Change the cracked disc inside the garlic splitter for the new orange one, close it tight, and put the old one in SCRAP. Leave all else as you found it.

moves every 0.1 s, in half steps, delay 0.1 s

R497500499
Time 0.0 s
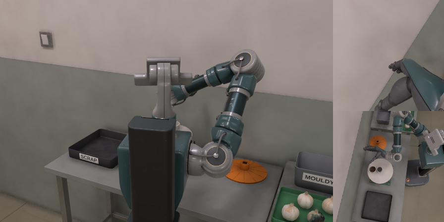C521 R519602613486501599599500514096t515488623i521606624m504606625r487607622l472604602e568571536

hold
Ri501500500r500489501l500498501
Ri502500500m501500500r500458494l502476507
Rm502500500r502436467l506446496
Rm502500500r503448447l507438468
Ri501500500r502475456l504461454
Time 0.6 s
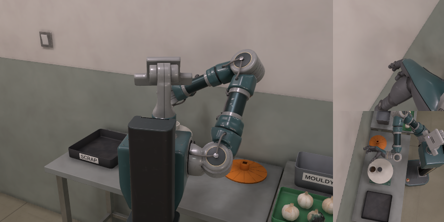C521 R519602613486501599599500514096t515488623i523605624m505606625r488564615l474578609e568571536

Rl502488462
hold
Rr500501495l501501494
R497496499r500500498
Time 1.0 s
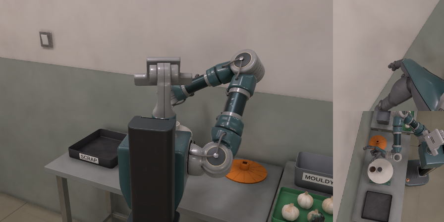C521 R519602613486501599599500514096t515488623i524605624m506606625r490539571l479539562e568571536

R497488499r500500498l500500499e500490500
R497476497r500500498e500478500
R497464497r500500498e501466502
R497456497r500501499e501460502
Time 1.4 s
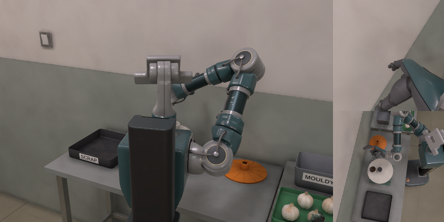C521 R519600613486501599599500514096t515488623i524605624m506606625r490539568l479539560e568569536

R497448499r500501499e501454497
R497446499e501454496
R496450499e501456497
R496454499e501458502
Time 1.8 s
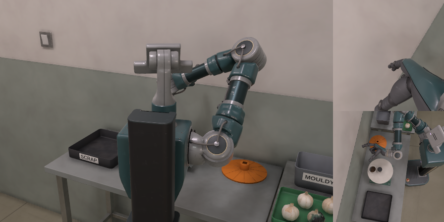C521 R519588613486501599599500514096t515488623i524605624m506606625r490540566l479539560e568558535

R497456499e501458502
R497456497e501458502
R497458497e501458502
R497456497e501458502
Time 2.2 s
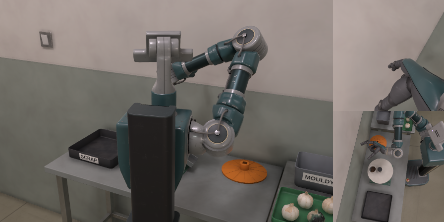C521 R519580613486501599599500514096t515488623i524605624m506606625r490540566l479539560e569551535

R497456499e500456500
R497458499e501458502
R496456499e499458503
R495456497e501458502
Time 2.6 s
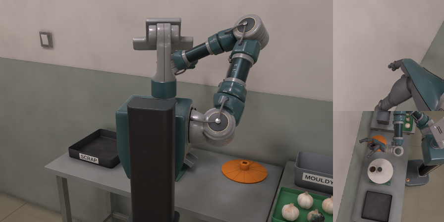C521 R519572613486501599599500514096t515488623i524605624m506606625r490540566l479539560e569542535

R497454497e500456500
R497454497e502456499
R497454499e500458500
R497458499e501460502
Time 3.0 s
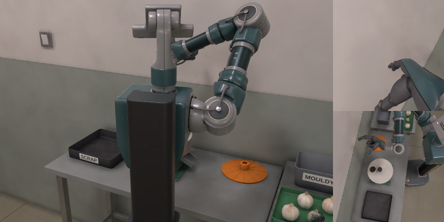C521 R519561613486501599599500514096t515488623i524605624m506606625r490540566l479539560e568531535

R497460499e501460502
R497460499e501460504
R495466497e498460507
R495476497e498470507
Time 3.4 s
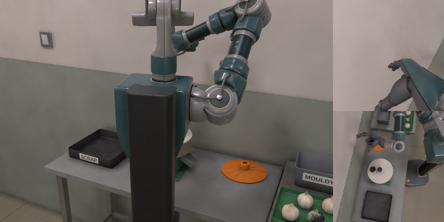C521 R519554613486501599599500514096t515488623i524605624m506606625r490540566l479539560e569524535

hold
hold
R499498498
hold
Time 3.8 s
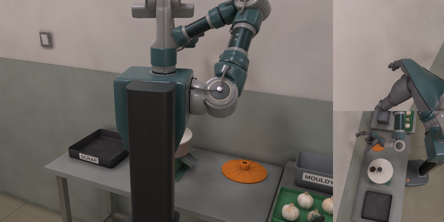C521 R519551613486501599599500514096t515488623i524605624m506606625r490540566l479539560e568520536

hold
hold
B499504498
B497513495
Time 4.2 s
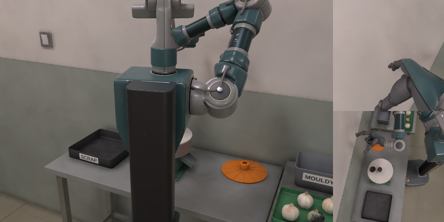C521 R519551613486501599599500514096t515488623i524605624m506606625r490540566l479539560e568520536

B494524490
B491535485
B489545481
B487553478
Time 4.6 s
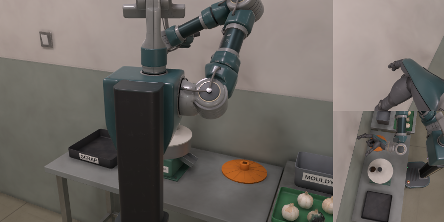C521 R513551612489501599599500511096t515488623i524605624m506606625r490540566l479539560e560520534

B486559475
B485564473
B485566472
B485566472
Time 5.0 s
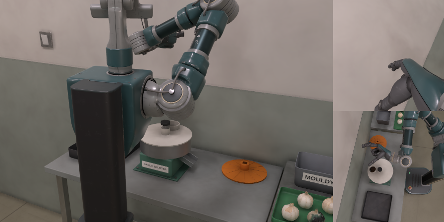C521 R497551610496501600600500504096t515488623i524605624m506606625r490540566l479539560e540520529

B486565473
B486562474
B487557476
B488549479
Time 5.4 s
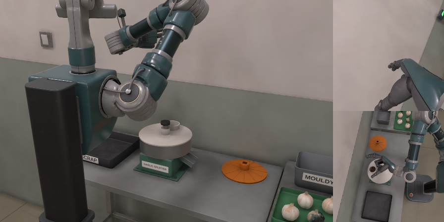C521 R479551609504501600600500496096t515488623i524605624m506606625r490540566l479539560e517520525

B490541483
B492531487
B495521491
hold
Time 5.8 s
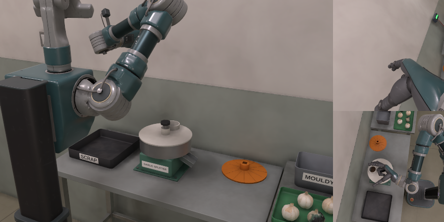C521 R469551610509501600600499491096t515488623i524605624m506606625r490540566l479539560e501520524

hold
hold
hold
hold
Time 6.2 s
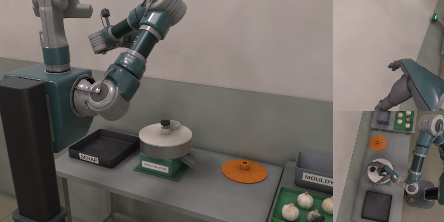C521 R470551610509501600600500491096t515488623i524605624m506606625r490540566l479539560e499520524

hold
hold
hold
hold
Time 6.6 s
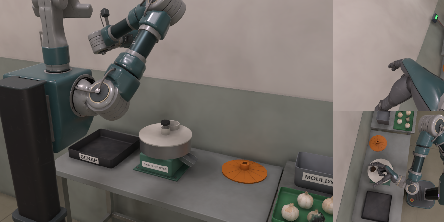C521 R469551610509501600600500491096t515488623i524605624m506606625r490540566l479539560e499520524

hold
hold
R497502499498500513500t500504501i500493501m500496500
R501506497494500529500t500510501i500487501m500490500
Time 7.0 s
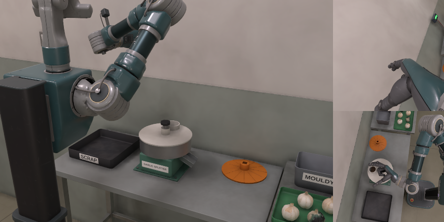C521 R469551610509501600600500491096t515488623i524605624m506606625r490540566l479539560e499520524

R506510494492498549500t500511501i500486501m500488500
R512514492490498562500t500512500i500489500m500488500
R512520492490500576500t500512500i500490500m500488500
R513522494490502585500t500507500i500496500m500489500
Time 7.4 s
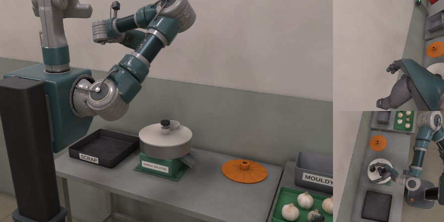C521 R471554609506510599593536491074t515501624i524589626m506592625r490540566l479539560e507525521

R513522494494502588500t500507500i500496500m500495500e563550472
R513522494495504587500i500499500m500499500
R512522492495506587500t500512500i500494500m500496500r500500498l500500498
R512524492495508587500t500501500i500499500m500499500r501500500l501500500
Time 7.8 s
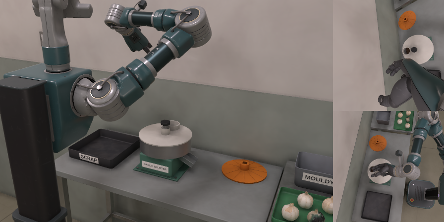C521 R474559608499517598554583486060t515510624i524584626m506585625r490540566l479539560e519535516

R513526494497512587500t500509499i500495499m500494499r500500499l500500499
R511526495497514587500t500496500i500502500m500501500r500500501l500500501e549566462
R508526493497514587500e542564460
R508524493497514587500
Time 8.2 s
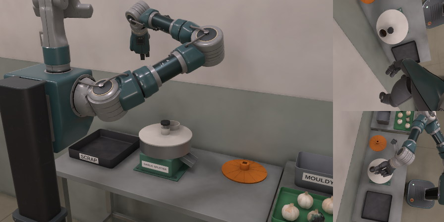C521 R477565606496519598486597480055t515513624i524582626m506583625r490540566l478539559e532551508

R510524493495516585500
R511526495493518586500
R509526495492520584500
R509526495490520585500
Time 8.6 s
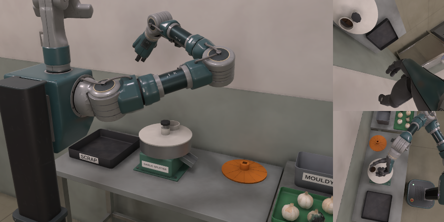C521 R479570606496522598436574481058t515511624i524583626m506584625r490540566l478539559e538562502

R506526494488520583500
R508526493486522584500e512552459
R508526493485522582500e509546460
R509526495484522583500
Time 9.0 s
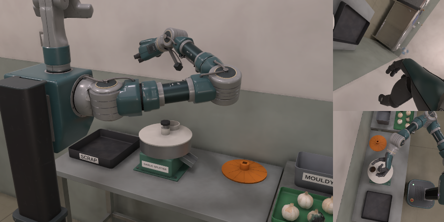C521 R482575605496529596403522489058t515511624i524583626m506584625r490540566l478539559e541574494

R507526496481524581500
R507526496477524580500
R507526496475524581500
R510526497474526579500
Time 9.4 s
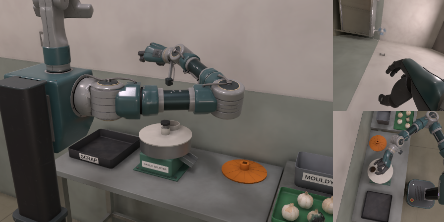C521 R484581604491541591407464507058t515511624i524583626m506584625r490540566l478539559e542582487

R507526496472526578500
R507526496469526576500
R507526496467528575500
R508526498464528574500
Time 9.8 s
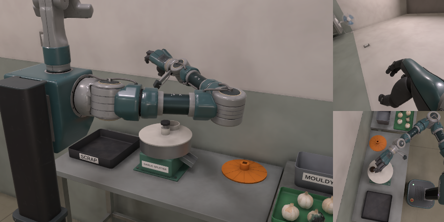C521 R486588603480553583443425534058t515511624i524583626m506584625r490540566l478539559e542586481

R508526498462530573500
R508528498459530571500
R510530497457532570500
R510532497454534567500
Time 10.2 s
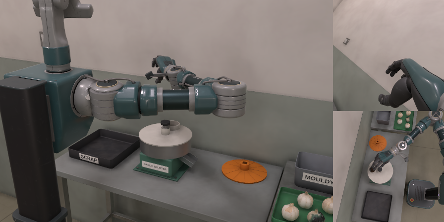C521 R488594602466562571495423564058t515511624i524583626m506584625r490540566l478539559e543579480

R508532498452536563500
R508534498449538560500
R508536498446540556500e493446523
R508536498443544553500e490442530
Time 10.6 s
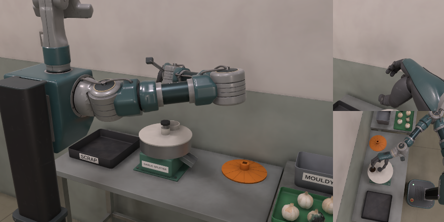C521 R490601602454567558542458581058t515511624i524583626m506584625r490540566l478539559e542571482

R508538498442548549500e487444540
R505542496440550544500e485448546
R505542496440552535500e480448558
R505544496438554530500e476454570
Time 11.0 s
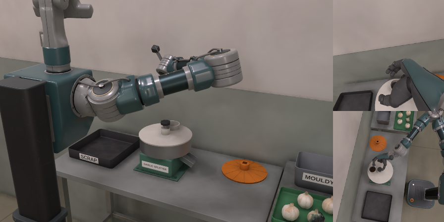C521 R493611601448573544576516563058t515511624i524583626m506584625r490540566l478539559e538557493

R503544497437558519500e468454585
R501548497438562511500e459460596
R499548498439564500500e446462609
R499552498443566490500
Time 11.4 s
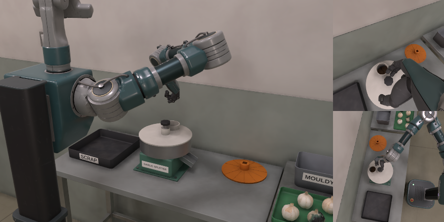C521 R494620600455583533589540520058t515511624i524583626m506584625r490540566l478539559e533550506

R499552498445566479500
R499556498449564470500
R498550501458554467500
R496542501467544468500
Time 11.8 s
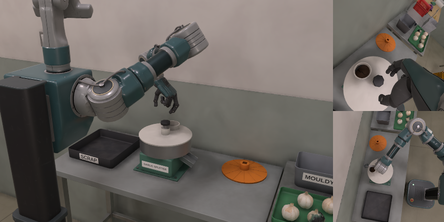C521 R496632600481597513590523464058t515511624i524583626m506584625r490540566l478539559e518548531

R497532499477534474500
R497524497483524480500
R497512497492512488500
R497504499
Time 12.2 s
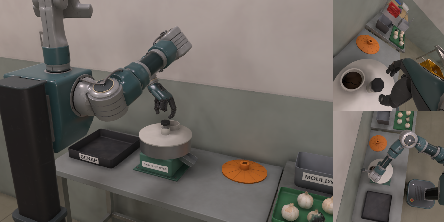C521 R496638599499600500582501443058t515511624i524583626m506584625r490540566l478539559e506553545

hold
hold
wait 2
R496498499
R496498499
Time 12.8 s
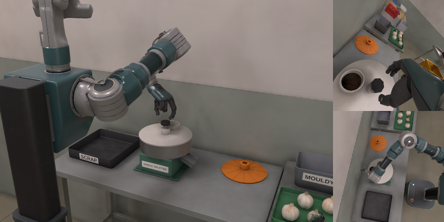C521 R496638599500600500582500442058t515511624i524583626m506584625r490540566l478539559e505554546

hold
hold
R500506506498500501500e502518506
R503516510t500503500i500498500m500497500e505532509
R505534509t500504500m500498500e502540514
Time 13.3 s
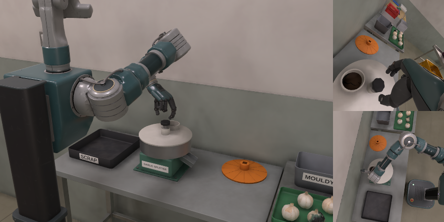C521 R497639600500600500582500443058t515511624i524583626m506584625r490540566l478539559e505555547

R502548506499502498500t501514499i500494500m500493499r500500498l501500498e504546511
R498544501t500501500i500499500m500499500r500500501l501500500e504546511
R497532499t500510499i500494499m500494499r500500499l500500499e506536505
Rt499495500i500500499m500501500r500500501l500500501e504518501
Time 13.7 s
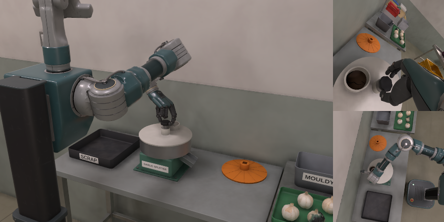C521 R497648601500600499581499442046t516518624i524579626m506579625r490540566l479539559e505563549

R497504499
Rt500494500i500502500
Rt500502501i500497501m500497501
Rt500510500i500491500m500491500
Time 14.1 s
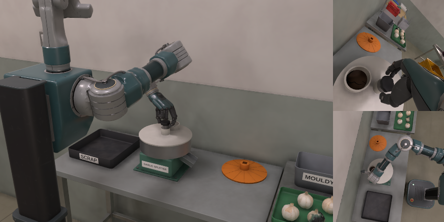C521 R498649601500600499581499442049t515515624i524578625m506579625r490540566l479539559e506566549

Rt500504500i500499500m500499500
Rt501516497i499493499m500493498r500500498l500500499
Rt502528492i499488497m500489496r500500497l500500497
Rt504537486i498482495m500483494r500500497l501500497
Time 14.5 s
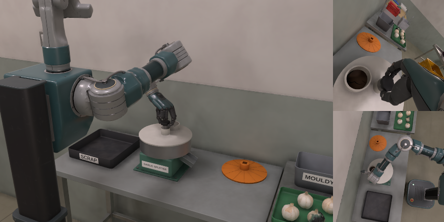C521 R497649602500600499581499442037t515521624i523573625m506574625r490540565l479539559e506566549

Ri498483496r500500497
Rt504537486i498482495m500483494r500500497l501501498
Rl500500498
Rt503536486r500500497l500500498
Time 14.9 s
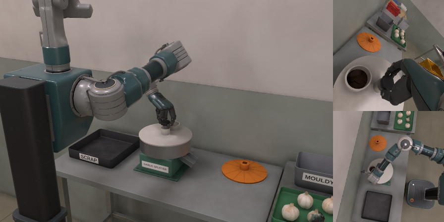C521 R497649602500600499581499442035t515523624i524572625m506573624r490540561l479540556e506566549

Rt503535487i498482496m499484495l500500498
R499498498500496500500t503533488i498484496m499485495r500501497l500501498
R499498498500476500500t503532489l500501498
R499498498500452500500t503531490i498485497m500486496l500501498
R499498498500422500500t502530490m500487496r499501498
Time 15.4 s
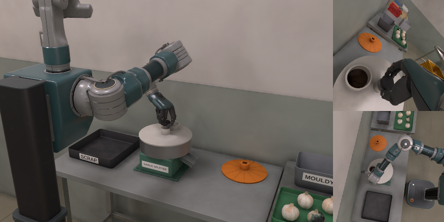C521 R497649602500600499585500447035t515523624i524572625m505572624r490541558l479540553e507565549

R499498498501400502500t502529491i499486497l500501499e547486456
R500498500501388502500t502528491m500488496r500501499
R500498500501386502500i499487497r500502499e565498432
R500498500501386502500t501527492m500489497
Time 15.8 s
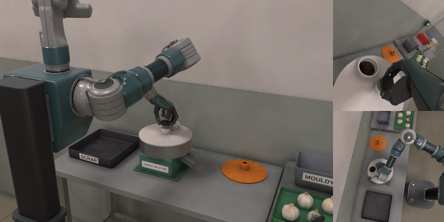C521 R497649601500600499600500509035t516522624i524572625m505572625r490541556l478542551e515561540

R500498500499386503500e573520411
R500498500499386503500i498488497
R500498500501386502500t501527492m501490497
R498498501501396502500
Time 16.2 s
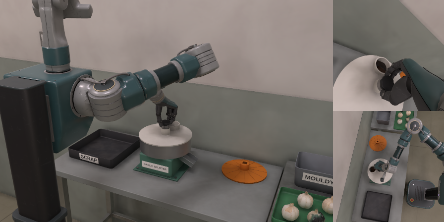C521 R497649601500600498563501578035t516522624i524572625m505572625r490543556l478542551e529563524

R497500499501404502500
R497500499499416503500e506478473
R497500499499432503500t501529491m500489497
R498500501501444502500
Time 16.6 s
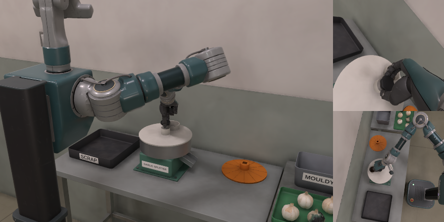C521 R497648601500600499493501600035t516522624i523572625m506572625r490543556l478542551e534561513

R497500499501450502500t501530490i499487497e508516491
R497500499498450501500
R497500499498444501500
R497500499498438501500
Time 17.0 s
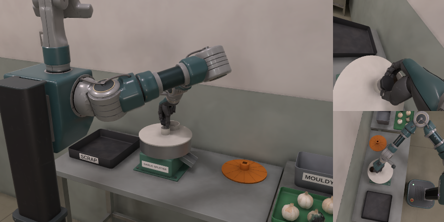C521 R497648601500600499463501593035t515522624i524572625m506572625r490543556l478542551e535563512

R497500499499436503500
R496500499499428503500
R496500499500412500500e486548542
R496498499500396500500
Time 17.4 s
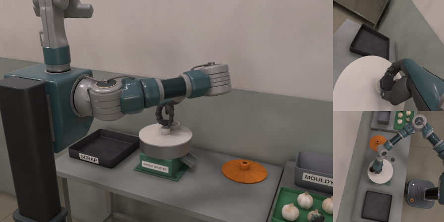C521 R498648601500600499426500567035t515522624i524572625m506572625r490543556l478542551e537577512

R496498499498388501500t502529491
R495498497499386503500e446528596
R495496497501386502500
R495496497500384500500e427506596
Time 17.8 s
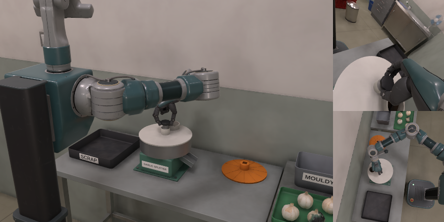C521 R498648602500600500400500498035t515522624i524572625m506572625r490543556l478542551e529584527

R495496497498384501500
R495494497497384499500e420496581
R495494497499386498500t502528491
R495494497499392498500
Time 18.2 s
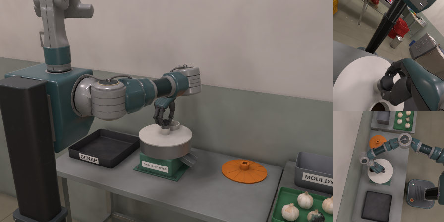C521 R498648602499600500432499427035t515522624i524572625m506572625r490543556l478542551e515585544

R495492497497410499500e458488534
R497492497497436499500e472484523
R497494497499466498500
hold
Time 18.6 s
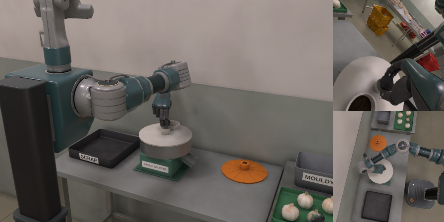C521 R497648602499600499488499401035t516522624i524572625m506572625r490543556l478542551e507582550

hold
R497494497501502497500t500525493i498489498m499491497
R497494497501504497500t500511498i499495499m500496499
R497494497499508498500t500499500i500501500m501500500
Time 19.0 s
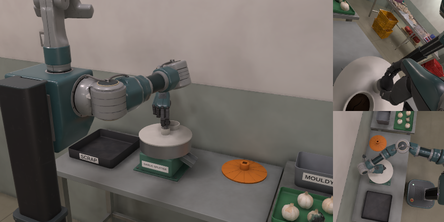C521 R497649602499600499493499400035t516522624i524572625m506572625r490543556l478542551e507582550

R497494497499514496500m500501500
R497496499501534496500t500499500i500502500m500502500
R499498498501558496500i500503500m500503500
R501502497501584497500t500499500e527514479
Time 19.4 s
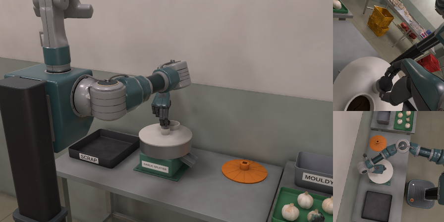C521 R497648602500600499481499402040t516518625i524573625m506573625r490543556l478542551e508582550

R501502497501600497500i500501500m500501500
R501500497501610496500t502500499i500499500e557504447
R499500498501614496500
R497500499501614497500t500499500r500499502l500499501e569496420
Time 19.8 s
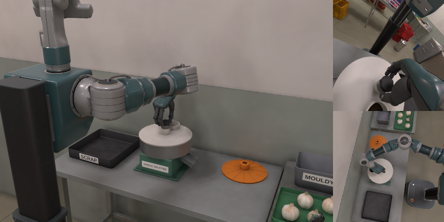C521 R497648601500600499425500434043t516517625i524575625m507575625r490543556l478542551e516584542

R497500499501614497500t499500500r500497503l500500503
R496498499501614497500r500499505l500499503
R496500499501614497500t499501500i500501500r500499503l501498506e554480410
R497500499503610497500r500500502
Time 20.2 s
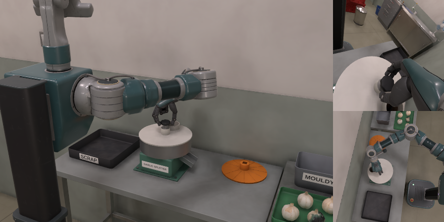C521 R498648601500600498402501518043t516517624i524574625m507575625r490541560l478541554e533582520

R497498499503604497500r500500502e528456435
R496498499503588497500r500500502l500500502
R496498501501572497500r500500502
R496500501502562499500r500500502e494442495
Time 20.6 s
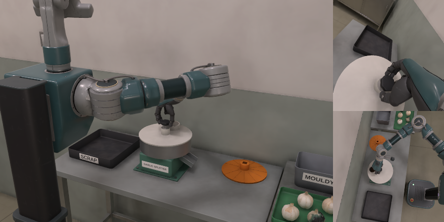C521 R498648601501600499435501576043t515518624i524575625m507575625r490541562l478539558e537572511

R496498499502558499500r500500502
R495496497502556499500t500501500r500500502e486446509
R495498497499552498500e494478502
R497500499499552498500r500499501e505516496
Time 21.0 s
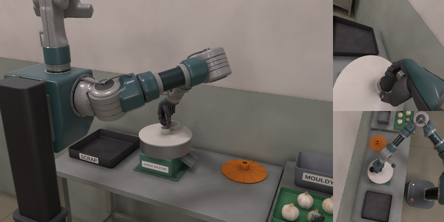C521 R497648601500600499466501594042t515518624i524575625m507575625r490541564l478539559e535562512

R500500500499552498500r500499501l501500501e512542492
R498500501502564499500e510550499
R498498501501582497500
R496496501503598497500
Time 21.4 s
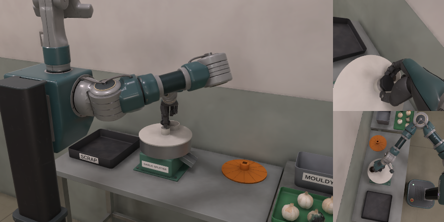C521 R498649601500600499511501599042t515519624i524575625m507575625r490540566l479539560e536570513

R496496501503608497500
R496498501501612497500e457510584
R496498501499614498500
R496498501499612498500e445514586
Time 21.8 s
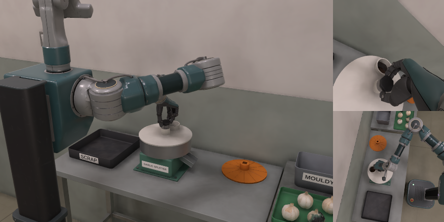C521 R498648601499600500570500572042t515518624i524575625m507575625r490540566l479539560e531572523

R497500499499612498500t500501500
R497500497499614496500e443526572
R496502495497614497500e441518566
R495500497497604499500e440488558
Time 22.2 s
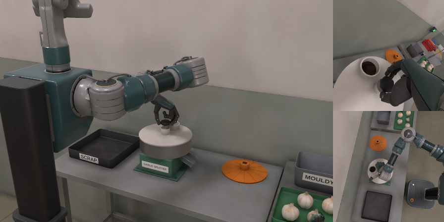C521 R498649602500600500600500500043t515518624i524575625m507575625r490540566l479539560e520576538

R496498499500580500500e454482541
R496496501499552498500i500496500m500496500e471486521
R497498499500522500500t500499500i500495500m500495500
R497498499500502500500m500495500
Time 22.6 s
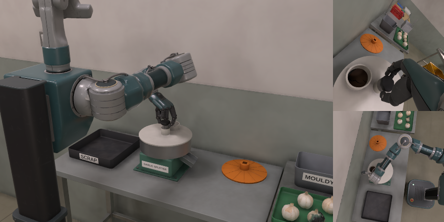C521 R497649602500600499583500445041t515519624i524575625m507574625r490540566l479539560e511574547

R497498499500492500500t500505499i499499499m500498499
R496498499500482500500t502520496i498492498m499492497r500501498l500500498
R496498499500460500500t503534490i498486496m499486494r500500497
R497498499500434500500t503537487i498482495m499482493l501500497e519472480
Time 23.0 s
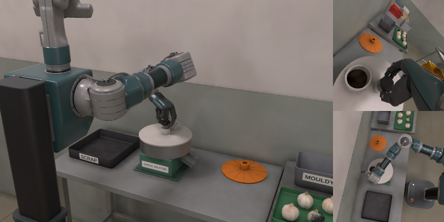C521 R497649601500600499587500451036t516521624i523572625m506572625r490540565l479539559e512573546

R499498498501412502500i498480495m500481493r500500497
R500496500501396502500r500500497l501500497
R498498501499390503500r500500497e549474441
R498498501500388500500t502534488i498483495m500483494r500500497l500500498
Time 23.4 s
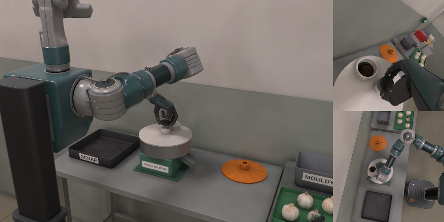C521 R497649601500600500599500513035t516521624i524571625m506571625r490540561l479539556e520567537

R498498501500388500500t501532490i498485496m500485495r500500497l500500498e552482425
R498498501499390503500t501530491i499486497m500486496l500500498
R498498501499390503500t500527492i499487497m500487496r500501498l500501498e546494419
R497498499501394502500t500525493i499488497m500488496
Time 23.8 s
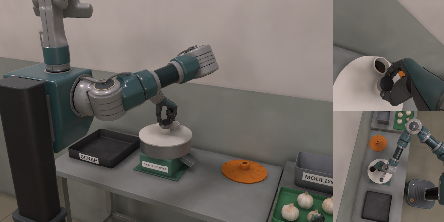C521 R497648601500600499568501574035t515521624i524571625m506571625r491540558l479539553e528564525

R497500499501404502500t500524494i498490498m500489497l500501499e523488445
R497500499499414503500t500522494m500490496r499501499l500501499e506472471
R497500499499426503500
R497500499499440503500r499501499l500501499
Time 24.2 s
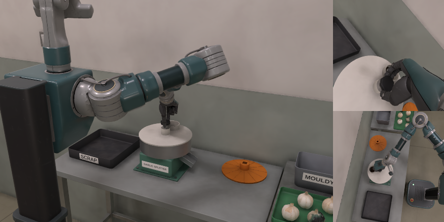C521 R497648601501600499498501600035t515521624i524571625m506571625r490541557l478541552e533559513

R497500499499450503500t501526493i499488497m500488496r500502499e501502497
R497500499498454501500t501528492i499486497m499486496e514534490
R497500499498452501500t501530491i498486496
R497500499498444501500
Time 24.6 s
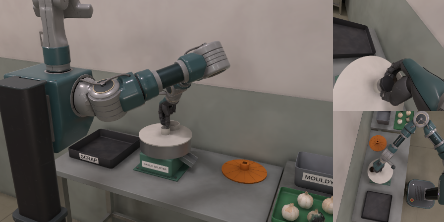C521 R497648602500600499467500594035t515521624i524571625m506571625r490543556l478542551e534561512

R497500497500436500500t501529491
R497500497501432502500
R497500499498422501500
R497500499498404501500e479546555
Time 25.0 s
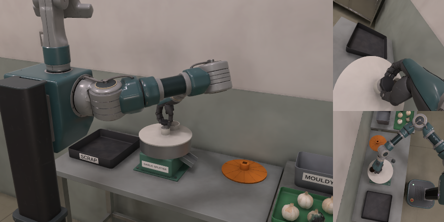C521 R497648602500600500431500573035t515521624i523571625m505571625r490543556l478542551e537574511

R497500499501392502500
R497498499501388502500
R497498499500386500500t501528492i499487497m501487496e442518595
R497498499498386501500
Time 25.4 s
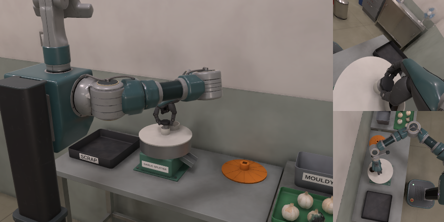C521 R498648602500600500401500510035t515521624i523571625m505571625r490543556l478542551e531583524

R497496499498388501500
R497496499498388501500e422502585
R497496497500386500500t500526492
R495494497499386498500
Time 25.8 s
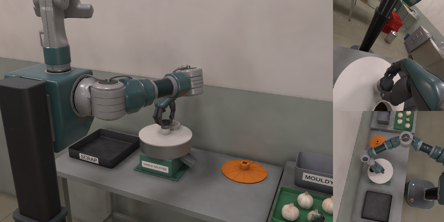C521 R498648602499600500423499436035t514521624i524571625m507571625r490543556l478542551e517585542

R496494499499398498500e450486541
R497494499499418498500t501526493i498489497m499488496
R497494499499446498500t501525493
R497494499499474498500m499489496
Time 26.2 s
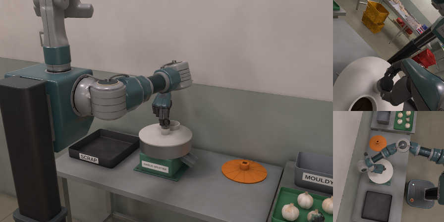C521 R498648601499600500482499402035t514521624i524571625m507571625r490543556l478542551e508582549

hold
hold
R496494499501502497500t500519495i499491498m500491497
R496494499501506497500t500507499i500497499m500497499
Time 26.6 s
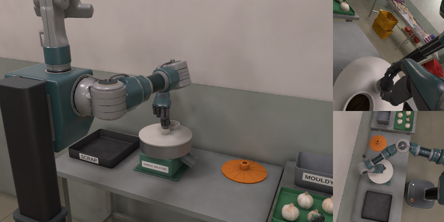C521 R498648602499600499494499400035t515521624i524571625m506571625r490543556l478542551e507582550

R497494499501508497500t500499500i500501500m500501500
R497496499501512496500t500499500m500501500
R497496499501532496500t500499500i499502500m500502500
R497498499501558497500t500498500i500502500m500502500e511512495
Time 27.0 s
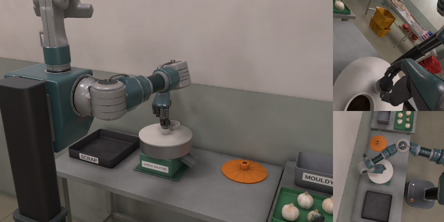C521 R497648601500600499482499402040t515518624i524573625m506573626r490543556l478542551e508582549

R499502498501584497500i500502500m500502500
R499502498501602497500e543510464
R499502498501610497500m500501500r500499502l500499501
R499500498501612497500t500501500r500498506l500499503e565498434
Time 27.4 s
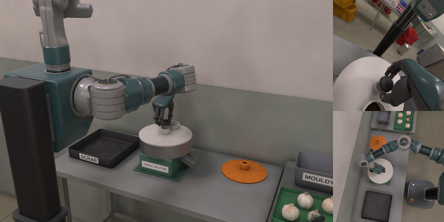C521 R497648602500600500424500435043t515517624i524575625m506575626r490543556l478542551e517584542

R497500497501612497500r500499505l501497504
R497498497501612497500r500499503l501498505
R495500497501614497500r500500502l500500503e563488405
R497500499501612497500t500501500r500500502l500500503
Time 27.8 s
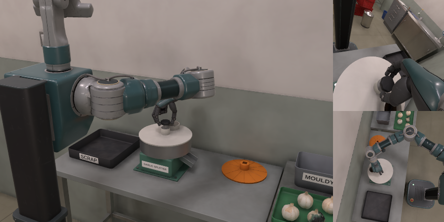C521 R498648601501600499400501498042t515518624i524575625m506575626r490541561l479539556e527584529

R496500499501608497500r500500502l500500503e538468421
R496498499503604497500r500500502
R496498499503590497500r500500502e516452455
R496498499504572499500r500500502e504446478
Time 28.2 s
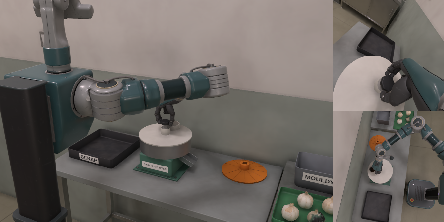C521 R498648601501600498426501568042t515518624i524575625m506575626r490541564l478539559e536577513

R496500501502560499500
R496500501501558497500r500499501
R497498499501556497500e485446511
R495496497500552500500e493478504
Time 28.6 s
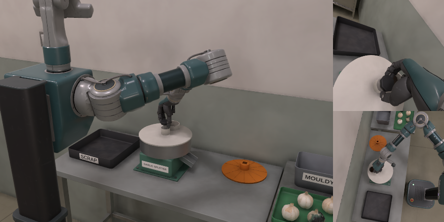C521 R498648602501600499462501592042t515518624i524575625m506575626r490540566l478539559e535565512

R497500497500552500500e503512497
R498500501501552497500e512540492
R498500501501564497500e512554498
R498498501501582497500
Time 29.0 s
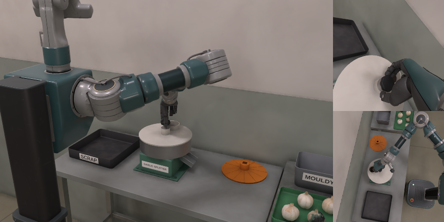C521 R497648601500600499497501600042t515518624i524575625m506575626r490540566l478539559e535565511

R498496501501598497500
R496496501501608497500e471512568
R496498501501612497500e458504582
R496500501501614497500
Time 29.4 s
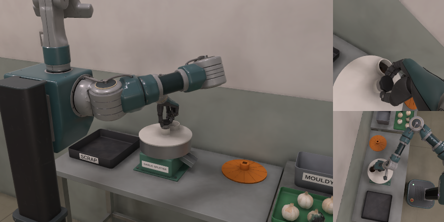C521 R498648601500600499562501578042t515518624i524575625m506575626r490540566l478539559e533571519

R496498499501614497500e446512584
R497500499499612498500t501501500
R497498499497612497500
R495500497497612499500e441518566
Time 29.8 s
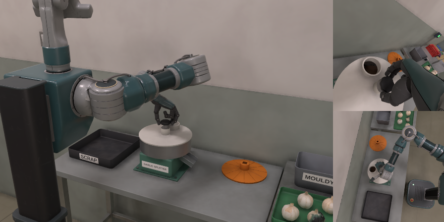C521 R498648602500600501599500510042t514518624i524575625m506575626r490540566l478539559e523574535

R495500497499604498500e440488558
R497498499499580498500e452478542
R497498499499552498500t500505500i500496500m501495500
R497498499i499495500m501494500e486498510
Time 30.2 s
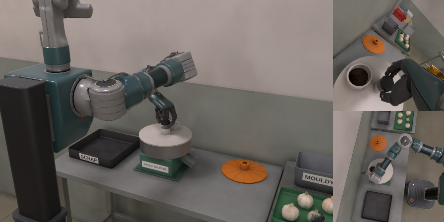C521 R497648602500600499585500448042t515518624i524575625m506575626r490540566l478539559e512573546

R497498499500502500500t500501500m500494500e495496504
R497498499500492500500t501511498i499496499m499495498e498492501
R496498499500482500500t503526493i499490497m499489495r500500497l501501498
R496498499500460500500t504539486i498483495m499483492
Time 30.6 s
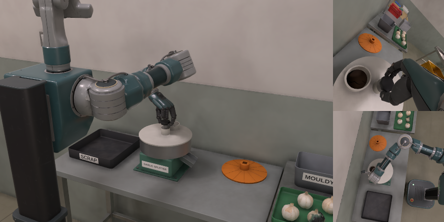C521 R497648601500600499585499448037t515520624i524572625m506572625r490540565l479539559e511572547

R497498499501434502500t504538486r500500497l501501497
R500496500501412502500t503537486i498481495m500481493r500500497
R500496500501396502500t502537486m501482493r500500497l500500498e538466455
R500496500500390500500t502536487m501483494r500500497l500500498
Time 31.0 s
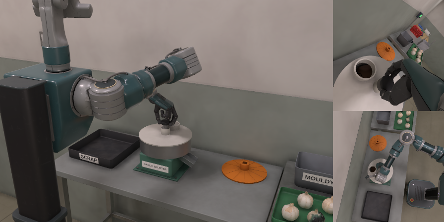C521 R497648601500600500600500493035t516522624i524572625m505571625r490540562l479540556e515569542

R498496501500388500500t501534488i498484496m500484494r500500497l500500498
R499496503499388503500t501531490i498486497m500486495l500501498e556484422
R498498501499388503500t500528491i498487497m500487496r500501497l500501498
R498498501501388502500t500527492i499488497m500488496l500501498e554512412
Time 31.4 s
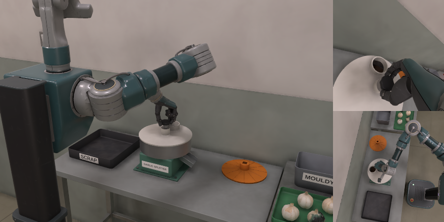C521 R497648601500600499568501574035t516521624i524572625m506571625r490540558l479541553e528563525

R498498501501394502500t500526493l500501498
R498498501499406503500t500525493i499489498m500489497r499501499
R497500499499416503500
R497500499499424503500t500525493r499502499
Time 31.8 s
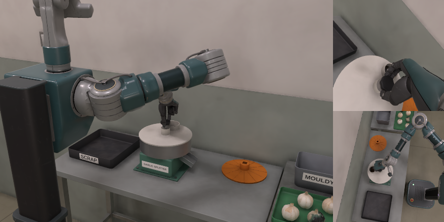C521 R497648601501600499512501599036t515521624i524572625m505571625r490541556l478542551e534565515

R497500499499434503500t500526492m500488496
R497500499499442503500t500527492i498488497
R497500499499446503500e510532491
R497500499500444500500t501528492i499487497m501487496
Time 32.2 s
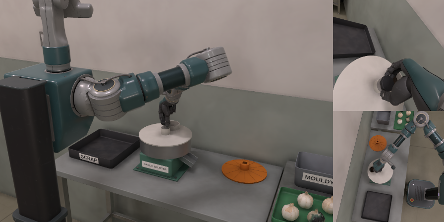C521 R497648601500600499463501593035t515521624i524572625m505571625r490543556l478542551e536565511

R497500499500436500500t501529491i499487497
R497498499498432501500
R497498497499426503500
R497498497498412501500e485550546
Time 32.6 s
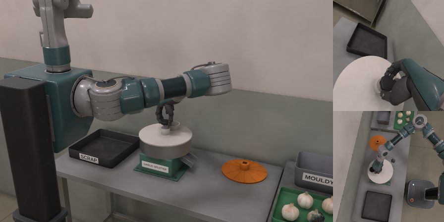C521 R498648602500600500430500572035t515521624i525571625m507571625r490543556l478542551e537574510

R495498497498396501500
R495498497499388503500e457528584
R497498497499386503500t501528492i498488497m499487496
R495496497500386500500
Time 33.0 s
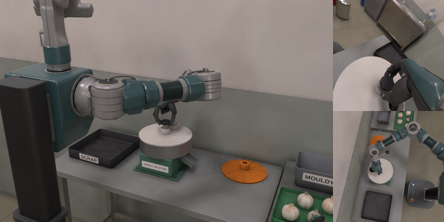C521 R498648602499600499400499508035t514522624i525572625m507572625r490543556l478542551e532583522

R495496497500388500500e429506595
R495496497498388501500
R497494499498386501500t502527492
R497494497500386500500e434494564
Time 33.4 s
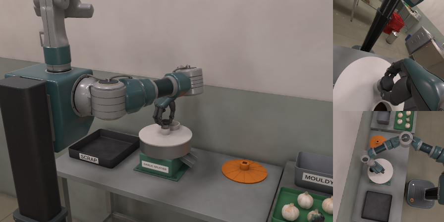C521 R498648602499600500431499427035t514521624i524572625m506572625r490543556l478542551e515585543

R495494497500392500500
R497492497499410498500
R497492499499434498500e474486523
R497492499499464498500
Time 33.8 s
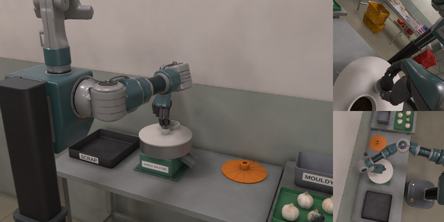C521 R497648602499600500484499401035t516521624i524572625m506571626r490543556l478542551e509583549

hold
hold
Rt500526493m500488496
R497494497499502498500t500513497i499494499m500494498
R497494497499506498500t500499500i500501500m500499500
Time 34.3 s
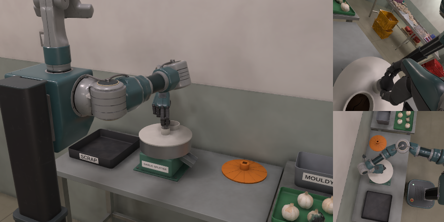C521 R497648602500600499494499400035t516521624i524572625m506571626r490543556l478542551e507582550

R497494497500508500500m500501500
R497496499502512499500t500499500i500502500m500502500
R497498499501532497500t500499500i500502500m500502500
R499502498499558498500t500498500i500503500m500503500
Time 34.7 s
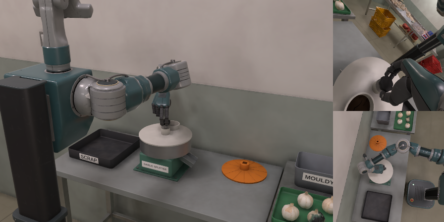C521 R497647602500600500486500401040t515519625i524574625m506573626r490543556l478542551e508582550

R499502498499584498500i500501500e523514480
R499502498501602497500i500499500r500500501l500500501
R497500497501610497500t500500499i500499500r500499504l501498503e559506446
R496502495502612499500t500501500m500499499l501497504
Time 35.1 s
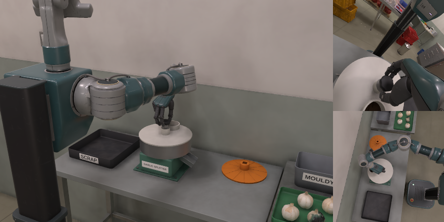C521 R497648602501600499431500428044t515517625i524575625m506576626r490543556l478542552e513584545

R497500497501612497500i499500500r500498506l500499504e570496416
R497500499501612497500r500500504l500500502
R496500499501612497500t500501500r500500504l500500502
R496500499502612499500r500500502e553482408
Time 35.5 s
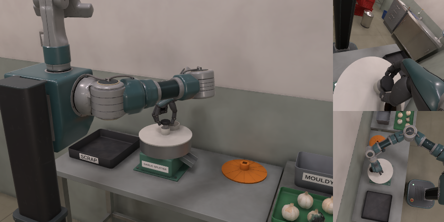C521 R498648602501600498400501508042t515518625i524575625m506575625r490541563l478540556e530584525

R496498499504608499500r500500502l500500502
R496498499503602497500
R496500499503588497500r500500502l501500502e514446458
R496500499502572499500r500499501
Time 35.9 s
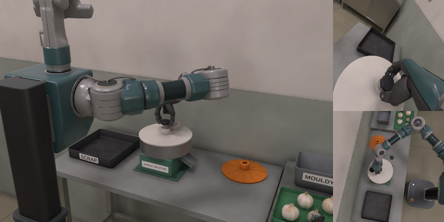C521 R498648602501600499426501567042t515518624i523575625m506575625r490541565l478540558e536579513

R496498499502560499500r500499501e494438495
R496500499499558498500l500499501
R497498499499556498500e485444511
R497498497500554500500e493478504
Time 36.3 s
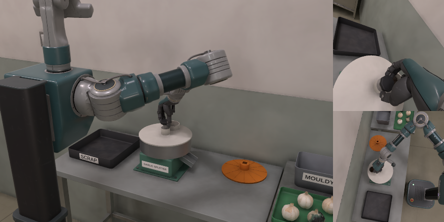C521 R498648602501600499461501592042t515518624i523575625m506575625r490540566l478539559e535565511

R497498497502552499500e503512497
R497498499501552497500e509534495
R498500501499562498500e512558498
R498500501501586497500e505564515
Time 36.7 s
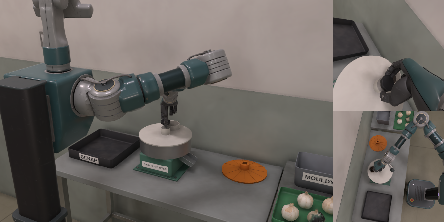C521 R497648601500600499502501600042t515518624i523575625m506575625r490540566l478539560e536568511

R498498501501606497500
R496496501503612497500
R494498502501612497500e459510584
R496500501501614497500
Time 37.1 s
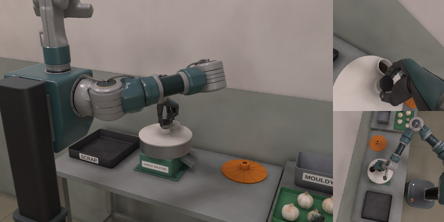C521 R498648601500600500563500577042t515518624i523575625m506575625r490540566l478539560e534574518

R496498499499614496500e442502589
R497498499499614496500
R497498499499612496500e441514573
R497502497497612499500e440500564
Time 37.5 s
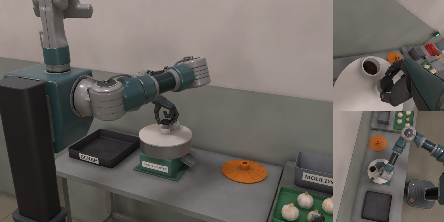C521 R498648602500600500600500498042t515518624i523575625m506575625r490540566l478539560e520577539

R496500499499600498500e442482556
R496498499499578498500e454476539
R497496499500548500500t500505500i500495500m501495500e472484523
hold
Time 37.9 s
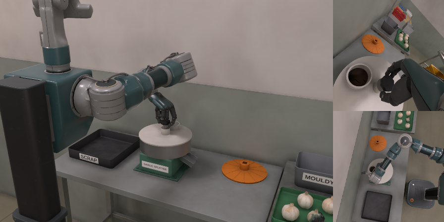C521 R497648601500600499585499447042t515518624i523575625m506575625r490540566l478539560e512574546

R497498499500500500500t500505500i500495500
R496498499500492500500t501512498i500496499m500495499r500500499l501500499
R496498499500480500500t502527492i499489497m499489496r500500497l501500497
R497498499500458500500t504539486i498482495m499483493
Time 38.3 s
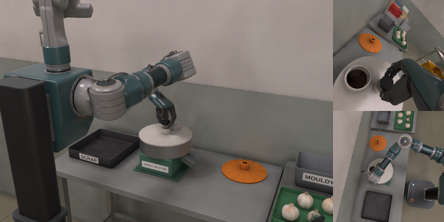C521 R497648601500600499584500446037t516520625i524572625m507573626r490540566l479539559e511573547

R498498501500432500500t503537486r500500497e520472477
R500498500501410502500t503537486i498480494m499481493r500500497l501501497
R500496500501394502500t503536487i498481495m500482493
R500496500501388502500t503534488i498482495m500483494r500500497e550474439
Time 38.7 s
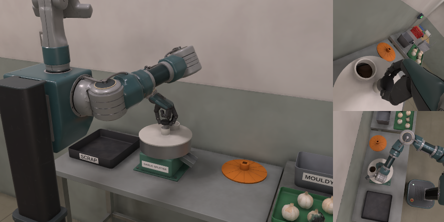C521 R497648601500600499600500495035t515522624i524572625m505572625r490540562l479539556e515568542

R498498501500388500500t503531490i498484496m500485495r500501497l500500498
R498498501500390500500t502529491i498487497m500487496l500500498e552484425
R498498501501390502500t502526492i498488497m500488496r500501497l500500498
R498498501499392503500t502524493i498489497m500489496l500501498
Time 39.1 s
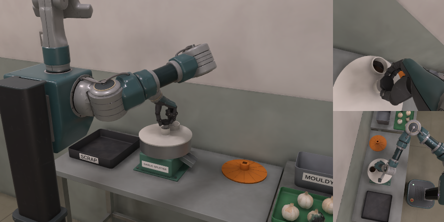C521 R497648601500600499567500575035t515521625i524571625m506572625r490541558l479540553e528563525

R498498501499396503500t502523494i498489498m500489497r500501498e545520421
R498500501501406502500
R497500499499416503500t501526493i499488498r500501499l500501499
R497500499499426503500e502478480
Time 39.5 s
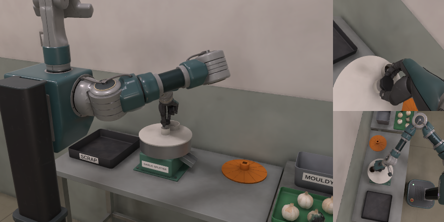C521 R497648601501600499512501599036t516521625i523571625m506572625r490541557l478541551e534566514

R497500499499436503500i499487497m500488496r499501499
R497500499501442502500e504508492
R497500499498446501500
R497500497498442501500
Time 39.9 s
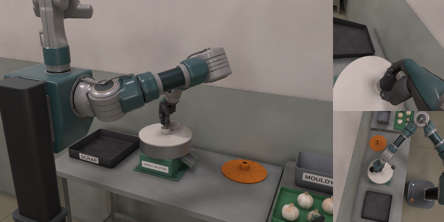C521 R497648602500600500468500595036t516521625i524571625m506571625r490542556l478542551e535563511

R497500497498436501500
R497500497499432503500
R497500497499428503500
R497500497501412502500
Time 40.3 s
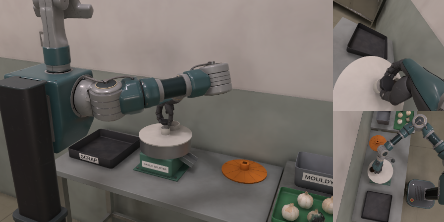C521 R498647602500600499430501572035t516521625i524571625m506572625r490542556l478542551e537574511

R497498497501396502500e473538567
R497498497501388502500
R497498499500386500500
R497498497498386501500e434512598
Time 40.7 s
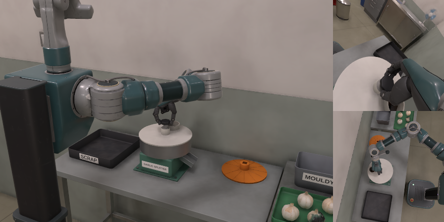C521 R498647602500600500400500508035t515521625i524571625m506572625r490542556l478542551e532583522

R497496497498388501500
R497496499498388501500
R497496497500388500500e427498577
R497494497500386500500
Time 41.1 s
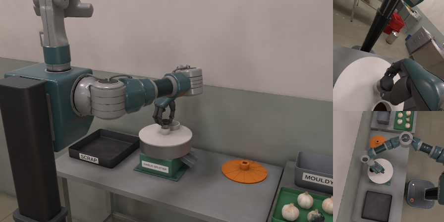C521 R498648602499600500424499435035t515521625i524571625m506572625r490542556l478542551e519585540

R497494499500392500500
R497494499498410501500
R497494497499434498500e475484522
R497494499499464498500
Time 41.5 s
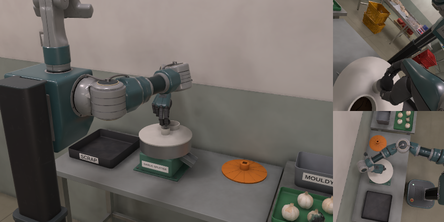C521 R497648602499600499484499401036t516521625i524571625m506572625r490542556l478542551e509584549

R497494499499486498500
hold
hold
R497494497499504498500t501518496i498491498m500492498
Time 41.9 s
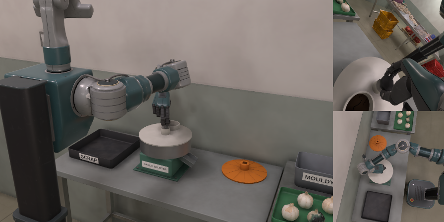C521 R497648602500600499494499400036t516521625i524571626m507572625r490542556l478542551e507582550

R497494497500506500500t500505499i499497499m500497499
R497494497500508500500t500499500i500501500m500501500
R497496497500512500500t500499500i500501500m500501500
R497498499499532498500t501499500i500502500m500502500
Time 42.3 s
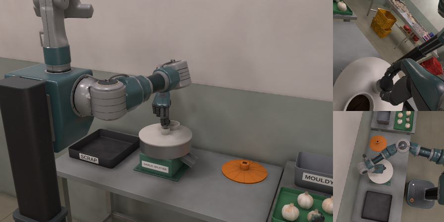C521 R497647602500600499490499401039t515519625i524572626m507573626r490542556l478542551e508582550

R497500499499558498500t501498500i500503500m500502500
R499502498501584497500i500503500e526514482
R499502496501602497500
R499500496501610497500t500499500r500499502l500499501
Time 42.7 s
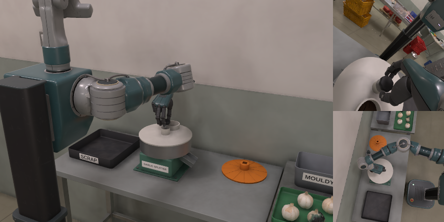C521 R497647602500600499447500415043t516517625i524576626m507575626r490542556l478542551e510584547

R497502497501612497500t499500500r500499504l500499504e567504431
R496500499501612497500t499501500i499499500r501497505l500499503
R496500499501612497500r500499506l501499505e567492410
R496500499502614499500
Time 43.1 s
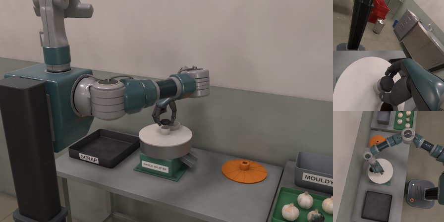C521 R498647602501600499402501479043t515517625i524576626m507575626r490540560l478540554e524584534

R497500497504612499500t500501500r500501503l500500503e555480408
R497498499503608497500r500500502l500500502
R496498499503602497500r500500502
R494500500502588499500r500500502e514450458
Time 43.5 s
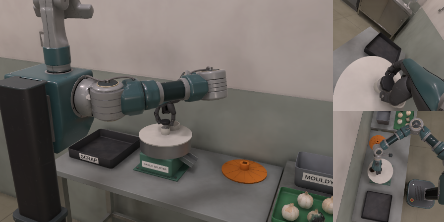C521 R498647601501600499416501553042t515518625i523575626m507576626r490540564l478540558e535580516

R496500499502570499500l501500501
R496498501501560497500e494438495
R496500499501558497500
R496498499502556499500l500499501
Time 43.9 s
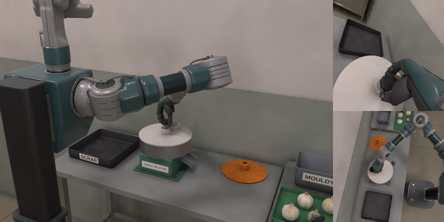C521 R498648602501600499451501587042t515518625i523575626m507575626r490540566l479540559e536569511

R497498497500554500500e493476504
R497498497500554500500e503512497
R497500499499554498500e512540492
R498500501501566497500e511560501
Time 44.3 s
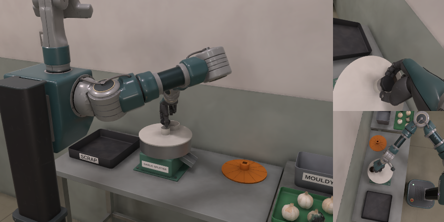C521 R497648601500600499492501600042t515518625i523575626m507575626r490540566l479539560e535565511

R498498501501590497500e503566518
R498498501501608497500
R497496503501612497500e470520572
R496498501501612497500
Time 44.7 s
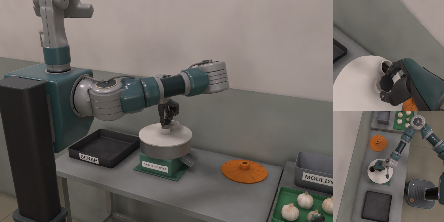C521 R498648601499600499549501587042t515518625i523575626m507575626r490540566l479539560e535574515

R496498499501614496500e451508586
R497500499499614496500e443502587
R496498499499612496500
R497498499499612498500e441516573
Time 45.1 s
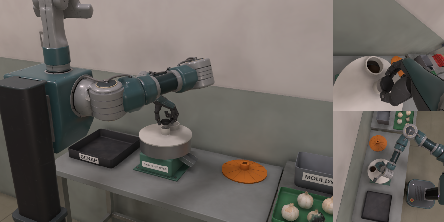C521 R498648602500600500597500526043t515518625i523575626m507575626r490540566l479539560e526576532

R495502497497612499500e437496568
R497500499499600498500e440470556
R496496499499576498500e454472539
R497496499499544498500t500506500i500494500m500494500
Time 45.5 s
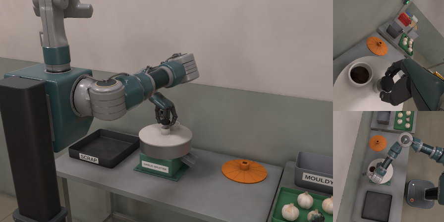C521 R497648602500600500586500449042t515518625i523575626m507575626r490540566l479539560e512573546

hold
R497500499500498500500t500506500i500494500m500494500
R496498499500492500500t501509498i500497499m500497498
R496498499500478500500t502523494i499491497m499491496r500500497l501501498
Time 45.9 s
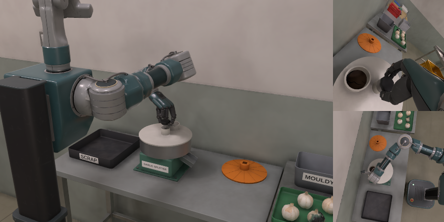C521 R498648601500600499584499445037t515520625i524572626m507572626r490540566l479539560e511573547

R498500501500456500500t503534489i498485496m499485494e511484488
R498498501501430502500t502532490i498484496r500500497l501500497
R499496498501408502500t502532489i498483496r500500497l501500497e534468462
R500498500501394502500r500500497
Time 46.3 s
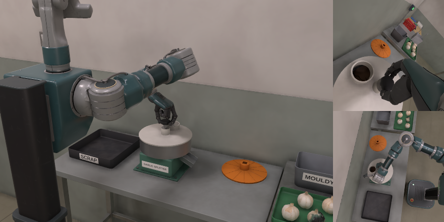C521 R497648601500600499598500478035t516522625i523572625m506572625r490540563l479539557e513570544

R500498500501388502500t502531490i499485496r500500497l500500498e548470439
R498498501501388502500t502529490i499486496m500487495r500500497l500500498
R498498501501388502500t502528491i499487497m500488496l500500498
R498498501499390503500t502526492i498488497m500489496r500501497l500501498e551492420
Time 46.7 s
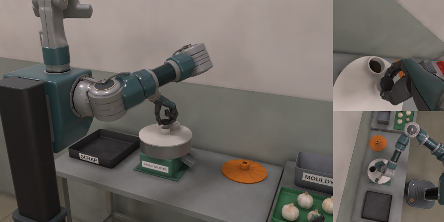C521 R497648601500600499584500554035t515522625i524571625m506571625r490540559l479539554e523564532

R497498499499392503500t501525493i498489498l500501498e549508416
R497498499501398502500m500490497
R497498499501408502500r499501499l500501499
R497500499499416503500l500501499
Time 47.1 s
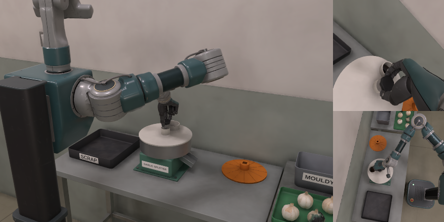C521 R497647601500600499518501598035t516521624i523572625m506571625r490541557l479541552e534565514

R497500499499426503500
R497500499499436503500i499488497r500501499
R497500499498442501500
R497500499498444501500
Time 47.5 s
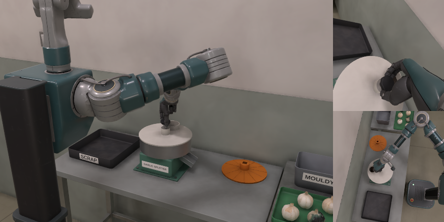C521 R497647601500600499476501597035t515521624i524571625m506571625r490542556l478541551e535563511

R497500499500440500500
R497500499500434500500
R497500497499432503500
R497500497499424503500
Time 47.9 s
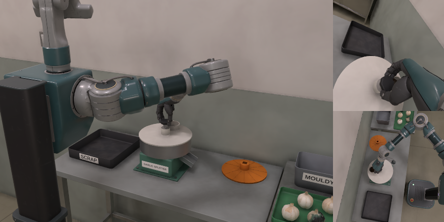C521 R498647602500600500438500578035t515521624i524571625m506571625r490542556l478541551e537572510

R497500497498408501500t500526492m500489497r500501500
R497498497498394501500e468536573
R496498499498388501500
R496498499501386502500t502527492i498487497m500488496
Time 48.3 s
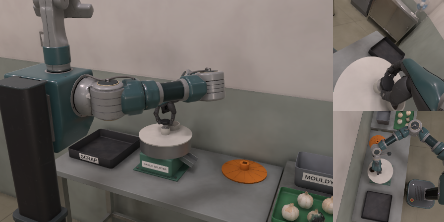C521 R498647602500600499403500524035t514522624i524571625m506572625r490543556l478541551e534582518

R496496499501386502500e434516598
R497496499500388500500
R496494499499388498500e424494586
R495494497498388501500
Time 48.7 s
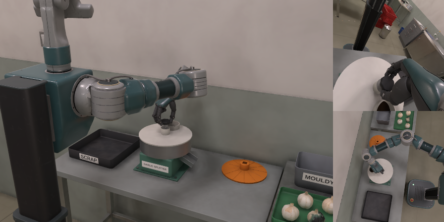C521 R498647602499600500415499448035t515522624i523571625m506572625r490543556l478541551e522585537

R497494499498386501500
R497498497500394500500e450488543
R497496499499414498500
R497496499499440498500
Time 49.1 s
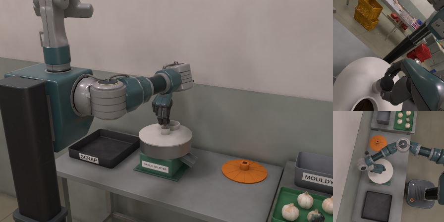C521 R497647602499600500474499403035t515522624i523571625m506572625r490543556l478541551e510583548

R497498499499468498500
hold
hold
R497486497
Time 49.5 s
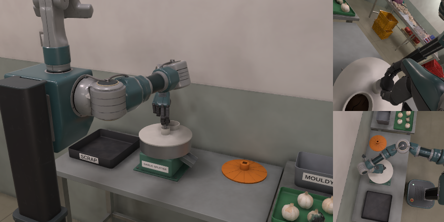C521 R497647602499600499494499400035t515522624i523571625m506572625r490543556l478541551e507582550

R494474495501504497500
R479468488501518497500
R462472478501536497500
R446488467502552499500
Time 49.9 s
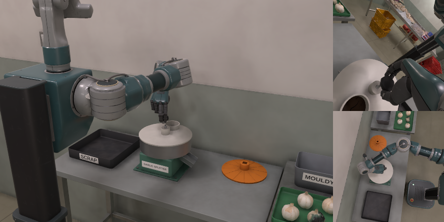C521 R495642600500600499486499401035t514522624i523571625m506572625r490543556l478541551e509580549

R436502461502564499500
R430512457502568499500
R428512457502570499500
R428512457502570499500e544492453
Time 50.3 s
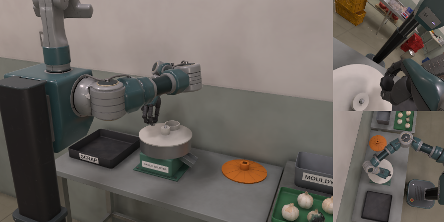C521 R482643592501600501445501416035t514522624i523571625m506572625r490543556l478541551e517582541

R428512457502570499500e542486452
R426510458502570499500e540492448
R426514458503572501500
R429514459503572501500
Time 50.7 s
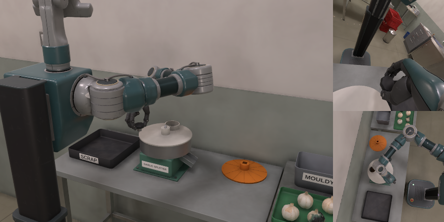C521 R468645583502600501412502452035t514522624i523571625m506572625r490543556l478541551e526580531

R431518460502570499500
R436526463502570499500e519482465
R442534468502570499500e513470475
R452544473503564501500e505478488
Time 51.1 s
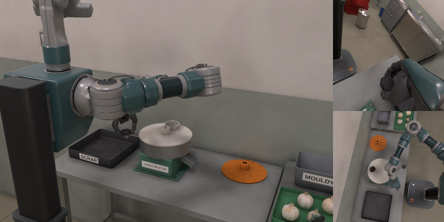C521 R455650575502600501400502500035t514522624i523571625m506572625r490543556l478541551e532579522

R462552478503558501500e497478503
R474562485502554499500e490488516
R482570491502550499500e494516514
R487578491501546502500t504527492
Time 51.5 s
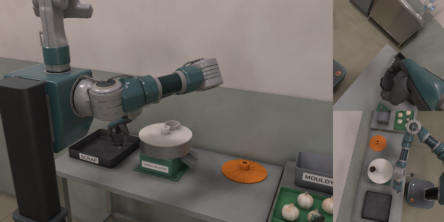C521 R449661572502600501408502540035t514522624i523571625m506572625r490543556l478541551e531574523

R494588494503548501500e511632467
R499600498502554499500e507660450
R504604499501554497500i498486497e495648449
R503598501503550497500t502527492e482624455
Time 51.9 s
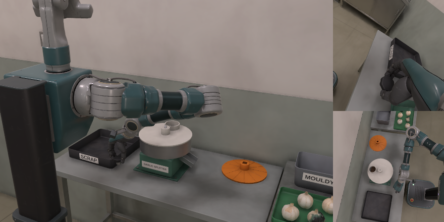C521 R448682571501600500430501572035t515522624i523572625m506572625r490543556l478541551e531603517

R500580500504536499500
R500558500502520499500
R503540501
R500530500t502523494i499488497m500490497
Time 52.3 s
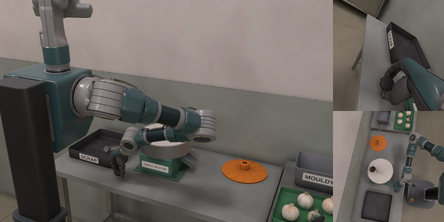C521 R448696571501600500444500583035t515522624i523572625m506572625r490543556l478541551e528617512

R498516501t501510498i499495499m500496499
Rt501500500i500501500m500501500
R499510498t500499500i500502500m500502500
Rt500499500i500503500m500502500
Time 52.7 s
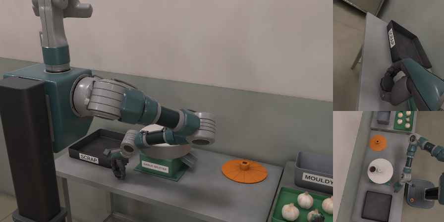C521 R448697571501600501444499583038t515520624i523572625m506573625r490543556l478541551e528618512

Rt500499500i500503500m500502500
Rt500496500i500504500m500504500
Rr500500503l501498503
Rr500499504l500498505
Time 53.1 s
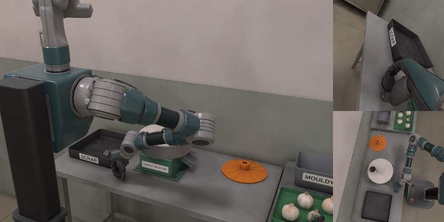C521 R448698571501600501444500583044t515517624i523576625m506576625r490543556l478541551e528618512

Rt500499500r500496505l500499504
Rr500498505l500500502
Rr500500504l501500502
Rr500501503
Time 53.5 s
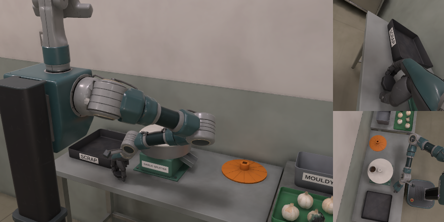C521 R448698571501600501444500583047t515516624i523577625m506577625r490540563l478540556e528618512

Rt500501500r500500502l500500502
Rr500500502l500500502
Rt500498500i500502500m500502500r500500502
R497490499t500495500i500505500m500505500r500500501
R497474499500502500500l500500501
R498446501499514503500
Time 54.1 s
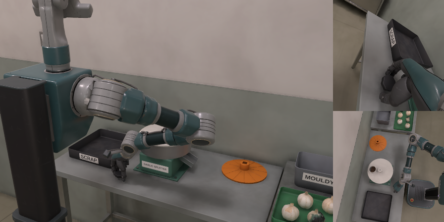C521 R448697571501600501444500583050t515514624i523579625m506579625r490541566l478539559e528618512

R499422503497528505500e516478491
R498402501497542509500e515478489
R498390501495554512500
R501384502496562516500
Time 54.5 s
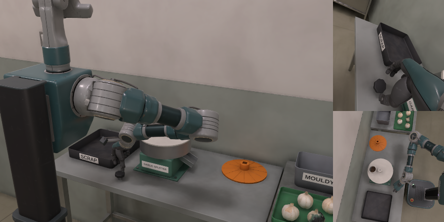C521 R448683571497600499459499591056t515512624i523582625m506582625r490541566l478539559e530614510

R505386503496566516500
R514396506499566517500e502486508
R525410513501568518500e502486508
R541428523504570520500e504490499
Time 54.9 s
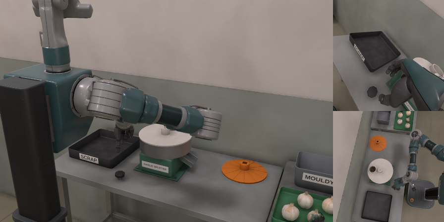C521 R450659572485599501503500600056t515511624i523582625m506582625r490541566l478539559e531612510

R553444530508570519500e504496492
R568464536510568518500e505502482
R578478541512568517500e504504480
R586490547515570514500e503508482
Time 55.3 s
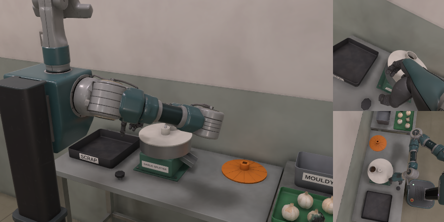C521 R460647578474595515550500587056t515511624i523582625m506582625r490541566l478539559e532611508

R588496548517570514500
R588498548518568511500
R586496549519568509500
R579496547521564506500e488516516
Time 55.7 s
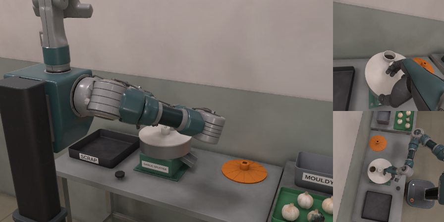C521 R481645591478589541588500547056t515511624i523582625m506582625r490541566l478539559e531615506

R574498542520560504500e486514521
R556498533517546501500
R534498521510530499500
R516498510506516498500
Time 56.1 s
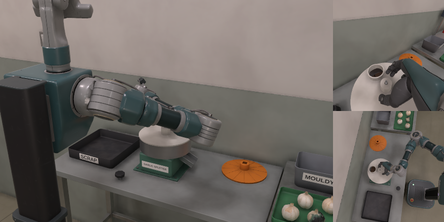C521 R495645599492583556599500513056t515511624i523582625m506582625r490541566l478539559e529617509

hold
hold
hold
hold
R496510499t500503500i500498500m500499500
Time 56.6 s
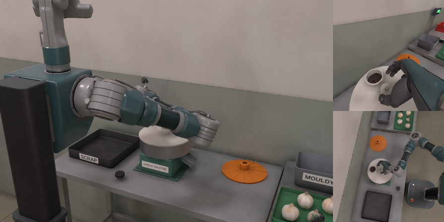C521 R497645601497581558600500506056t515511624i523582625m506582625r490541566l478539559e528618510

R496524499500498500500i500499500
R496542501t501511499i500495500m500496500r500500499l501500499
R496552501500498500500t500502500i500498500m500498500r500499500l501500500
R496548501t500504500i500495500m500495500e497512490
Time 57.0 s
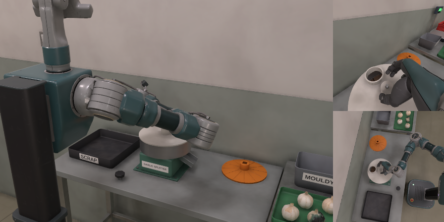C521 R497649601496581558600500507050t515515624i523580625m506581625r490541566l478539559e528620509

R496534499i500495500m500495500
R497516499500500500500t500502500
Rt500505500m500498500
Rt501515498i500494499m500494499r500501498l500500498
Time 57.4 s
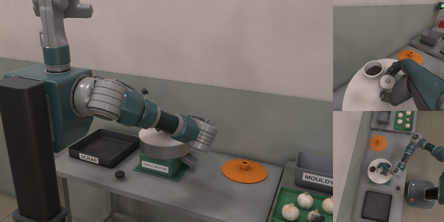C521 R497657601495581558600500508040t515519624i523574625m506575625r490540566l479539559e527622508

Rt500503500i500497500m500496500r500501500l500499500
Ri500501500m500496500
Rt500510498i499495499m500495499r499500500
Rt502526492i499487497m500489496r500500497l500501498
Rt503532489i499484496m500487495l501500497
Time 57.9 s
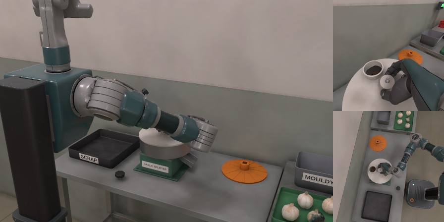C521 R497657601495581558600500508033t515525624i523572625m506572625r490540565l479539559e527622508

Rt503529489m500486495r500500497l501501497
Rt503531489i498484496m499484495r500500497l501501498
Rt503531488l500500498
Rt503532488r500500497l500500498
Rt504533487i498484496m500483494l500500498
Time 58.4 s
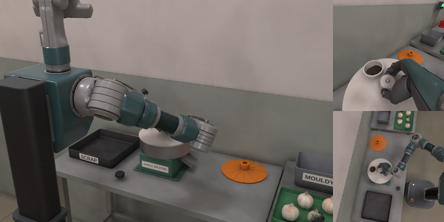C521 R497657601495581558600500508030t515526624i524570625m506572625r490540561l479540555e527622508

Rr500501497l500501498
Rt504534486i498483495l500501498
Rt504535486m499482494r500501498l500501498
Rt504535485i497482495m499482493r500501498
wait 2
R497486499498500501500r499501499l500501499
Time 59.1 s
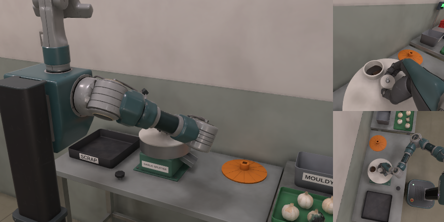C521 R497657601495581558600500508029t515527624i524570625m505572625r490542556l478541551e527622508

R497472499494500500500
R498450501494500500500
R498432501494500500500
R501418496496500499500e512464517
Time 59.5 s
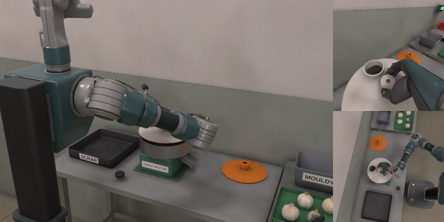C521 R497649601495584555600500508029t515527624i523570625m505572625r490543556l478542550e528619511

R506420486e516462505
R525446459499498498500e530468461
R546478431500496500500e537474417
R559502413500496500500e541472387
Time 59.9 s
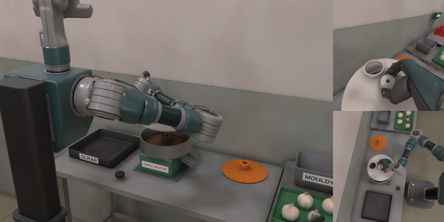C521 R502638594495584553600500509029t516527624i523570625m505572625r490543556l478542550e533612504

R560508410500496500500e535466376
R556512411500496500500e527460370
R556512411500496500500e518446369
R558512411500496500500
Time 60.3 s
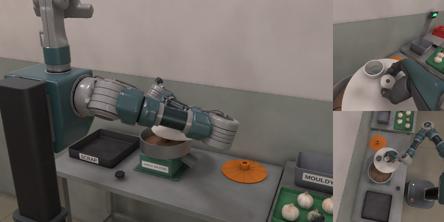C521 R515641576493584554599500512029t516527624i523570625m505572625r490543556l478542550e539604478

R560512410498496501500
R560512410498496501500
R558512411499496498500
R558516411499496498500
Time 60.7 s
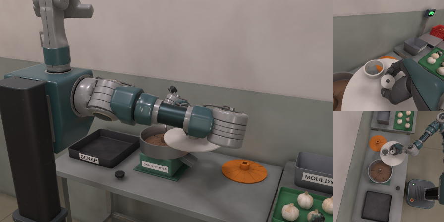C521 R527644560492584553599501515029t516527624i523570625m505572625r490543556l478542550e539593459

R553524415500494500500
R544550432500496500500t503534485
R530578453
R514598477
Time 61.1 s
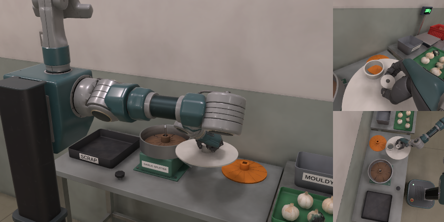C521 R537652545490584553598500518029t516527624i523570625m505572625r490543556l478542550e533576442

R501602491
R495598497
R496586499
R495562497
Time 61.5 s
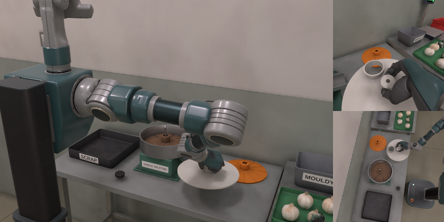C521 R539675543490584553598501518029t515527624i523570625m505572625r490543556l478542550e536587449

R497536497
R497514499
hold
hold
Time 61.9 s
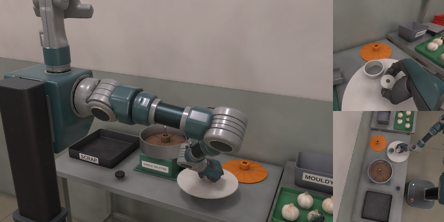C521 R539681543490584553598501517029t515527624i523570625m505572625r490543556l478542550e536590450

hold
R497496499500498500500
R497498499
R497506499499500498500
R496518499501500497500t502534486
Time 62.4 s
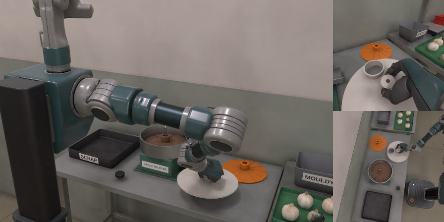C521 R539681543490584553598501518029t515527624i523570625m505572625r490543556l478542550e536590450

R493534498503500495500
R493546498
R493546498501500496500
R496536499
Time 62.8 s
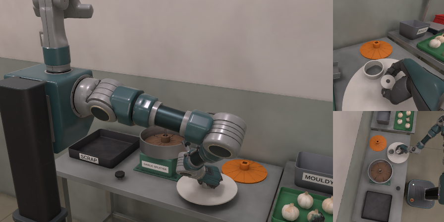C521 R538689543492584554598498518029t514527624i523570625m505572625r490543556l478542550e536595453

R496524499
R497518499t503526491i499486496m501486495
R497510499t501509498i500495499m500495499
Rt500499500i500501500m500501500
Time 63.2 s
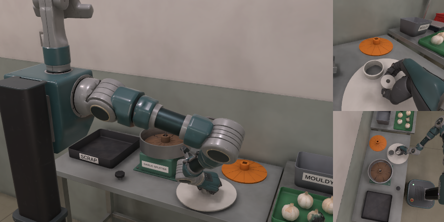C521 R538694543493584554598497518030t515527624i524570625m506572625r490543556l478542550e536600455

Rt499499500i499501500m499501500
Rt499499500i499502500m500502500
Rt499498500i500502500m500502500
Rt500494500i500505500m500506500r500499502l500499501
Rt500490500i500506500m500506500r500497503l501497503
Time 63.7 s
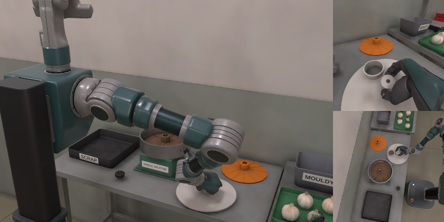C521 R538694543493584554598497518038t514522624i523574625m505576625r490542556l478542551e536601455

Rt501493500i500504500m501503500r500498506l500499504
Rt501497500i500501500m501499500r500499504l501498504
Rr500500503l501499505
Rr500500502l501499504
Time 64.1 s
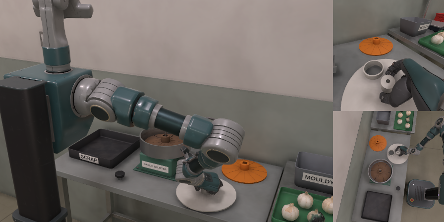C521 R538694543493584554598497518048t515516624i523578625m506579625r490540561l478539555e536601455

Rm500499500r500500502l500500503
Rr500500502l500500502
Rr500500502
R497496499t500497500i500503500m500503500r500500502
R497484499t500495500i500504500m500505500r500500502
R498468501
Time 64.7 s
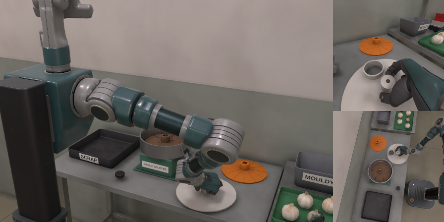C521 R538694543493584554598497518047t515516624i523578625m506578625r490540565l478539559e536601455

R495440506502498499500
R491416511503496501500
R484402524503492501500
R475398535503488501500
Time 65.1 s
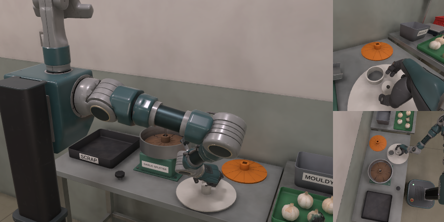C521 R537683544492584554598497519056t515512624i523582625m506582625r490540566l478539559e536594452

R470398545503486503500
R467400548503484503500
R461408558503484503500
R454420569505486503500
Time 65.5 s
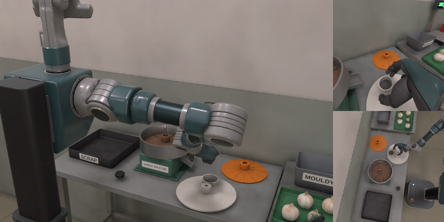C521 R532663552485583555596498528056t515511624i523582625m506582625r490540566l478539559e536586449

R447440579505488503500e514532546
R441456587503488501500e518544566
R437468595503488501500e517556581
R435480593503490501500
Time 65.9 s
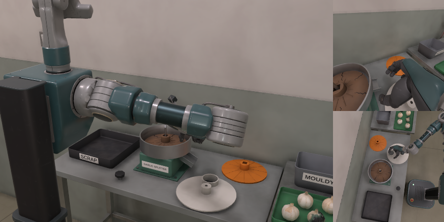C521 R519648570478581555592499538056t515511624i523582625m506582625r490540566l478539559e539595462

R433484594503490503500
R435482593503490501500
R435486593503490501500e492542603
R439494588503492501500e486536598
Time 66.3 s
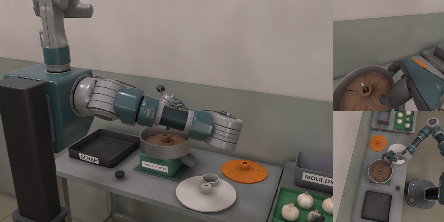C521 R507645587474580554590500544056t515511624i523582625m506582625r490540566l478539559e539604478

R453524565503494501500e483536568
R471552536e483536534
R487554512
R494540502
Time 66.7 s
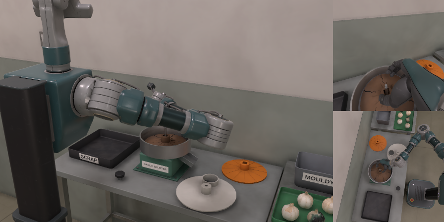C521 R497651601470579553588500548056t515511624i523582625m506582625r490540566l478539559e535613493

R497520499
hold
R497498499
hold
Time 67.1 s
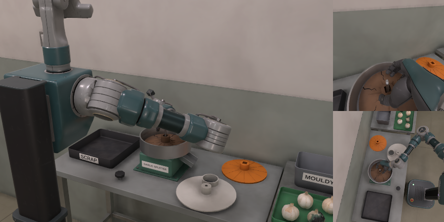C521 R497655601471579554588500548056t515511624i523582625m506582625r490540566l478539559e535615493

R497500499t500504500i500497500m500497500
R497510499500498500500t500505500i500498500m500498500
R497524499t501515499i500494500m500494499r500500498l501501499
R497540499t500502500i500499500m500499500r500501500l501500500
R496552499t500509499i500494499m500494499r500500499l500501499
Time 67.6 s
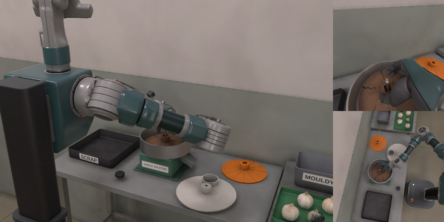C521 R497657601470579554587500549047t515517624i523579626m506580625r490540566l479539559e534615493

R496546499t499498501i500498500m500498501r500500501l500500501
R497534499t500502500i500498500m500498500
R499516498t501510498i500495499m500496499r500500498l500500499
Rt501515497i500493499m500494498r500500497l501500497
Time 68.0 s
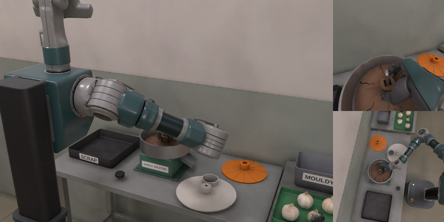C521 R497666601470579554587500549040t515520624i523575625m506576625r490540566l479539559e533620492

Rt501512497i500495499
Rt501515497i499492499m500492498r500500497l501501497
Rt502527492i498486497m500486496r500500497
Rt503534488i498482496m499482494l500500498
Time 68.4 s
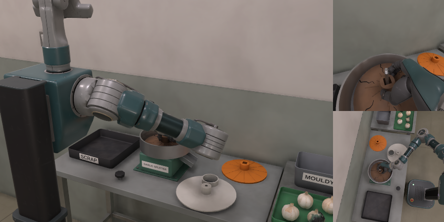C521 R497667601470579554587500549035t516523624i523573625m506575625r490540561l479540555e532620492

Rt503534487r500500497l500500498
Rt503536486i498482495m499481494l500500498
Rr500501497l500501498
Rl500501498
Re503492503
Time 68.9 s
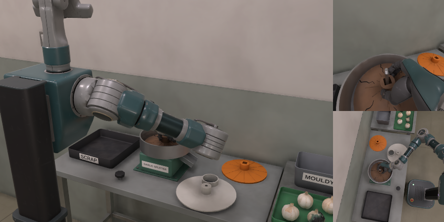C521 R497667601470579554587500549034t515524624i523572625m505574625r490541558l478541552e532620492

R498486501497500499500
R498472501495500497500r500501499l500501499
R496446501492500496500
R498424501494500495500
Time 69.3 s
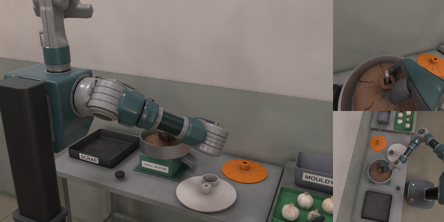C521 R497662601471581551587500549034t515524624i523572625m505574625r490542557l478542551e534617494

R498408501r499501499
R496404499e516458510
R490404503e512458519
R478412511498496501500
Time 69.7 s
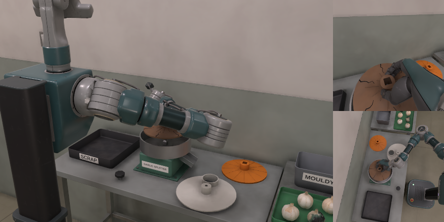C521 R497646601472582550587500549034t515524624i523572625m505574625r490542556l478542551e536612496

R448444527498490501500
R418480540500486500500
R400506548500484500500e467522577
R396512549500482500500e462520579
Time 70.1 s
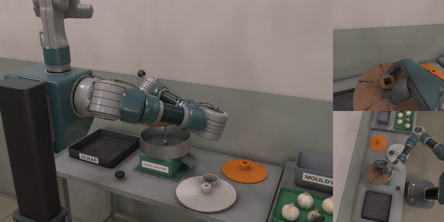C521 R485637607468582547583500555034t515524624i523572625m505574625r489542556l478542551e534609506

R398512548502482499500e458518576
R399512546502482499500e453518573
R399512546500484500500e450516570
R399512546500484500500e444514570
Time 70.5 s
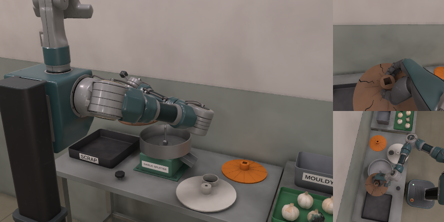C521 R464640617463582543576500565034t515524624i523572625m505574625r489542556l478542551e525613522

R398512548500484500500e441512566
R398512548500482500500e440510563
R400516548503482501500e437508559
R403522545502484499500e436510551
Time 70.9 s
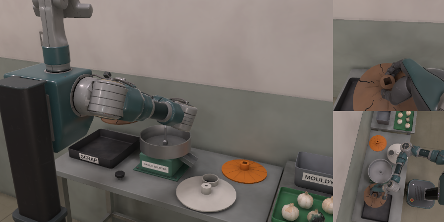C521 R443643627458583538567500574034t515524624i523572625m505574625r489542556l478542551e512616536

R412540540500486500500e435518541
R423562534500486500500e440526529
R446588523500490500500e451536511
R468598512e461542497
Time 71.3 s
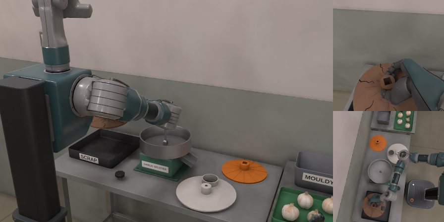C521 R425656635454583533559500581034t515524624i523572625m505574625r489542556l478542551e497621545

R486600502e473544487
R495594497e480540483
R501568496e487528485
R501542496502498499500e493516490
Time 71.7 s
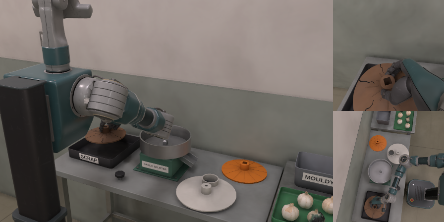C521 R423673636454582533559500581034t515524624i523572625m505574625r489542556l478542551e492628543

R501518497
R499506498500500500500
R499498498
hold
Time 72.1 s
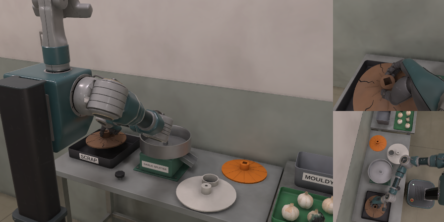C521 R423677636454582533558500581034t515524624i523572625m505574625r489542556l478542551e491630542

R499498498
R499508496
R496520495
R493538490
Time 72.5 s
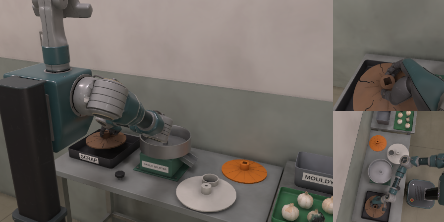C521 R423678636454582533558500581034t515524624i523572625m505574625r489542556l478542551e491630541

R492550488
R495552489e485520492
R496542493e488514495
R497530497e491510497
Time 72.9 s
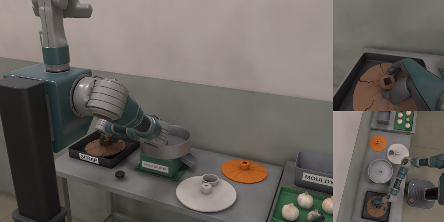C521 R422688634454582533558500581034t515524624i523572625m505574625r489542556l478542551e489635539

R497522497t502527491i499486497m501486496e491508497
R499510498t501510498i500495499m500495499e496502499
Rt500499500i500501500m500501500
Rt500499500m499501500
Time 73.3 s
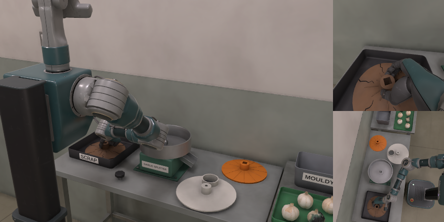C521 R422692634453582533558500581036t515523624i524573625m505575625r489542556l478542551e487636539

Rt499499500i499502500m500502500
Rt500499500i500502500m500502500
Rt500495500i500505500m500505500r500499501l500499501
Rt500493500m500506500r501497503l500500503
Rt500495500i500502500r500499506l500499504
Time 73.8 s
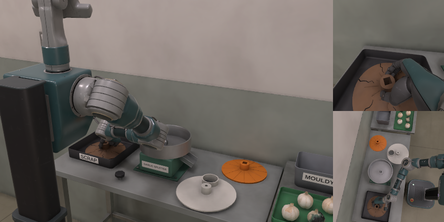C521 R422692634454582533558500581044t515519624i523577625m506578625r490542556l478541551e487636539

Rt500498500i500499500m501504501r500499504l501497504
Rm501503501r500500503l501498505
R497500499t500501500r500500502l500500503
Rr500500502l500501503
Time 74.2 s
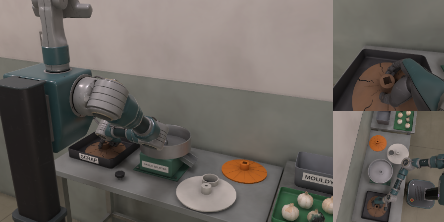C521 R422692634454582533558500581049t515516624i523577625m507582625r490540562l478539557e487636539

Rr500500502l500500502
Rr500500502
R497498499t500496500i500505500m500505500r500500502
R497488499t500495500m500506500r500500502l501500500
R500470500
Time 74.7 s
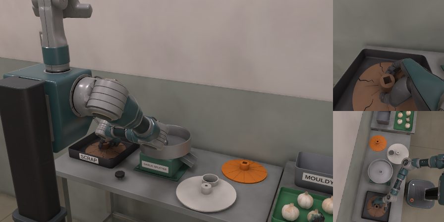C521 R422692634454582533558500581053t515515624i523579625m507585625r490540565l478539559e487636539

R506442498m499499500
R511418496502502499500m499495500e534470508
R524402490500504500500e544462507
R536396489500506500500e551458503
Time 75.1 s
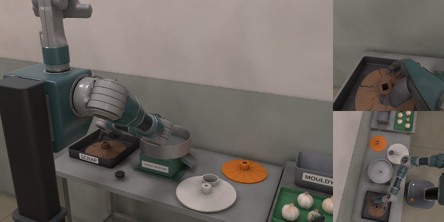C521 R424679633454582534559499581057t515512624i523582625m506585625r490540566l479540559e491633539

R544396486500506500500e554456498
R547400483500506500500e553458494
R561410479500508500500e556460485
R572422476501512502500e559464473
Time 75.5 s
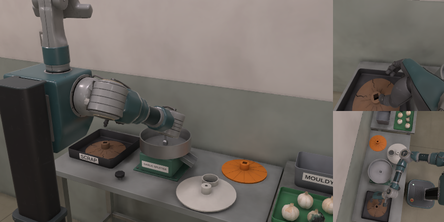C521 R434658630456582536563500578056t515511624i523582625m506583625r490540566l479540559e502624539

R585438472501514502500e562470462
R593454469500514500500e563474453
R600470465500514500500e562478443
R603476466500514500500e558480438
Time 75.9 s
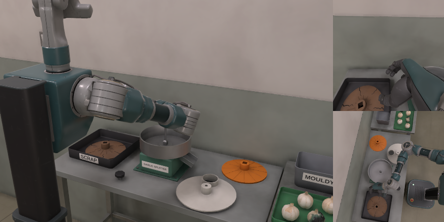C521 R453647625459582541570500572056t515511624i523582625m506583625r490540566l479540559e515618532

R604482464500514500500e555482433
R603486466500516500500e552482430
R602488464502516499500e545480430
R602488464502516499500e541478429
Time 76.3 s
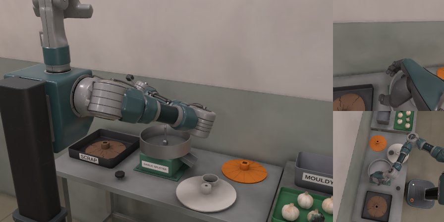C521 R475643618463581545577500563056t515511624i523582625m506583625r490540566l479540559e526614519

R604490464500516500500e538478427
R605492466501514502500e532478427
R605496466500514500500e528478429
R604500464500516500500e524476430
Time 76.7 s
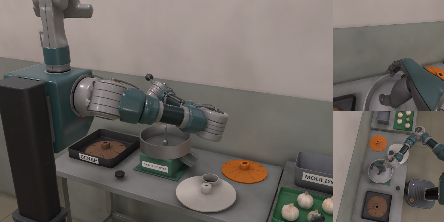C521 R497641611467580550583500555056t515511624i523582625m506583625r490540566l479540559e534609504

R604502464502516499500
R604502464502516499500
R604506464500516500500
R605508466500516500500
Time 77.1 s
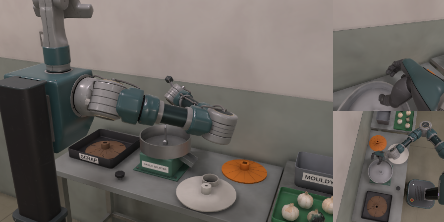C521 R520642605473580554589500545056t515511624i523582625m506583625r490540566l479540559e539605490

R605512466502516499500e506480452
R604514464502516499500e505480456
R602516464502516499500e503482463
R602520464500514500500
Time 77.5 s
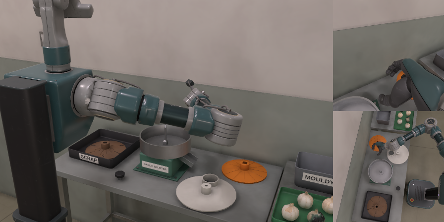C521 R542645598479579557594500535056t515511624i523582625m506583625r490540566l479540559e540601480

R598528466500514500500
R594540467500514500500
R587554469502514499500
R581566471501514497500
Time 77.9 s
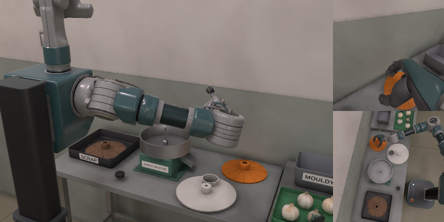C521 R563652592484579559597501526056t515511624i523582625m506583625r490540566l479540559e540600475

R570580474501512497500
R560586477500510500500
R549586481500508500500
R541580483499506498500e491532526
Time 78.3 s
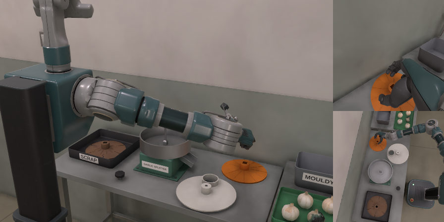C521 R580671587489579561598500517056t515511624i523582625m506583625r490540566l479540559e538607477

R527560487501506497500
R517536493
R505516496500502500500
hold
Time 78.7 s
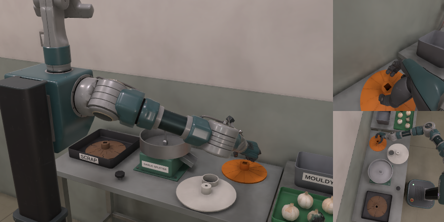C521 R584680586491578561599500515056t515511624i523582625m506583625r490540566l479540559e537611480

hold
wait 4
R496496501
hold
R496498499
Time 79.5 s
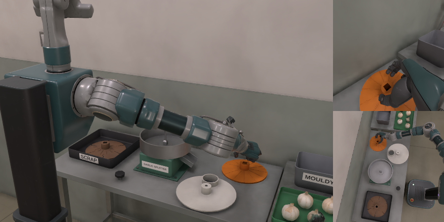C521 R584680586491579561599500515056t515511624i523582625m506583625r490540566l479540559e537611480

hold
R497500499t500503500i500497500m500497500
R503508501t500504500i500498500m500498500
R506522505t501516499i500492500m500492499r500500498l500500499
R504540505t500502500i500498500m500497500r500500501l500499500
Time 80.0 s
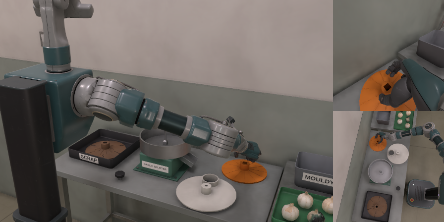C521 R585682586491579561599500515051t515514624i523580625m506581625r490540566l479540559e537613482

R501554502t500509499i500494500m500494499r500500499l500500499
R497550499t499498500i500498500m500499500r500500501l500500501
R497536499t500503500m500498500
R497518499t501511498i500495499m500494499r500501498l500500498
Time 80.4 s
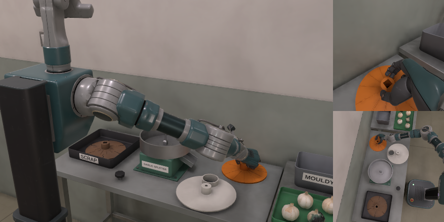C521 R586691587491579561599500515039t515521624i523575625m506576625r490540565l479539559e534617485

Rt501514497i500494499m500493498r500500497l501500497
Ri500493499m500493498
Rt501515497i499493499m500491498r500500497l501501498
Rt502526492i499487497m500486496r500500497l500500498
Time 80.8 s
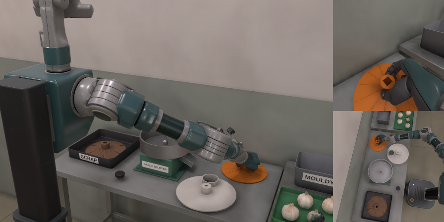C521 R586693587491579561599500515036t516523624i524572625m506575625r490540562l479540556e533619486

Rt503534488i498483496m500482495l500500498
Rt503535487m499482494r500500497l500500498
Rt503536487i498482496m499481494l500501498
Rr500501497l500501498
Rl500501498
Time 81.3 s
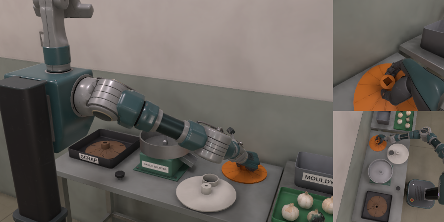C521 R586693587491579561599500515034t515524624i524571625m506574625r490541558l478541552e533619486

hold
Rt504536486i498483495r500501499l500501499
R497500497
hold
Rr499501499
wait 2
R497486499497500499500
R498470501494500500500
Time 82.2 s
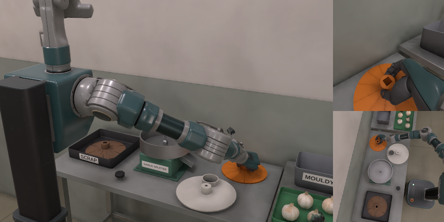C521 R586693587491579561599500515034t516524624i524571625m506574625r490542556l478542551e534619486

R499438503494500500500e520456492
R496412501493500498500e524444484
R496390499
R496382499
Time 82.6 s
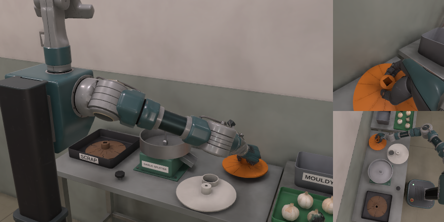C521 R586683587492581557599500515034t516524624i524571625m506573625r490542556l478542551e537612484

R494380500
R488384502
R470390505501500502500
R449398510e506466486
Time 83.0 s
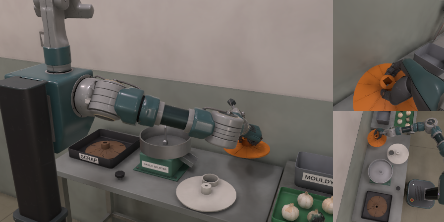C521 R585660587492582557599499515034t516524624i524571625m506573625r490542556l478542551e540601477

R423420513e504476492
R403442519502500499500e503484495
R391466519
R387478520502500499500
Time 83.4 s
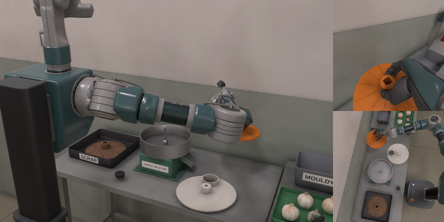C521 R568643590492582557599500514034t516524624i524571625m506573625r490542556l478542551e541596475

R385488521
R385490521
R385488521
R385488521503500501500e496518543
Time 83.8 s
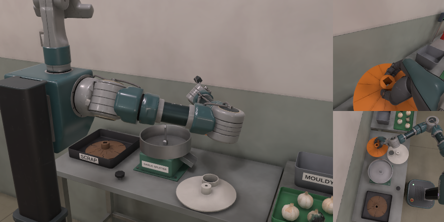C521 R545640593492581558599500514034t516524624i524571625m506573625r490542556l478542551e540600481

R385490521e494516554
R383492521
R383494519
R384496519
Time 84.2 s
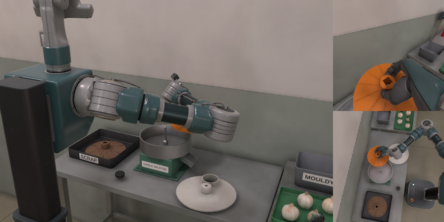C521 R525639597492581558599500514034t516524624i524571625m506573625r490542556l478542551e539603490

R393498518e477524574
R403500517
R426500512
R452500507
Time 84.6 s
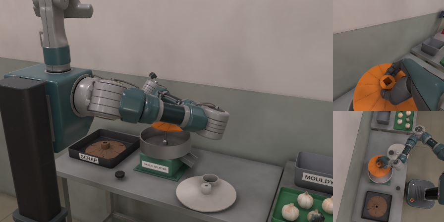C521 R503639601492581558599500514034t516524624i524571625m506573625r490542556l478542551e534609506

R477500501
hold
hold
hold
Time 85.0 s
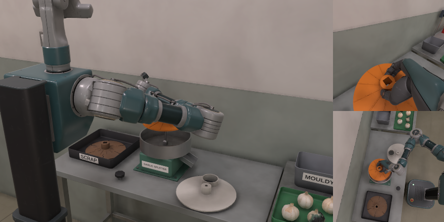C521 R497639601491581558599500514034t516524624i524571625m506573625r490542556l478542551e532611510

R498508501502496499500
R500524500504492499500
R499546498
R499560498e496520487
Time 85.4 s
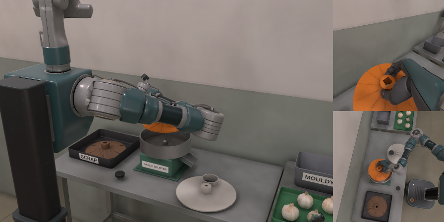C521 R497642602490580559599500517034t516524624i524571625m506573625r490542556l478542551e532612508

R496568499e493522492
R497568499e493522492
R497558497e493522490
R497544497e494516494
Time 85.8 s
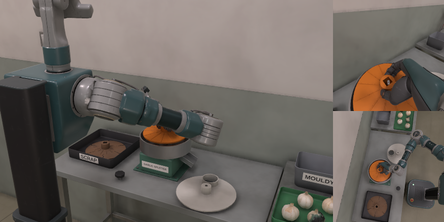C521 R497656602489580559598500518034t516524624i524571625m506573625r490542556l478542551e531617506

R497532497
R497528499
R497522499
R497518499
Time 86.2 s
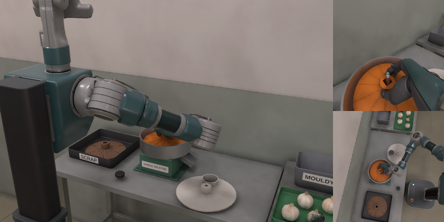C521 R497664602489580559598500518034t516524624i524571625m506573625r490542556l478542551e529620505

R497510499
hold
hold
R497500499t502528491i498487497m500486496r500501500
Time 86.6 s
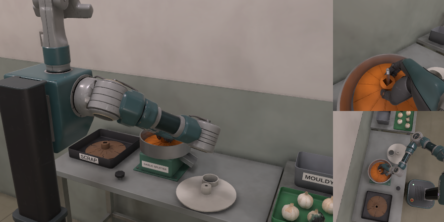C521 R497667602490580559598500517035t516523624i523572625m506574625r490543556l478542551e529621505

Rt500510498i499495499m500495499
Rt500499500i500501500m500501500r500499500
Rt500499500i500501500m500501500r500499500
Rt500499500i500502500m500502500
Rt500498500i500502500m500502500
Rt500494500i500505500m500505500r500500501l500499501
Rr500498503l500500503
Ri500502500m500502500r500499506l501498505
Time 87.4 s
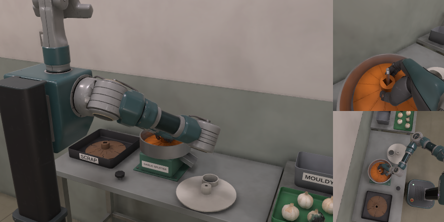C521 R497667602489580559598500517045t516518624i524576625m506579625r490542557l478541552e529621505

Rt499499500m500498500l501499503
R497496499t499497500i500503500m500501500r500500503l501498504
R497488499t500496500i500505500m500503500r500500502
R497472499t500496500i500504500r500500502l501499503
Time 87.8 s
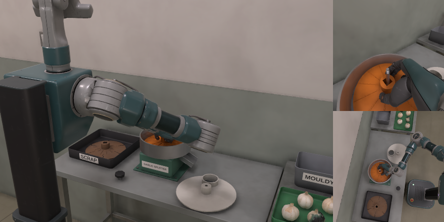C521 R497667602489580559598500517050t515514624i524579625m506579625r490540562l479539557e529621505

R496448501r500500502l500500502
R496428501r500500502e513470509
R497416499r500500502e515464508
R504416492e517462501
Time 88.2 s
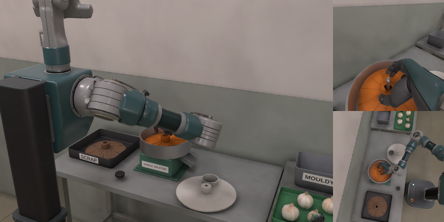C521 R497655602490580559598500517056t515511624i524582625m506582625r490540565l478539559e530618506

R521436466e524464468
R540464440e531464432
R552490419
R557506413
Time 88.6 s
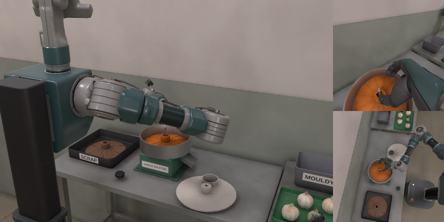C521 R503644594490580559598500517056t515511624i524582625m506582625r490540566l478539559e535610500

R556512411
R557512413497502499500
R557514413
R557516413
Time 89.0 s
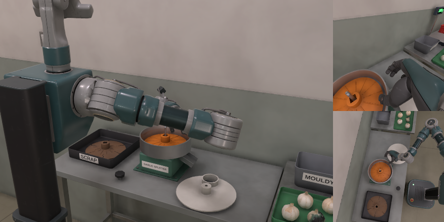C521 R517647574490581558599500517056t515511624i524582625m506582625r490540566l478539559e540601471

R554524412
R553536415
R550552424
R545566434
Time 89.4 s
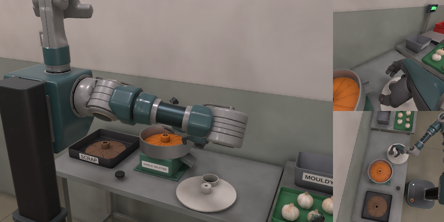C521 R528653558490581559599500516056t515511624i524582625m506582625r490540566l478539559e538591456

R535580443498502501500
R529586451
R523584459
R519576467499500498500
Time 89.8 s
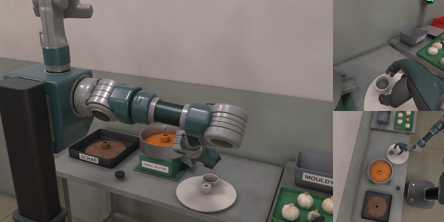C521 R536670548491581558599500516056t515511624i524582625m506582625r490540566l478539559e536587450

R513556475
R508536485
hold
R497504499
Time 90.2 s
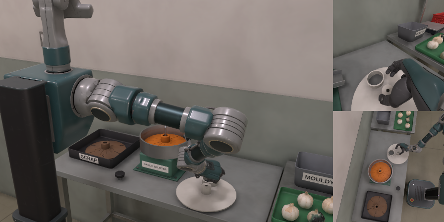C521 R539681543491581558599500516056t515511624i524582625m506582625r490540566l478539559e536591451

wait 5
R498498501
hold
hold
hold
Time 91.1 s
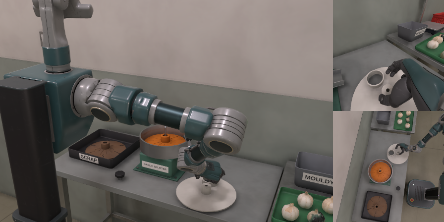C521 R539681544491581558599500515056t515511624i524582625m506582625r490540566l478539559e536591451

R497510499t500501500m500499500
R497524499t500510499i500495499m500495499r500500499
R495546497t500502500i500498500m500498500r500500501
R495556497t500504500i500498500m500498500r501500500e503532524
R494552495t501515498i500492500m500492499r500500498l501500498
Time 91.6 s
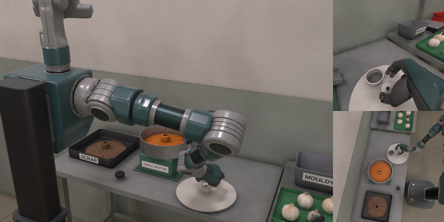C521 R539686544491581558599500516047t515517624i524579625m506579625r490540566l478539559e537594452

R497536499500502500500t500504500i500495500m500495500r499500500l501500500
R497520497t500499500i500499500m500499500r499500500
Rt500508498i500496499m500496499r500500499l500501500
Rt500498500i500499500m500499500r500500501l500500501
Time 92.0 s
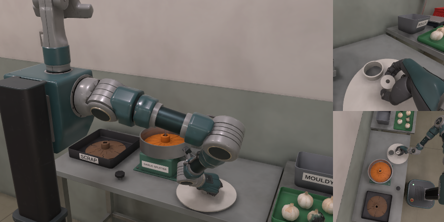C521 R538695543491581558599500515038t515522624i524574625m506575625r490540566l479539559e537599456

Rt500500501
Rt500502500i500499500m500499500r500500501
Rt501519496i499491499m500492498r500501498l500500498
Rt503532489i498484496m500485495r500500497l501500497
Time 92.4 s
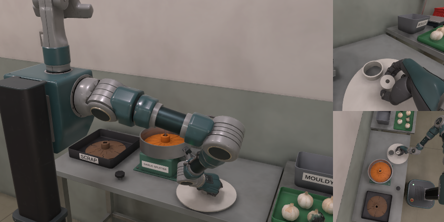C521 R538695543491581558599500515035t515523624i524573625m506573625r490540566l479539560e537599456

Rt503534487i498482495m500483494r500500497
Rt504534487i498482495m500481494r500500497l501501497
Rr500500497
Rr500500497l500500498
Rt504534486r500500497l500500498
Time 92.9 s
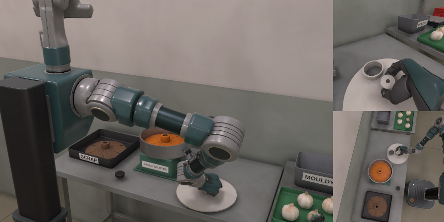C521 R538695543491581558599500515030t515526624i524570625m506572625r490540562l479540556e537599456

R497496499
R498486501497500499500r500501497l500501498
R498470501493500498500
R497442503493500498500
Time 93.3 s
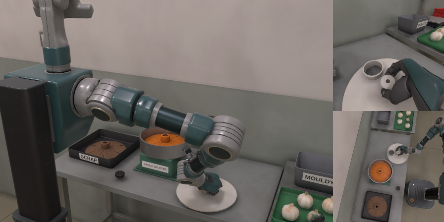C521 R538693543491582556599500515029t516526624i524570625m507572625r490541558l478540553e537599456

R498418501494500500500r500501498l500501498
R498398501
R498388501
R498384501m499482493r500502499
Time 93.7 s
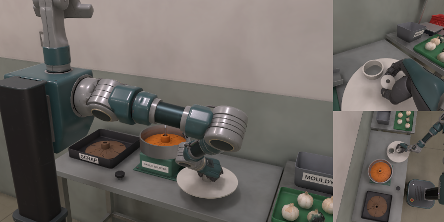C521 R538673543492584553599500515029t516526624i524570625m507572625r490542556l478542551e536586449

R499386503
R492388509
R484394522500502500500
R467418548
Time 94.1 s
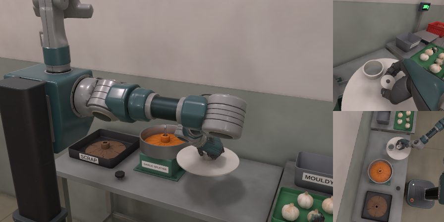C521 R537651545492584553599500514029t516526624i523570625m506572625r490543556l478542551e533577442

R449444572502504499500
R439466588503504501500
R437476593503504501500
R435480593502504499500e523578621
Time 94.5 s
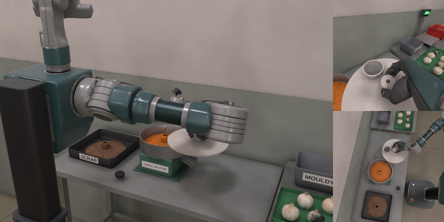C521 R528643558493584554599501512029t516527624i523570625m506572625r490543556l478542551e537586452

R434482592502506499500e513570630
R434484592e503556631
R434490592500504500500
R434494592500504500500
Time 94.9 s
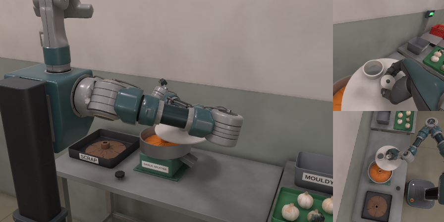C521 R513639580495584555600501509029t516527624i523570625m506572625r490543556l478542551e539604485

R433500590502506499500
R438502584e463532612
R443502574502504499500e464520595
R460500554e471510568
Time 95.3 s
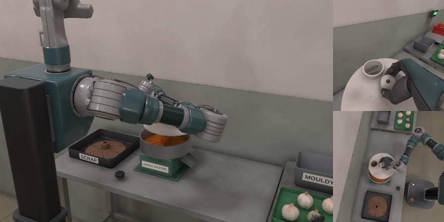C521 R502640596496583555600501506029t516527624i523570625m506572625r490543556l478542551e534611505

R473500534500502500500
R487498512
R494496502
hold
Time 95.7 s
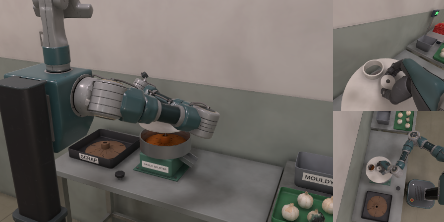C521 R497640602497583555600501505029t516527624i523570625m506572625r490543556l478542551e529612515

hold
R497504497499498498500
R496512495497496497500
R496516495497496497500
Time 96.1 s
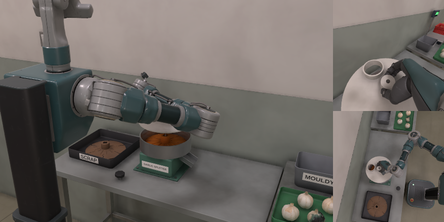C521 R497641602497584555600500505029t516527624i523570625m506572625r490543556l478542551e529612515

R497518497497496499500
R495522497t502534486
R495526497
R497534499
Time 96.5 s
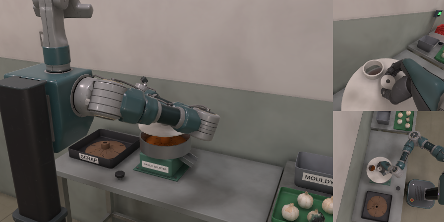C521 R497646601496584553600499508029t515527624i523570625m506572625r490543556l478542551e529614513

R497540499
R497538497e498510494
R497530497e499506496
R497522499e499506496
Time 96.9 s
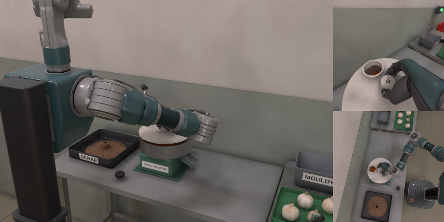C521 R497654601496584553600499508029t515527624i523570625m506572625r490543556l478542551e528617512

R496518499e497506497
hold
R497500499
hold
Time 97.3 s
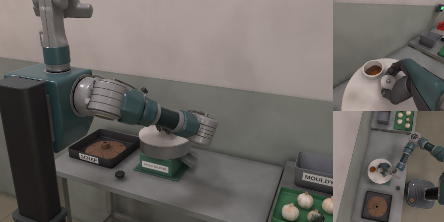C521 R497657602496584554600499508030t515526624i524570625m506572625r490543556l478542551e528618512

hold
R497502499t502518495i499492498m500490497
Rt499500500i500499500m500499500
Rt500499500i500501500m500501500
Rt500499500i500501500m500502500
Rt500499500i500502500m500502500
Rt500498500i500503500m500503500
Rt500491500i500507500m500506500r500498504l500499503
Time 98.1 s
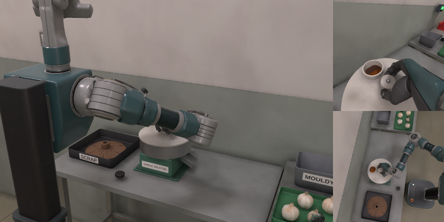C521 R497657602496584553600499508035t515524624i524572625m506574625r490543556l478542551e528618512

Rt500492500m500505500
Rt500494500i500503500m500501500r500498507l501498506
Rt500499500i500499500r500500504
R497492499t500495500i500504500m500503500r500500504l500500503
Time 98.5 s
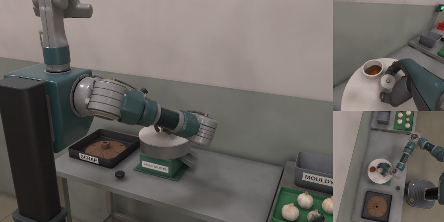C521 R497657602496584553600499508048t515516624i524578625m506579625r490541561l478540555e528618512

R497482499l500500502
R497460499r500500502l500500502
R496436499r500500502
R481434491496486499500
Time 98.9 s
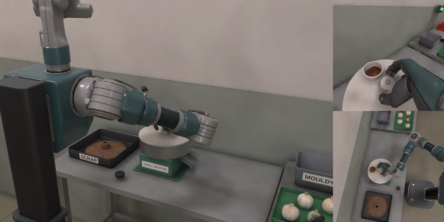C521 R497654601496584554600499508055t515512624i524582625m506582625r490541564l478539558e528617512

R457452476489464499500r500499501l501500501e520466490
R436474461484448496500e523468478
R425492454484438495500e519476473
R419504454483434493500e516482476
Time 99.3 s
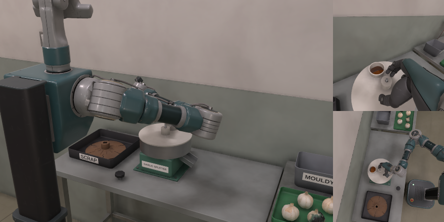C521 R487643595485588544594499534056t515511624i524582625m506582625r490540566l479539559e532610510

R417508456483434493500e512484484
R417508456484434490500e506486492
R415508455486434488500e504488499
R417510454487434485500e502490506
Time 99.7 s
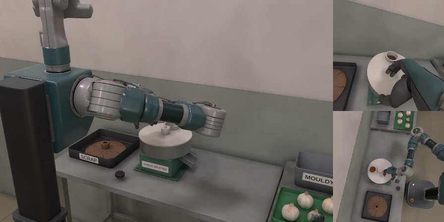C521 R473645586476593527573499569056t515511624i524582625m506582625r490540566l479539560e534608508

R420514458489436485500e500490513
R427526462489436485500
R437536467493434485500
R449550472495434485500
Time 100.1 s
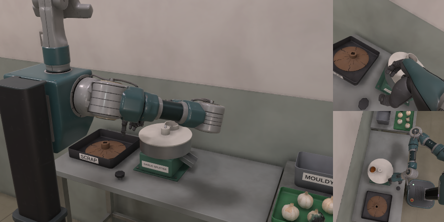C521 R457649577479597509534499594056t515511624i524582625m506582625r490540566l479539560e533607511

R459562477497434484500
R470578484499434484500e501504496
R481592491502434485500e501504496
R491596497502438487500e499504498
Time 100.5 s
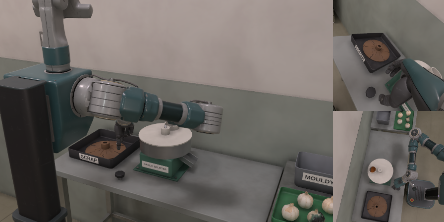C521 R449662572489599499487500599056t515511624i524582625m506582625r490540566l479539560e532608511

R495590497505444488500e496508501
R497572499506456492500e497502505
R499550498503470495500e499500504
R500526500501484497500e499498504
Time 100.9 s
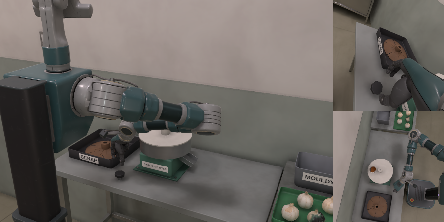C521 R448680571498600500450500587056t515511624i524582625m506582625r490540566l479539560e532609512

R497510499
hold
hold
hold
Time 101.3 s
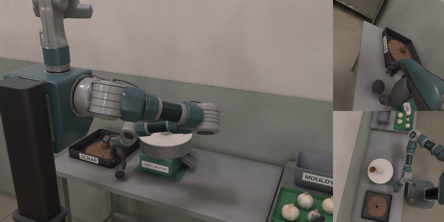C521 R448683571499600500444500583056t515511624i524582625m506582625r490540566l479539560e531609513

hold
R497500499
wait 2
R497500499
hold
R497502499t500503500i500497500m500497500
R497512499t500506500
R496524499t500502500i500498500m500498500
R496542499499500498500t500507500i500497500m500497500
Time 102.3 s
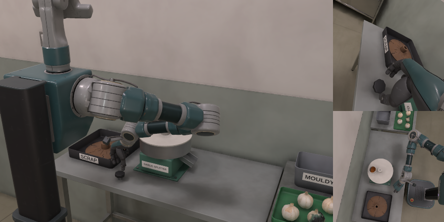C521 R448686571499600500444500583050t515515624i524580625m506580625r490540566l479539560e531611512

R496554499t500499500i500499500m500499500
R497550499
R497536499i500501500m500501500
R497518499
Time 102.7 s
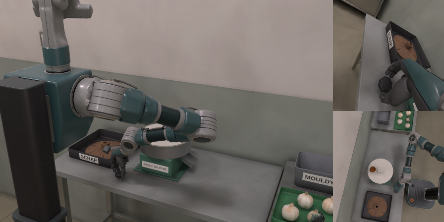C521 R448695571500600500444500583049t515515624i524579625m506578625r490540566l479539560e529616512

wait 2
Rt500503500i500497500m500497500
Rt500509500i500492500m500492500
Rt500502500i500498500m500498500
Rt501511499i499496500m500496499r500500499l500500499
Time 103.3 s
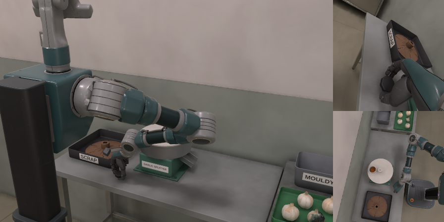C521 R448696571500600500444500583044t515517624i524576625m506576625r490540566l479539560e528617512

Rt502523495i499490498m500490497r500500497l500500497
Rt503536488i498482496m500482494
Rt503534487i498481495m500481493r500500497
Rt503535487i498480495m499480493r500500497l501500498
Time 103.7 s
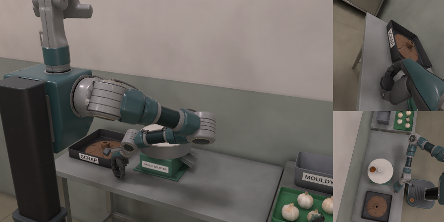C521 R448696571500600500444500583035t516524624i524573625m506574625r491540563l479539557e528617512

Rl501501498
Rr500500497l501501498
Rt503534487i498482495m500482494r499500497l500500498
R497498499t502531489i498484496m501484495l500500498
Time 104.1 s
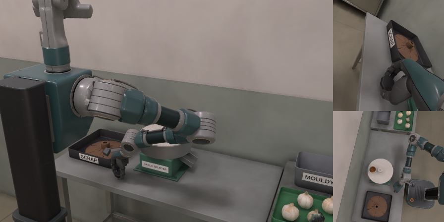C521 R448696571500600500444500583034t515523624i524572625m505573625r491540560l479540555e528617512

R498488501t502529490i498485496m501485495r500501497l500500498
R498470501500496500500t502528491i498486497r500501498l500501498
R496442501500480500500t502527492m500485496e517442520
R496420501500464500500t502526492m500486496r499501499l500501499e521404535
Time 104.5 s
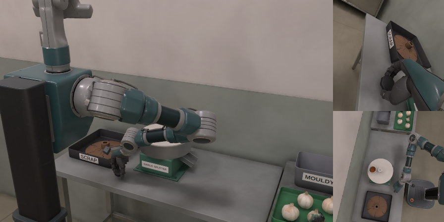C521 R448692571500600500442500582035t515523624i524573625m506573625r490541557l479541552e530612513

R496406501500450500500e517368549
R498402501500444500500t502525492i499487497r500502499l500501499
R498406501498444501500
R498416501498452501500m499486495
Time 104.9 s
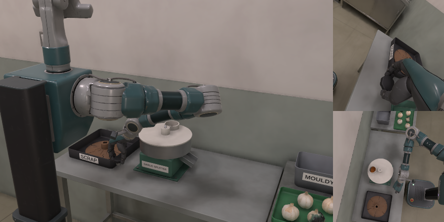C521 R448676571500600501421500561035t515523624i524573625m507573625r490542556l478542551e532592521

R499424503500456500500t502526492i498486497e494432506
R501424504499452498500e512506477
R512418505498440501500t502527491m500485495
R523420512496430501500
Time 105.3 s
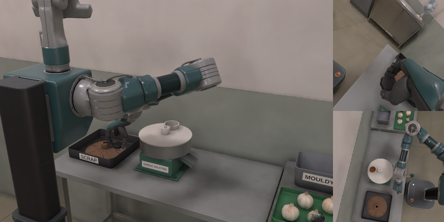C521 R448660572501600501405501531035t515523624i524572625m506573625r490543556l478542551e531575524

R532430522497426503500
R542448529498426501500e487508525
R557462535498428501500e480506536
R567478540498428501500e470504547
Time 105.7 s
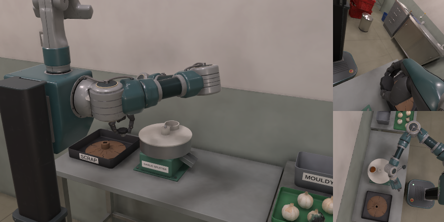C521 R455645576500600501402501482035t515523624i524572625m506573625r490543556l478542551e530578525

R574490544498428501500e465504550
R579496547499428498500
R582496548499428498500e453494558
R582498548499428498500e448492562
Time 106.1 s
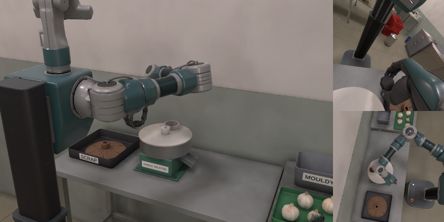C521 R470642585499600501423500436035t515523624i524572625m506573625r490543556l478542551e524579534

R582500548499426498500e446494556
R581504546499428496500
R579506545499434496500
R564504537499446496500
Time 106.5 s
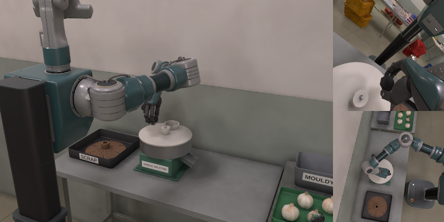C521 R489642596499600500470500405035t515523624i524572625m506573625r490543556l478542551e512579546

R543504524501460496500
R523504514501476496500
R510502505
hold
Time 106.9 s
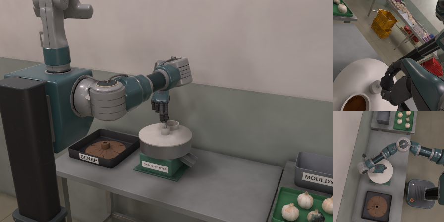C521 R497643601499600500493500400035t515523624i524572625m506573625r490543556l478542551e508579549

hold
hold
R497506499
R500514500
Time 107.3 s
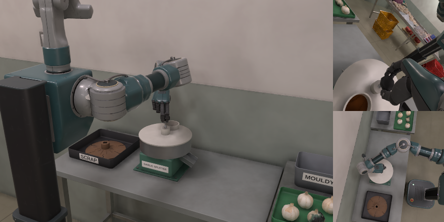C521 R497643602500600500494500400035t515523624i524572625m506573625r490543556l478542551e508580550

R500518500502500499500
R498518501
R497516499t503528491
R497514499e492502507
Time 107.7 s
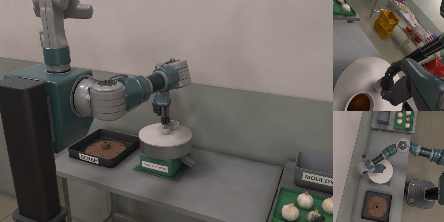C521 R498647602500600501494501400035t515523624i524572625m506573625r490543556l478542551e508581550

Re493500504
hold
hold
R497504499500524500500
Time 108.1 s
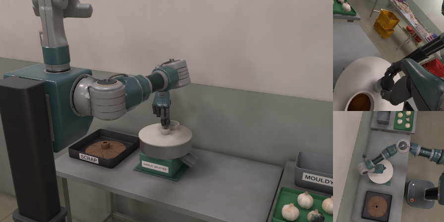C521 R498648602500600501494501400035t515523624i524572625m506573625r490543556l478542551e507581550

R497504497500550500500
R497504497500578500500
R497504497499596498500e533512471
R497504497501608497500
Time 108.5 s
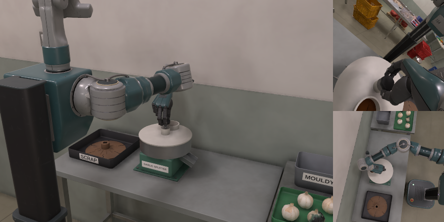C521 R498648602501600501456501410035t515523624i524572625m506573625r490543556l478542551e510584548

R497506497502610499500
R497506497503610501500e568504429
R496506499502610499500
R496506499500612500500
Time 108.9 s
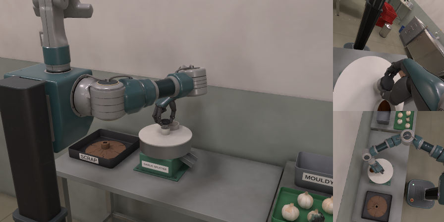C521 R498647602501600501406501465035t516523624i524572625m506573625r490543556l478542551e522584537

R496506499502612499500e559490406
R497506499502610499500
R496506499502608499500i497485496e537468422
R496506499502598499500
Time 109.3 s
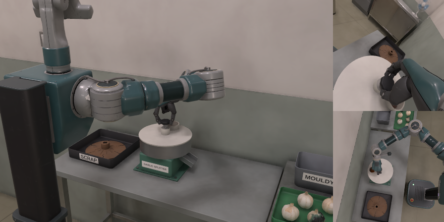C521 R498647602501600500409501541035t516523624i524572625m506573625r490543556l478542551e534581519

R496506501502586499500
R498506501502576499500t503530490e501444483
R498506501502566499500t502531490
R498506501501558497500t502532490e490448503
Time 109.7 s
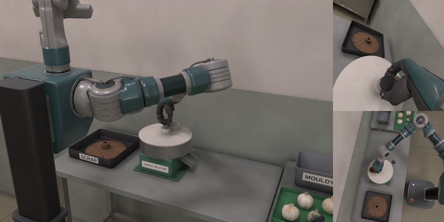C521 R498647601501600500451500587035t517522624i524571625m506572625r490543556l478542551e536568511

R498506501500554500500e496476499
R498506501500556500500e505512494
R498506501500564500500e512544490
R500506500501574497500e511564496
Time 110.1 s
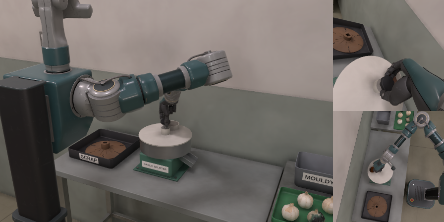C521 R497648601500600500483500598035t516522624i523571625m506572625r490543556l478542551e536565510

R500504500503582497500t502531490
R500504500503596497500
R500504500501606497500e475516562
R500504500502610499500
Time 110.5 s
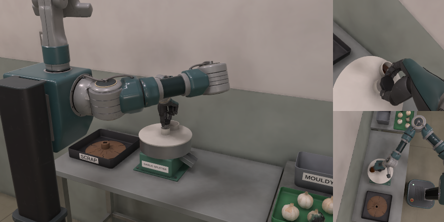C521 R497648601500600500542500591035t516522624i523571625m506572625r490543556l478542551e536575513

R500502500501610497500e456514583
R500502500501610497500e449508585
R500502500501610496500e444506582
R499502498501612496500
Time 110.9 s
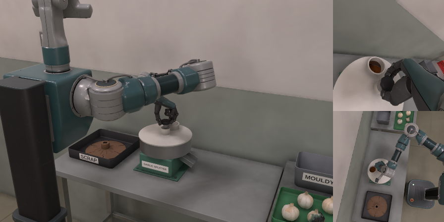C521 R497648602499600501593500537035t515522624i523571625m506572625r490543556l478542551e527577529

R499502496501612497500
R499502496499610498500
R499502496499604498500
R499502496499586498500
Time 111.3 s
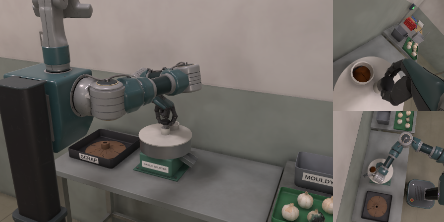C521 R497648602500600501592501461035t514522624i523571625m506572625r490543556l478542551e517582541

R498502494499562498500
R496500495499534498500t504530491i499487497
hold
hold
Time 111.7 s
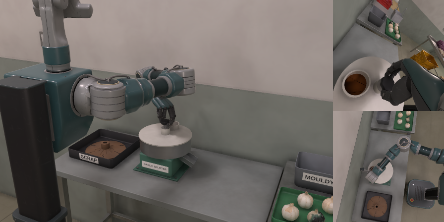C521 R497648602500600501572501430035t515522624i524571625m506572625r490543556l478542551e512586546

R499502496499498498500t503527492i498488497m500488496e497484503
R499502496499494498500t501512498i499495499m500494499e494478508
R499500496497492499500t499500500i500501500m500501500
R499502498498488501500t499499500i500501500
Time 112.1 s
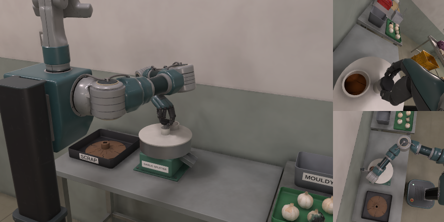C521 R497648602500600501574500432037t516521624i524572625m506572625r490543556l478542551e512583546

R497502499500468500500t499499500i500502500m500502500
R497500499500442500500t499499500i500502500m500502500
R497498499499414498500i500502500m500502500
R497498499499396498500e538468461
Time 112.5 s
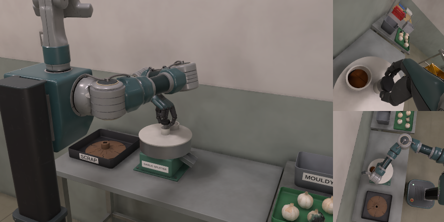C521 R498648602500600501590500456041t515518625i524574625m506575625r490543556l478542551e514582544

R497498499498386501500t500500499i500499500m500499500
R499498498498384501500i500499500m500499500e551468436
R499498498498384501500
R497500499500386500500e552480419
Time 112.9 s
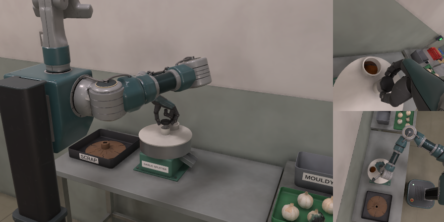C521 R498648601501600500594499535042t515517624i524574625m506574625r490543556l478542551e524575534

R497500499500386500500t499501500
R498500501499386503500
R498498501499392503500t500499500r500499501l500499501e533492425
R498500501499402503500
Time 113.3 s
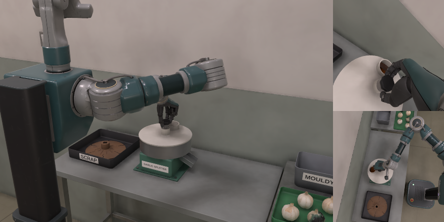C521 R498648601501600500539500592041t515518624i524574625m506574625r490543556l478542551e534573517

R497500499501414502500e510482465
R497500499501428502500r500500501
R498496501501440502500
R498498501501444502500
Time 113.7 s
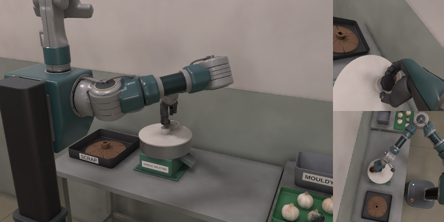C521 R497648601501600500483500599043t515517624i524574625m506575625r490542557l478541552e537569509

R497500499500442500500e502510499
R499500498500440500500
R497498499500438500500
R497500497498438501500
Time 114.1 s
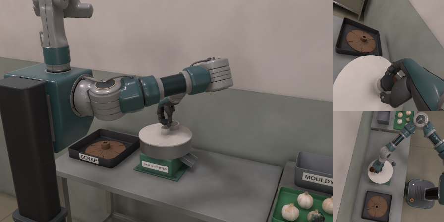C521 R498648602501600501445500584043t515517624i524574625m506575625r490542557l478541552e537571509

R495498497498428501500
R495498497499412503500e483544547
R496498499501400502500
R497498499501392502500
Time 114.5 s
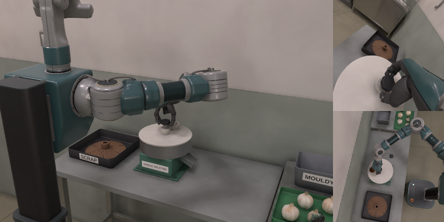C521 R498648601500600500410500543043t515517624i524574625m506575625r490542557l478541552e536581514

R497498499500386500500e446522596
R497498499498382501500
R496498499497382499500e424504599
R497498497497384499500
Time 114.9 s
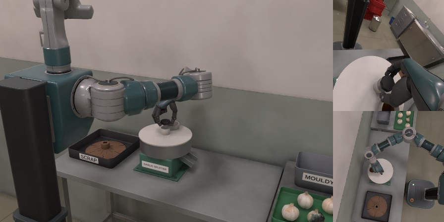C521 R498648602500600501406500465043t515517624i524574625m506575625r490542557l478541552e526585532

R499496498499384498500t500501501i500501500r500500502l500500502e425488577
R499498498499384498500r500500504l500499503
R499496498499392498500r500499503
R499498498499416496500t500501500r500497504l501498504
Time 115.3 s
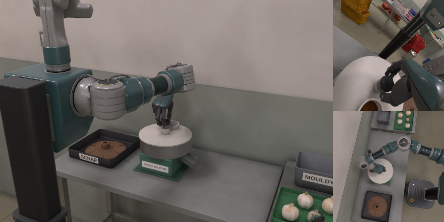C521 R497648601499600501470501405042t515517625i524575625m506575625r490542561l478540554e510584548

R500498500499446496500t500505500i499496500m500496500r500499506l501499505
R499498498499478498500t500501500m500495500
R497498499499498498500i500495500m500495500
R497498499502508499500t500505499i500499500m500498499
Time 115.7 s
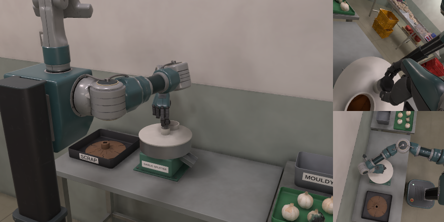C521 R498648601500600500492500400039t515518625i524572625m506572626r490540566l479539559e508583549

R497500499502518499500t501522495i499493498m500493497r500500498l500500499
R497500499500540500500t503535489i498486496m499486494r500500497l501500497e503504497
R497500499499566498500t505539486i498483495m499482493
R497500497501590497500r500500497
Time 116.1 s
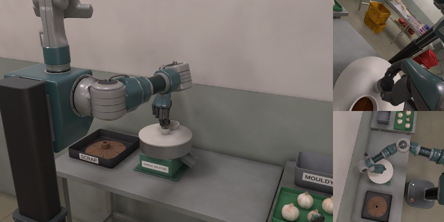C521 R498648602500600500473501404035t515521624i524571625m506571625r490540564l479539557e509583549

R497500497502606499500i498482495m500482493r500500497l501500498e549514456
R497500497502614499500l500500498
R497500497502616499500t504535488i498483496m500483494r500500497l500500498e569500424
R497502497502616499500t504533489i498484496m499484495l500500498
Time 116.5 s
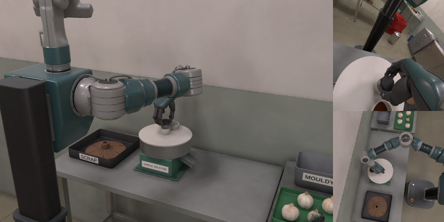C521 R498648602501600500414501448035t515522624i524571625m506571625r491540561l479539555e518585540

R497502497502616499500t503531490i498486496m499485495r499500497l500501498e567492404
R497502499502616499500t504529492i498487497m500486496l500501498
R497502499502612499500t503527492m500487496r500501498e548480410
R497502499501602497500i498488497r500501498l500501499
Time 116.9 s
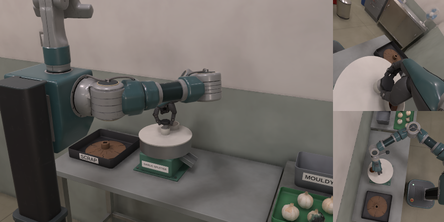C521 R498648602500600500404500527035t515521624i524571625m506571625r490540558l479540552e532584522

R497502499501594497500t503525493m500487496l500501499e522458443
R497502499501580497500t503526493m500487496r500501499e510446465
R497502499501564497500
R497502499501556497500t503528492i498487497r500502499l500501499e494444500
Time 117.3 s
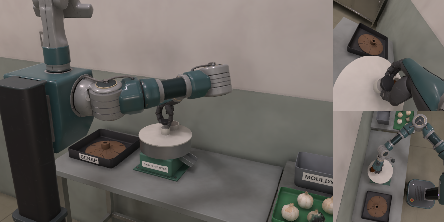C521 R497648602500600500438500578035t515521624i524571625m506572625r490541557l478541551e537575510

R499502498501554497500
R499502498500552500500t503529491i498486497m499486495e490458507
R499502498500554500500e498494501
R497502499500556500500e506524494
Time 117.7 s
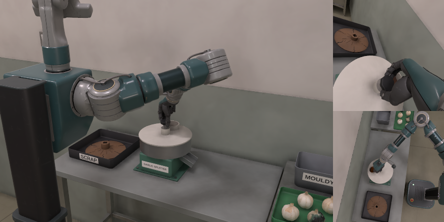C521 R497648601500600501475499597035t516521624i524572625m506571625r490543556l478542551e536564510

R497502499499558498500e511548495
R500502500499562498500e509560501
R500502500499582498500e498562521
R500500500501604497500
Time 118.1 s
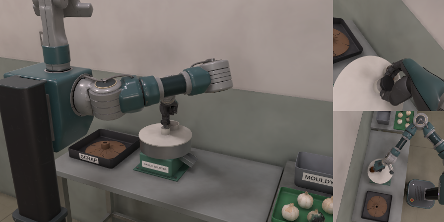C521 R497648601500600500520500598035t516521624i524572625m506571625r490543556l478542551e537575511

R500500500501616497500
R500500500501618497500e459514586
R500498500500618500500e449504591
R497498499499618498500
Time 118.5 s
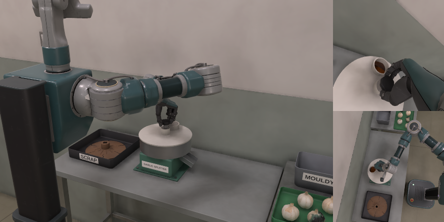C521 R497648601500600501579499561035t516521624i524571625m506571625r490543556l478542551e532578522

R497498499499618498500e441518581
R497498499499618498500t502530491i499487497m500488496
R497498497499616498500
R497498497497612499500
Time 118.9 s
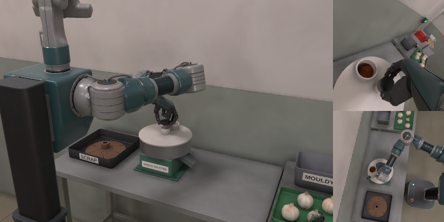C521 R498648602500600502599500484035t514521624i524571625m505571625r490543556l478542551e520581538

R497498497498592501500t504528492i498488497
R497498497500568500500
R497498497500536500500
R497498497498514501500
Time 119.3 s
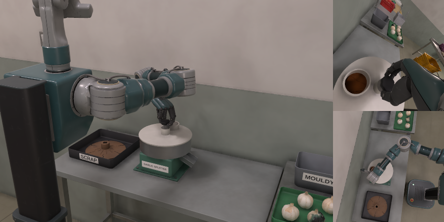C521 R498648602501600501572500431035t514521624i524571625m506571625r490543556l478542551e512587546

hold
hold
R497498499500496500500t502519495i499491498m500491497e495484506
R497498499500494500500t501506499i500497499m500497499e495478506
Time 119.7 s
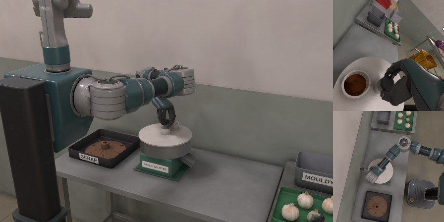C521 R498648602500600501572500431035t515521624i524571625m506571625r490543556l478542551e512585546

R497498499500492500500t500499500i500501500m500501500
R497498499500488500500t499499500i500501500m500502500
R497498499500468500500t499499500i500502500m500502500
R497498499500442500500t499498500i500503500m500503500
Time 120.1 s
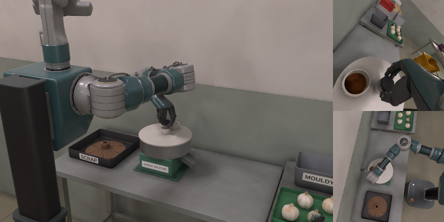C521 R498648602500600501577500436040t515518624i524572625m505573625r490543556l478542551e512583546

R497498499500414500500
R497498499500396500500i500501500m500501500e541466458
R497498499500388500500r500499501l500499501
R497498499498386501500t500501500r500499502l501497503e551468436
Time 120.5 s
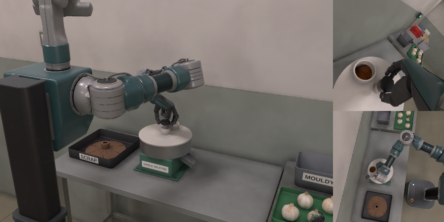C521 R498648602500600501600500494044t514517624i524575625m505575625r490543556l478542551e519579540

R497500499498384501500r500498506l501498505
R497500499498384501500m501500500r500500504l500499503e554480416
R497500499500384500500r500500504l500500502
R498498501500386500500r500500502l500500502e541490416
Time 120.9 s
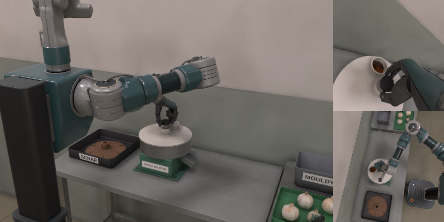C521 R498648601501600500572500569043t515517624i524575625m506575625r490542561l478540555e529573526

R498500501500394500500l500500503
R498500501499402503500t500501500r500500502
R497500499499414503500e512486465
R500498500501430502500r499500502l501500501
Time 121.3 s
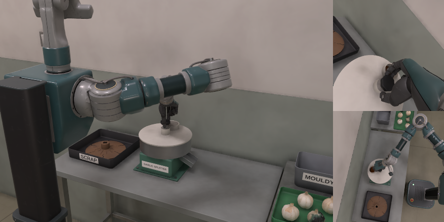C521 R497648601501600500506500600042t515518624i524575625m506575625r490541563l478540558e536572511

R498498501501440502500l501500501
R500502500498444501500r500499501
R498498501500442500500r500499501l500500501e499510504
R497498499500440500500l500499501
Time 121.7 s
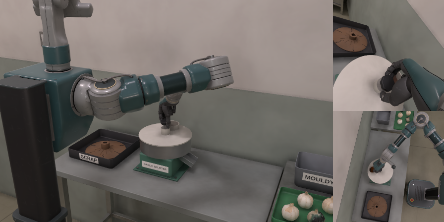C521 R498648601501600500459500591042t515518624i524575625m506575625r490541565l479540559e537569509

R496498499500438500500
R497500497498438501500r500500501
R497500497499428503500
R495500497501412502500e484542545
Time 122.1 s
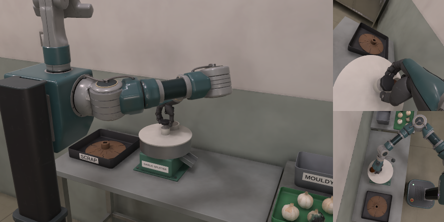C521 R498648602501600500428501570042t515518624i524575625m506575625r490540566l478539560e537576510

R496500499501400502500
R496498499500392500500
R496498499498386501500e444522597
R497498499498382501500
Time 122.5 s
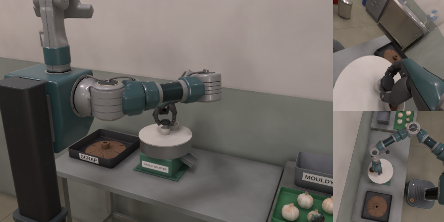C521 R498648602500600501400500506042t515518624i524575625m506575625r490540566l478539560e532584522

R497496499500382500500e427502596
R497498499499384498500
R497496499499384496500
R497498499499382496500e432492565
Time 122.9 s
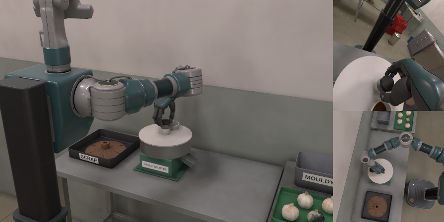C521 R497648602499600501428501431042t515518624i524575625m506575625r490540566l478539560e518585540

R499496498499392498500
R499496498499418498500t500501500
R501500497499448496500t500505500i500496500m500495500
Rt500501500i500495500
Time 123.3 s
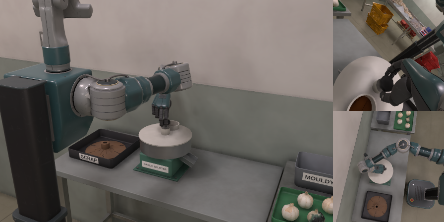C521 R497648601499600501487501401042t515518624i524575625m506575625r490540566l478539560e509583549

R497500499499498498500i500495500m500495500
R497498499500506500500t500505499i500499500m500498499
R497500499500516500500t502521495i499493498m500492497r500500498l501501498e495498506
R498500501501540497500t503534489i498486496m499486494r500500497
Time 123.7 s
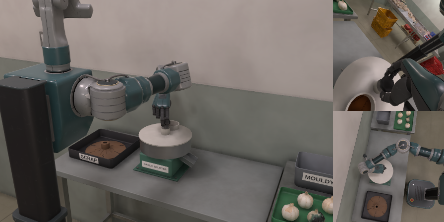C521 R498648601500600501490501401038t515519624i524572626m507572625r490540566l478539560e508583549

R496500499501566497500t505539486i498482495m499482493l501501497
R497500497502592499500t504537487m499481493r500500497
R497500497502608499500t504537487i497481495m499481493r500500497l500500498e550514457
R497500497502614499500t504536487i497482495l500500498
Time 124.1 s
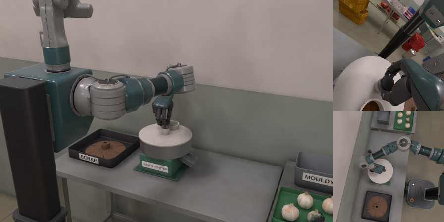C521 R498648602501600501442501419035t514522624i525571625m506572625r490540562l479540556e512585546

R497500499502614499500t505534489i497484496m499482494r500500497l500500498e567500427
R497502499502616499500t505532490i498485496m500484495l500501498
R497502499502616499500t504530490i498486496m500485495r500501497l500501498e566494408
R497502499502616499500t503529491r500501497l500501498
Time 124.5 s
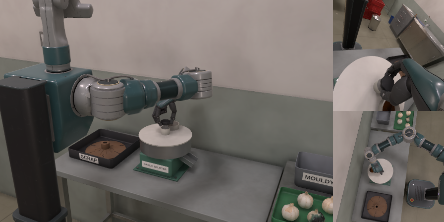C521 R498648601501600500401501487035t515521624i523571625m506572625r490540559l478540554e526585532

R497502499502612499500t503528492i499487497m499486496l500501498e548480410
R498502501501602497500r500501498l500501498
R498502501501594497500t503527492e521456445
R498502501501580497500r500501499e510446465
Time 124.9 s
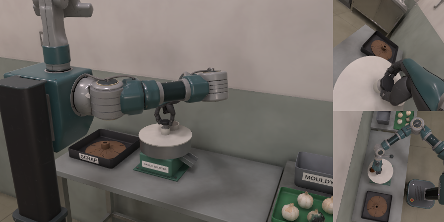C521 R497648602500600500424500565035t515521624i524571625m506572625r490542556l478542551e537578512

R500502500501564497500m500487496r499501499
R500502500501556497500e494444500
R500502500499554498500
R499502498500552500500r500501500e490456507
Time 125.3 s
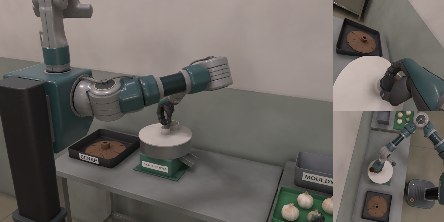C521 R497648602501600501458500591035t516521624i524571625m506572625r489543556l478542551e536566510

R499502498500554500500e498492501
R499502498499556498500e506524494
R500502500499558498500e511548495
R500502500499562498500e508558500
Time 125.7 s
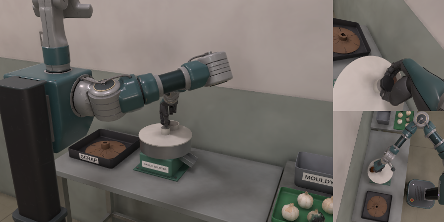C521 R497648601500600501489499599035t515521624i524571625m506572625r490543556l478542551e536566510

R500502500501582497500e500562519
R500500500501604497500
R500500500501616497500
R500500500501618497500e459514586
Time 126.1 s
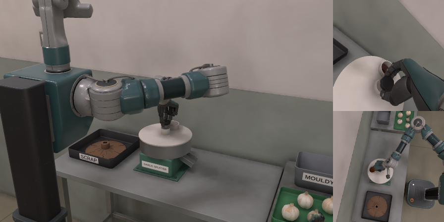C521 R497648601500600501548499588035t515521624i524571625m506572625r490543556l478542551e536577514

R500500500500618500500e449506591
R500498500500618500500
R499498498499618498500e443518580
R499498498499616498500e439504575
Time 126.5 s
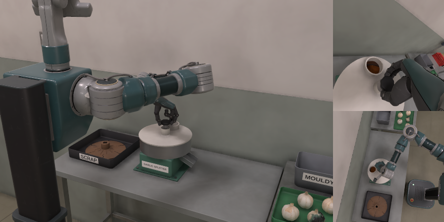C521 R497649602500600502597500524035t514521624i524570625m506572625r490543556l478542551e526580531

R497498497497616499500
R497498497497612499500
R497498497500592500500
R497498497500566500500
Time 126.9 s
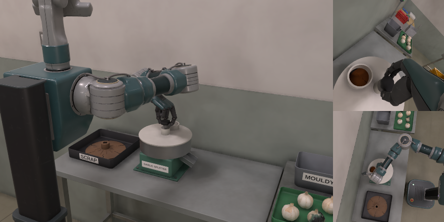C521 R498649602501600501582500442035t514521624i524571625m506572625r490543556l478542551e514585545

R497498497500536500500
Rt504526493i498488497
hold
hold
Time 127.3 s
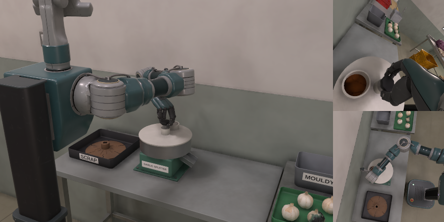C521 R498649602500600501571500430036t515521624i524571625m506572625r490543556l478542551e512587546

R497498499500498500500t502519496i499492498m500491497e495482506
R497498499500494500500t500506499i500498499m500497499e499478503
R497498499500492500500t500499500i500501500m500501500e499484503
R497498499500486500500i500501500m500502500
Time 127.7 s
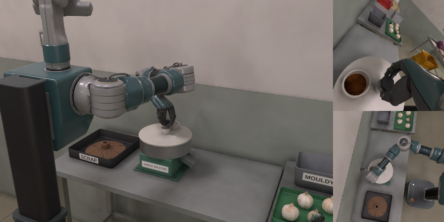C521 R498649602500600501573500432037t515520624i524572625m506572625r490543556l478542551e512584546

R498498501500468500500t499499500i500502500m500502500
R496498499500442500500t499498500i500502500m500503500
R497498499500416500500i500502500
R497498499500396500500i500501500e541466458
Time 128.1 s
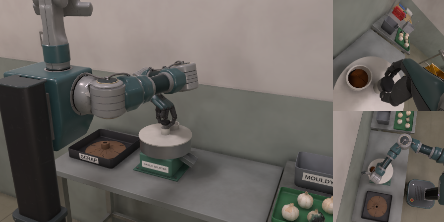C521 R498648602500600501590500456042t515518624i524574625m506575625r490543556l478542551e514582544

R497500499500386500500t500500499r500498503l501498502
R497498499499384498500t500501500m500499500r500499503l500499503e550468439
R497500499499384498500r500498507l501498506
R498500501498386501500t500501500r500500504e556480416
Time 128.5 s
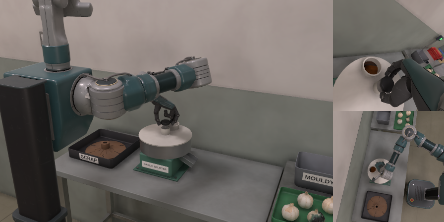C521 R498648602501600501590499544043t515517624i524574625m506575625r490542560l478540554e527574530

R497502499498386501500r500500504l500500503
R498498501498386501500r500500502l500500502e544490413
R499500498500392500500t500501500
R499500498499402503500r500500501e521486445
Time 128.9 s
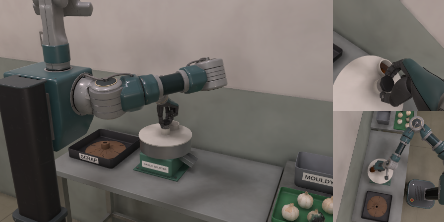C521 R497649601501600500539500592042t515518624i524574625m506575625r490541564l478540558e534572518

R498500501499416503500r500499501l501500501
R499498503501430502500i499500500
R498500501501440502500r500499501
R499498498501444502500r500500501e498492501
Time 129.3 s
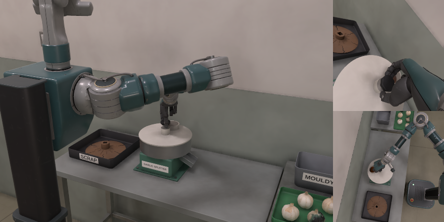C521 R497649601501600500483500599042t515518624i524575625m506575625r490540565l479540559e537569510

R497498499500444500500r500500501
R498498501500442500500
R497500499500440500500
R497500497500440500500e500546508
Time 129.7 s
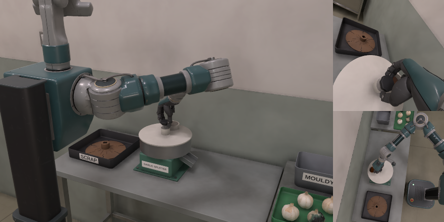C521 R498648602501600501442500581042t515518624i523575625m506575625r490540566l479540559e537573510

R495500497500432500500
R496498499498416501500
R496498499498402501500e473542563
R496498499499392503500e460530579
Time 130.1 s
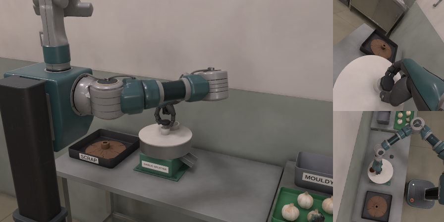C521 R498648602501600500411500546042t515518624i523575625m506575626r490540566l479540559e536580514

R495498497500386500500
R497498499500384500500e436510597
R497500499498384501500l500499501
R497496499497384499500
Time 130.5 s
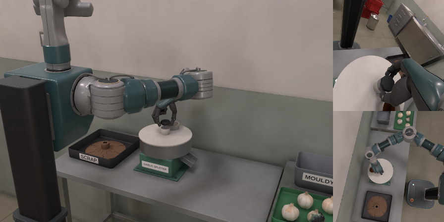C521 R498648602499600501409500459042t515518624i523575625m506575626r490540566l479539559e522585536

R497498497499382498500e425496577
R499498498499382498500
R499496498499390496500
R499498498499412496500e463484530
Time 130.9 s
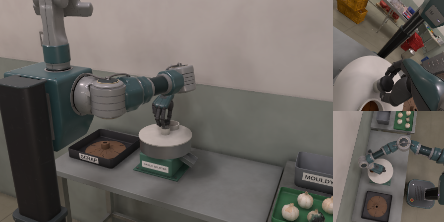C521 R497648602499600501467501406042t515518624i523575625m506575626r490540566l479539560e510584548

R499498498499440496500t500503500i500497500m500496500
Rt500505500i500496500m500495500
R500498500501496497500i500496500m500495500
R500500500502506499500t500501500i501500500m500499499
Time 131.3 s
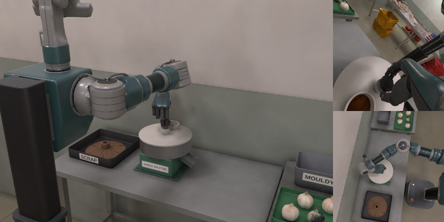C521 R497648602500600500493500400039t515519624i523573625m506572626r490540566l479539560e508582550

R499500498500514500500t501515497i500493499m500492497r500500499l500501498
R497500499500534500500t503529491i499486496m499485494r500500497l501500497
R497500499501560497500t505538487i498482495m499481493l501500497
R497500499502586499500t505536487r500500497l501501497e528516477
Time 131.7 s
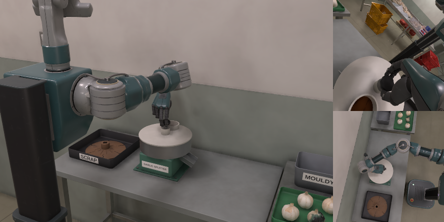C521 R498649602500600501476501403035t514522624i524571625m506572625r490540564l479539558e508583549

R497500497502604499500t505537487i497481495m500480493r500500497l501501497
R497500497502614499500t505536487i497482495e560504444
R497502497502616499500t505534488m500481494r500500497l500500498
R497502499502616499500t505532489i498485496m499483494l500500498
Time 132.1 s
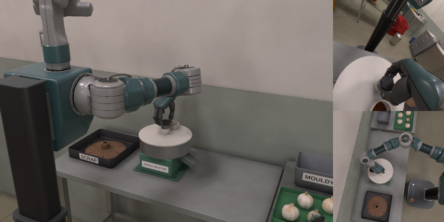C521 R498648602501600501417501445035t514522624i524571625m506571625r490540561l479540555e518585541

R499502498502616499500t504530491i498486497m499485495r500501497l500500498e568500408
R499502498502616499500t504528491i498487497l500501498
R497502499502614499500t503526492i498487497m500486495r500501498e551478407
R497504499502604499500t503525493m500487496r500501498l500501499
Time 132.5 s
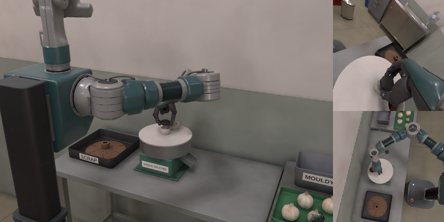C521 R498648602501600500405500533035t515522624i524572625m506571625r490541557l479541552e534583518

R497504499501596497500i499488497l500501499e523460445
R497502499501582497500r499501499e511446467
R497502499501566497500
R497502499502554499500e496444495
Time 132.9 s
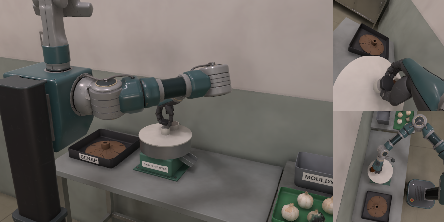C521 R498648602500600501436500577035t515521624i524571625m506571625r490542556l478542551e537575511

R497502499502550499500
R497502499499550498500t503527492i498488497m500487496r500501500e488452510
R497502499499552498500e495480504
R497502499499554498500e505512494
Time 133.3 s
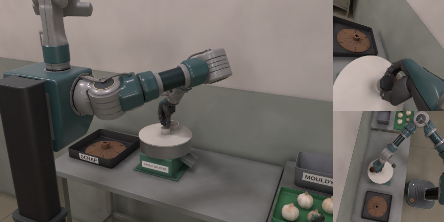C521 R498648602500600501467499594035t515521624i524571625m506571625r490542556l478542551e535564511

R497502499500554500500e510542493
R498502501500556500500e511556495
R498502501501570497500e504566507
R498502501501594497500
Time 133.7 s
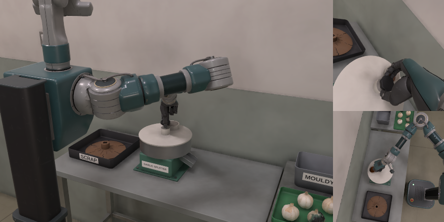C521 R497648601500600501505499600035t516521624i524571625m506571625r490543556l478542551e537570510

R498500501501612497500
R498500501501618497500
R498500501499618498500e456520587
R498500501500616500500
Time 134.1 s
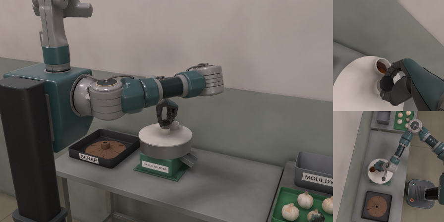C521 R497649601500600501573499569035t515521624i524571625m506571625r490543556l478542551e533578520

R498498501499616498500e441510587
R497498499499618498500e439508580
R497500499499618498500
R497500499499616498500
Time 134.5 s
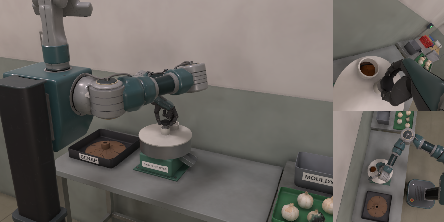C521 R497649602500600502600500494035t514521624i524571625m506571625r490543556l478542551e522580537

R497498499499602498500t506528492i498488497
R497498499498582501500
R497498499500552500500
R497498499500524500500
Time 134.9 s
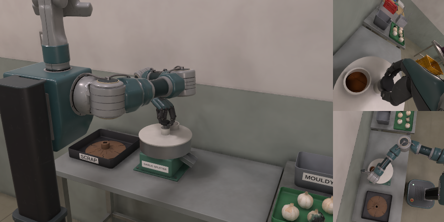C521 R498649602500600501575501434035t514521624i524571625m506571625r490543556l478542551e513587545

hold
hold
R498498501498496501500t505520495i499491498m500490497e495484506
R498498501498494501500t501506499i500497499m500497499e495474506
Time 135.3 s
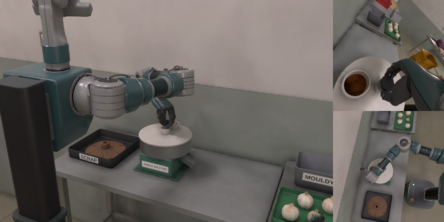C521 R498649602501600501572500431035t514521624i524571625m506571625r490543556l478542551e512586546

R498498501500492500500t500499500i500501500m500501500e497482505
R498498501500486500500t500499500i500501500m500501500
R497498499498466501500t500498500i500502500m500502500
R497498499498442501500t500498500i500502500m500502500
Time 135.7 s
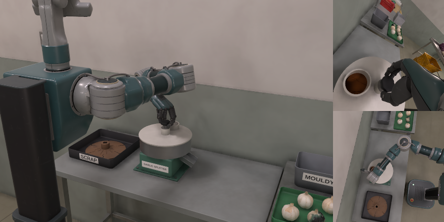C521 R498649602501600501580500440040t514519624i524573625m506574626r490543556l478542551e513583545

R495498497498416501500t500498500
R497498497498396501500i499500500e540468460
R497498497498386501500i500499500r500499502l500499501
R497498499500384500500t501501500i500500501l500498504
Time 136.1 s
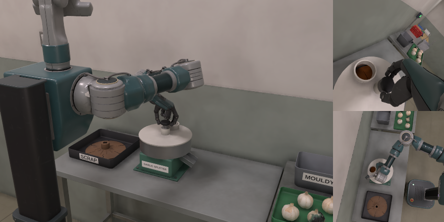C521 R498649602501600501600499494043t514517624i523574625m506575626r490543556l478542551e518579540

R497500499500384500500t501501500i500501500e553476427
R498500501498384501500r500500502l501499503
R497500499498386501500e549484414
R497498499500386500500r500500502l501500501
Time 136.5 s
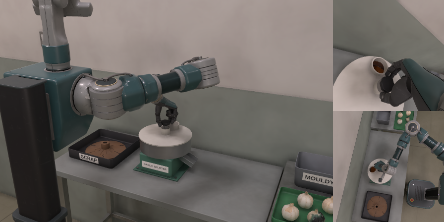C521 R498649602501600500572499570043t515517624i523574625m506575626r490542559l478540555e529574526

R497498499501394502500r500500502e533488425
R500500500499402503500r500499503l500500501
R500500500499414503500t500501500r500498503l500500502
R498500501501430502500r500499503
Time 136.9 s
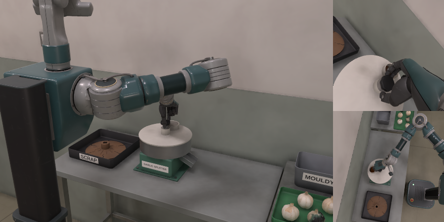C521 R497649601501600500499500600043t515517624i523575625m506575626r490541562l478539556e537570510

R498498501501442502500
R498498501500446500500r500500502l501500501e498488501
R498498501500444500500l500500501
R498500501500442500500l500500501
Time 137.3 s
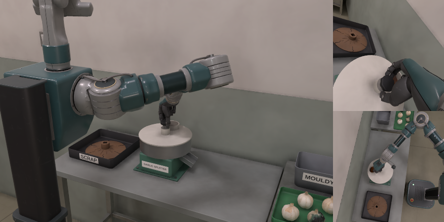C521 R498649602501600501460500592042t515518624i523575625m506575626r490540565l479539558e537568510

R497500499500440500500r500500501l500500501
R497500497500440500500e500544508
R497498497500432500500
R496498499498416501500
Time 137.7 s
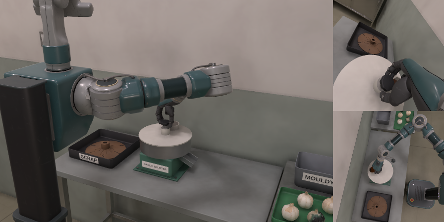C521 R498649602501600501430500571042t515518624i523575625m506575626r490540566l478539559e537575510

R496498499498402501500e473544563
R496500499499392503500
R496498499500386500500e447520594
R497498497500384500500
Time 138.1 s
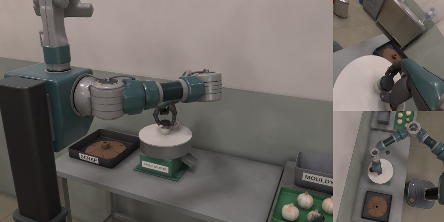C521 R498649602500600501400500509042t515518624i523575625m506575626r490540566l478539559e532584521

R497496499500382500500e426500598
R497498499497382499500
R497496499499384496500
R499500496499384496500e434496564
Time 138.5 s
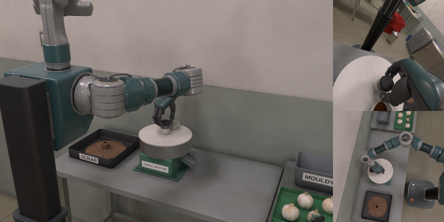C521 R497649602499600501426500433042t515518624i523575625m506575626r490540566l478539559e519585540

R501498497499390498500
R500496500499412498500
R499496498499440496500t500503500i500498500m501496499e477486520
Rt500509500i500492500m501494499
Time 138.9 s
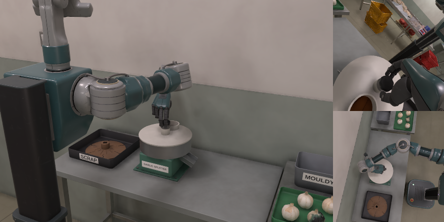C521 R497649602499600501489501401041t515518624i523575625m506574626r490540566l478539559e508582549

R500500500501494497500t500510500i500490501m500495500
R498500501501506497500t500507499i500498500m500497499
R497500499500514500500t502521494i499492497m499490496r500501498l501500498
R497502499500534500500t504534488i498485495m499483493r500500497
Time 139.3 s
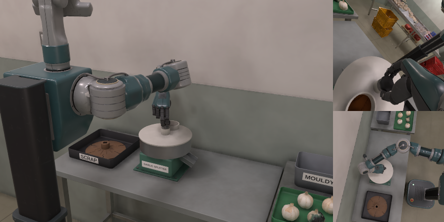C521 R498648602501600501490501401037t514520625i524573626m506573626r490540566l478539559e508582550

R497500499500560500500l501500497
R497500497501588497500r500500497e530514474
R497500497502606499500t504533488i498484496m500483494r500500497l500500498
R497500497502614499500t504535487i498483495m500482494l500500498e561506441
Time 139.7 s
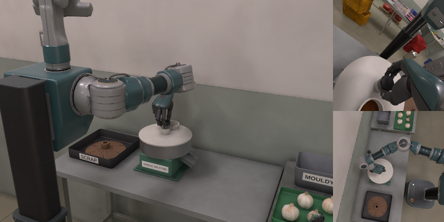C521 R498649602501600501445501416035t515522624i524572625m506572625r490540562l479539556e511584547

R497502497502616499500r500500497l500500498
R497502497502616499500l500501498e571500417
R497502499502616499500
R497502499502616499500m500483494r500501498l500501498e560490404
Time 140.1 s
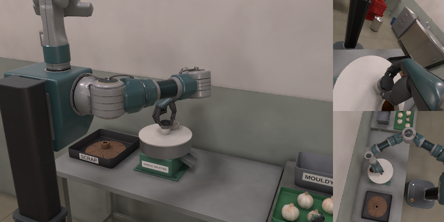C521 R498648602501600501400501493035t515522624i524572625m506572625r490540559l479540553e528584528

R497502499502614499500
R497502499502606499500e539470423
R497504499501600497500r499501499l500501499
R496502499501584497500e511444467
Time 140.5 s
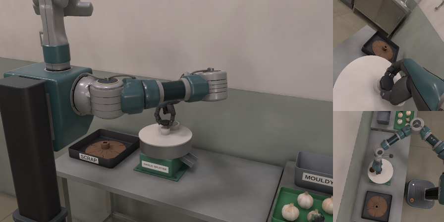C521 R498648602500600500418500557035t515522624i524572625m506572625r490541557l478541552e536581515

R496502499502566499500
R498502501502554499500r500501499e494440500
R498502501501552497500
R498502501499550498500e488454510
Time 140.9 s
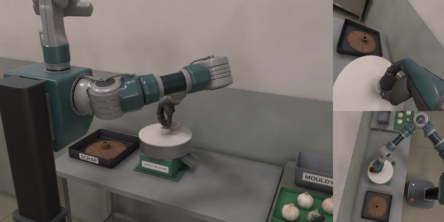C521 R498648602500600501453499588035t516522624i524572625m506571625r490542557l478542551e537569510

R498502501499552498500e497490503
R498502501502554499500e506522494
R498502501501554497500e510542493
R498502501501554497500
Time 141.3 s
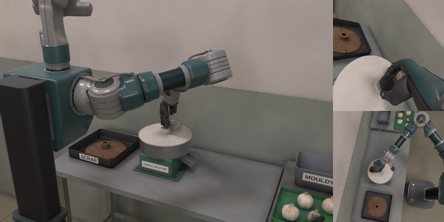C521 R497648601500600501487499599035t516522624i524572625m506571625r490542556l478542551e536565511

R499500503501570497500
R499500503501590497500
R499500503501606497500
R499500503501612497500e463514578
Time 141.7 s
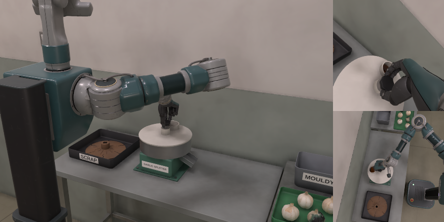C521 R497649601500600501540500592035t515522624i524572625m506571625r490542556l478542551e536572514

R499498503501616497500
R501498502501618497500
R501498502499618498500e444526582
R500498500499618498500t508537486i497485496r500501499
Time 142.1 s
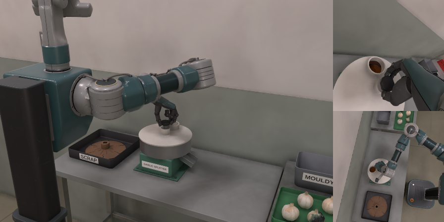C521 R497649602499600502594500534035t511522624i524570624m507572625r490542556l478542551e527576530

R499498498499610496500
R499498496499596498500t512537486
R497498497499578498500
R497498497499564498500t515536487
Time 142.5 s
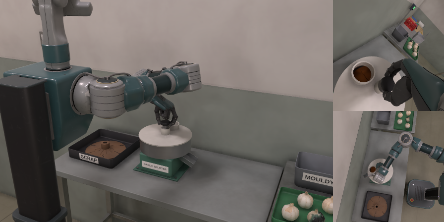C521 R498649602500600502593501464035t508522624i524570624m507573625r490543556l478542551e517582542

R497498497500550500500
R496496495500540500500t518536486i497485496m498481493
R496498495500528500500
Rt519537486m498480493
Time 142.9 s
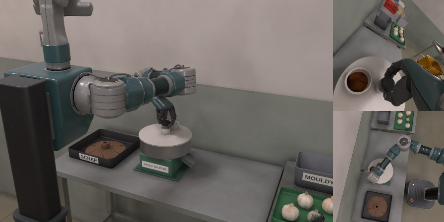C521 R498649602501600502577501436034t507523623i525570625m507573625r490543556l478542551e513586545

Re479422521
R497496497498504501500t521536486i496484496e474404523
Re479442515
Rt522537485i496484495
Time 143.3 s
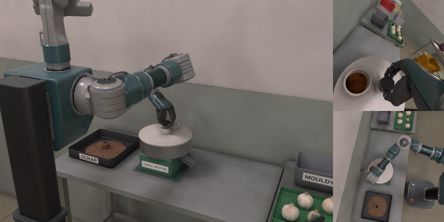C521 R497649602501600501575500434034t508523623i525571625m507573625r490543556l478542551e510575548

hold
hold
Rt512520495i498492498m499490497
Rt499500500i500500501m500500501
Rt499499500i500501500m500501500
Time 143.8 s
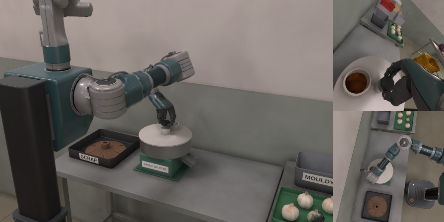C521 R498649602500600501575500434036t510521624i525571625m507573625r490543556l478542551e510574548

R497498499t499499500i500502500m500502500
Rt500499499i500502499m500502499
Rt500499500i500503500m500503500
Rt503494500i499506500m500505500r500498504l501498502
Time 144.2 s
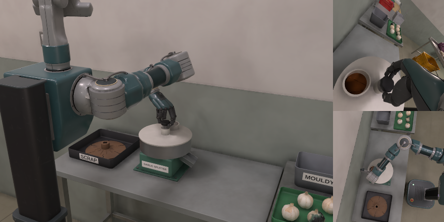C521 R498649602500600501574500433040t508519624i525573625m507575625r490543556l478542551e510574548

Rt505496501i499504501m499503500r500499504l501497503
Rm499500500r500498507l500498505
Rt504501500m499499500l500499504
R497492499t502495500i500505500m500505500r500500504
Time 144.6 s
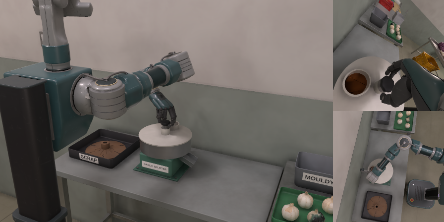C521 R498649602500600501574500433048t513515624i524578626m507578625r490541561l478539555e509574548

R497480499t502490500i500511500m500511500r500500502l501500502e494476502
R497462497502498499500t501484500i500516500m500516500r500500502e498458494
R496442493505492496500t500482500i499515500m500517500l501500502e503448489
R494438487506482494500t500482499i499517499m500518500r500500502l500500502e512454479
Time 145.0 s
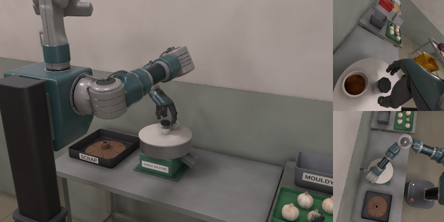C521 R498644601501600502575501434073t515503624i524591626m507591626r490541564l479539558e509569548

R495448483510474493500m500513500e519458473
R495464478512468492500i500507499
R497474478514466490500
R495478478514466491500t500499500
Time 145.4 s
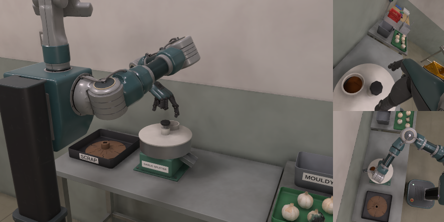C521 R497634598505599510586501449096t515489623i523605625m507606626r490541566l479539559e513560542

R494478479515466493500
R495478478517466493500r500499500
R497478476517466493500
R497480476515466495500
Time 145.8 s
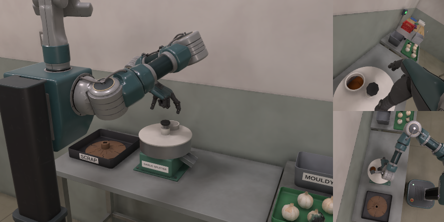C521 R497629594507597524597500475096t515488623i524605624m507606626r490540566l479539559e520554532

R495480478516466497500
R497480478516466497500
R497478478516466499500
R497478478517466501500
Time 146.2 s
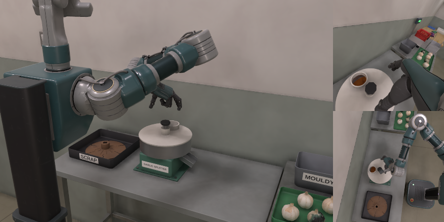C521 R497626590502594535600499496096t515488623i524605624m507606626r490540566l479539559e525552524

R497480478517466501500e543516424
R497482478515470502500e538524427
R497486482513476500500
R497490490509482501500
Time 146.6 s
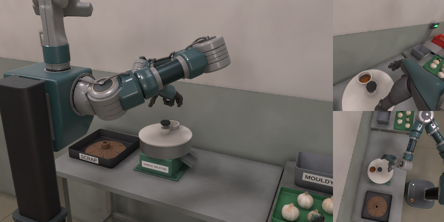C521 R497621586491589545598499521096t515488623i524605624m507606626r490540566l479539559e534555507

hold
R497498499
hold
hold
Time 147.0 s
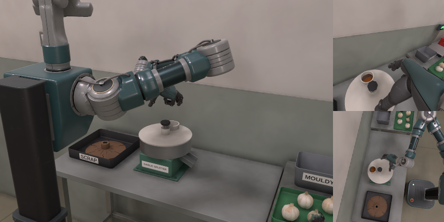C521 R497621585489588546597500525096t515488623i524605624m507606626r490540566l479539559e536556504

hold
hold
hold
hold
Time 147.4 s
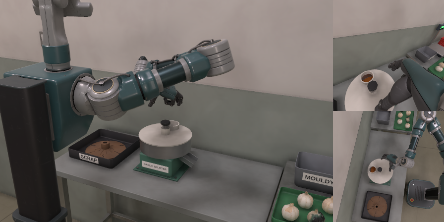C521 R497621585489588546597500525096t515488623i524605624m507606626r490540566l479539559e536556504

hold
hold
hold
hold
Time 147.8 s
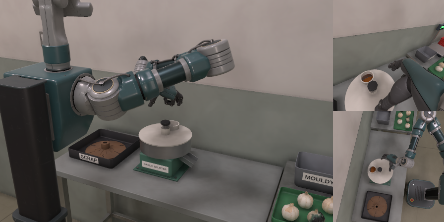C521 R497621585489588546597500525096t515488623i524605624m507606626r490540566l479539559e536556504

done
